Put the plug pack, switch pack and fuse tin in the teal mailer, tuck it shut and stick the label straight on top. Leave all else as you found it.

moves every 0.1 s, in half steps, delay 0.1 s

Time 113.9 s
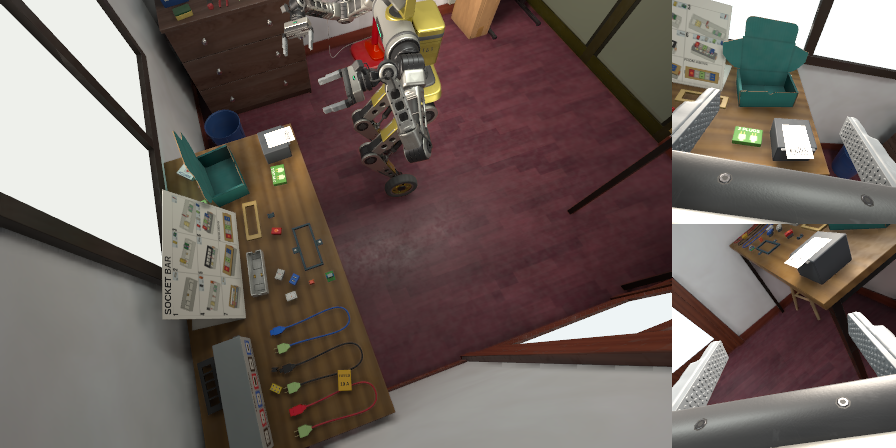C567 R440745552499531405404527510110e492765641 L472701444405527487485497599110e554743420

hold
B500500502
B499500507
B499500514
B498500522
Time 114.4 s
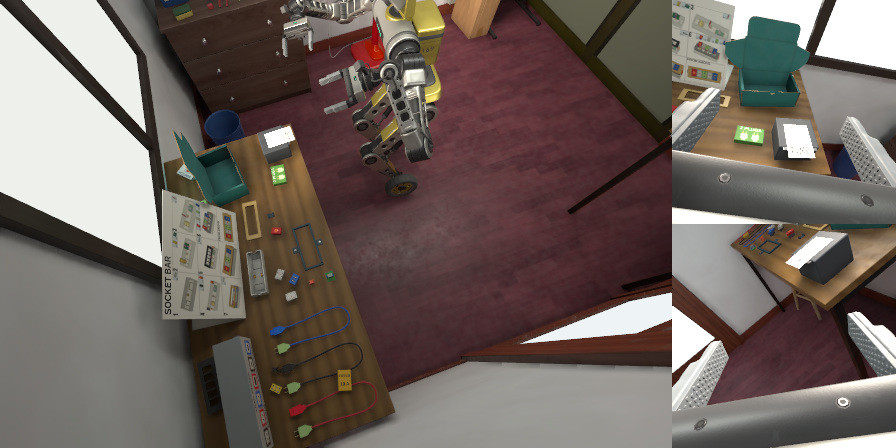C567 R440745551501531405404527508110e491765640 L473701443405527485484497599110e555743420

B497500529
R500500498 L502500498 B496500536
B496500542
B495500548
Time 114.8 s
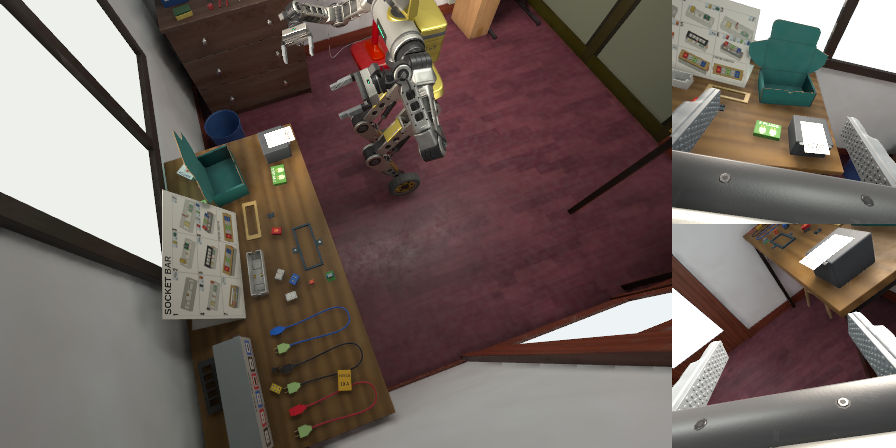C567 R442745540510531405404527499110e484765635 L485701436407527476475497597110e567744421

B495500554
B494499560
B494499565
L502500500 B493500569
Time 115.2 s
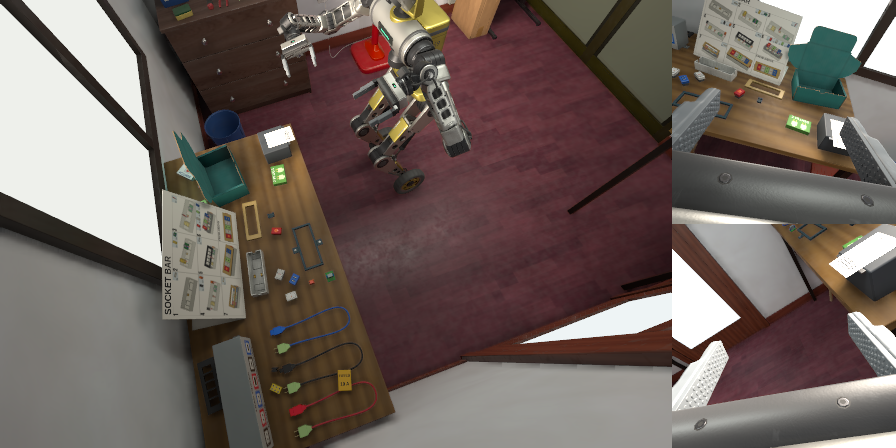C567 R446745522526531408405527483110e473765623 L507701427412527461459497591110e589744425

R500500498 B493500573
B493499576
B493499579
B492499581
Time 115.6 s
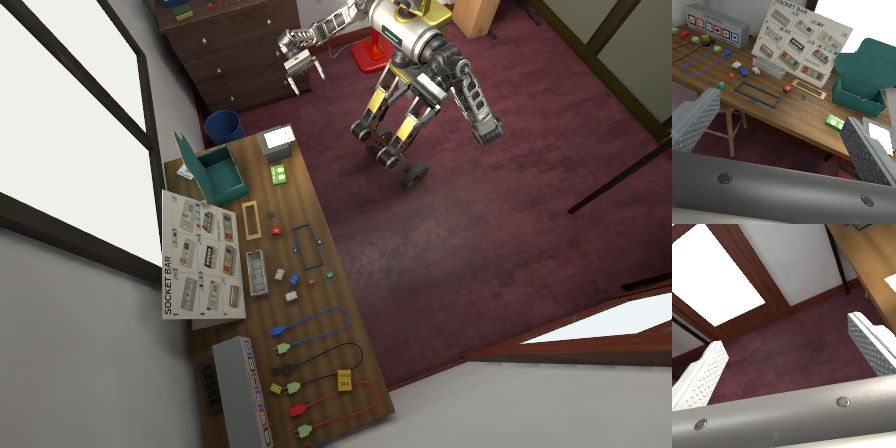C567 R458745499546531416412527462110e461765604 L538701420423527442439497579110e618744437

B492500582
B492500583
B492499584
B492499583
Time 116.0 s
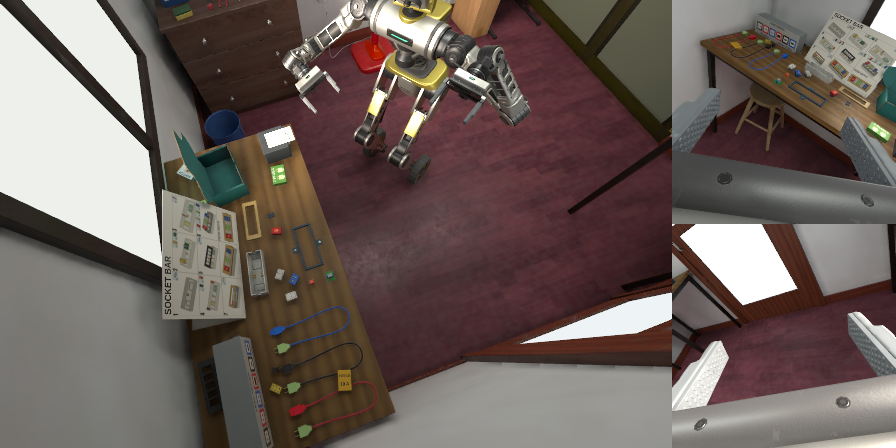C567 R476745478565531430424527441110e453765580 L574701422440527425421497562110e646744458

B492499582
B492500580
B492500578
B493500575
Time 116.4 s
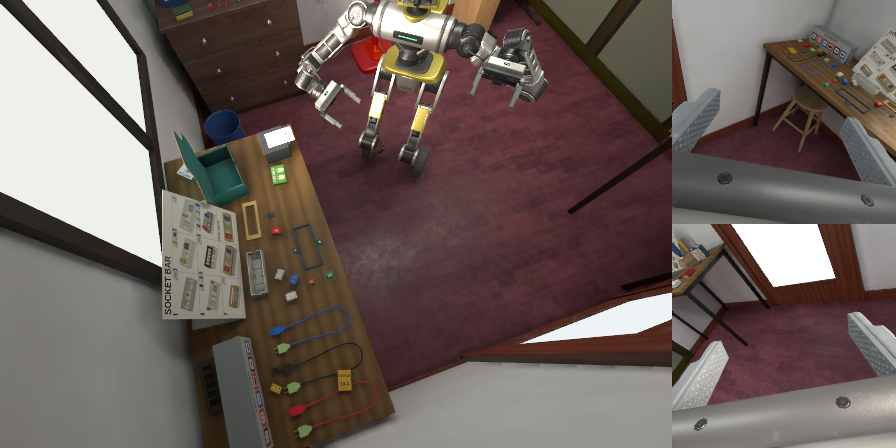C567 R499745462580531449441527424110e451765555 L607701432460527412409497541110e669744485

B493499572
B493499568
B494500563
B495500557
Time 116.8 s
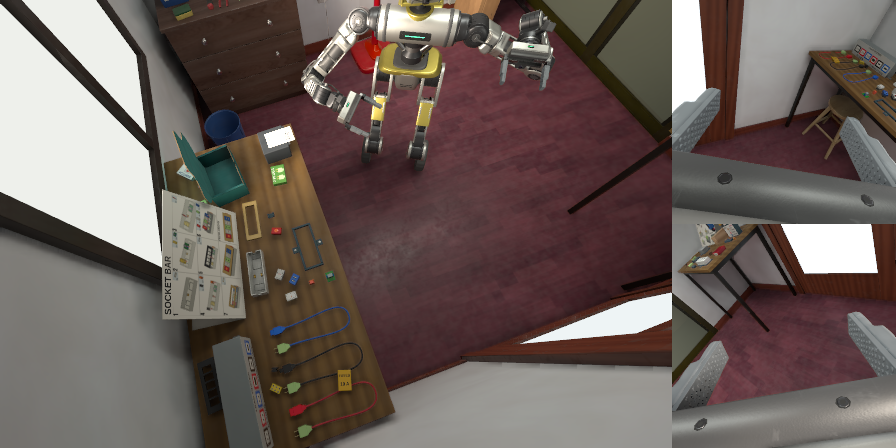C567 R521745453589531467459527413110e454765534 L633701447480527406402497520110e682744513

B495500552
R498500502 B495500546
B496500540
L498500498 B497499534
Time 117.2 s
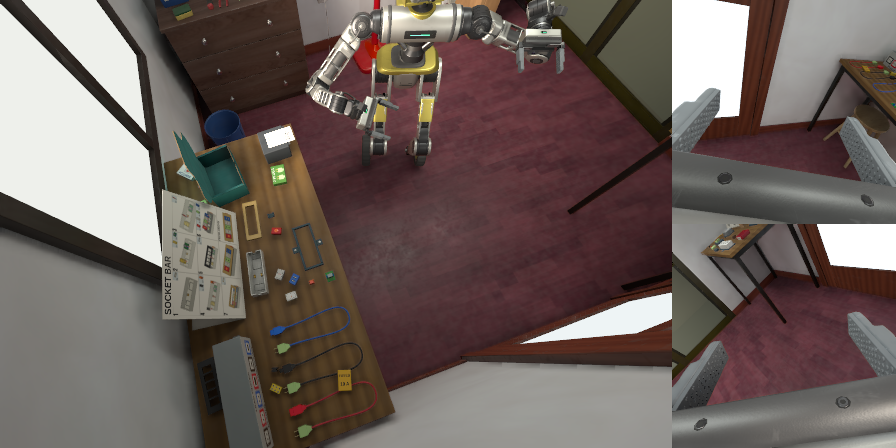C567 R537745450593531481472527408110e460765519 L650701461495527404400497505110e689744534

B498499527
R498500500 B498500520
B499501512
R498500500 L500500498
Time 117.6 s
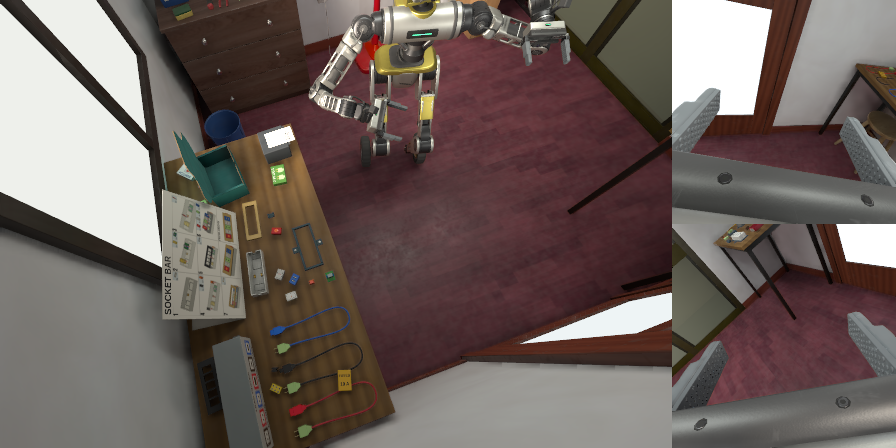C567 R545745449594531488479527406110e464765511 L657701468502527404400497497110e690744546

R498500500 L498500498 B503500497
B509499489
B518499480
B526499471
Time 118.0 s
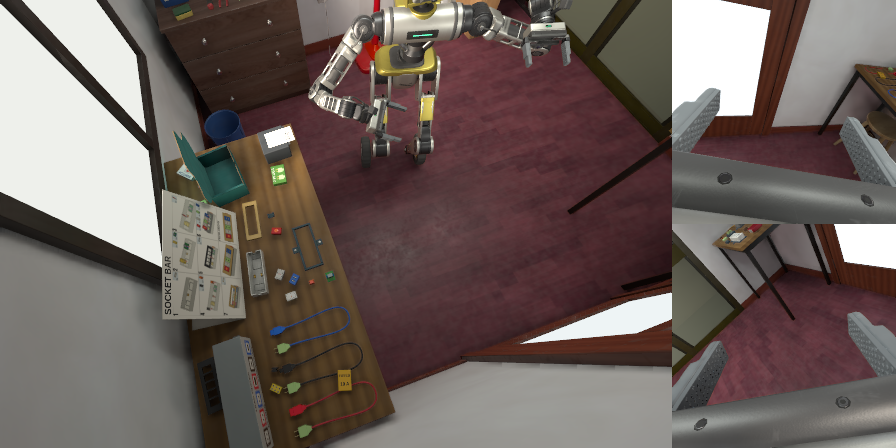C567 R543745447594531486478527406110e463765510 L655701464500527404400497499110e690743544

R498502498 B533499463
L498500498 B539499455
B545498448
B551497442
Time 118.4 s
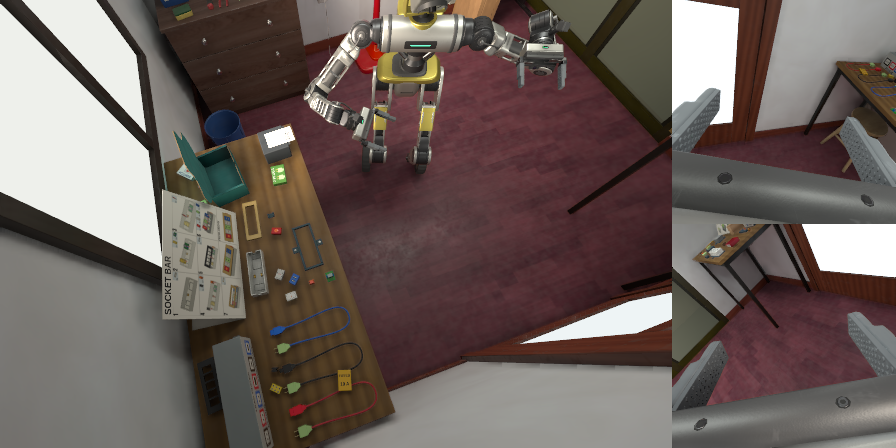C567 R529745435592531475466527410110e458765508 L642701438489527404401497511110e688743517

R498500500 L498500498 B556497436
B560497430
B564496426
L498500500 B567495423
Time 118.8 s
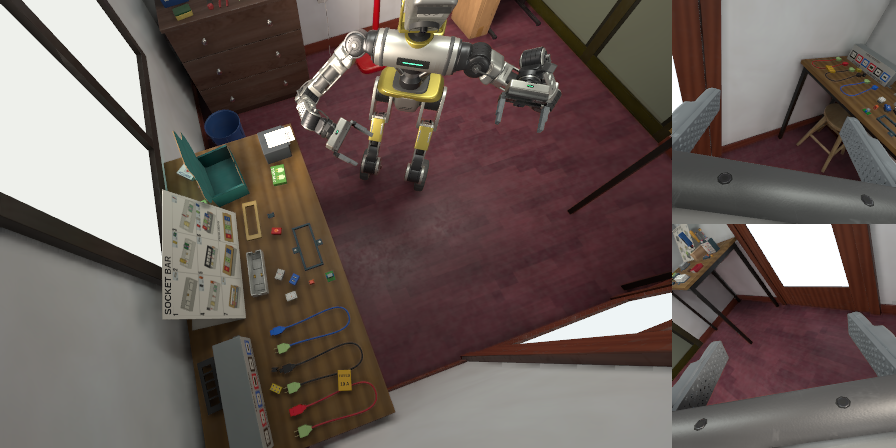C567 R504745420585531457449527418110e449764505 L615701400470527409405497531110e676743470

B570494421
B571494419
B571495418
B570495418
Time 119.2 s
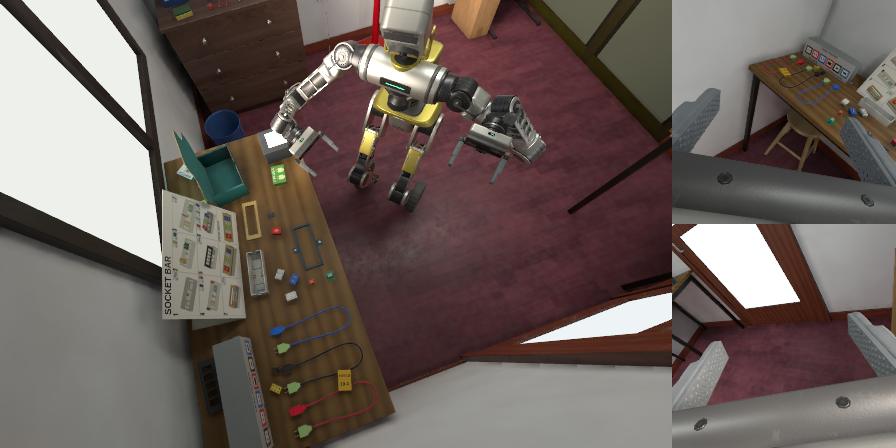C567 R469745408572531438431527433110e436764504 L572701362449527419415497553110e649743416

B569495420
B568495422
B565495426
B561496430
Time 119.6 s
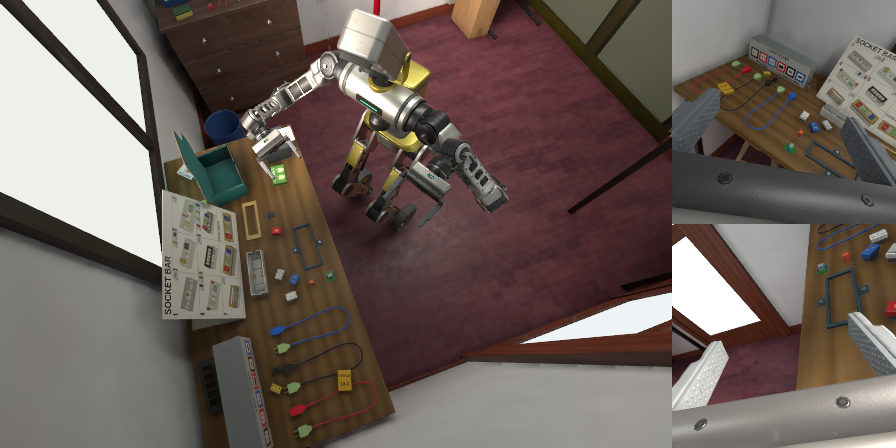C567 R433745406555531422417527452110e424764507 L521701336430527433430497572110e609743369

B557497434
B552497439
B547497446
B541498454
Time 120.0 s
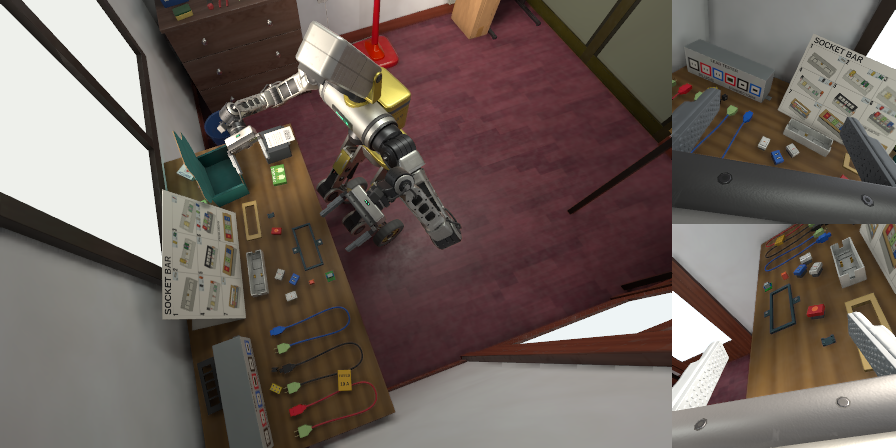C567 R404745410539531413409527469110e415764511 L477701324419527448446497584110e567743339

B534499461
R502500498 L504500501 B527500469
B519500477
B512500486
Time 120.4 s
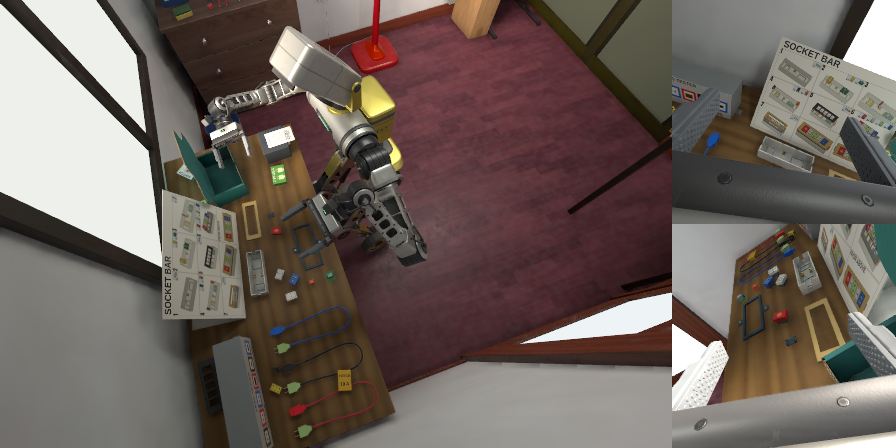C567 R388745415529531409406527479110e409764514 L451701322414527457455497589110e540743325

R502498498 L504498501
hold
hold
hold
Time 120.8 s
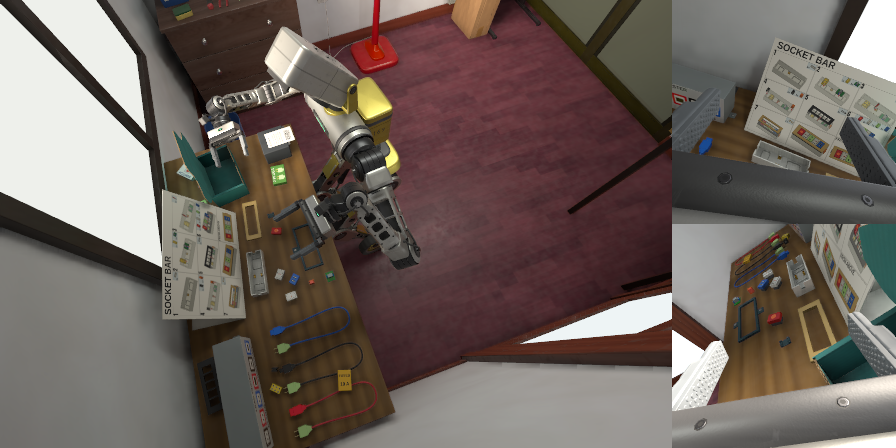C567 R386745415528531409406527481110e408765515 L448701321413527459457497590110e534743323

hold
hold
R487506510510512499460 L503532464503490494460
R471512520519524496460 L506564428507480491460
R467514524523528495460 L509576414508474489468
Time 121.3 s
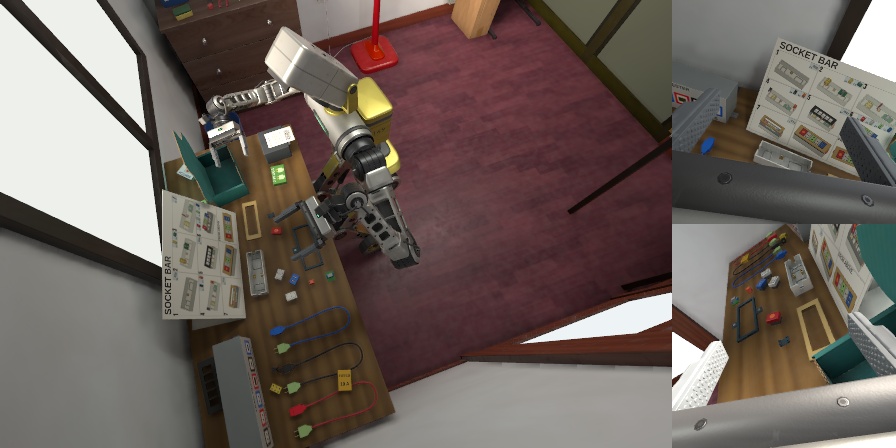C567 R385745416524533409405528485101e408764516 L448703319415529457454497589099e534745324

R469514524523528495462 L509574414508474489500
R469514524523530497500 L509574416508474489500
R469514524523530497500 L509574416508474489500
R466512526525528497500 L511572419510476487500
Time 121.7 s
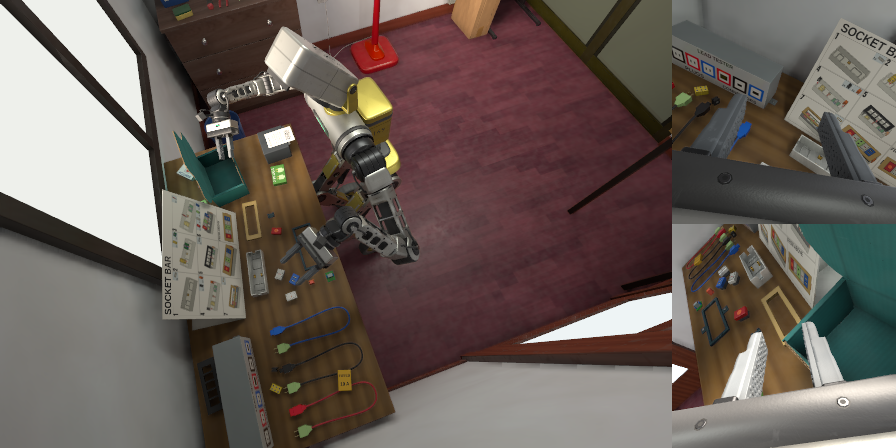C567 R377748421506548413406531510033e407758522 L451719300427538444438496578067e536755329

R468514528525528495500 L515570421510476489500
R468514528523528495500 L518566424512474489500
R470514528523528497500 L520562426513474490500
R470512528523528497500 L522556428515474490500
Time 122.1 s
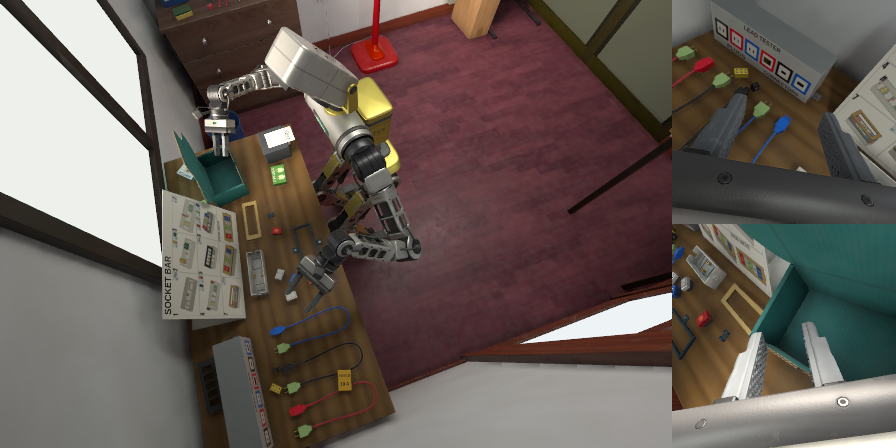C567 R370751427490563423411530536033e405752525 L454735283442549435424497565067e538756331

R470512528523530497500 L525554431515476490500e493492491
R470512528523530495500 L529550435517476490500
R470512528525528495500 L531548437519474490500
R470512528525528497500 L534544440521474491500
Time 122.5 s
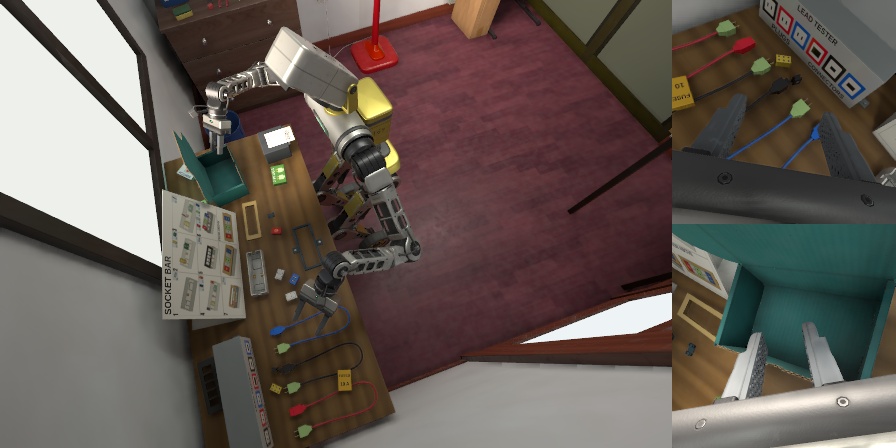C567 R363754433476575439423524559033e402748524 L460747267458561432413495549067e537754329

R470512530523528497500 L536542442523476491500
R472512531523528497500 L537540446523476491500
R474514529523528497500 L539538449523474491500
R474518527521526497500 L541534449525474491500e479468479
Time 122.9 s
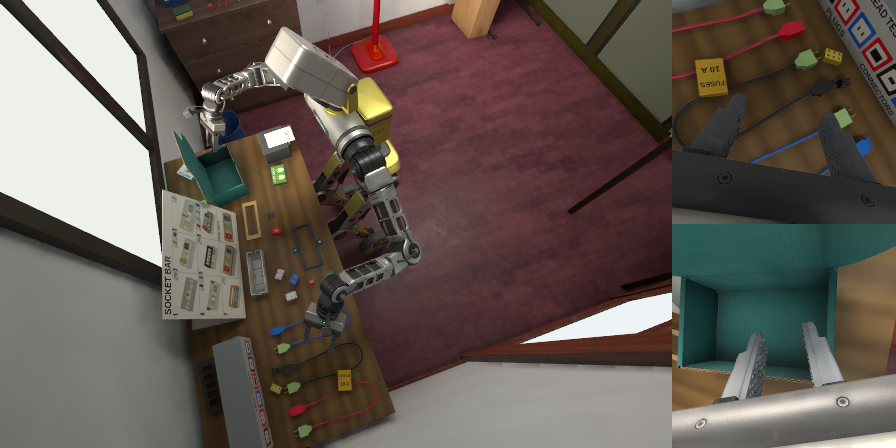C567 R357757440467585459438513577033e398745521 L468757255475574438405495531067e535748325

R474520525519524496500 L541534449525476493500
R479530519517520496500 L541534451525476493500
R482538514512514498500 L541534451525476491500
R487538506506508499500 L538536455523476493500
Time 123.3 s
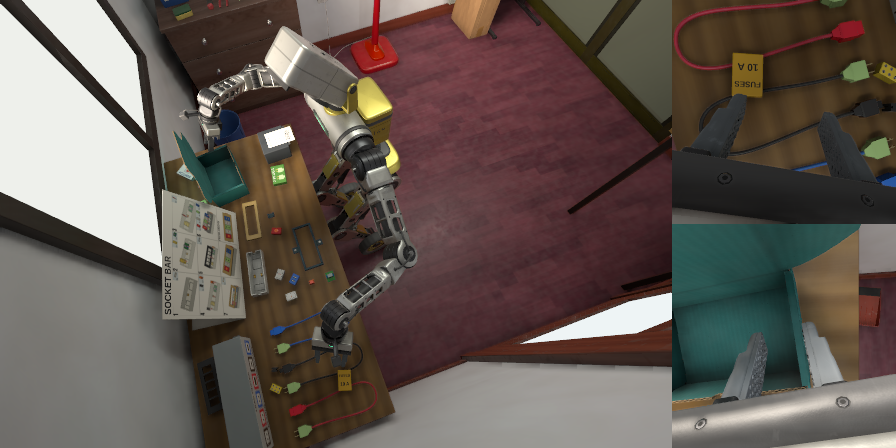C567 R352761445464591478453503588033e396744516 L477765244490586450401496512067e530740320

R494530499502502500500 L532540460519480494500
R498516498 L520554470513488496500
L509558481504494497500
L503540490
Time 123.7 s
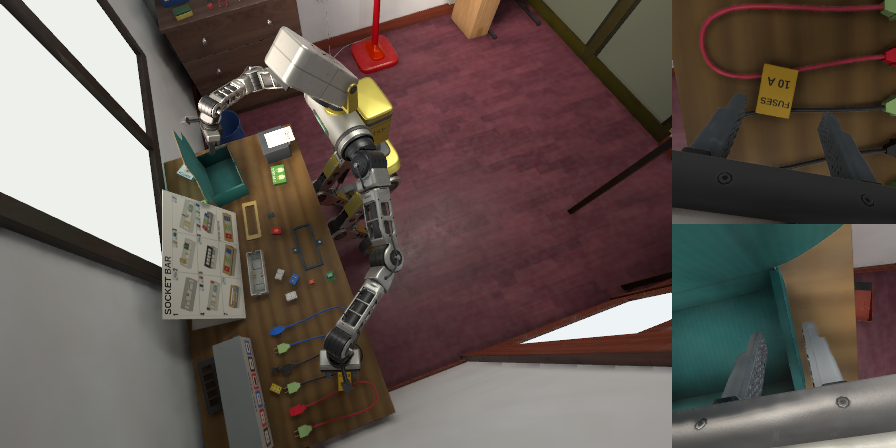C567 R350768445463591482456500590033e397746516 L484774235500593463400499497067e519738317

L500514498500500500500
hold
hold
R498518500 L501516490500500500491
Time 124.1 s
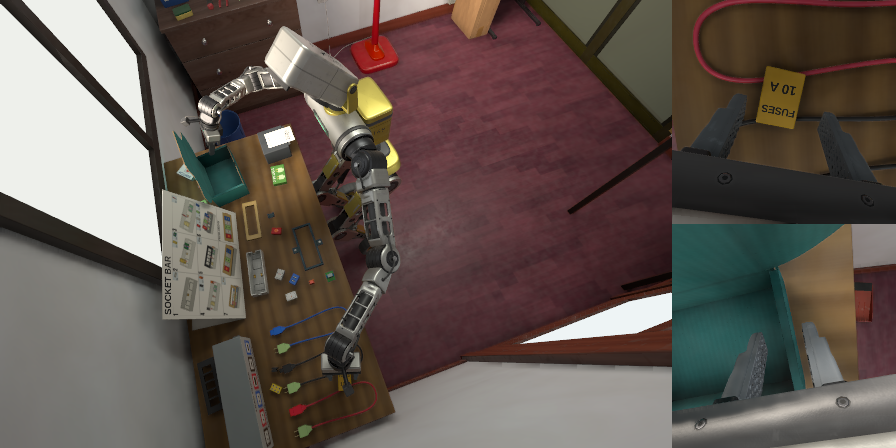C567 R350768445463591482456500590033e397746516 L484779234501593464400500496067e517740317

R496534499 L503534480
R494534499 L502538482
R496524499 L501532492
R498516500 L501522496
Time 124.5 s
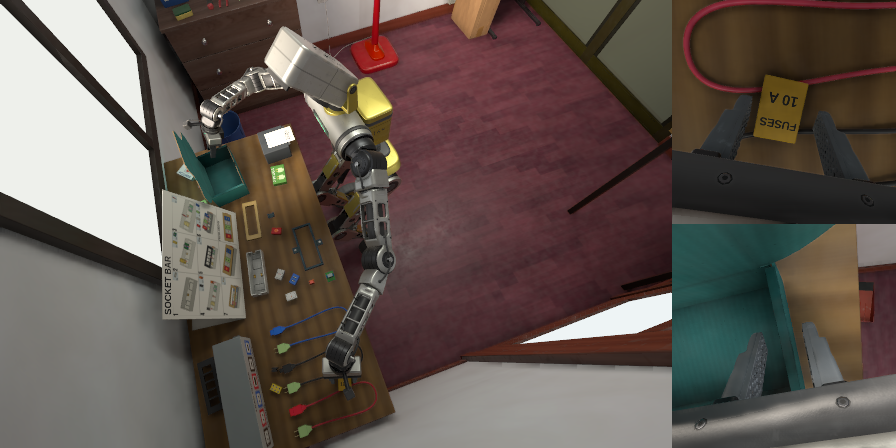C567 R349773445463591482456500590033e398747517 L485785232501593464400500496058e513740317

R498510500 L500516498
L500508498
R500502500
hold
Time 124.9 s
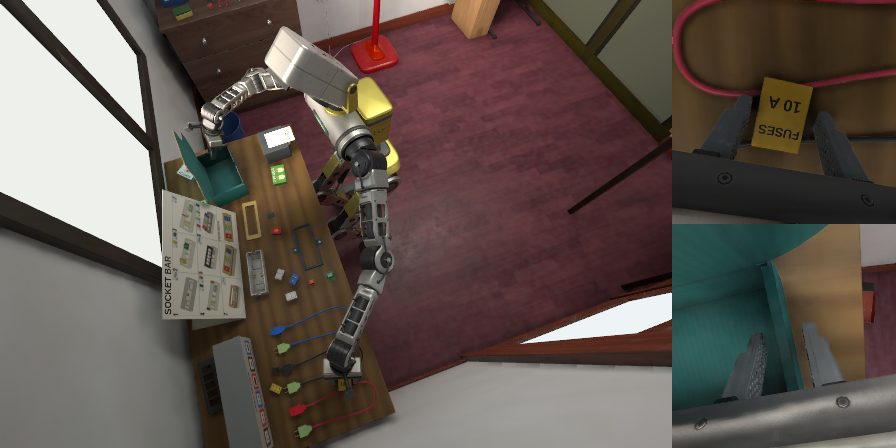C567 R348775445463591482456500590033e398748517 L485788231501593464400500496058e512741317

hold
R500500500500500500474 L500500500500500500481
hold
hold
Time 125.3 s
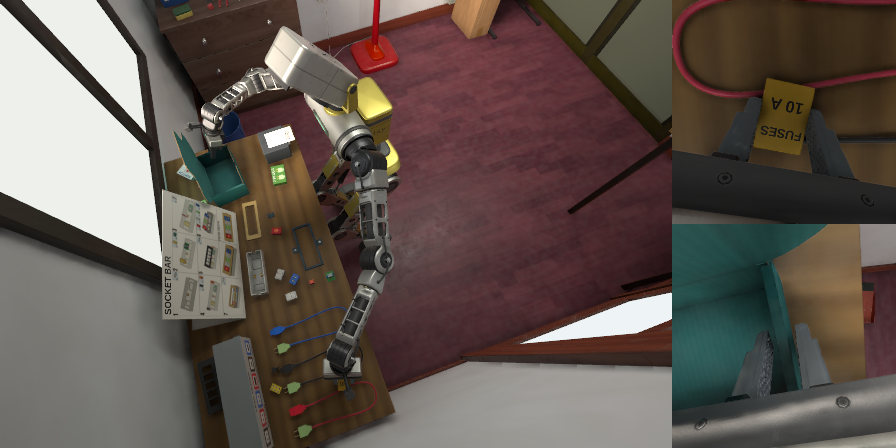C567 R348776445463591482456500590009e398748517 L485788231501593464400500496041e512741317

hold
R512500502500502500500 L500478502500500500496
R530500504500504500497 L499440506
R541500508500504500505 L496418516500502500500
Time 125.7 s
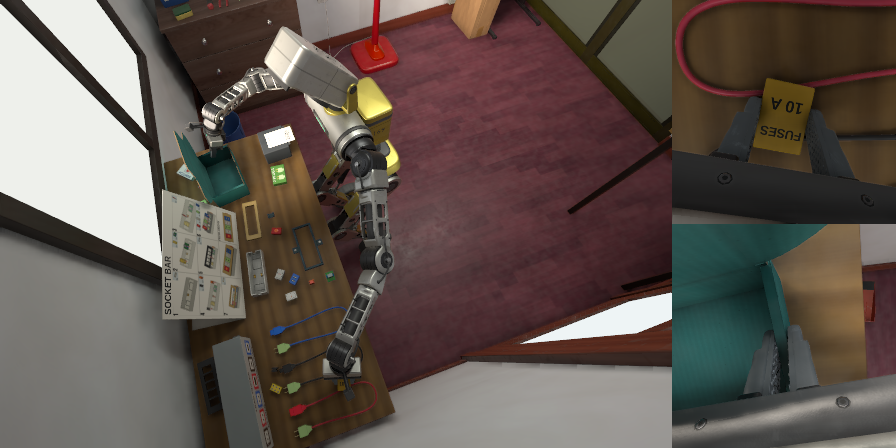C567 R350776445463591482457500590009e398748517 L485785231501593464400500496042e513741317

R545500508500504500500 L488424531500506500500
R545500508500506500500 L475446551500512500500
R544500506500506500500 L464470574500518500500
R543500508500506500500 L456486591502524500500e550516515
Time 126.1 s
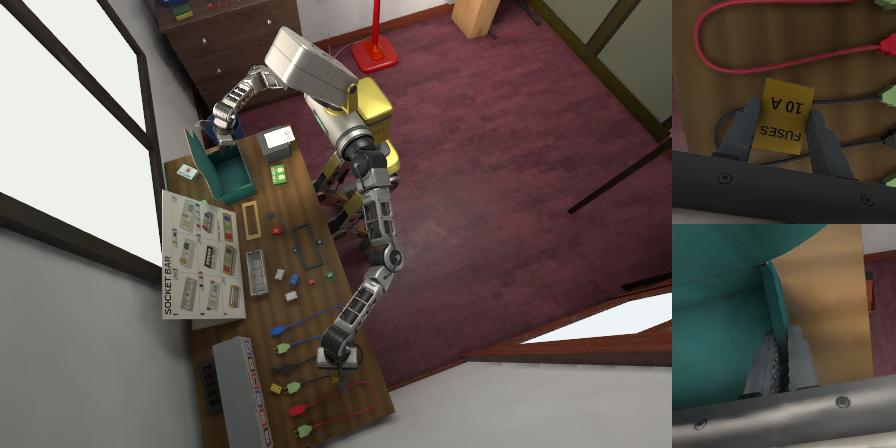C567 R360776447462591484461500592009e401749521 L481770240499593463400500503042e519738317

R545500508500506498500 L450494600502526500500e540520515
R546500506500504500500 L448498602502526500500
R543500508500504500500 L448498602502526500500
R537500507500504500500 L448498602502526500500
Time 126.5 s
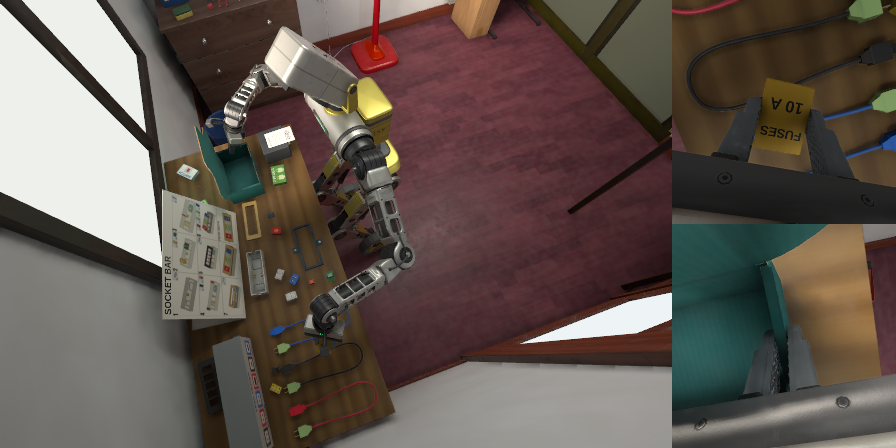C567 R370776449461591485464500593009e403749524 L470769261493593464402501522042e529741320

R524500503 L448498604502526500500
R512500502500502498500 L448498604502528502500e495522507
R504500501 L446498602502528502500e494508501
R500500498500500500500 L459500579502520500500e497488494
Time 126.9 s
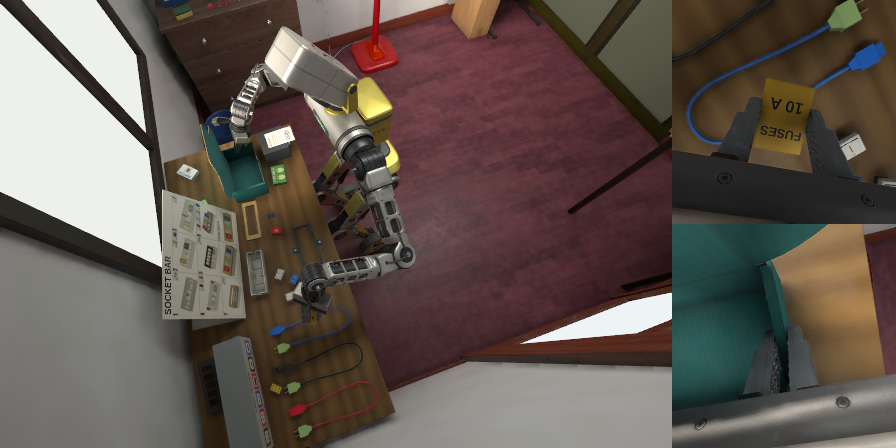C567 R374776450462591486467500594009e404750525 L458768283485593466409500541042e530745322

L481500538500510500500e501486494
R500500500 L495500509
hold
hold
R500500500500500500540
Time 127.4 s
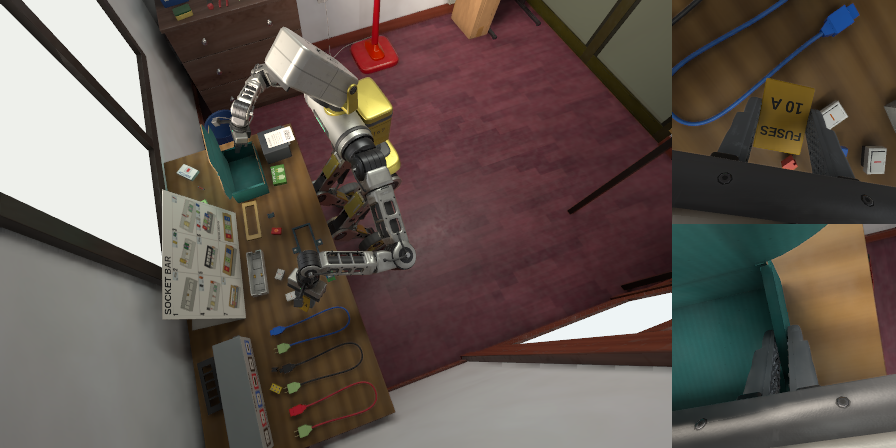C567 R374776450462591486467500594009e403750525 L454768291483593467412500547042e530743321

R500500500500500500540
R500500500500500500540
R500500500500500500540
R500500500500500500540
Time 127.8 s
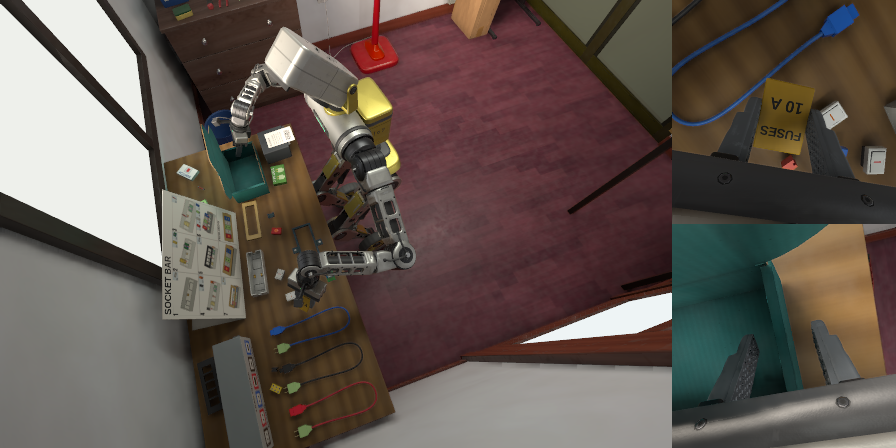C567 R374776450462591486467500594049e403750525 L454768290483593467412500547042e530743321

R500500500500500500540
R500500500500500500522
hold
hold
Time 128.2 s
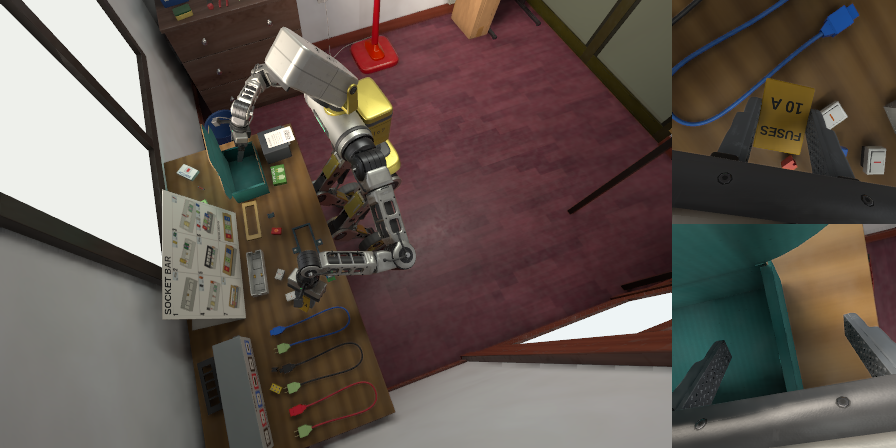C567 R374776450462591486467500594104e403750525 L454768290483593467412500547042e530743321

hold
R502480500 L487500520500506500500
R506444501e480466495 L468498560500514500500e483498494
R508418503e470436498 L456496589500520500500e471496492
R507410505e467422502 L453494597502524500500e463500493
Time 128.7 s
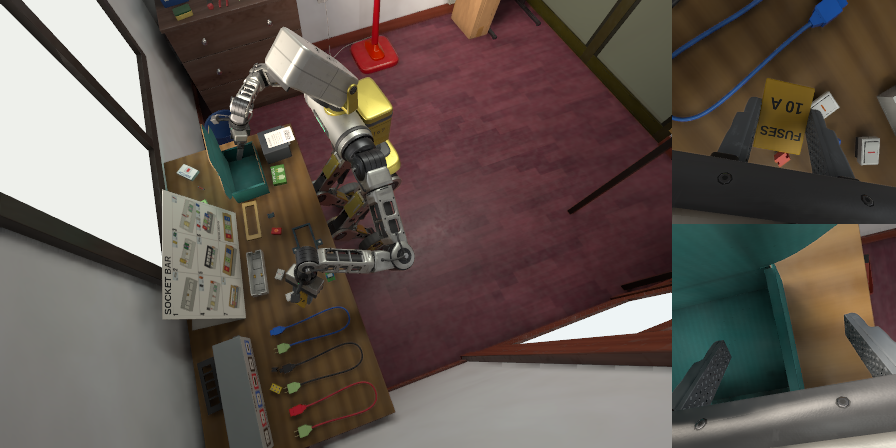C567 R375770450461591486466500594104e402747524 L451768296481593468414500551042e528743320

R505412505e474424501 L451496596502524500500e453504492
R501414506500498500500e482430502 L451496596502522500500e447502491
R488424513500494500500e492436511 L451496596500522500500e441496492
R471436520500490500500e505446521 L453496597500524500500e436492494
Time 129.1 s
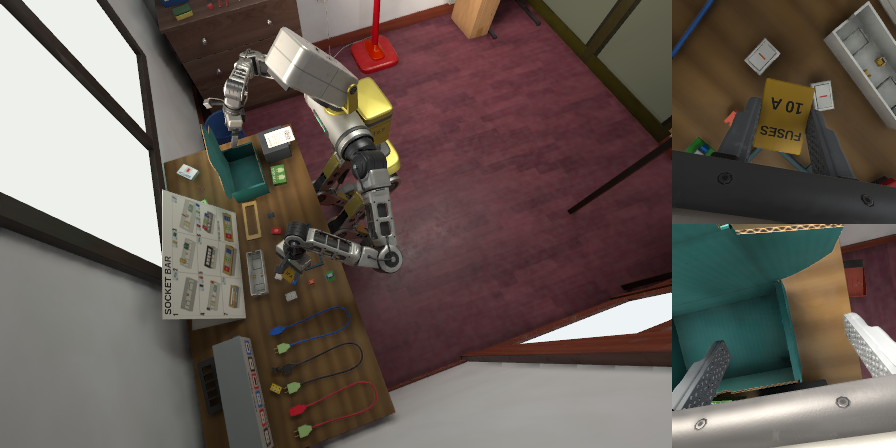C567 R376751451461591486466500594104e396731524 L440767317476593472424500565042e518743318

R448450529500486500500e514466528 L453496597502524500500e432490497
R428464539500482500500 L451496596502524500500e423486500
R416474541498478500500 L451496596502524500500e419480503
R414480539498476500500 L453496597500522500500e418480507
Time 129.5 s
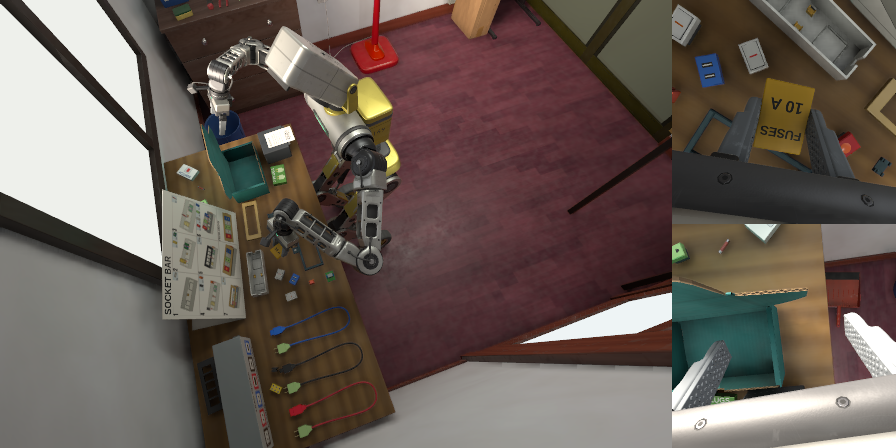C567 R366739457463591483457500590104e398723529 L429766338472593477437500578042e503741317

R419488532500478502500 L453496597500522500500e416478513
R425502518500478502500 L453496597502522500500e415472519
R431516503500476502500 L453496595502520500500e416474525
R437528488500476502500 L453496595500518500500e415474533
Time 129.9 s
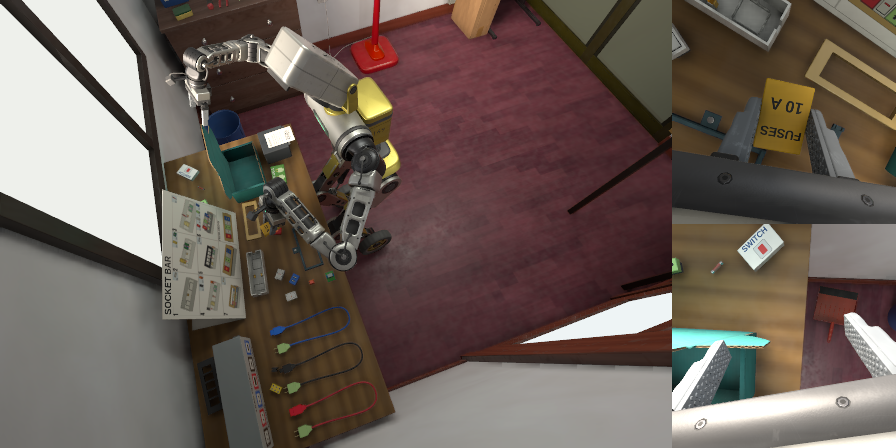C567 R348737463467591475442501581104e399722530 L418765359468593482451500587042e484736320

R445540476500478502500 L451496596500516500500e414478543
R450550465500478502500 L451494596500514500500e416484551
R456560454500476502500 L453494595502512500500e421488560
R459568444500476502500 L455496595502508500500e427472561
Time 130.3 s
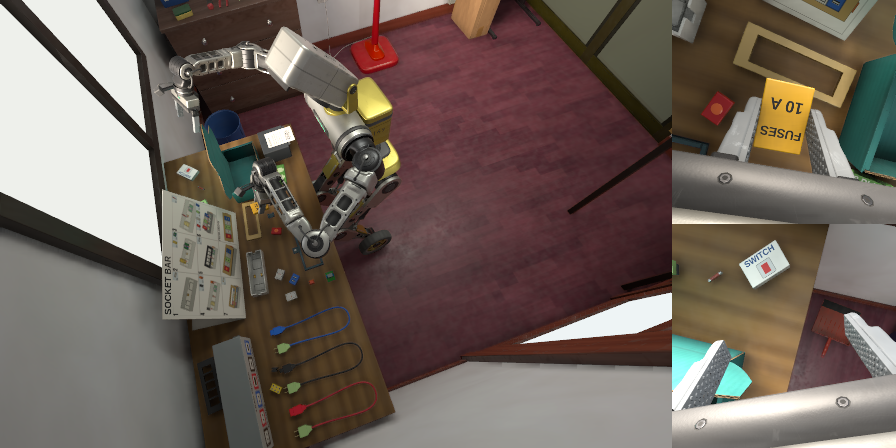C567 R335745459471591470428501570104e395725524 L407764380466593486462501592042e464731329

R462574438500478500500 L455496595500506502500e430472569
R464576437500478500500 L453494595
R466574439500478502500 L453496593
R469576445500482502500 L453496593502500500500
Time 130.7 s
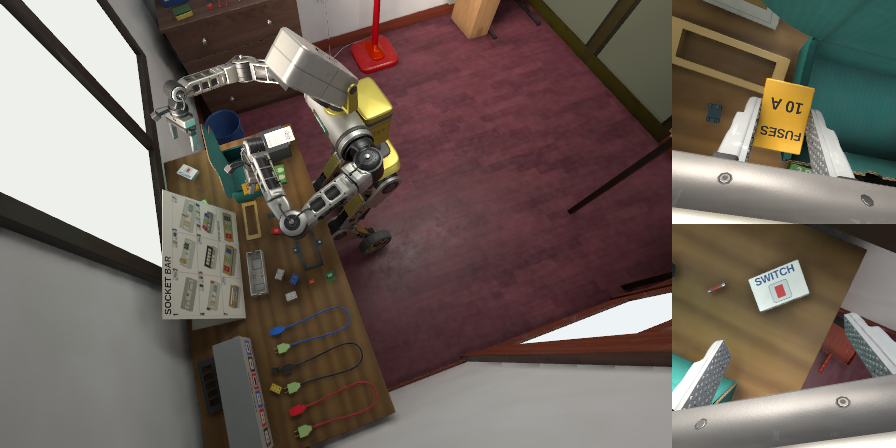C567 R327760446477591465417501556104e390731512 L397763400466593487466501594042e448726345

R476574456500486502500 L464496576
R484572470 L481496540
R492554483500498500500 L492498511
R499526494
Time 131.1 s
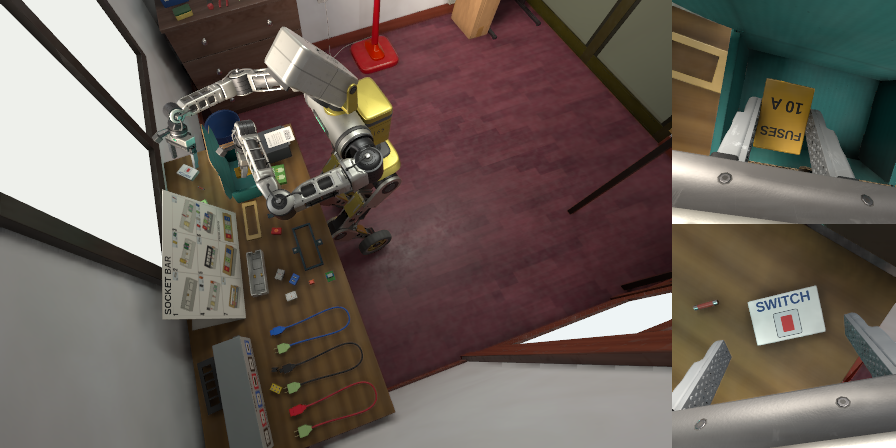C567 R321777436480591463412500547104e388736501 L389762416466593487466500594042e440725359

hold
R500500500
hold
hold
R494522497 L498542500
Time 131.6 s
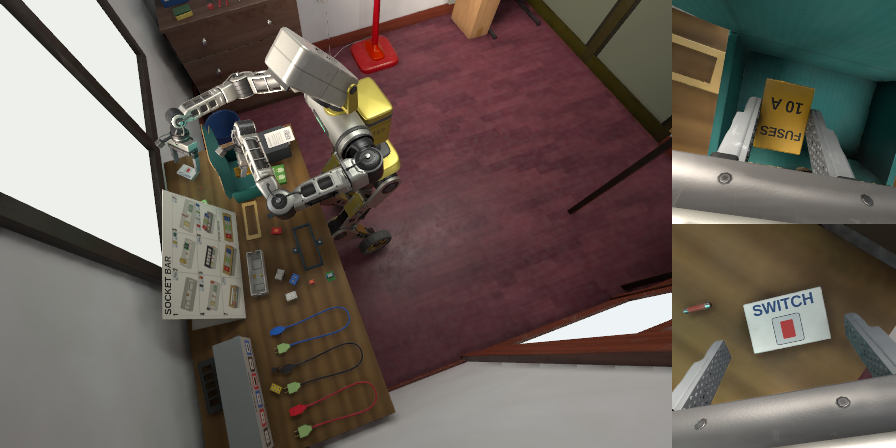C567 R321780435480591463412500547104e389737500 L389762416465593488466500594042e440725359

R490542497 L496584499
R492542497500498500500 L494602497
R496522497 L494594499500502500500
R500508498 L496568499
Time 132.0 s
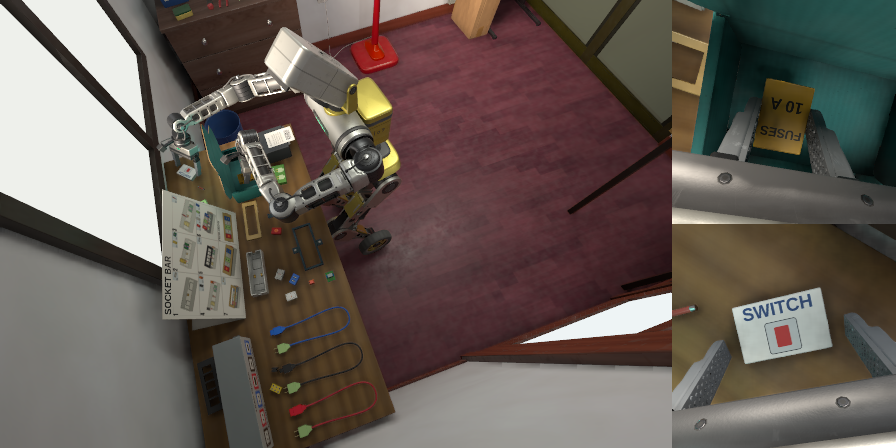C567 R320787435481591463411500546104e389739498 L388777415466593488466500594042e441732359

L498540500
L500516500
hold
hold
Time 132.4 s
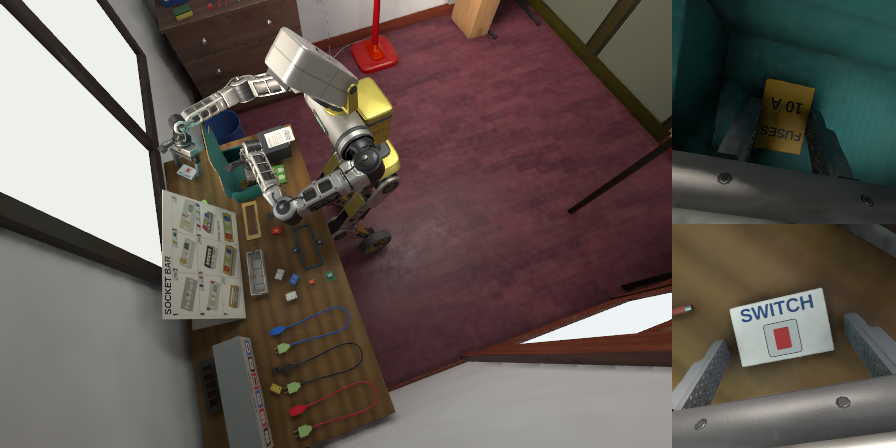C567 R320788434481591463411500546104e389740497 L387787415465593488467500594042e442737360

R500500500500500500472 L500500500500500500511
hold
hold
hold
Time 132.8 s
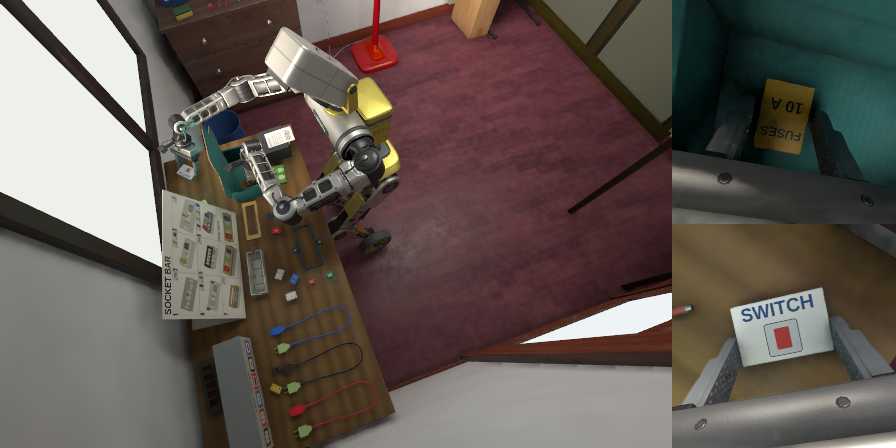C567 R320788434481591463411500546079e389740497 L387787415465593488467500594053e442737360

L504478501
R500498500500500500497 L508440501
R502474502 L510412503
R503436504 L514408504
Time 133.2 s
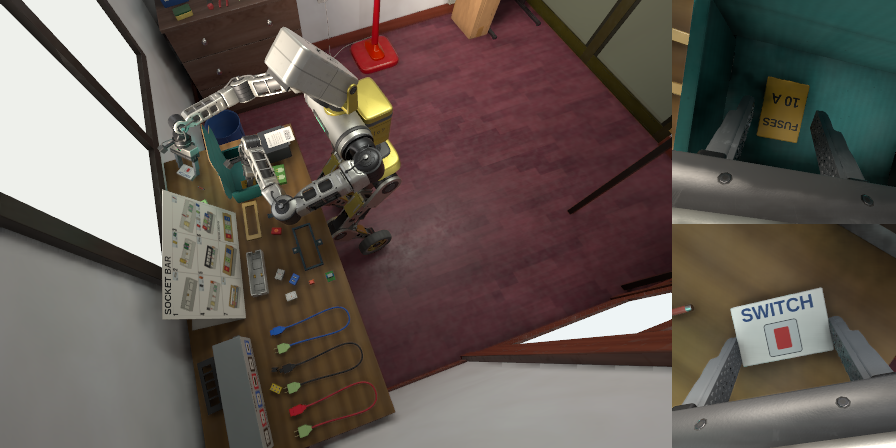C567 R320787434481591463411500546078e389740497 L388779416465593488467500594053e442734359

R507412511500502500500 L523420507
R513406520500506500500 L535440511500502500500
R522406529500508500500 L550466517500506502500e499468494
R531408538498512500500 L572498520497508504500e504476484
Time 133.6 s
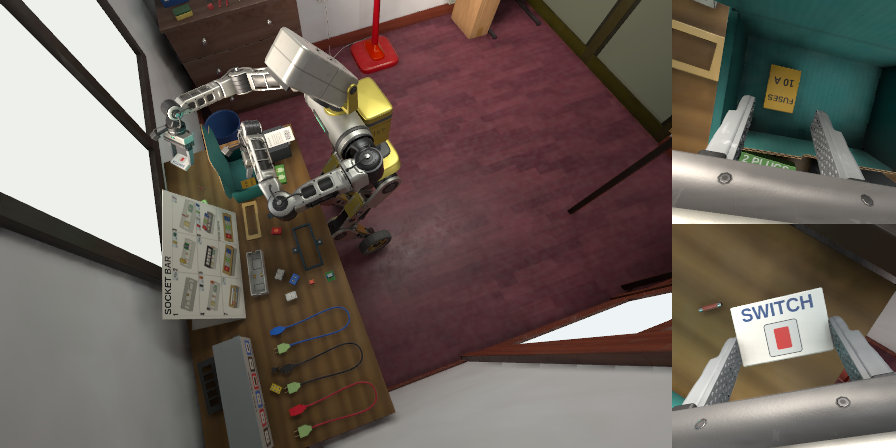C567 R322769438479591463413500549078e388734502 L394763418465593489468499595053e441727359

R540412546498516500500 L588522522497510504500e503490492
R548418549500520500500 L595534527500512502500e500488498
R556426546500522500500 L588542524500510502500e498496502
R565430543498526502500 L572546520500508502500e497514508
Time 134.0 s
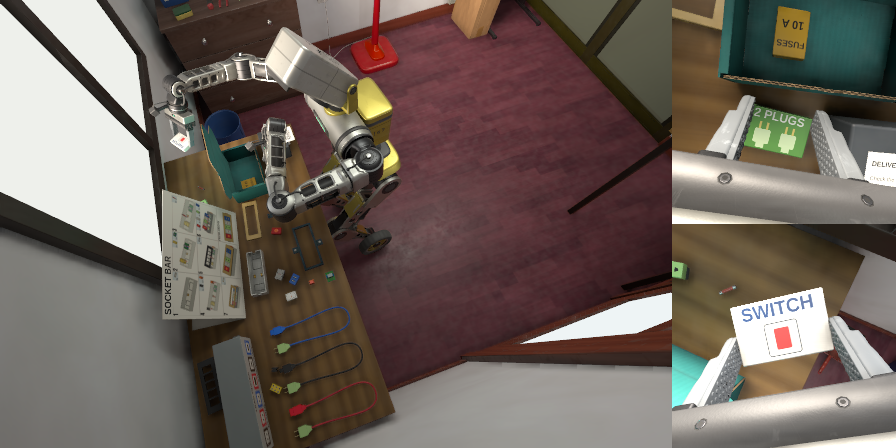C567 R331750448474590466420500560078e390728514 L413768423461592491476500597053e441723356

R573436542498528502500 L547550514500506500500e499526508
R579442541498530502500 L517552506e502526502
R582448535498530502500 L500542500e504524503
R583458527498530500500
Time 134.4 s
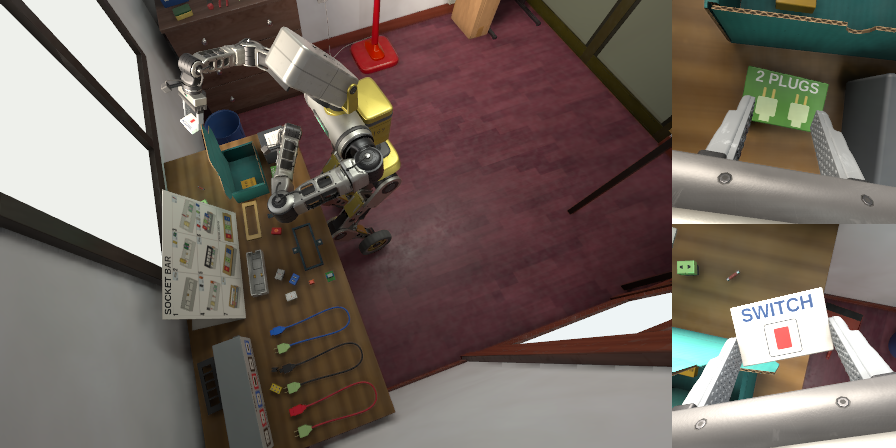C567 R347736457465589471434499575078e396723527 L421779426460591492479500598053e441726358

R582474517498524500500
R580492505500516500500 L500500500
R575516486
R567542465500498498500
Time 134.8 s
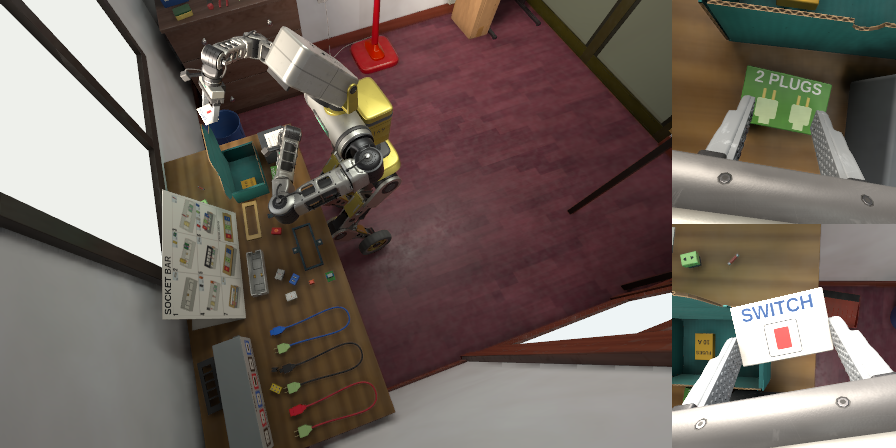C567 R365732460460588476447499585078e401720534 L421780425460591492479500598053e441728358

R559562449501496496500
R550570442501502496500
R542572439501510496500
R535570438501518496500
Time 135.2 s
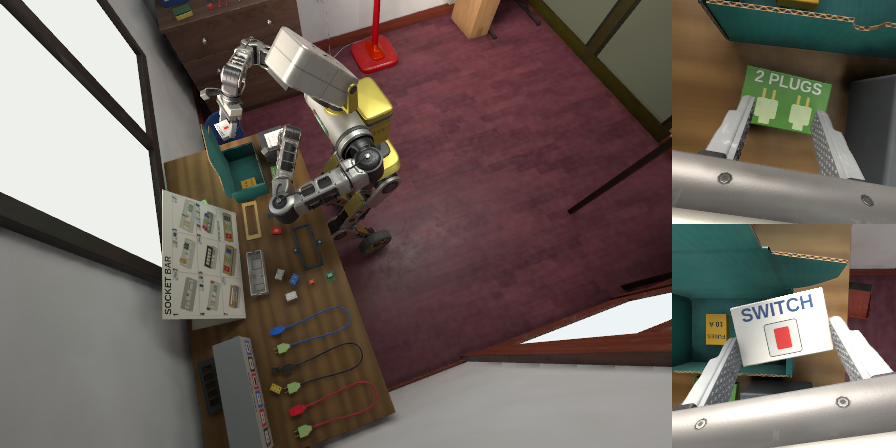C567 R377745449461589476448500585078e399724530 L421780425460591492479500598053e441728358

R529570437501524496500
R527570437503528496500e465526417
R519554450503524496500e474510436
R509524477e488496470
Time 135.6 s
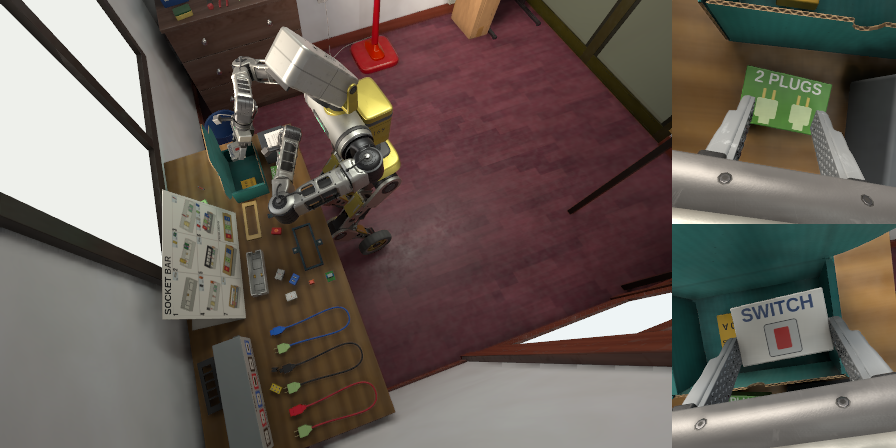C567 R384761436460591485464500593078e391731514 L421780425460591492479500598053e441728358

Re499500496
R500500502498500500500
hold
hold
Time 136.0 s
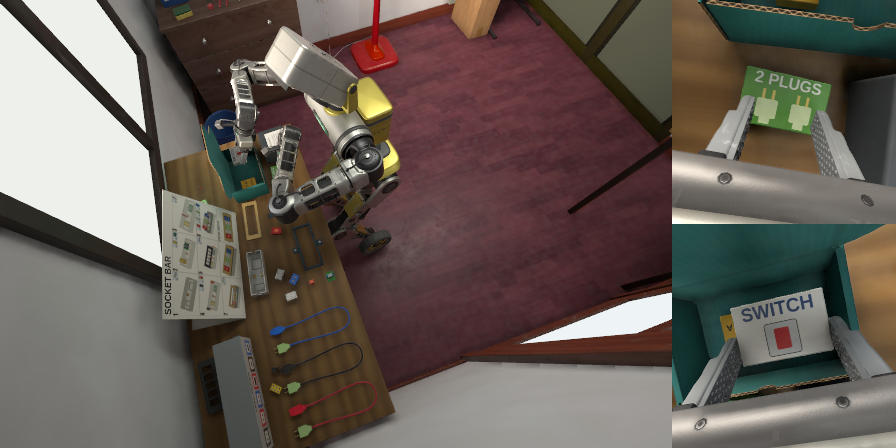C567 R384762435460591486467500594078e390732510 L421780425460591492479500598053e441728358

L500500500500502500540
L500500500500502500540
L500500500500500500540
L500500500500500500520
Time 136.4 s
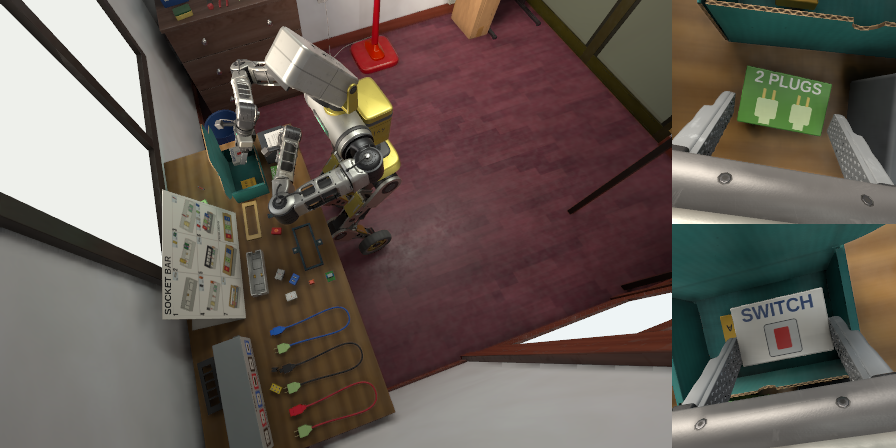C567 R384762435460591486467500594078e390732510 L421780425460591492480500598093e441728358

hold
hold
R498522498
R494562497
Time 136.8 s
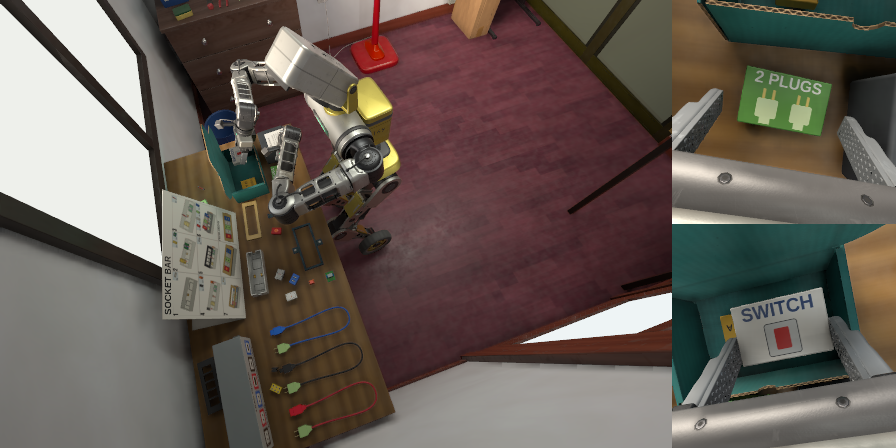C567 R384763435460591486467500594078e390732510 L421780425460591492480500598106e441728358

R490592499 L498512500
R490600499 L494534499500498500500
R494584497 L494542501
R498554498 L496532501
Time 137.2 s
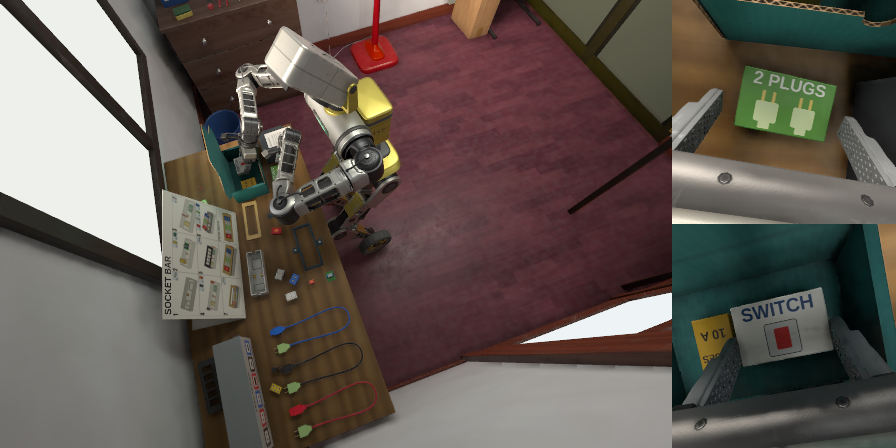C567 R382782434461591486467500594078e393739512 L420785425460591492479500598106e441730358

R500526500 L498516500
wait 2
R500500500 L500500500
hold
R500500500500500500509 L500500500500500500479
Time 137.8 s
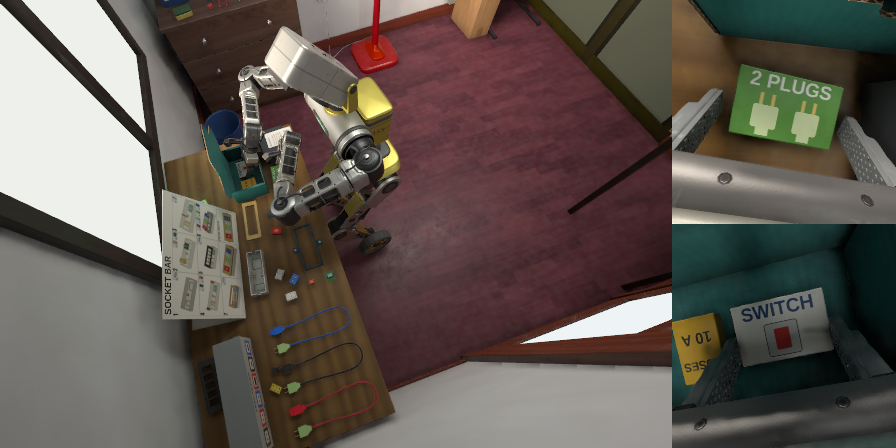C567 R382787434460591486467500594078e394742513 L420788425460591492479500598106e442732358

hold
hold
hold
R502480500e494488497
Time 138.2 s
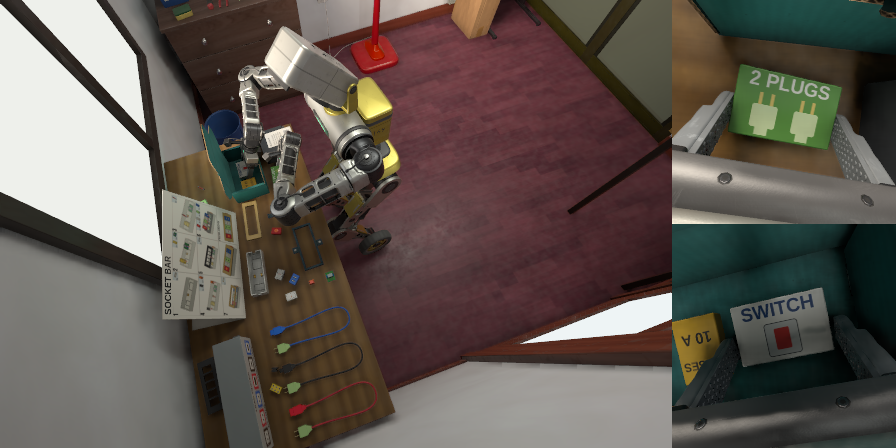C567 R382787434460591486467500594087e394742513 L420788425460591492479500598087e442732358

R506446501e488472496 L500500500500500500497
R508420503
R510414503
R511414506500498500500
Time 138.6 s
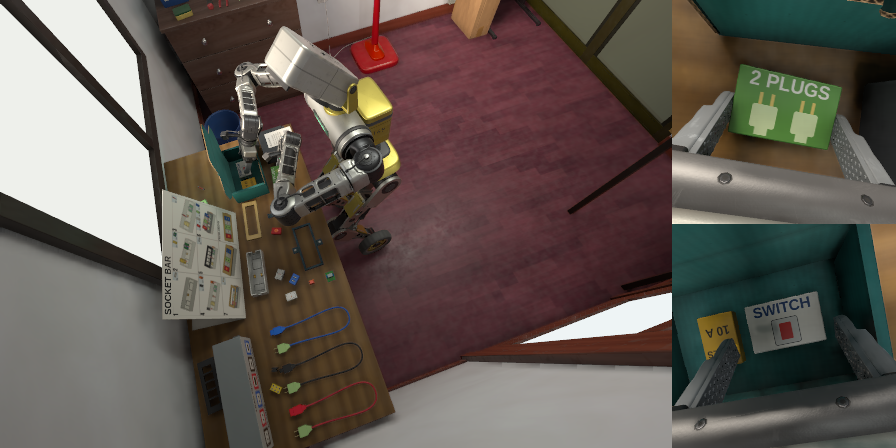C567 R384775434460591485467501594087e392738513 L420788425460591492479500598086e442732358

R511414508500494502500
R512414514499488504500 L500486500
R512414518497482506500e501446526 L502464500
R509420521495476507500e510440544 L504440503
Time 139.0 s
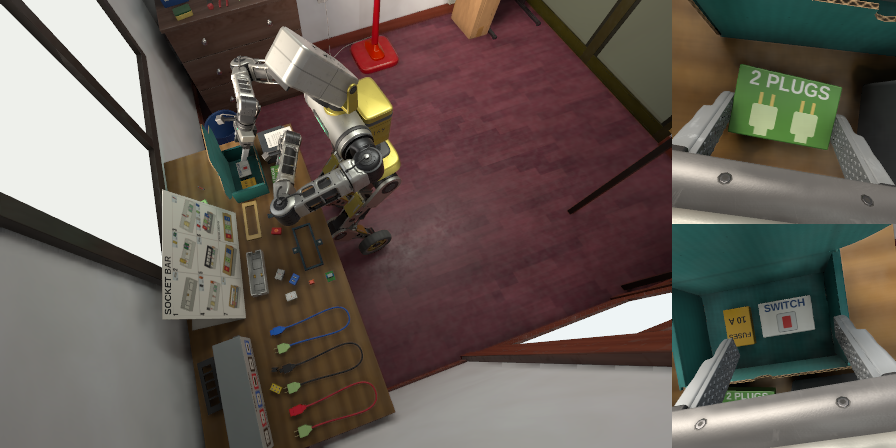C567 R386756437459590482460501592087e390730512 L420786425460591492479500598086e442731358

R500430528493470507500e526456562 L504424503
R483448534493468507500e540478578 L490420501
R467466538493468509500e550494577 L468424500
R450484540495468509500e558506582 L445438503498498500500
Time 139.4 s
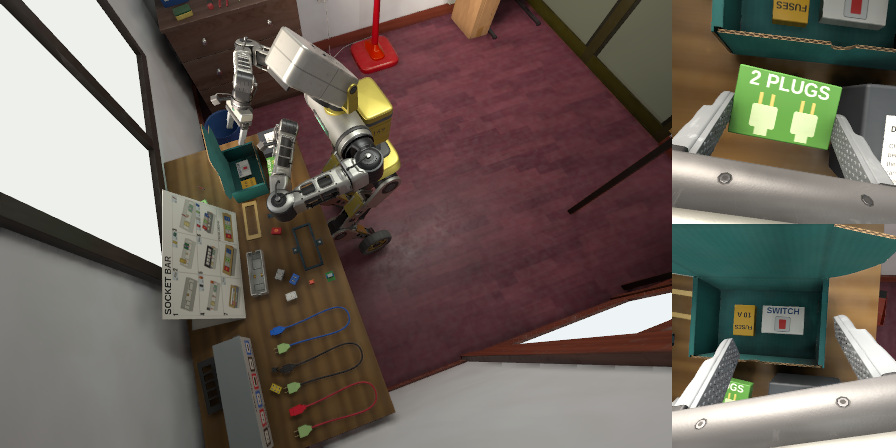C567 R385742443460586468441502581087e395720525 L418769426460591492479500598086e441724358

R438496544493466509500 L426454510500494500500
R429504547493466509500 L413468519500490500500
R425508546493466509500 L408480524500490500500
R432510541495470509500 L406486526500488502500
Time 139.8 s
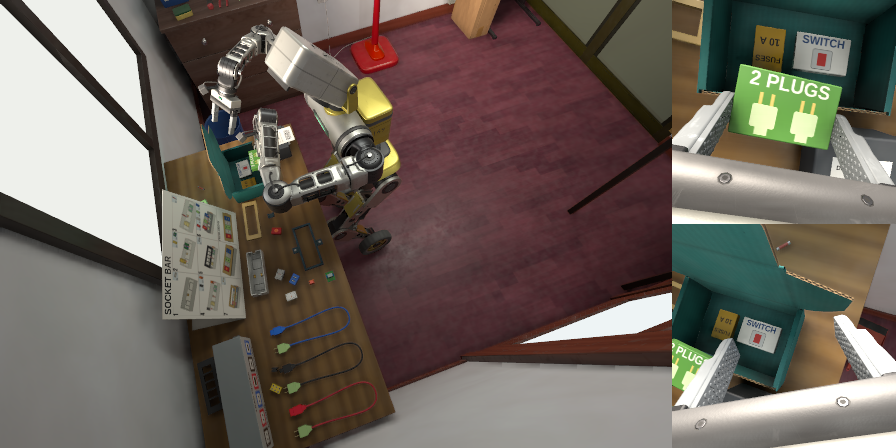C567 R371741453464581454423501564087e408720542 L402760428462592489474500597086e438717362

R445508535495476507500 L404488525500488502500
R465506524497484506500 L427490520500490502500
R485502510 L464496509
L492498503
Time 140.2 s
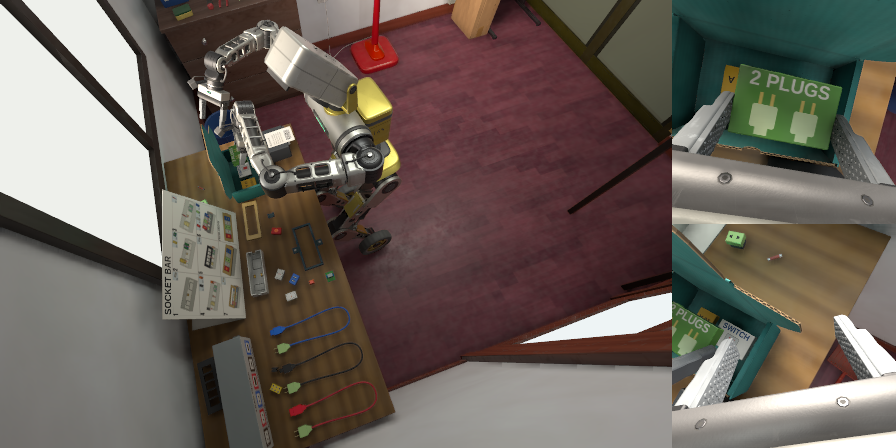C567 R360743459468578446414499551087e415719547 L385758432463592486466501594086e435715374

R500500498
hold
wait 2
R502500498
hold
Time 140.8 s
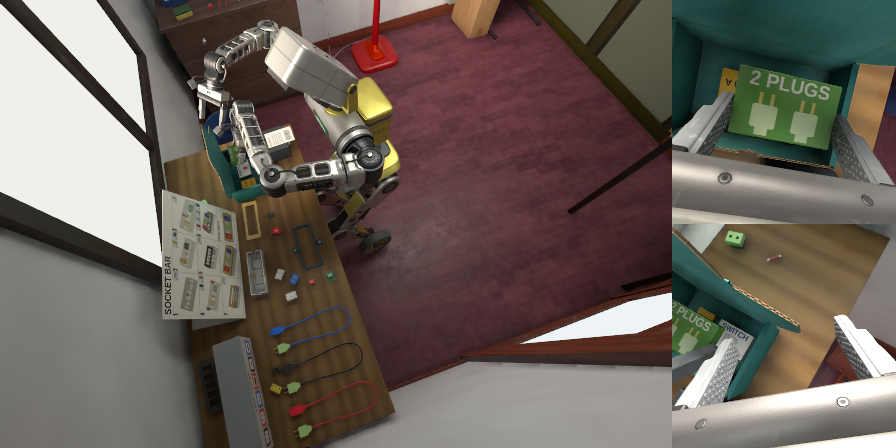C567 R360743459468578447414499551087e415719547 L384758433462591486467500594086e435715375

hold
hold
L496542499
L492586497
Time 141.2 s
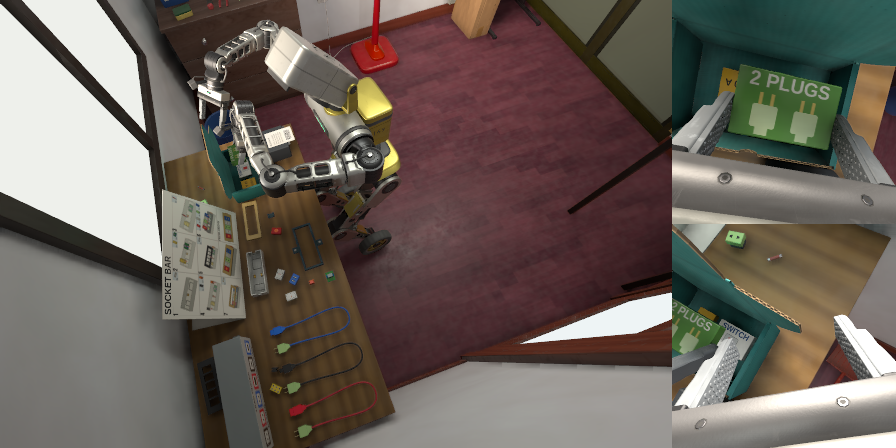C567 R360743459468578447414499551087e415719547 L384759433461591486467500594086e435715375

L490604497
L490594497
L496568499
L500540500
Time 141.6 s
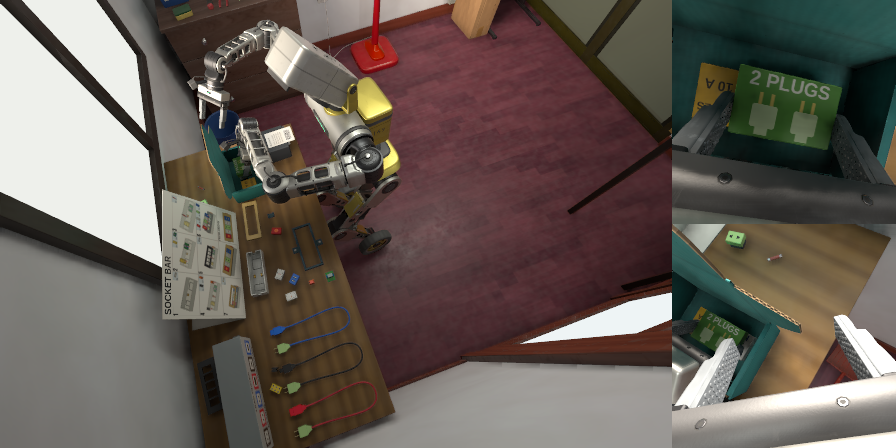C567 R360743459468578447414499551087e415719547 L382780432462591486467500594086e436725375

L500516500
hold
L500500500
hold
L500500500500500500510
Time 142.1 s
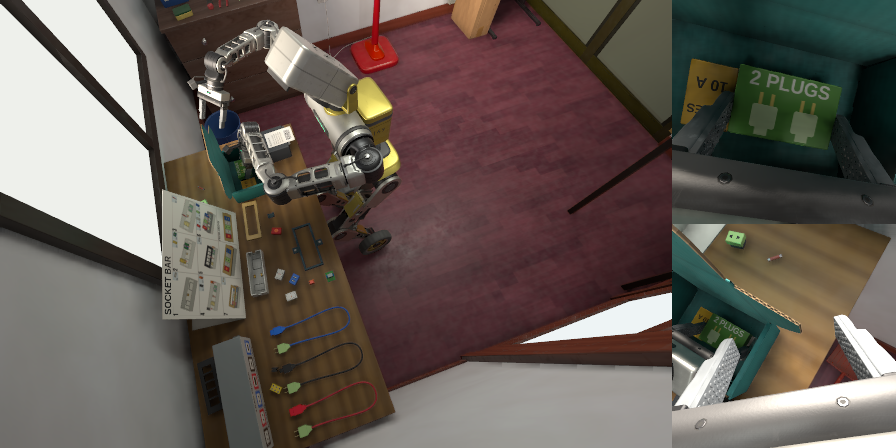C567 R360743459468578447414499551087e415719547 L382783432462591486467500594086e436728375

hold
hold
hold
L502494500
L504462501
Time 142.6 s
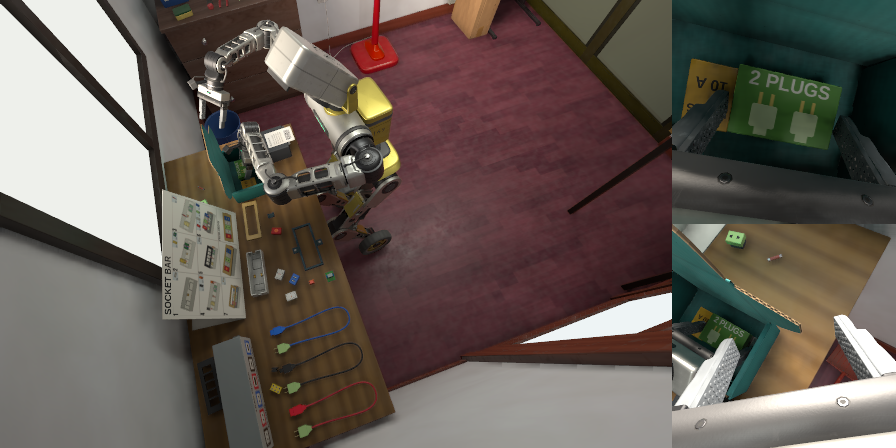C567 R360743459468578447414499551087e415719547 L382783432462591486467500594096e436728375

L508428503
L510410503
L512412500
L512418489500506500500
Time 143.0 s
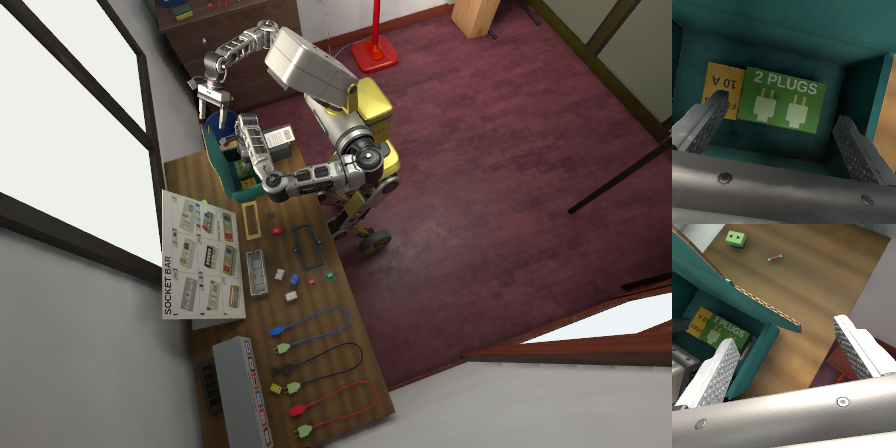C567 R360743459468578447414499551087e415719547 L384770432461591486467500594096e435722374

L511426475500512502500
L512436455499518504500
L510446439499524506500
L512454425501532506500
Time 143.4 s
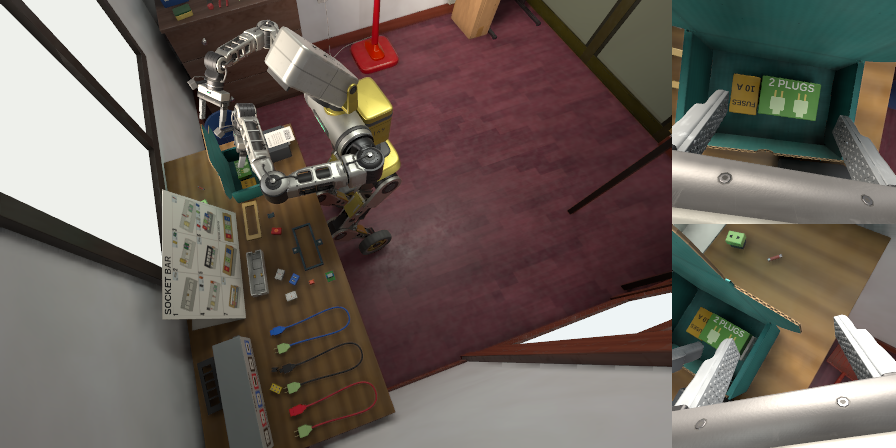C567 R360743459468578447414499551087e415719547 L387754427459591489475500597096e437714367

L513460417501534506500
L510466413499536506500
L505468414499536508500e561496409
L501474415499536508500
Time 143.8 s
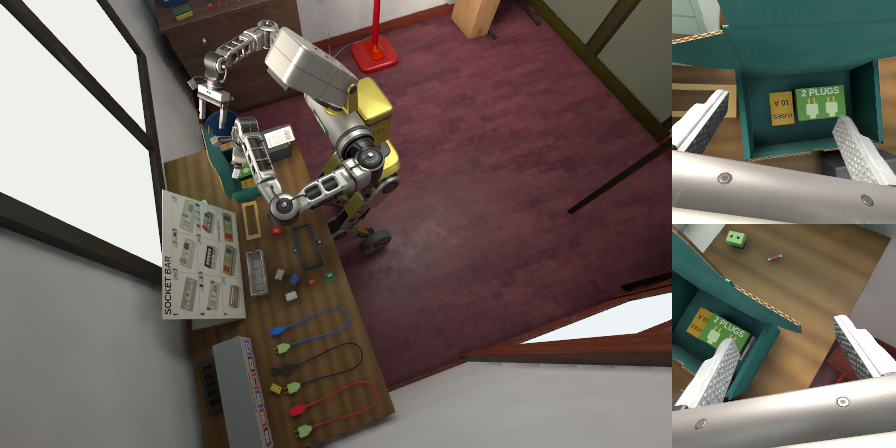C567 R360743459468578447414499551087e415719547 L389744410453588501500499600096e447713346

L495482415499534506500
R500500500 L481498415501534506500
L472510420501534506500
L481510449499522506500
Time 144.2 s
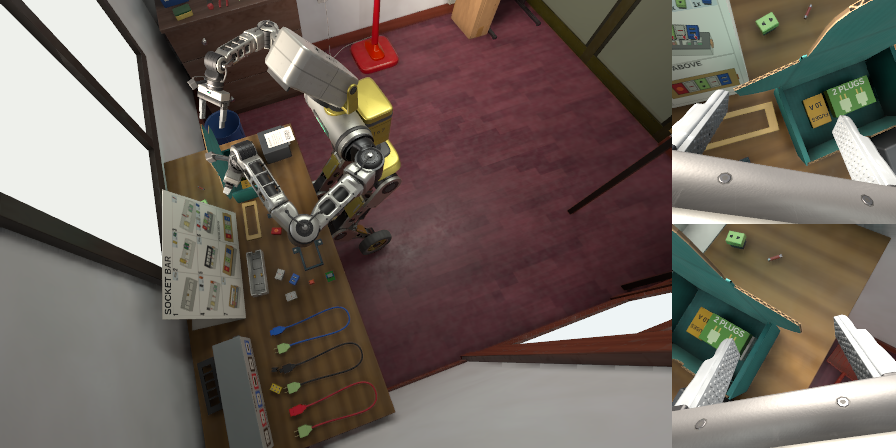C567 R360743459468578447414499551087e415720547 L388741391450586514526499597096e460715331

hold
L500500500
hold
hold
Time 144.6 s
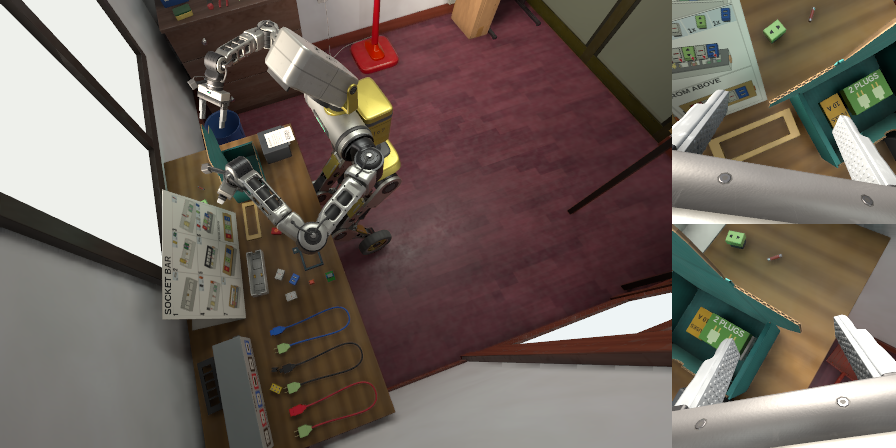C567 R360743459468578447414499551087e415720547 L386742384450584519535500594096e464718328

R499500496 L500500498 B499500499
R497500496500498500500 L498500498 B498500498
R497500496 L497500496 B498500496
R495500493 L497500494500498498500 B497500494
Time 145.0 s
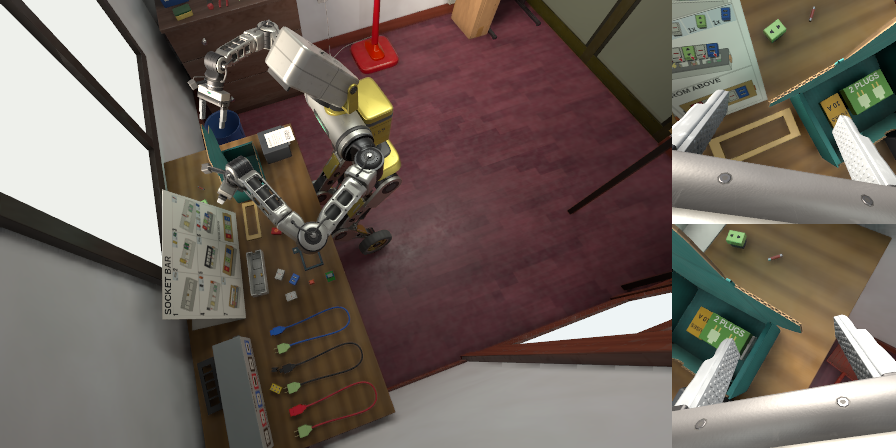C567 R360743459468578447414499551087e415720547 L386742384450584519535500594096e465718328

R491500489500498500500 L497500492 B496500492
R490500487 L497500490500498500500 B496500490
R488500482500498500500 L496500483500496502500 B495500489
R485500478500496500500 L495500479500496500500 B494500487
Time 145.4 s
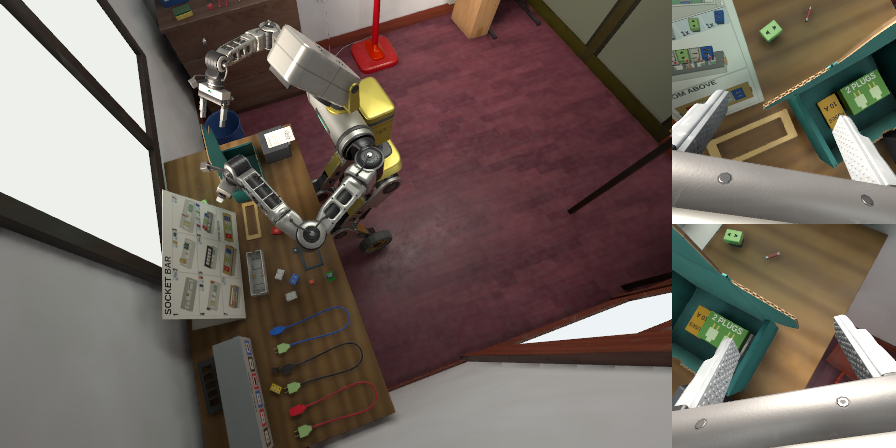C567 R360743461467578447415499552087e416721547 L385742386450585519536500593096e464718329

R485500474500496500500 L497500477500496500500 B493500486
R484500472500496500500 L497500475500494500500 B493500484
R482500467500494500500 L496500471500494500500 B492500483
R481500463500494500500 L496500469500494500500 B491500482
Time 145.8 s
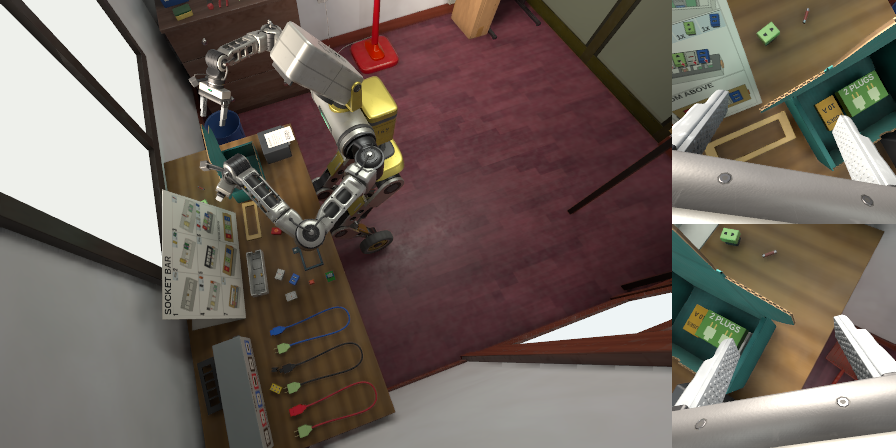C567 R360743462467578447415499553087e417723547 L385742387450584520537500593096e463718330

R479500461500494500500 L496500467500494500500 B491500481
R477498459500492502500 L497500465500492500500 B491500479
R476500456500492502500 L495500461500492500500 B490501478
R478500455500492500500 L497500461500492500500 B489501478
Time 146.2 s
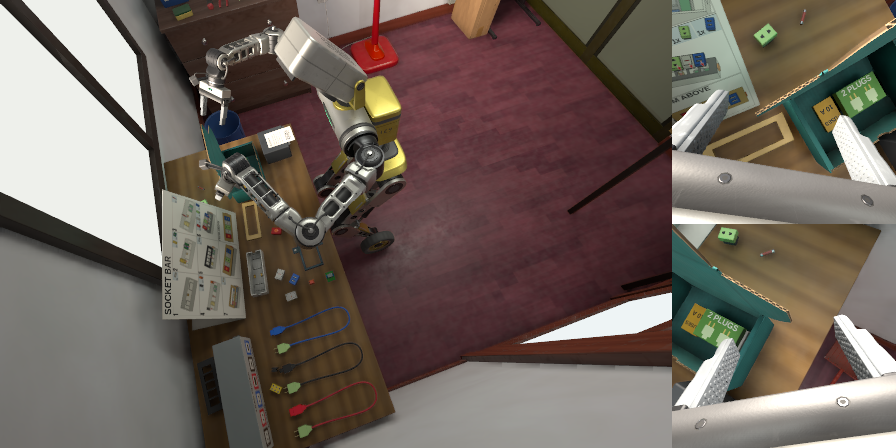C567 R360743463466578448415499553087e419726546 L384742388451585520538500593096e463718332

R476500452500492500500 L497500459500492500500 B489500478
R472500450500492500500 L498500457498492500500 B489500477
R472500450500492500500 L496500457498492500500 B489500476
R475498448500490500500 L496500455500490500500 B489500476
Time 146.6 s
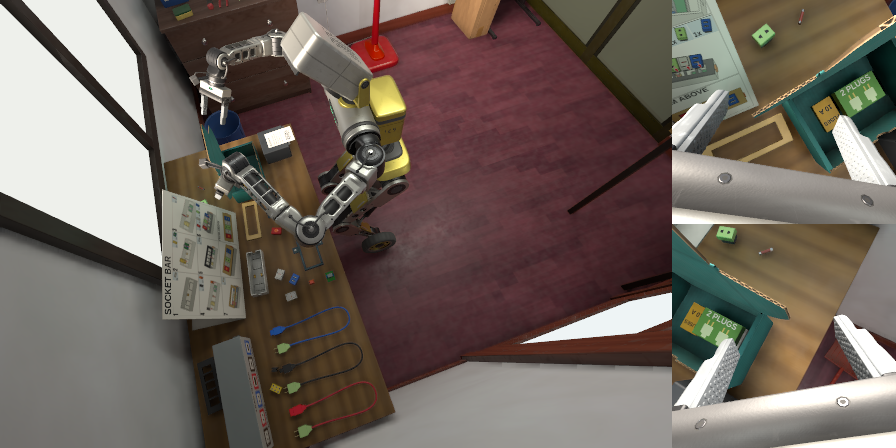C567 R361743464466578448416499554087e423727543 L384742389451585520539501592096e463719333

R473500448500490502500 L498500455500490500500 B489500476
R473502448500492502500 L498500453500490500500 B489500475
R473500446500492500500 L498500453500490500500 B489501475
R473498446498490500500 L498500453500490500500 B489501476
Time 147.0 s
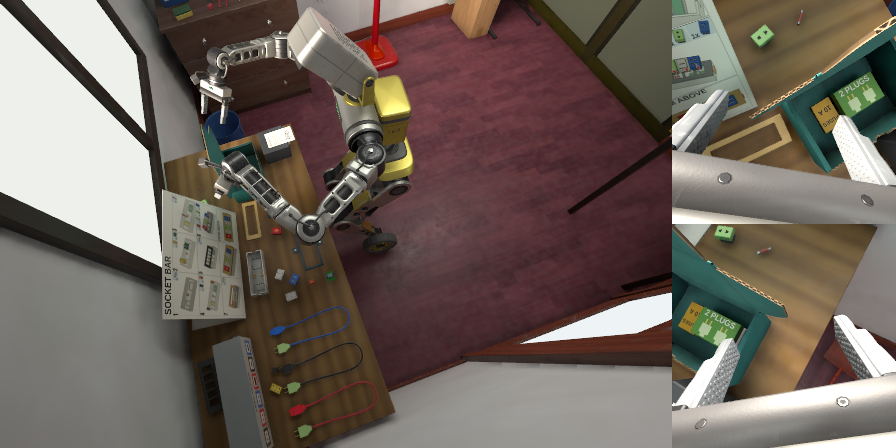C567 R361743465466578448416499554087e427727540 L383742390451585520539500592096e463719335

R473500444500490500500 L498500453500490500500 B489500477
R475500446500490500500 L498500455500490500500e520494483 B489500478
R475500448500490500500 L500500456500490500500 B489500478
R477500448500492502500 L500500456500492500500 B490500478
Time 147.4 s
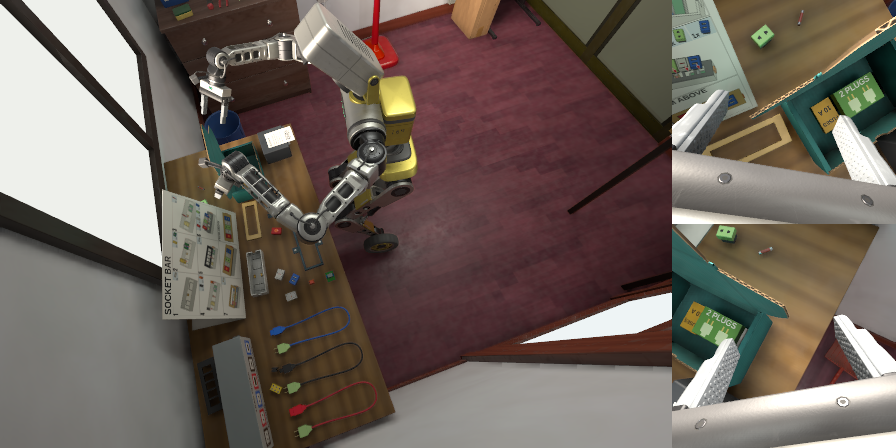C567 R361743465467578448415500553087e432726535 L384742389451585520538500592096e464719335

R476498450500492502500 L500500458500492500500 B491500479
R476500452500492500500 L499500460500492500500 B491500481
R478500453500492500500 L499500460500492500500 B491500482
R482500455500492500500 L501500462500492500500 B492500483
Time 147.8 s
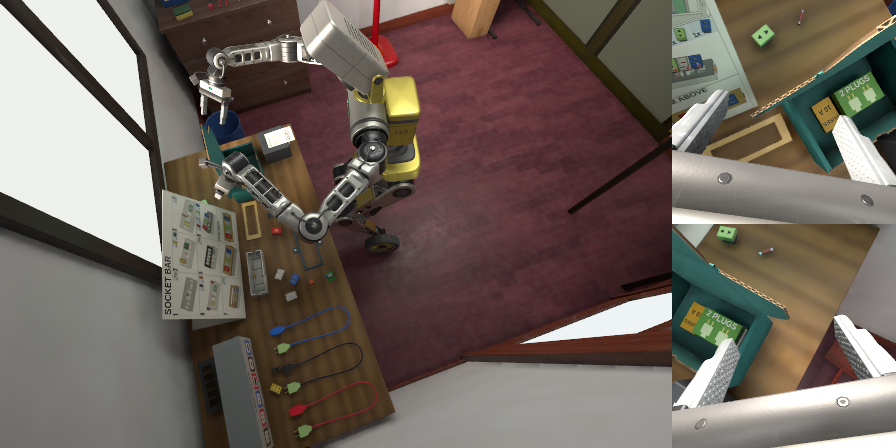C567 R361743464467578448415499553087e436724530 L384742389451585520538500592096e465719336

R483500459500494500500 L501500466500492500500 B493500484
R483500461500494502500 L501502466500492500500 B493500486
R485498464500494502500 L502500468500494500500 B494500487
R486500468500494500500 L502498472500494500500 B495501488
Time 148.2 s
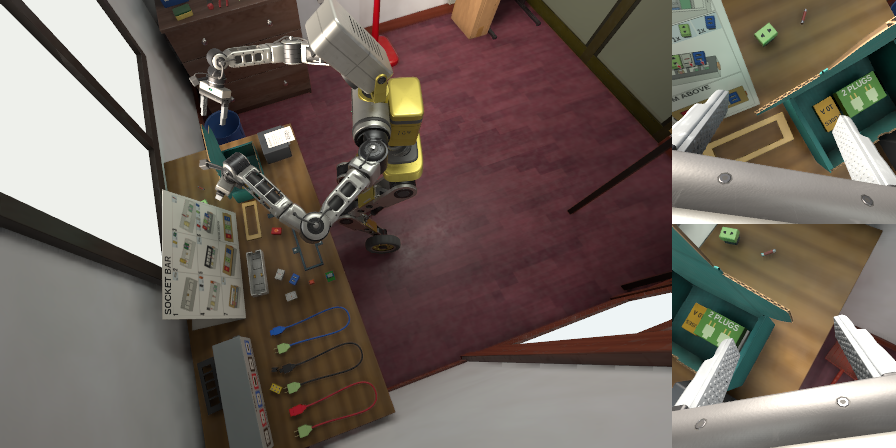C567 R361743463467578447415499553087e440722524 L384742388450585520537500593096e466719336

R488500472500496500500 L501500476 B495501490
R489500474500496500500 L503502476500496500500 B496500492
R493498477500496500500 L505500480500496500500 B497499494
R494500481500496500500 L502500486500496500500 B498500496
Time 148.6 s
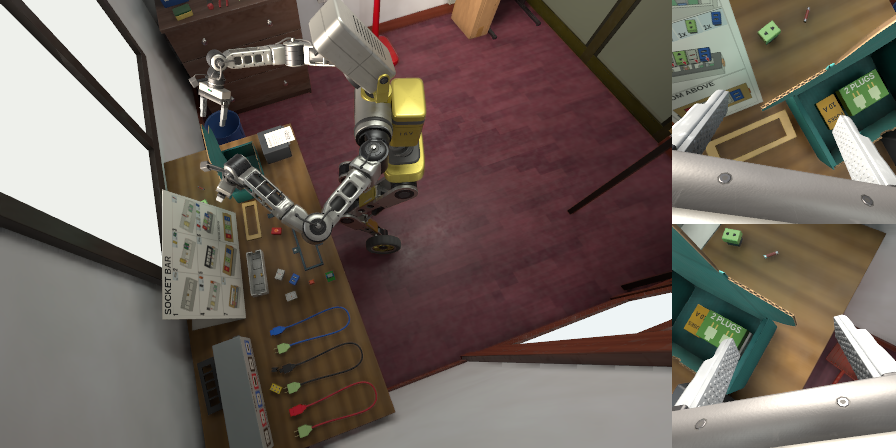C567 R361743461467578447414499552087e442719518 L385742386450585520537500593096e468719335

R496502485 L502500488 B499500497
R498500488 L504500488500498500500
R499500492500498500500 L503500492
R499500494 L503500494500498500500
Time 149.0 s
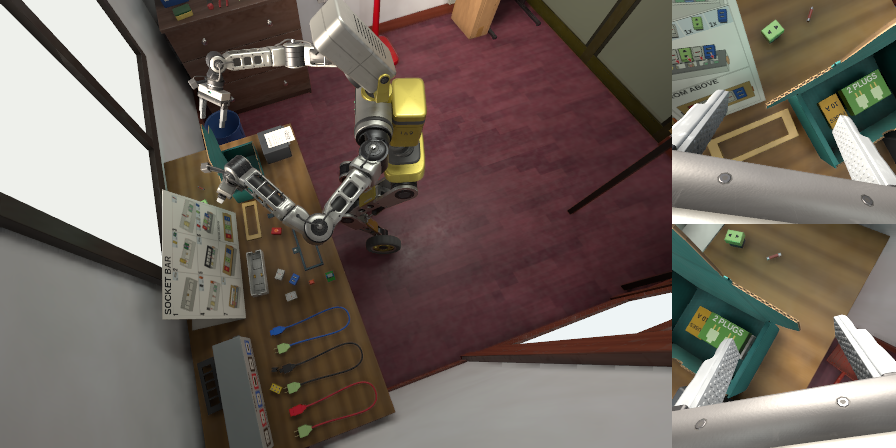C567 R360743459468578447414499551087e443718515 L386742385450585519536500593096e469719335

hold
R500500498
hold
hold
R500500500500500500463 L500500500500500500460
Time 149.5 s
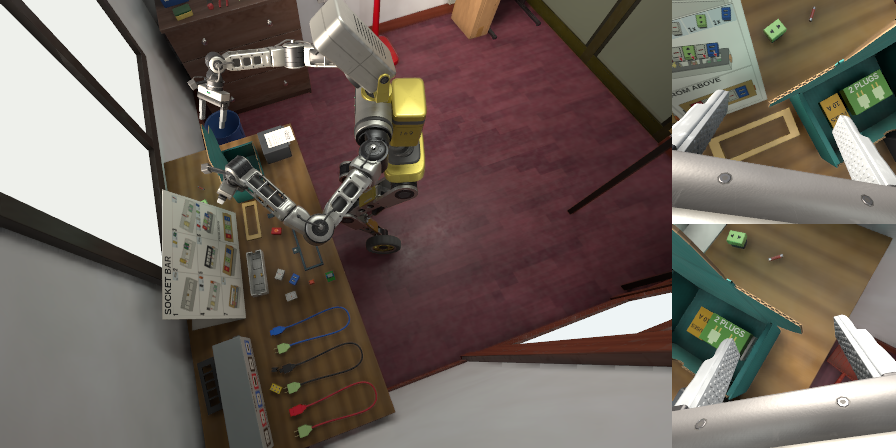C567 R360743459468578447414499550087e443718514 L386742384450585519535500594096e469719335

L500500500500500500460
L500500500500500500475
hold
hold
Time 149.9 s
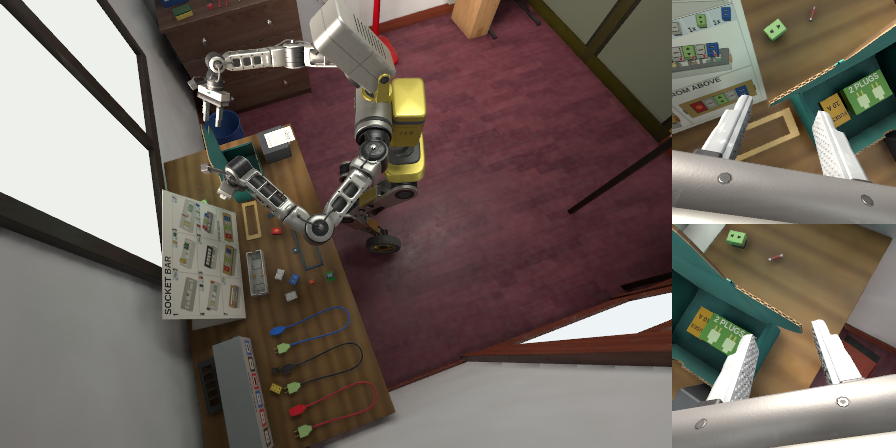C567 R360743459468578447414499550050e443718514 L386742384450585519535500594051e469719335

hold
R498502498
R493514489 L498504502
R491526479 L494512503
R489532474500500498500 L485524508
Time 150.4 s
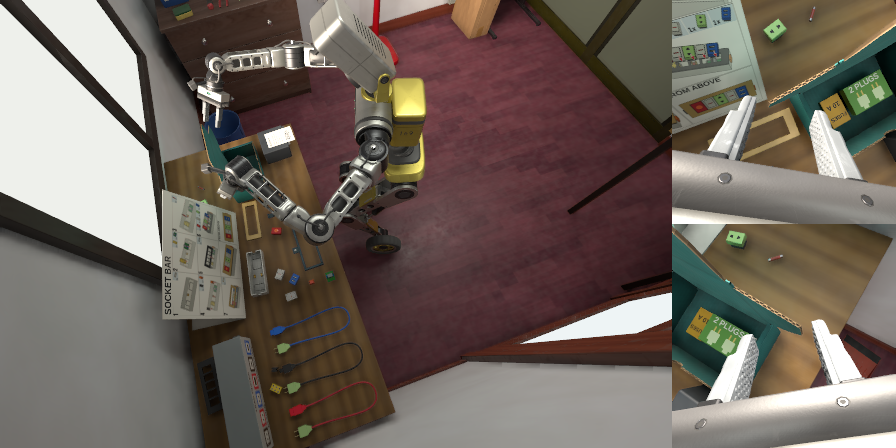C567 R360744458468578447414499550050e443718513 L386742384450584519535500594051e469719335

R493528479502502498500 L482530512
R512516489507514495500 L486530514500496500500
R533508498513524492500 L498524516498490498500
R536504503516530488500 L515514522497480494500
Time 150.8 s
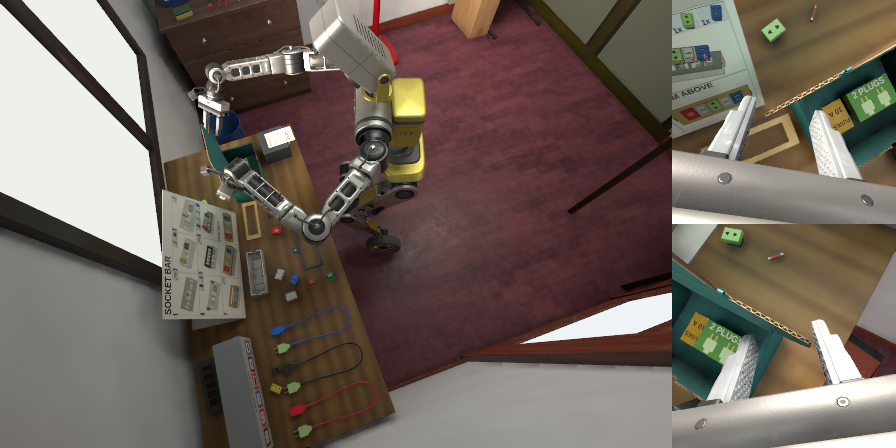C567 R359749453468580450416500554050e442719509 L383748386450585518534500594051e467721336

R529502498514530486500 L527506522497470490500
R525500491514530486500 L527502524499466490500
R526500485512530483500 L521500527499464490500
R525500481510530483500 L516500530502466488500
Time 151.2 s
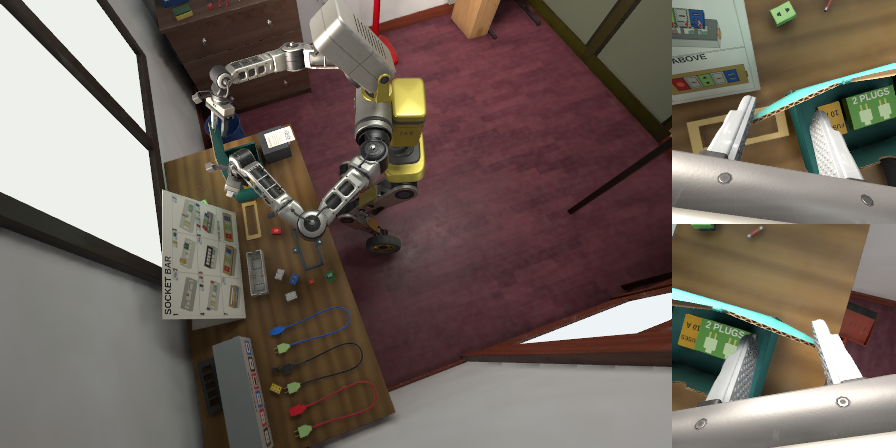C567 R366750454465588468431499572051e443718512 L387750390453588506514501599051e464721339

R523500477510528483500 L512500532502466488500
R523500477511530481500 L508502529502464488500
R521500477509530481500 L506502531504464488500
R517500476507530481500 L502502533504466488500
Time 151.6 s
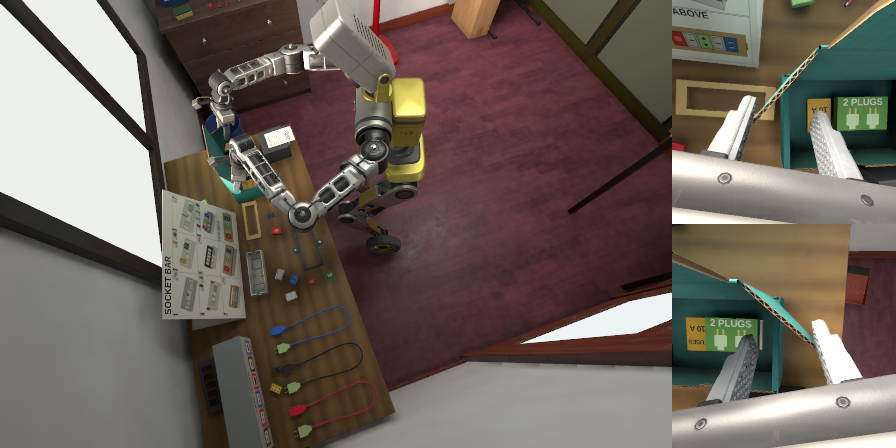C567 R371750451471594484449499586050e443714503 L390750396461592494487501599051e456719346

R515500478506528483500 L500502528503470490500
R510500485503516490500 L500502516503482494500
L499500506
L500498502500498500500
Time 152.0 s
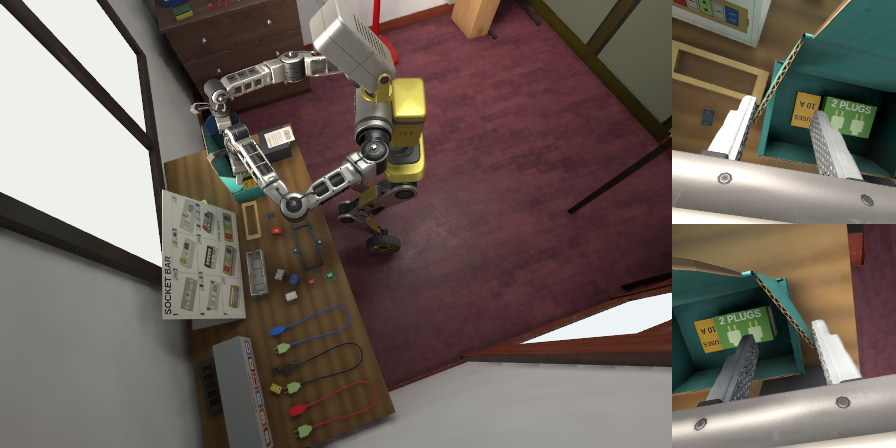C567 R374751447479598493466500594050e444710490 L390751402469594489467500594051e451719354

hold
hold
R500500498500500498460 L500500500500500500460
R500500498500500500460 L500500500500500500460
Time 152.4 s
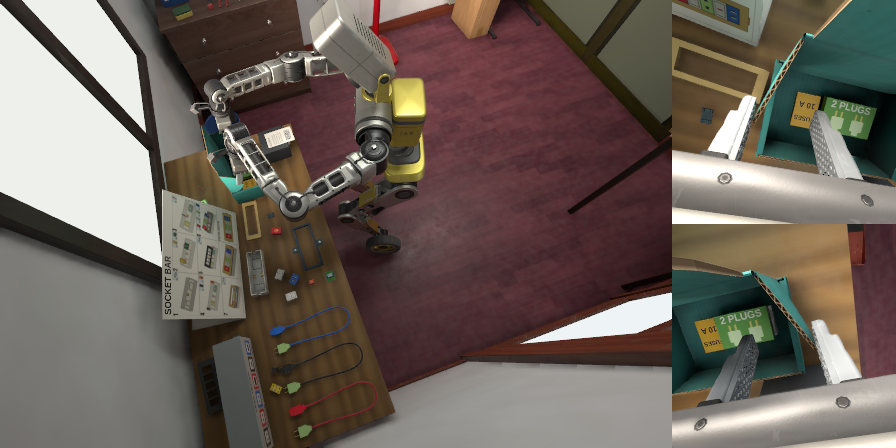C567 R374751447480598493466500594050e445710490 L390750402469594489466500594051e451719354

R500500498500500500461 L500500500500500500464
hold
hold
hold
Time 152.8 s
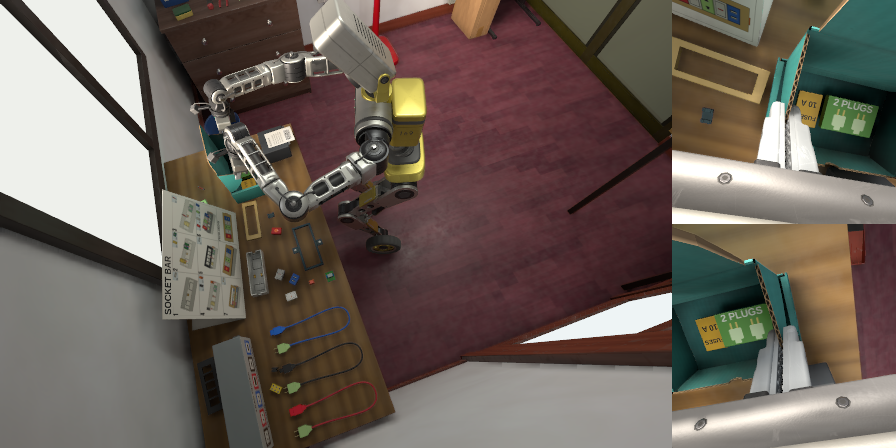C567 R374750447480598493466500594002e445710489 L390750402469594489466500594002e451719354

R502500498
R508502497499500504500 L508502501499502504500
R517506496497500510500 L516506500497502510500
R520512501493500519500 L520512503493502519500
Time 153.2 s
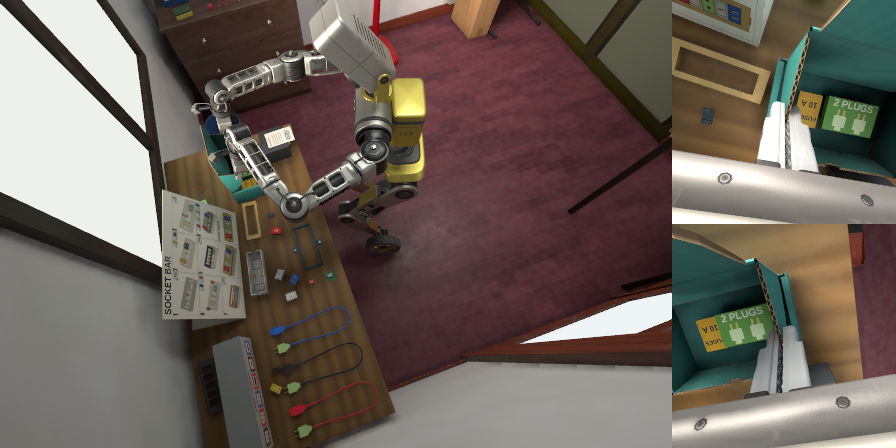C567 R375751447478597493467500594002e444711491 L391751401467594488466500594002e451719353

R520516505491498525500 L519516507491500525500
R519520507490498529500 L519520509490500529500
R520522505490500529500 L517522506490500529500e512510483
R520524503490500531500 L518524504490500531500e510510489
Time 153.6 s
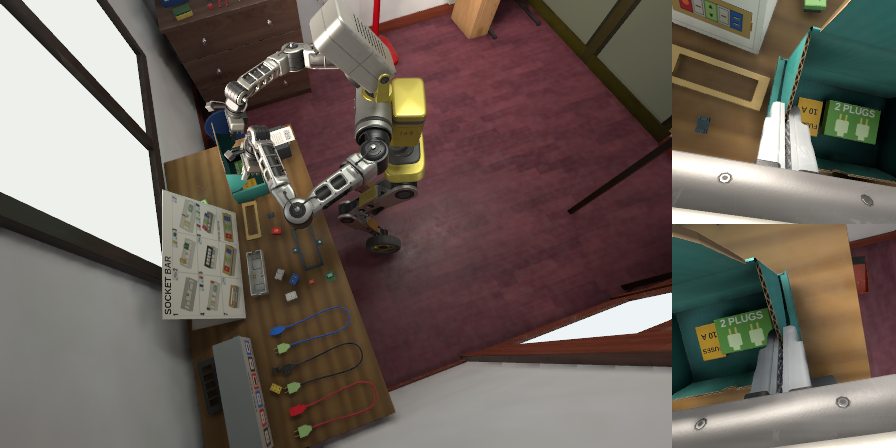C567 R379754448459590486467500594002e443718511 L395754403449584482466500594002e454721349

R518524502490498531500 L516526504490500529500
R516526504490498529500 L513526506490500529500
R514526504490500529500 L513528506490500529500
R512528502490500529500 L511528506490500529500
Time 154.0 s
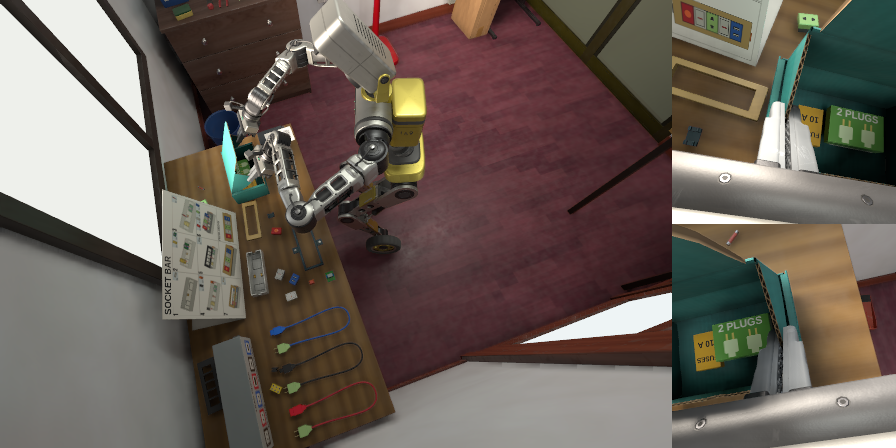C567 R382759449439576479467500594002e445725525 L398759404431568475466500594002e456725348

R510528501490498529500 L510530503488500529500
R508528501492498529500 L508530503488500529500
R508528501492500527500 L508528503490502527500
R506518499494500517500 L504520503494502517500
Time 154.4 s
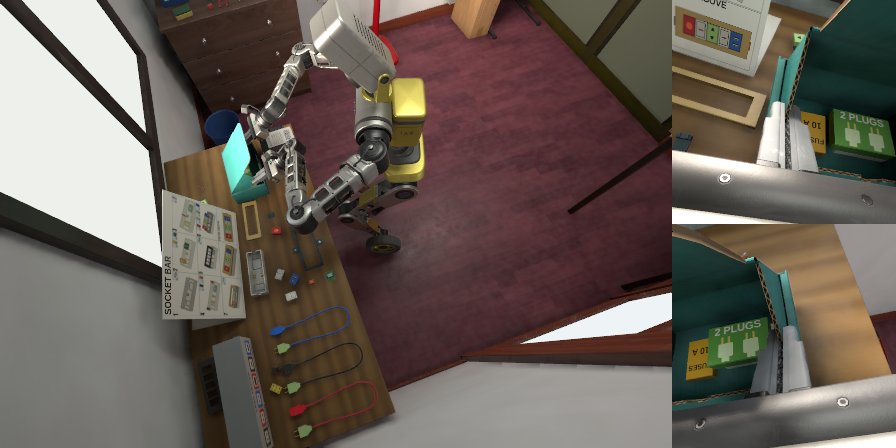C567 R384765450423558473467500594002e449734533 L401765405417547470466500594002e455731349

R502508498
hold
hold
R500502498502498498512
hold
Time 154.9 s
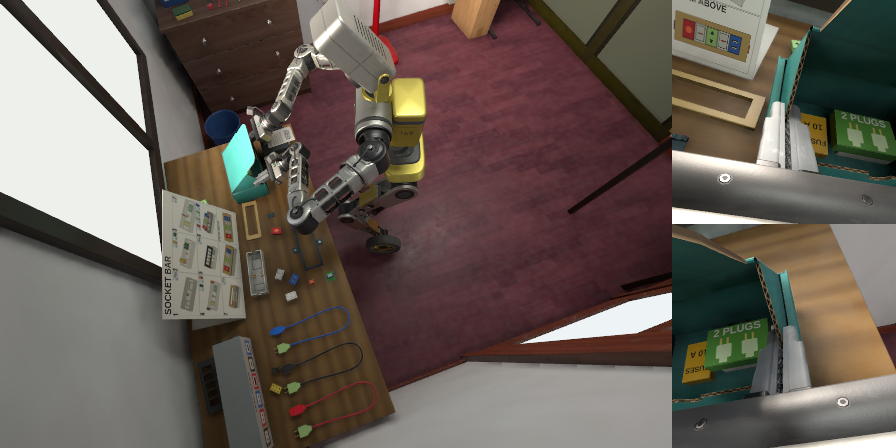C567 R385767450420553472467500594002e451738534 L401767405414542470466499594002e455733350

hold
hold
R509482507499496496500
R532446518493490491500
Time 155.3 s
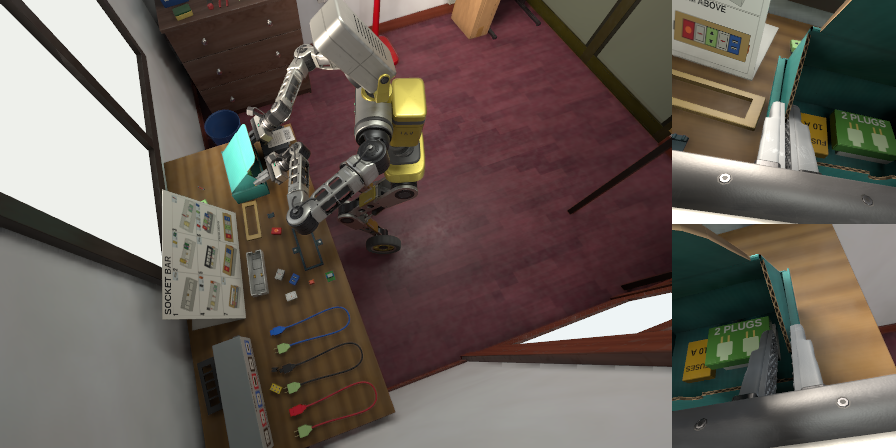C567 R385767450420553472466500594014e451738534 L401767405414542470467500594002e455733350

R551418529491484489500
R557412530490482487500
R548410519490482485500
R529408496490482485500
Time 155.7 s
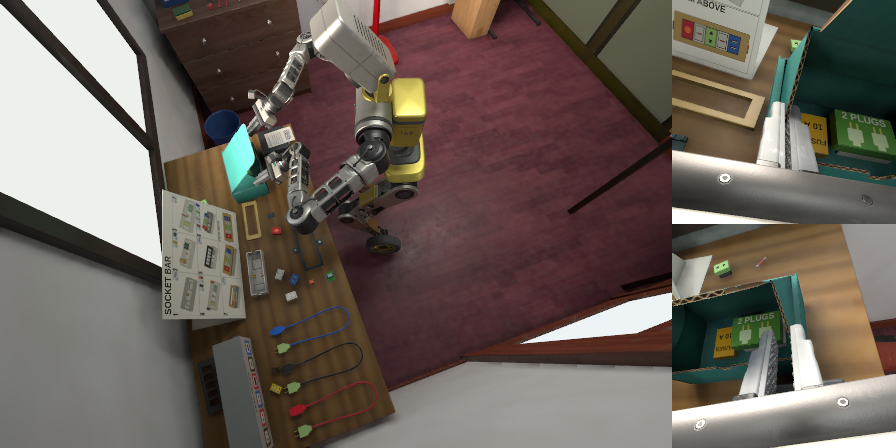C567 R394752455428557461457508590014e455730545 L401767405414542470467500594002e455733350

R508412471490482485500e489446492
R495422449490482485500
R493446430490482487500
R500488411490482487500
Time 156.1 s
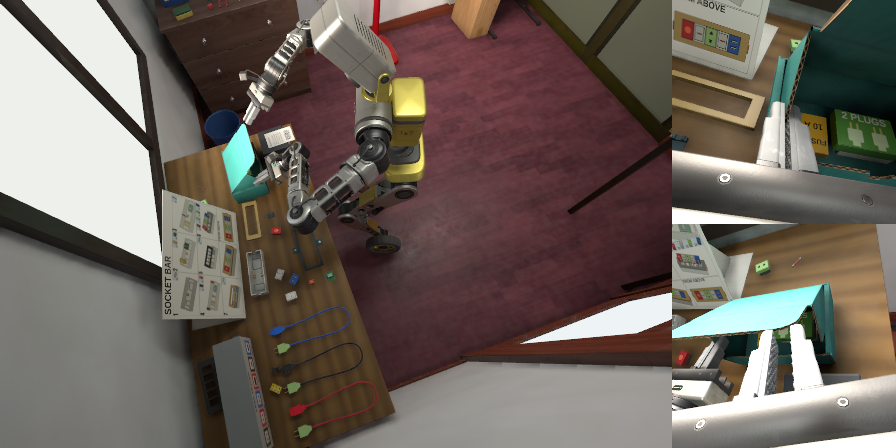C567 R398733450441561448447520583014e453719544 L401767405414542470467500594002e455733350

R511520417491486489500
R523540447495490491500
R529550478497494496500
R527560496
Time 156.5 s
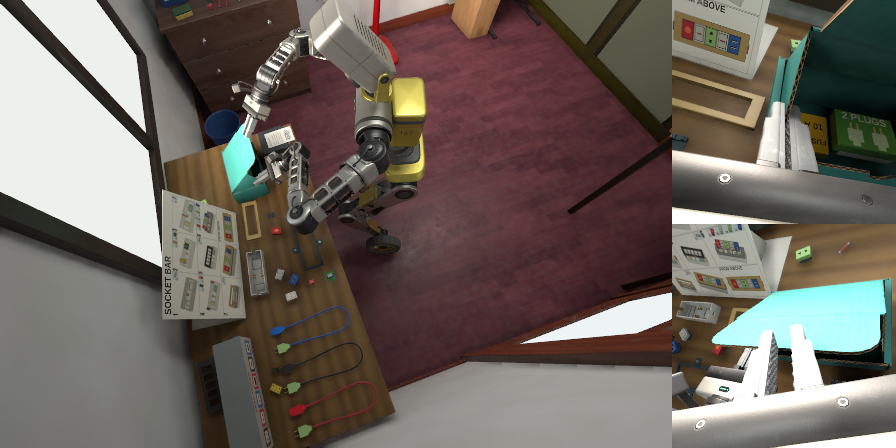C567 R400735434453563438441529575014e448721534 L401767405414542470467500594002e455733350

R516568504
R500572502
R492562499
R494536499e502512500
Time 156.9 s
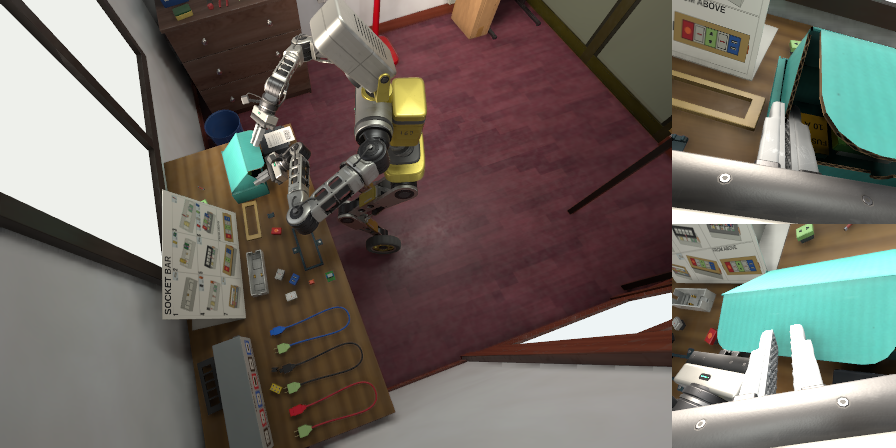C567 R403748433454562437440530574013e449729536 L401767405414541470467500594002e455733350

R502504502e499490504
R507470505
R509458507
R505474505
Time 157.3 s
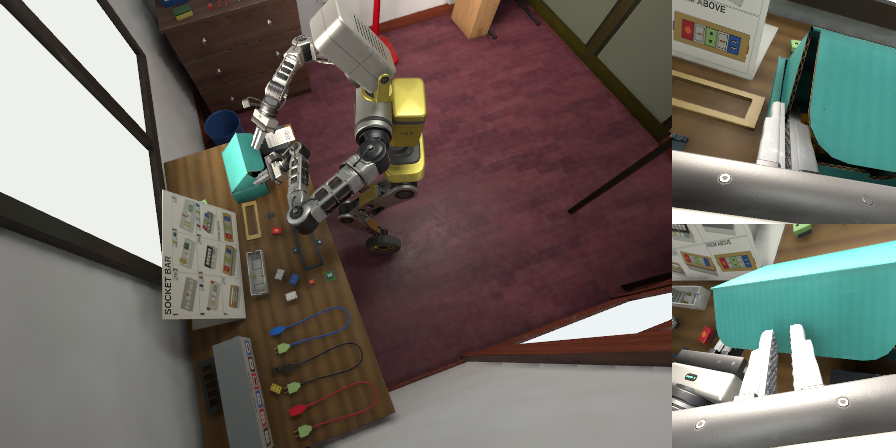C567 R404749433454562437440530574013e449728536 L401767405414542470467500594002e455733350

hold
hold
hold
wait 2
R498500502
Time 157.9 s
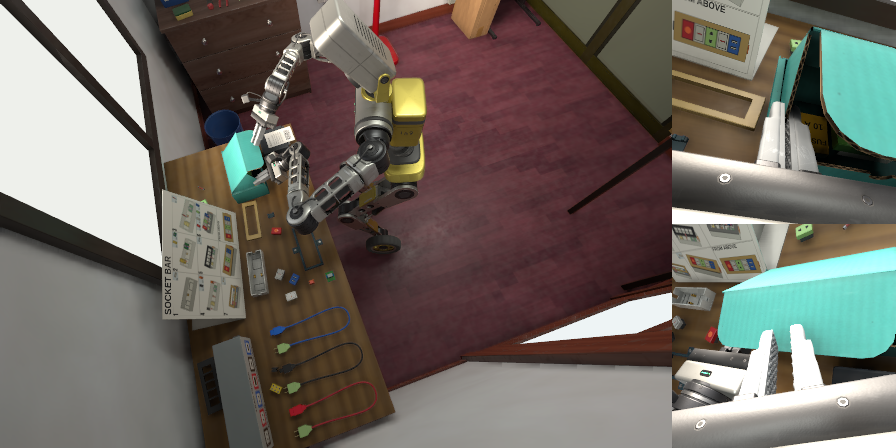C567 R404745434454563437440530574013e449726536 L401767405414542470467500594002e455733350

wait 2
R498502500
hold
L500502500500500498540
L500502500500500498540
L500502500502500500540
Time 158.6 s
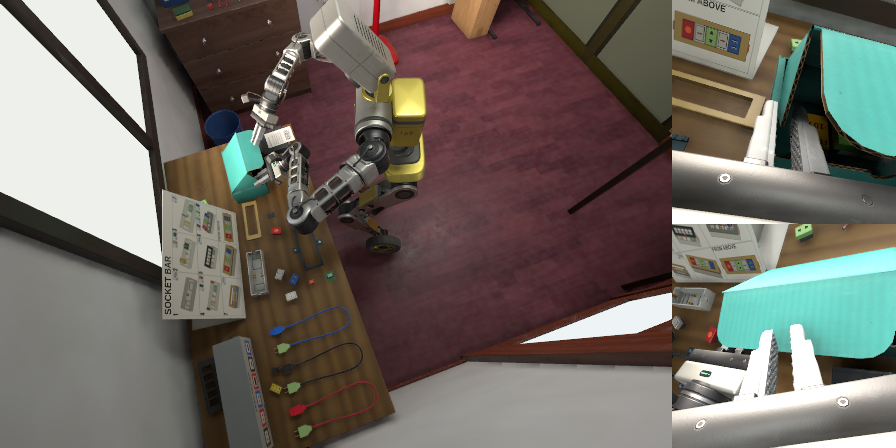C567 R404745434454563437440530574014e449726536 L401767405415543470467500594029e455733350

L500500500502500500528
hold
hold
L517494494501500494500
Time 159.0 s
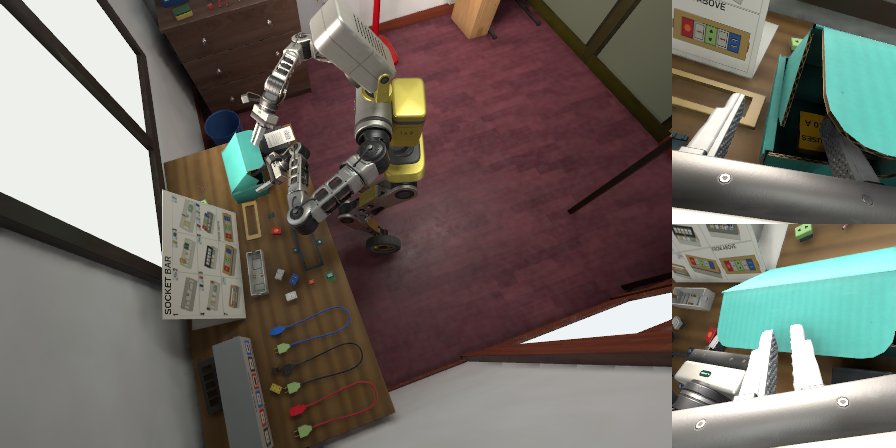C567 R404745434454563437440530574014e449726536 L401767405415543470467500594070e455733350

L553484481504500484500
L563472464507498479500
L537464446507498475500
L500460437507500475500
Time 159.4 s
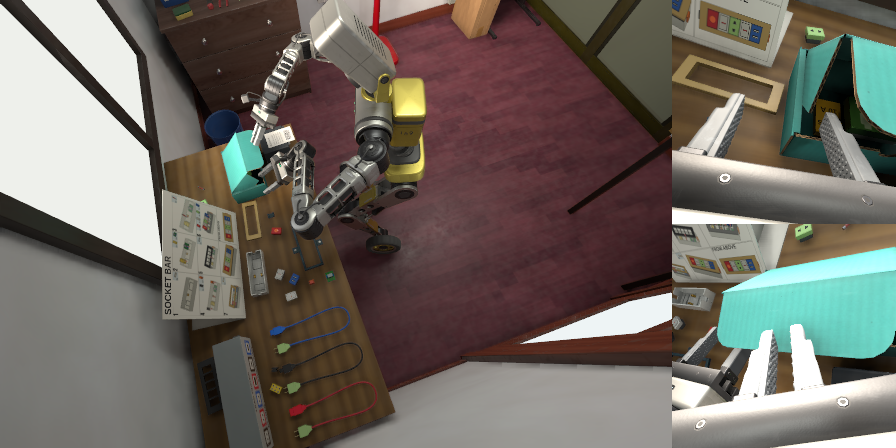C567 R404745434454563437440530574014e449726536 L411763399421554472466500594070e459730345

L470458439509500475500
L446462452509500475500
L425470476509500475500
L415480501507500475500
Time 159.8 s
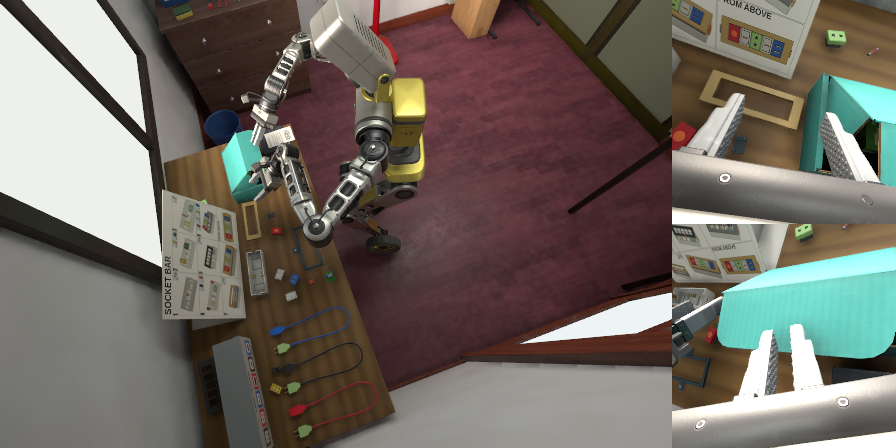C567 R404745434454563437440530574014e449726536 L403754388432569476466500594070e469722335

L413490521507500475500
L420502538509500477500
L434518560509500477500
L444532575507500475500e436498584
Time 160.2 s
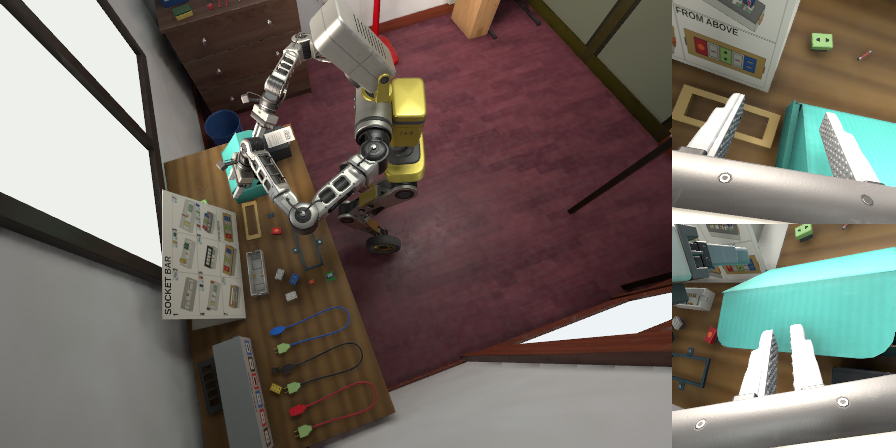C567 R404745434454563437440530574014e449726536 L385753393447582481466499594070e458719344

L448540584507500475500e441500593
L450540588507500477500
L452542588507500477500
L462536572507500481500
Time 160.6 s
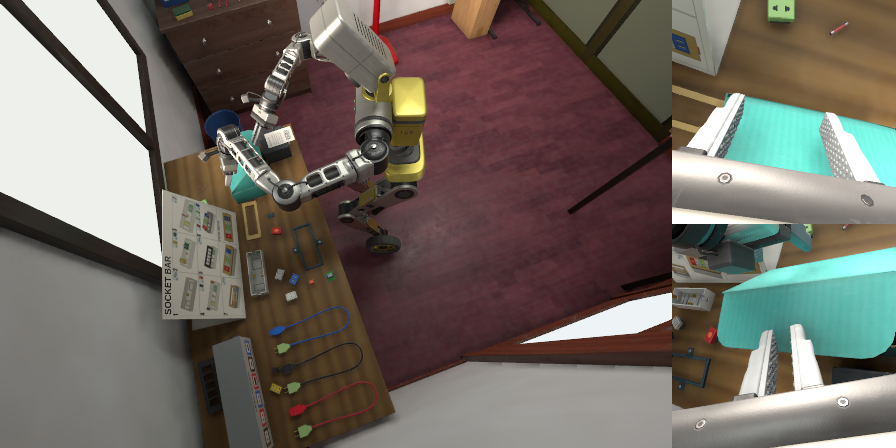C567 R404745434454563437440530574014e449726536 L373761411463592487466500594070e445719364

L483520538
L497506510
hold
hold
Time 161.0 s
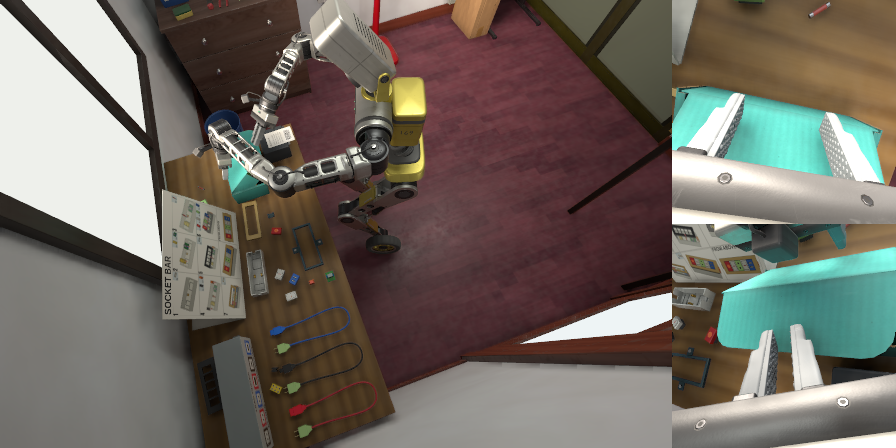C567 R404745434454563437440530574014e449726536 L369764418469595489466500594070e441720377

L500512500
L500522500
L500526500
R500504500 L502522500
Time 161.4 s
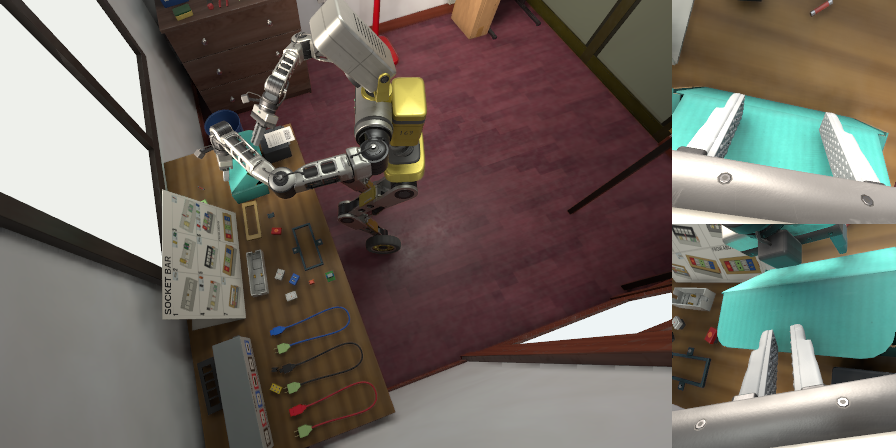C567 R404745434454563437440530574014e449726536 L369767418469594489466500594070e441722377

R496518501 L502514500
R490534501 L502510500
R480542497
R475540493
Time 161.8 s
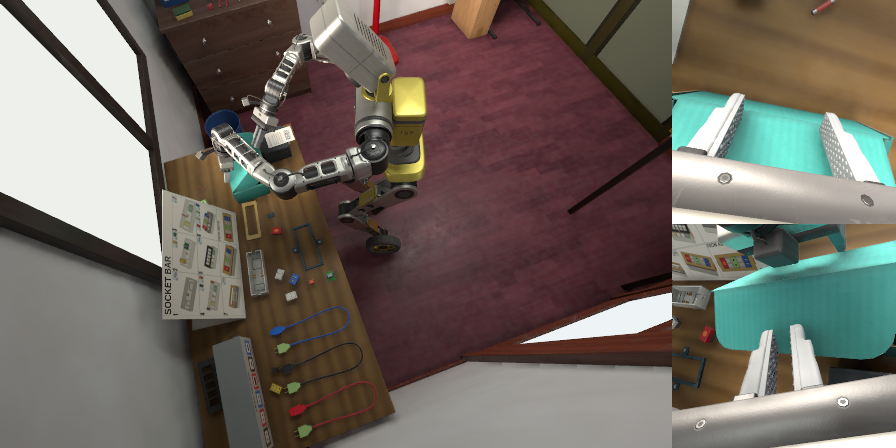C567 R403750434454563437440531574013e450728536 L369769418468594489466499594070e441723376

R473534492
R476528495
R480528495
R484532496500500500500
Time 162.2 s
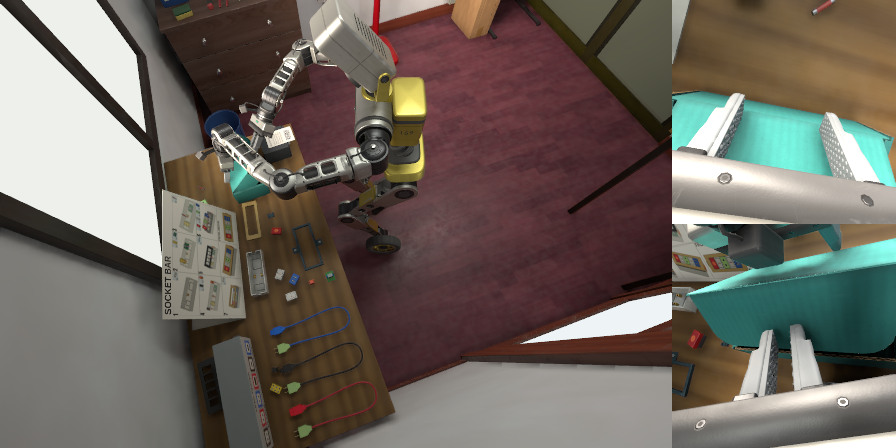C567 R399756432454562437440531574013e449732534 L369769418468594489466499594070e441723376

R494534499
R505538505
R507534505
R506530503
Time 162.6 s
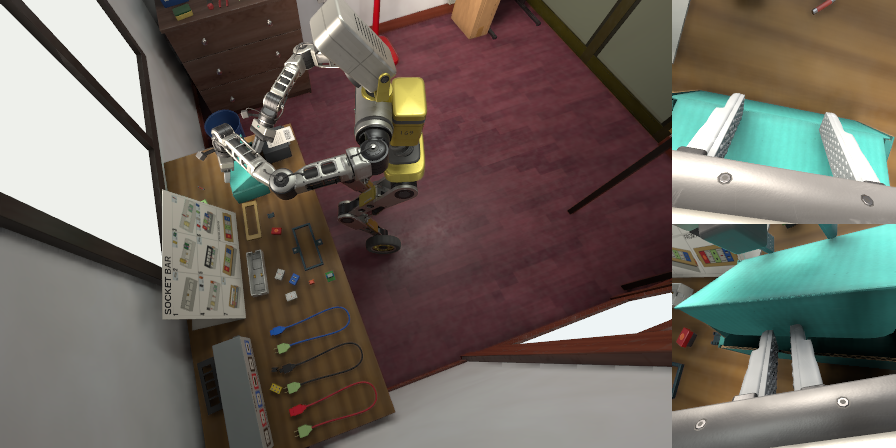C567 R399763432454562437440531574013e450736534 L369769418468594489466499594070e441723376

R502518502
hold
hold
R507502505
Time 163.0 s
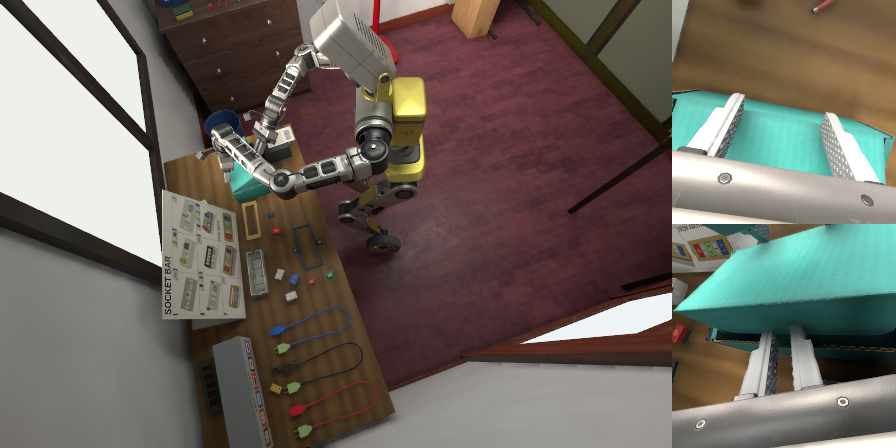C567 R400766433454562437440531574013e451738534 L369769418468594489466499594070e441723376

R517502512 L502500500
R506502531 L511476495498498502500
R490500543 L524452487497496506500
R490498531 L554444477
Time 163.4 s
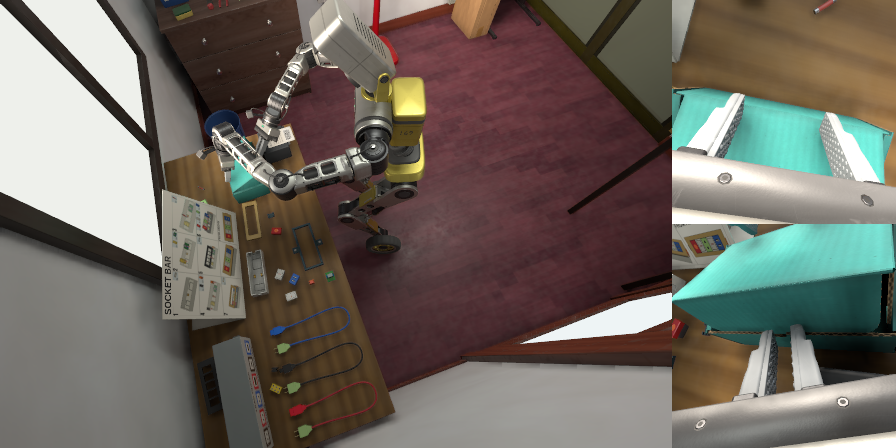C567 R401766437454563437440531574014e453738538 L371766417468594488465500594070e441722375

R496498512 L578458472
L578476488e519492450
Re497492504 L567494511e514494474
L548516517
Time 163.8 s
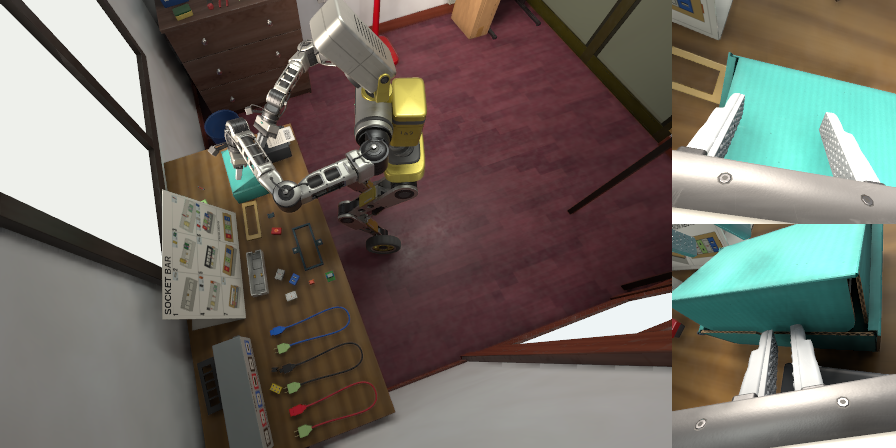C567 R400766440454562437440531574014e454738541 L386758414466593488465499594070e445720363

L531532510
L517540506
R504496501 L511542506
R526478514 L508542503
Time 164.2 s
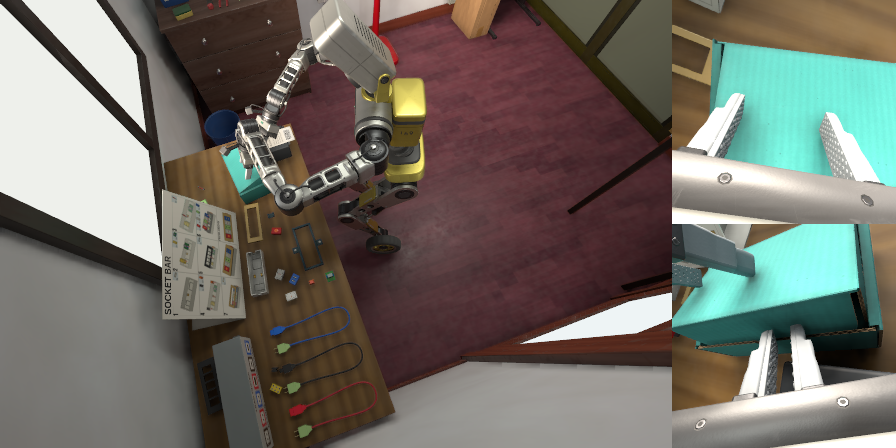C567 R400766440454563437440531574014e454736541 L392763417465593488464499593070e446722361

R555462529 L504538501
R570456538 L502528500
R566458535 L500524500
R541476522
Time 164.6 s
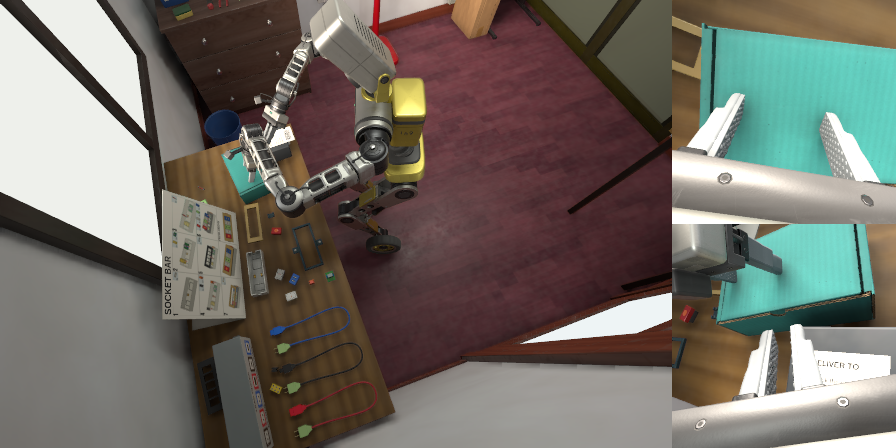C567 R412758447454562437440530574014e458734548 L393770417466593488465500594070e447725361

R515492506
hold
hold
R505502507507490509522 L499488496500504502500
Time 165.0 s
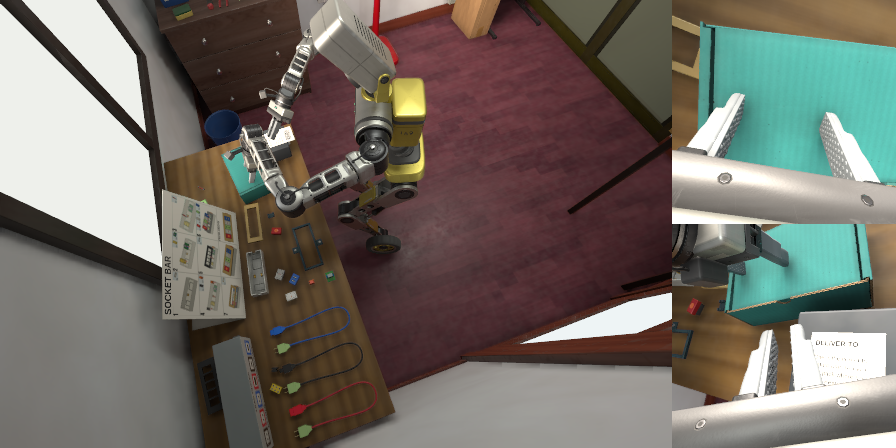C567 R415756449454562437440531574014e460733552 L393770417466593487465500594070e447725361

R513504512513480520500 L497470492501510504500
R516502514517474524500 L495466489503520508500
R514502514517474524500 L494478485501528510500
R514502514515476524500 L492486481500534512500
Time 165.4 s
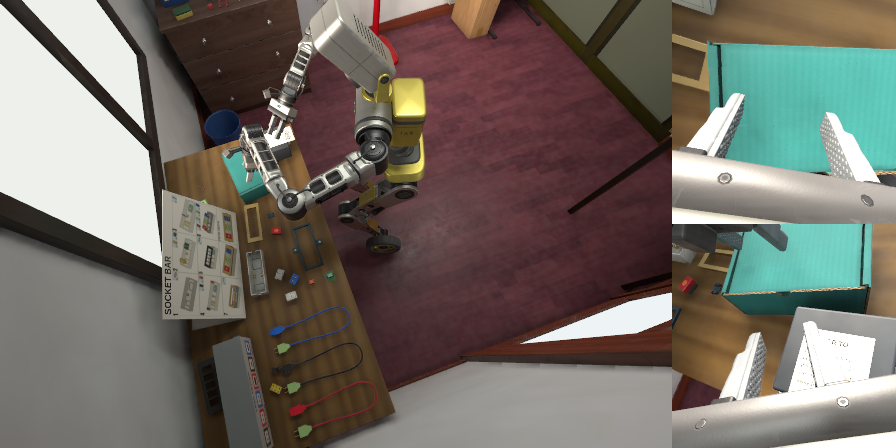C567 R418756451454562436426514566036e462731555 L392765415461592492475498597070e448724358

R514502514515476524500 L495490479502534514500
R514502514517476522500e513478520 L495492479502534514500
R514502514517476522500e514480518 L494490481500534514500
R514502514515476522500 L496490481500534514500
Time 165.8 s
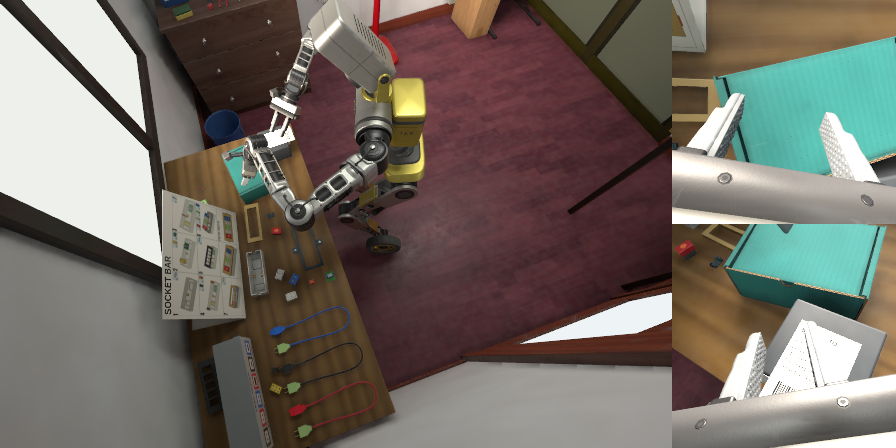C567 R421757454455561435415492552036e465728559 L391763411451587504501496600070e455724349

R516504514515476522500 L496490481502536514500
R516502514515476524500 L496490481502534514500
R514502514515476524500 L496490481502534514500
R514502514517476522500 L496490481500534514500
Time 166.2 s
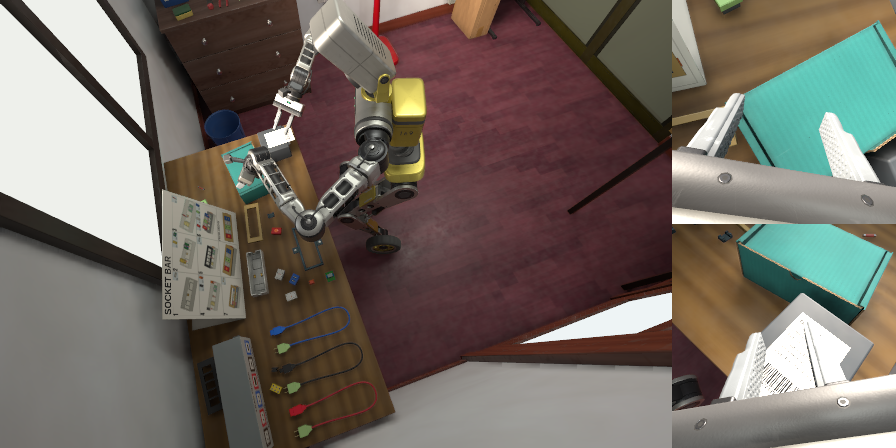C567 R424757457456560434410471534036e469726562 L390760407445581518527497596070e463724340

R514502514517476522500 L496490481500532514500
R516502514515476524500 L500494488501522508500
R516504514515476524500
R514502514517476522500
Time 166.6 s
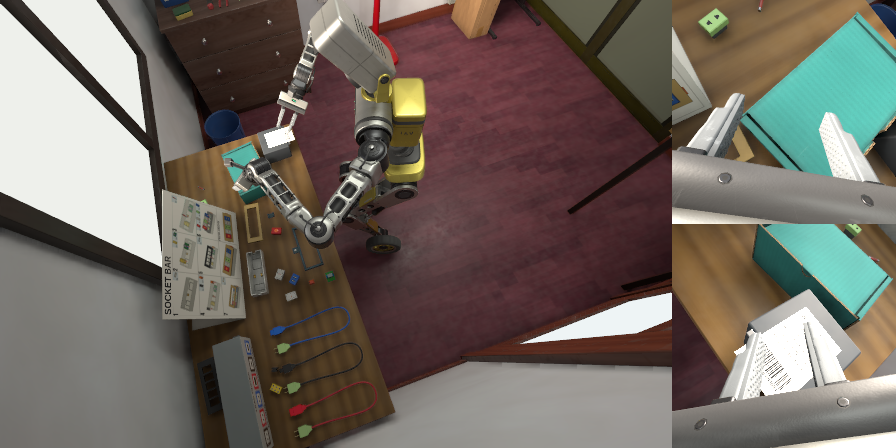C567 R428758461457560433413452513036e473724566 L390759403443577529546500589070e470724334

R514502514517476522500 L500500500500500500500
R514504514515476522500
R514504514515476524500e518484513 L500500500
R514502514517476524500
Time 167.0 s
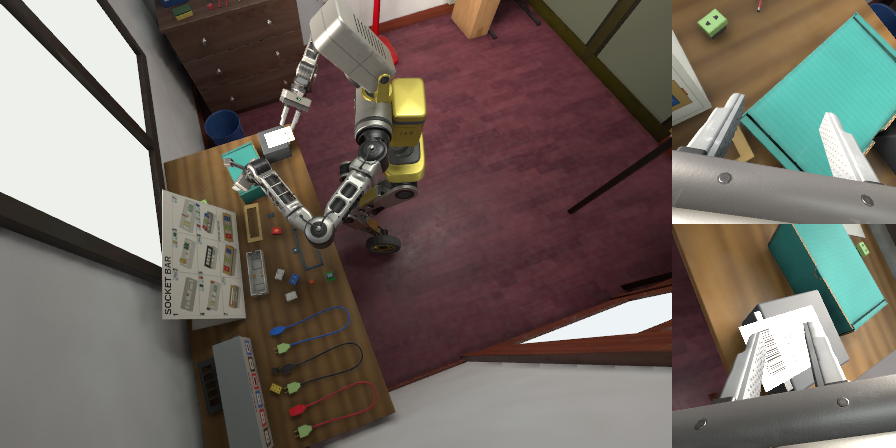C567 R431758464458561433422437491036e476722569 L390759403443577529546500589070e470724334

R515502512515476522500
R509502509509486511500
hold
R500500500500500500500
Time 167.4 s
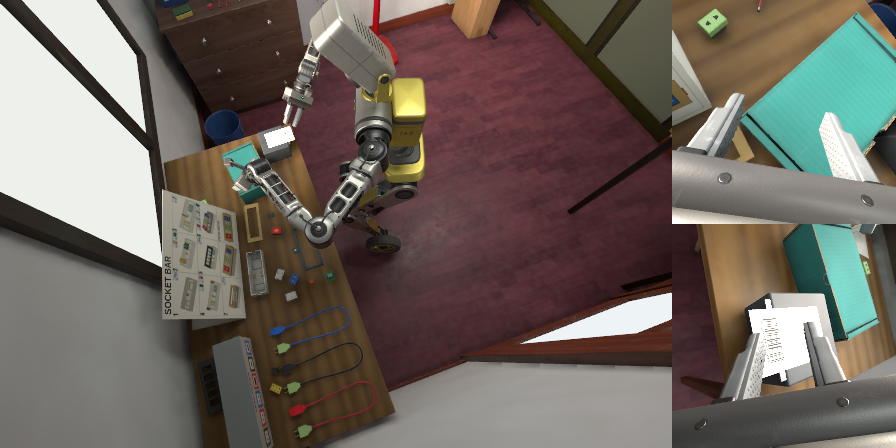C567 R433759466459561432433430476036e480720571 L390759403443577529546500589070e470724334

hold
R500506500
R502532502
R500558502500498500500
R490558499
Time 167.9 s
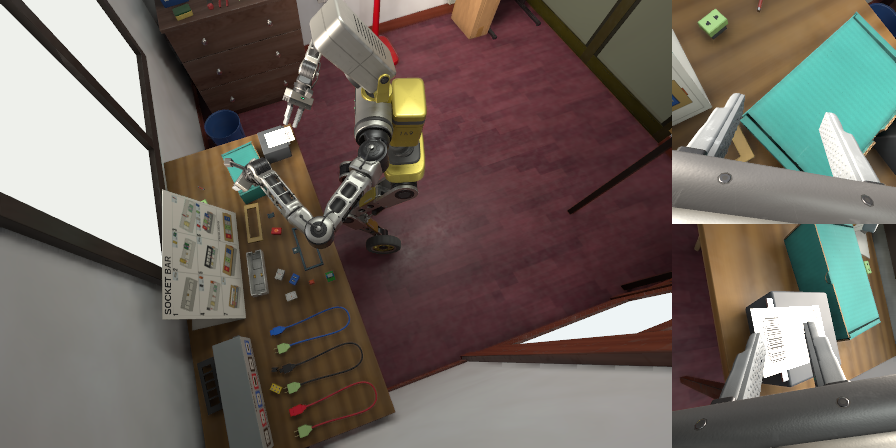C567 R433761466459561432433429476036e480721571 L390759403443577529546500589070e470724334

R481540493
R479520491
R483506494
R490486497
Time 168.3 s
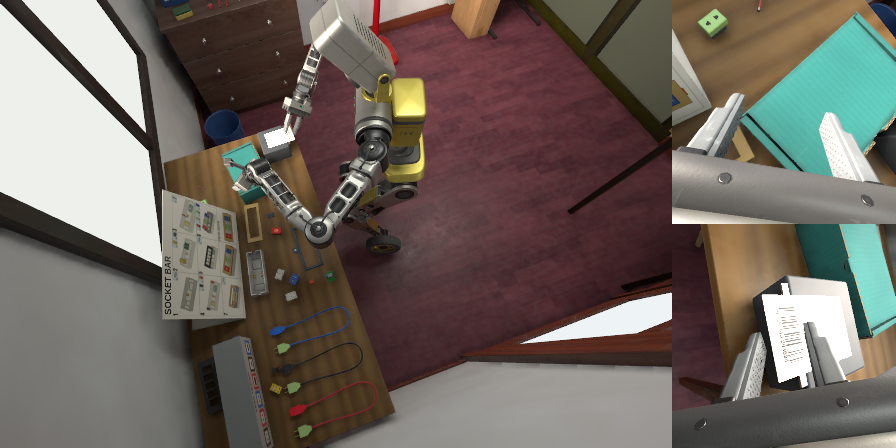C567 R430771465460561432433429476036e478726569 L390759403443577529546500589070e470724334

R494472499
R498478500
R500492500
hold
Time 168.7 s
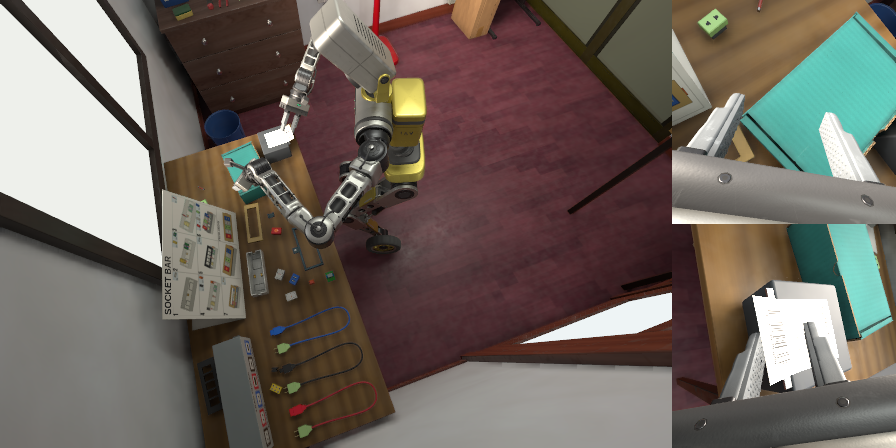C567 R428767465460561432433430476036e477724569 L390759403443577529546500589070e470724334

hold
R500500500500500500464 L500500500500500500460
L500500500500500500460
L500500500500500500460
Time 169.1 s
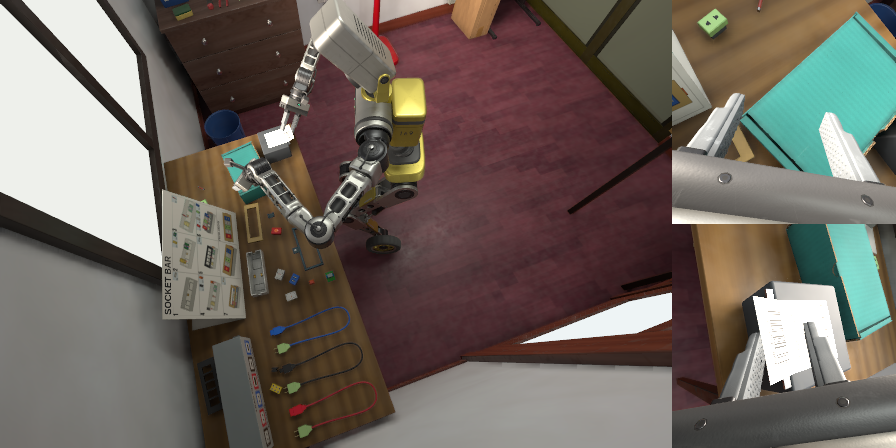C567 R429767465460561432433430476027e477724569 L390759403443577529546500589065e470724334

hold
R500498500
R500484500
R498466500
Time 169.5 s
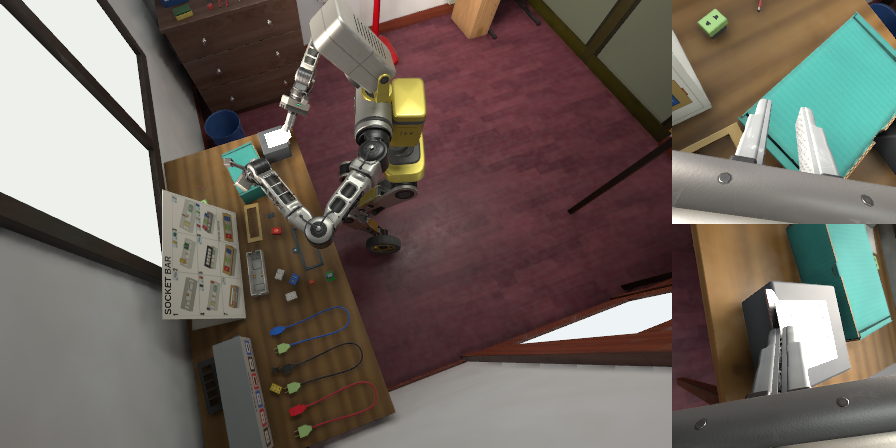C567 R428767464460561432433430476000e477724569 L390759403443577529546500589025e470724334

R492450497e494466499
R485440494
R477436489
R470436484
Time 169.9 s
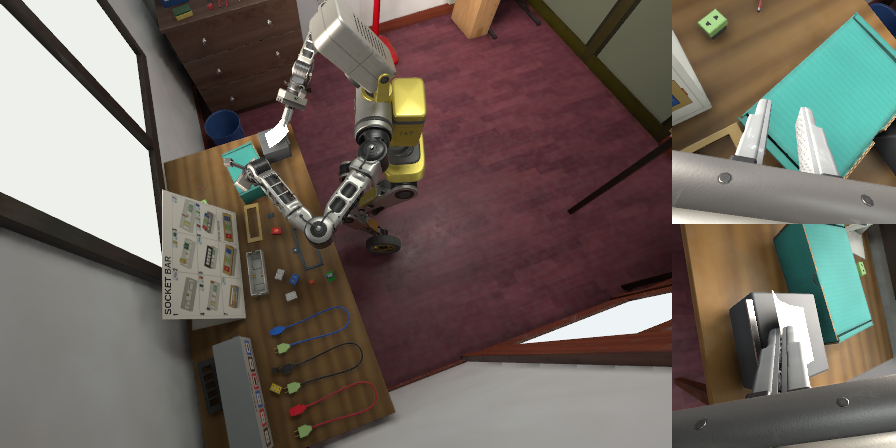C567 R427757464460561432433429476000e475718568 L390759403443577529546500589025e470724334

R460450470500498500500
R450470455500494502500
R439488439500494502500
R434496433500494500500
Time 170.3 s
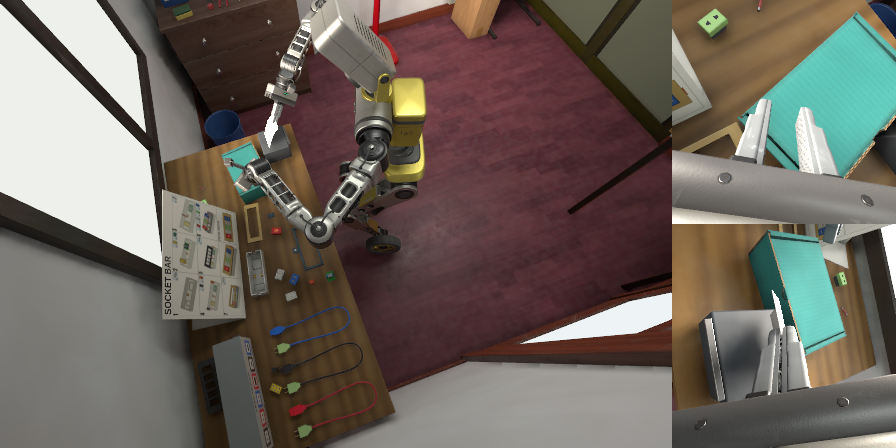C567 R418746457461561431434429474000e467713562 L390759403443577529546500589025e470724334

R433502428500492500500
R433504428500492500500e444498424
R433504430500494500500
R431502430500494502500
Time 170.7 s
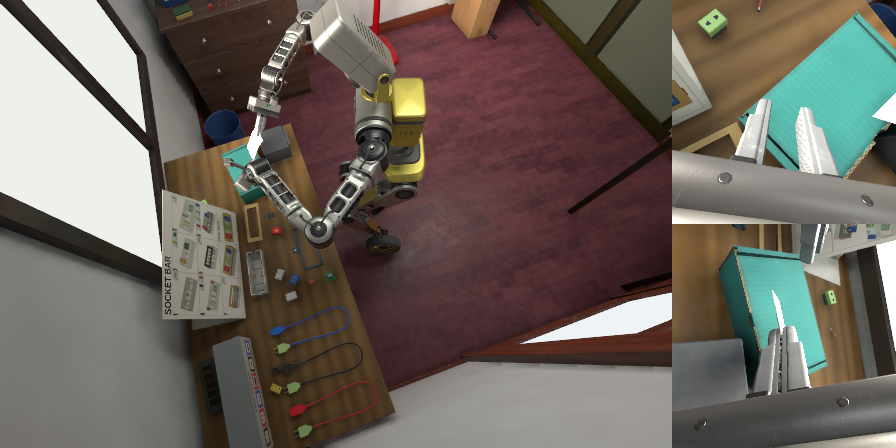C567 R404746442466562429435430470000e454713546 L390759403443577529546500589025e470724334

R431502428498492502500
R436504435500492500500
R461504460
R488502486
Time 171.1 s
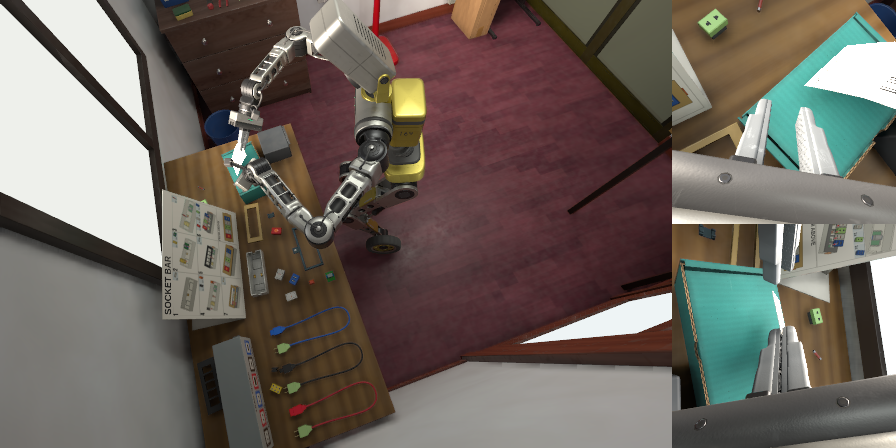C567 R390746426470562427437430467000e445716527 L390759403443577529546500589025e470724334

hold
hold
R497518504
R501534506 L498502502
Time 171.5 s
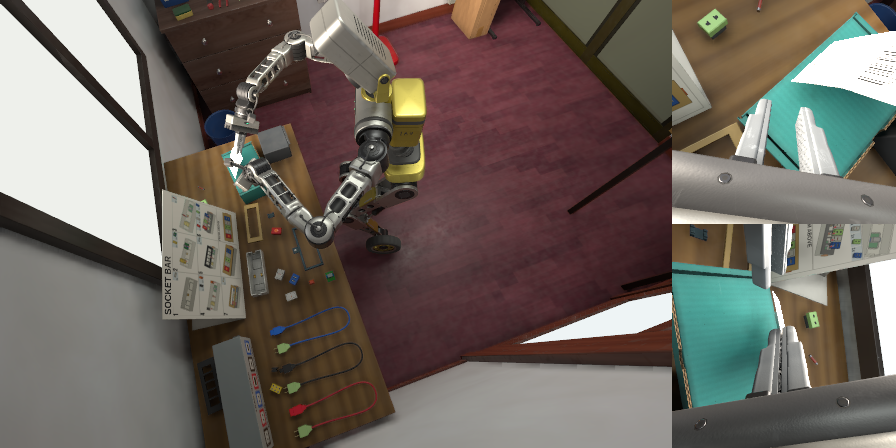C567 R388746425470562427437430466000e445716525 L390759403443577529546500589025e470724334

R517546512 L488506517
R532550518 L479510534
R532552518 L472514547
R524552513 L465518550e456504541
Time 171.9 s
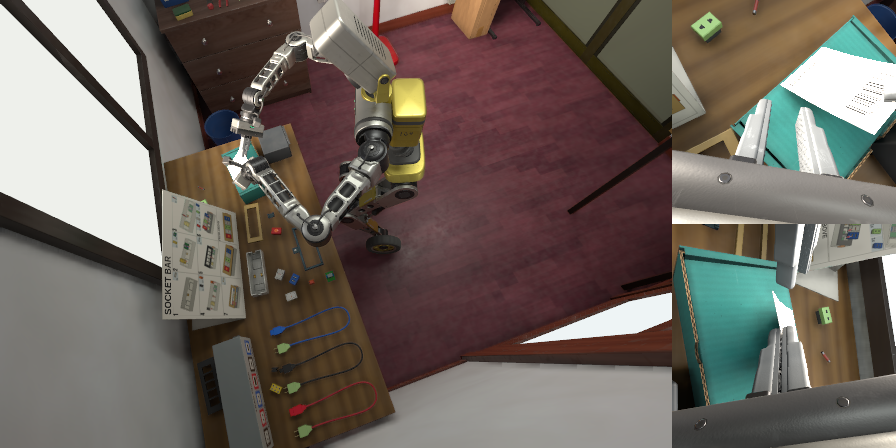C567 R392755427469562427438429467000e446720529 L388760407443577529546500589025e467725337

R515544506 L465518552
R508536503 L467516550
R504520503 L475520539
L483524522
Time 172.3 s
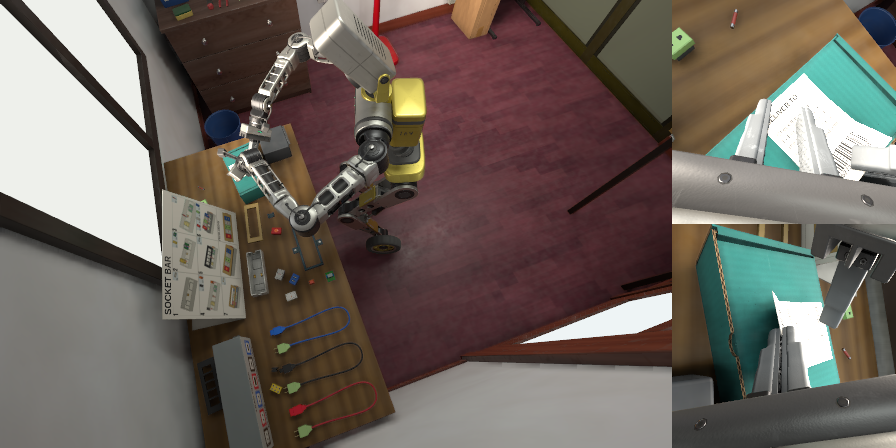C567 R395765429469562427437430467000e447724532 L380764418443577529546500589025e457726346

L493524509
L500522502
L500514500
hold
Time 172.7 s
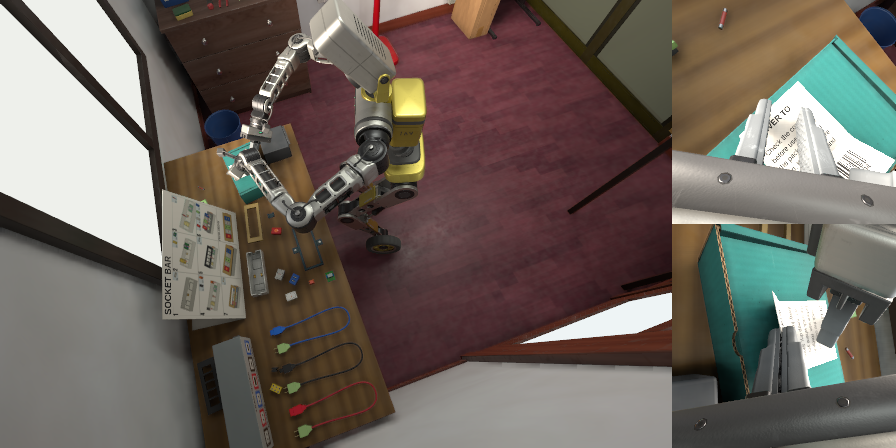C567 R395766429469562427437430467000e447725532 L378769421443577529546500589025e455729349

L500506500
hold
R500500500500500500513
hold
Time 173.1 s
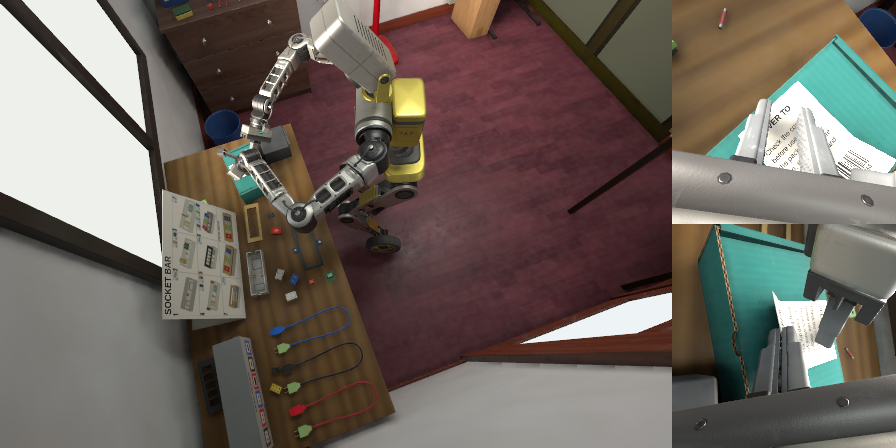C567 R396766429469562427437429467000e447725532 L378769421443576529546500589025e455729349

hold
hold
R499500504
R499496524
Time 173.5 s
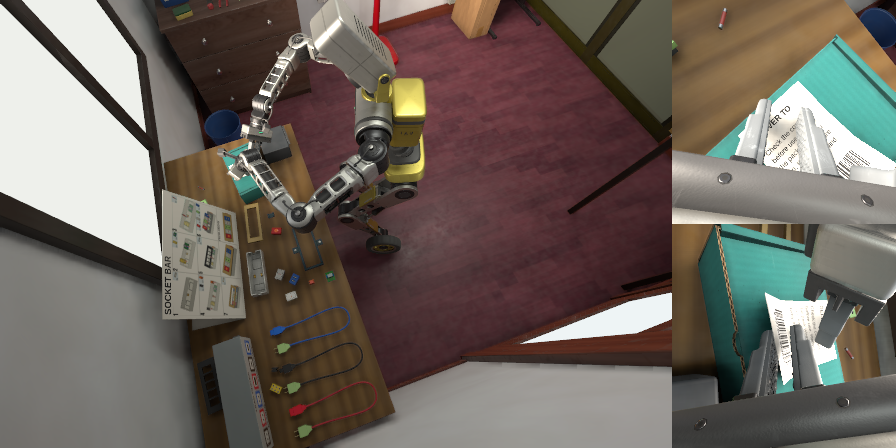C567 R396766429469561427438429467013e447725532 L378769421443576529546500589025e455729349

R496490548500500498500
R485492548506500489500
R475500535511500479500
R465502522514500472500
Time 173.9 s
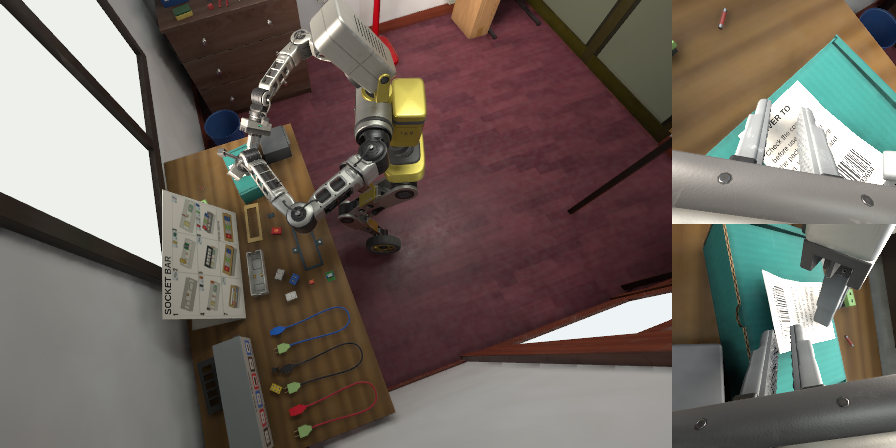C567 R394764437471564428435432466013e449724537 L378769421442576529546500589025e455729349

R463506517516500470500
R474516511511500477500
R487524504506500489500 L502506500
R496522501 L513506506
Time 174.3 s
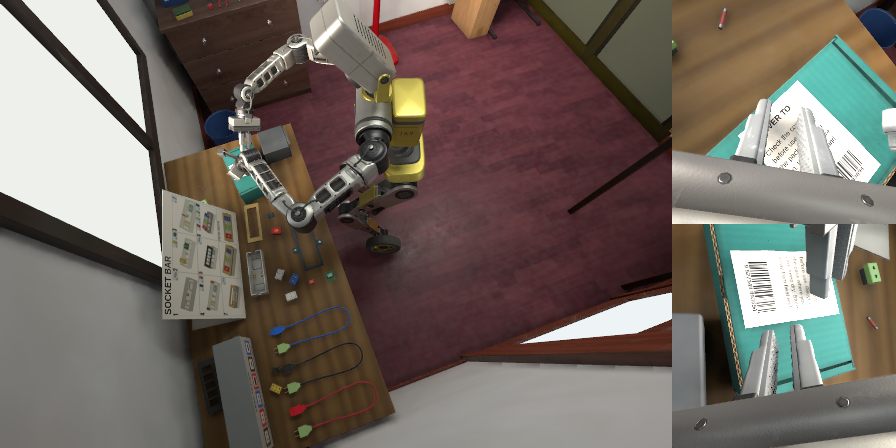C567 R387766441485575435424450459013e446723528 L378769421442576529546500589024e455729349

R498514502 L528506514
R500510502 L541506522
L547506524
L547506524
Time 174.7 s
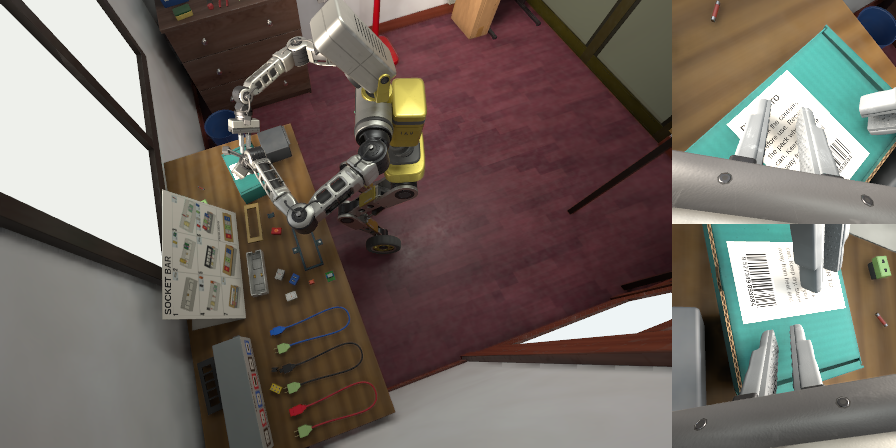C567 R387768441486575436423451459013e446724527 L383769423442576529545501589025e456729348

R498508500 L547506524
L547506524
R498504500 L545502522
R498486500 L536484519
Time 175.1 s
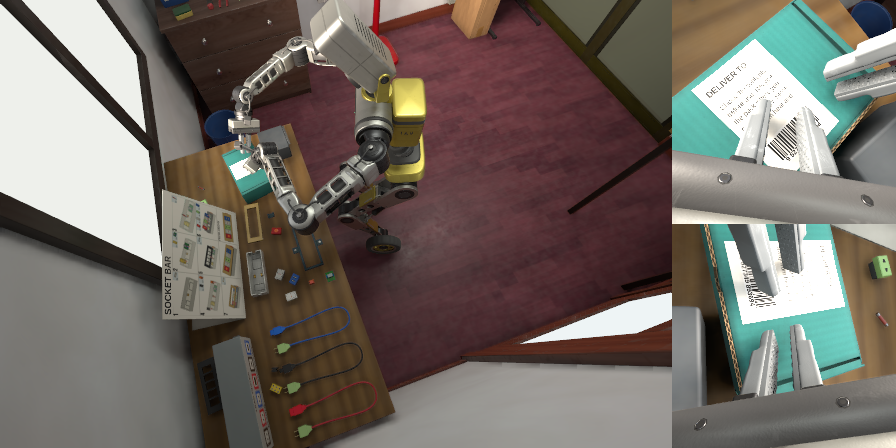C567 R387768441486575436423451459013e446724527 L392769429442576529545501589025e456730348

R498468500 L521466511
R500472498 L509470505
R500488500500500500500
hold
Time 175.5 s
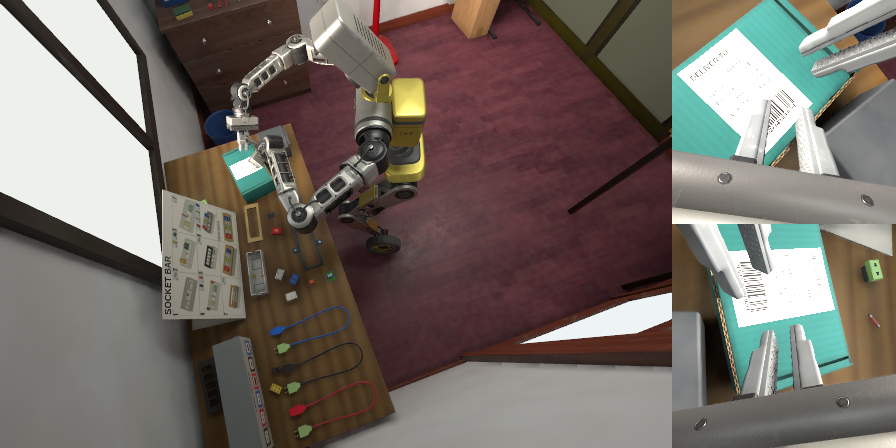C567 R387764441486576436423451459013e446722527 L398765431443577529546500589025e456729348

hold
R506468513500500500540 L510468487500500500540
R512438530500500500540 L522436475500500500540
R518428547500500500540 L533428466500500502540
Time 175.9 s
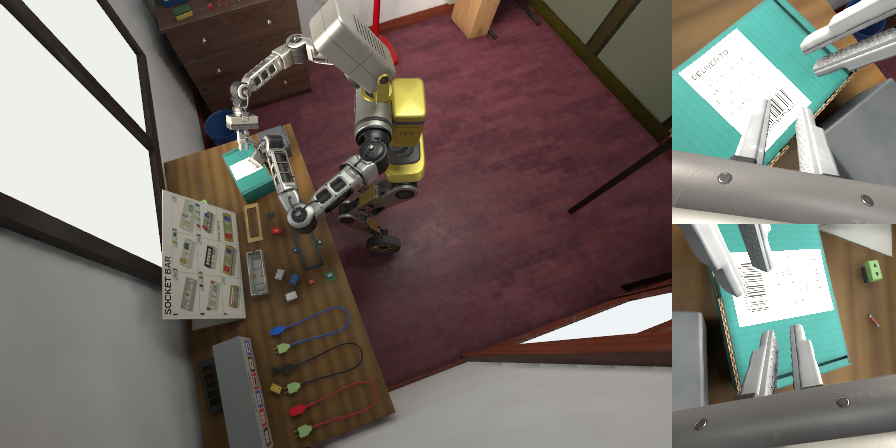C567 R387761442487576436423452459018e446721528 L399762430443577529546500589027e456727347

R521440555500500500521e523464552 L540440459500500500513
R522446561 L543446453e540468459
R522452559 L542454455
R515472536 L526472471
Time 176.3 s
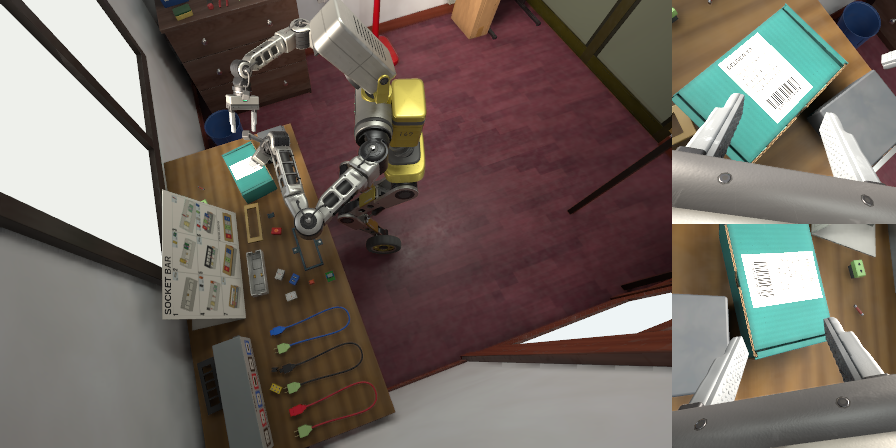C567 R391747454486576436423451459070e450713539 L407748422443577529546500589071e463721339

R504496513
R498500500
hold
hold
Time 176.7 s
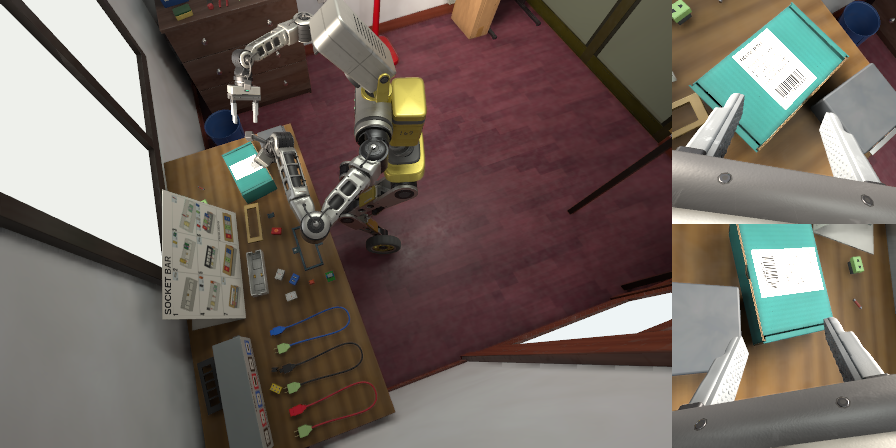C567 R393744459486576436423451459070e452711543 L410745418443577529546500589071e467719336

hold
hold
L502500500
hold
L500500500
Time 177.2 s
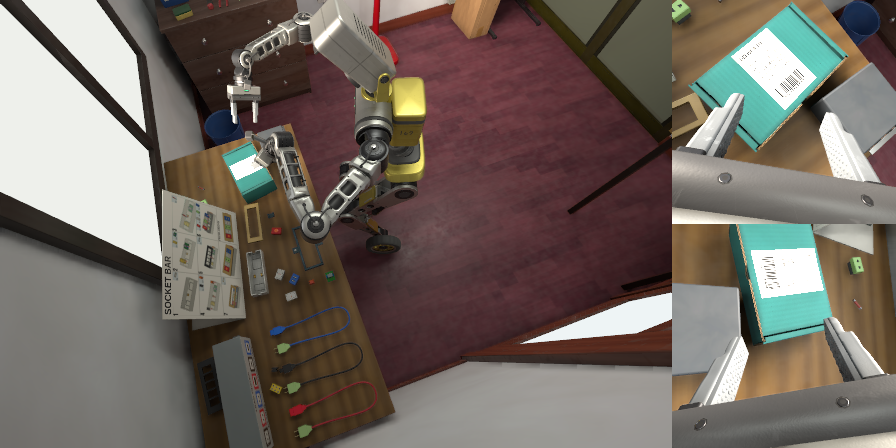C567 R393744459486576436423451459070e452711543 L410745418443577529546500589071e467719336

hold
hold
hold
hold
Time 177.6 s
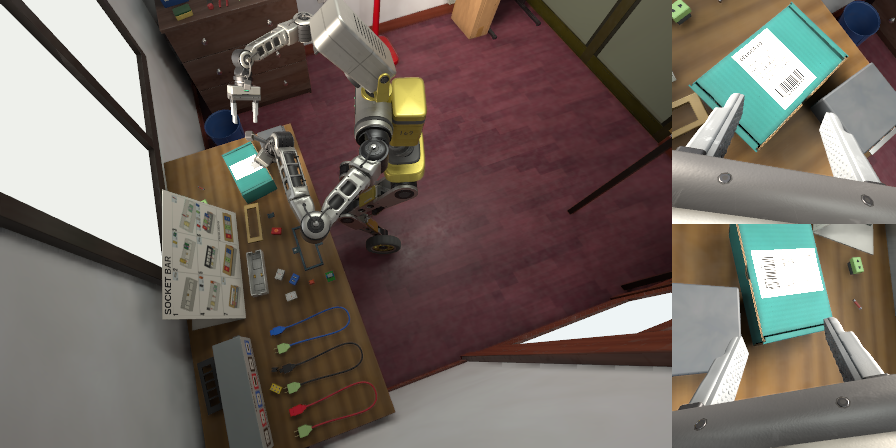C567 R393744459486576436423451459070e452711543 L410745418443577529546500589071e467719336

hold
hold
hold
hold
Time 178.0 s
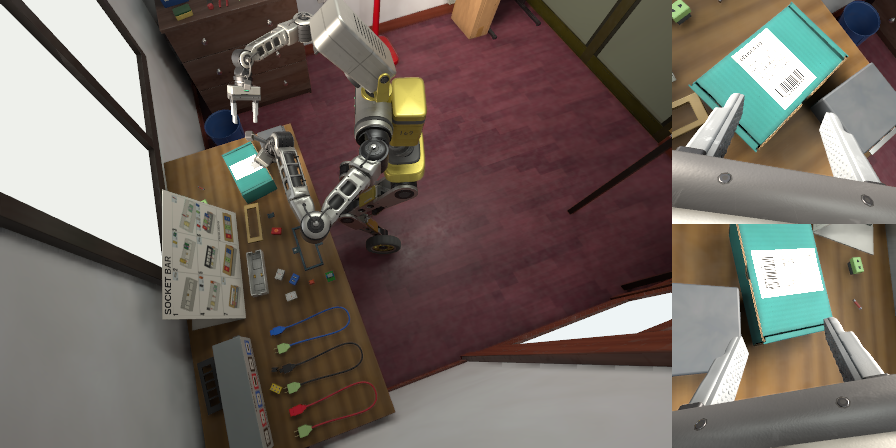C567 R393744459486576436423451459070e452711543 L410745418443577529546500589071e467719336

done
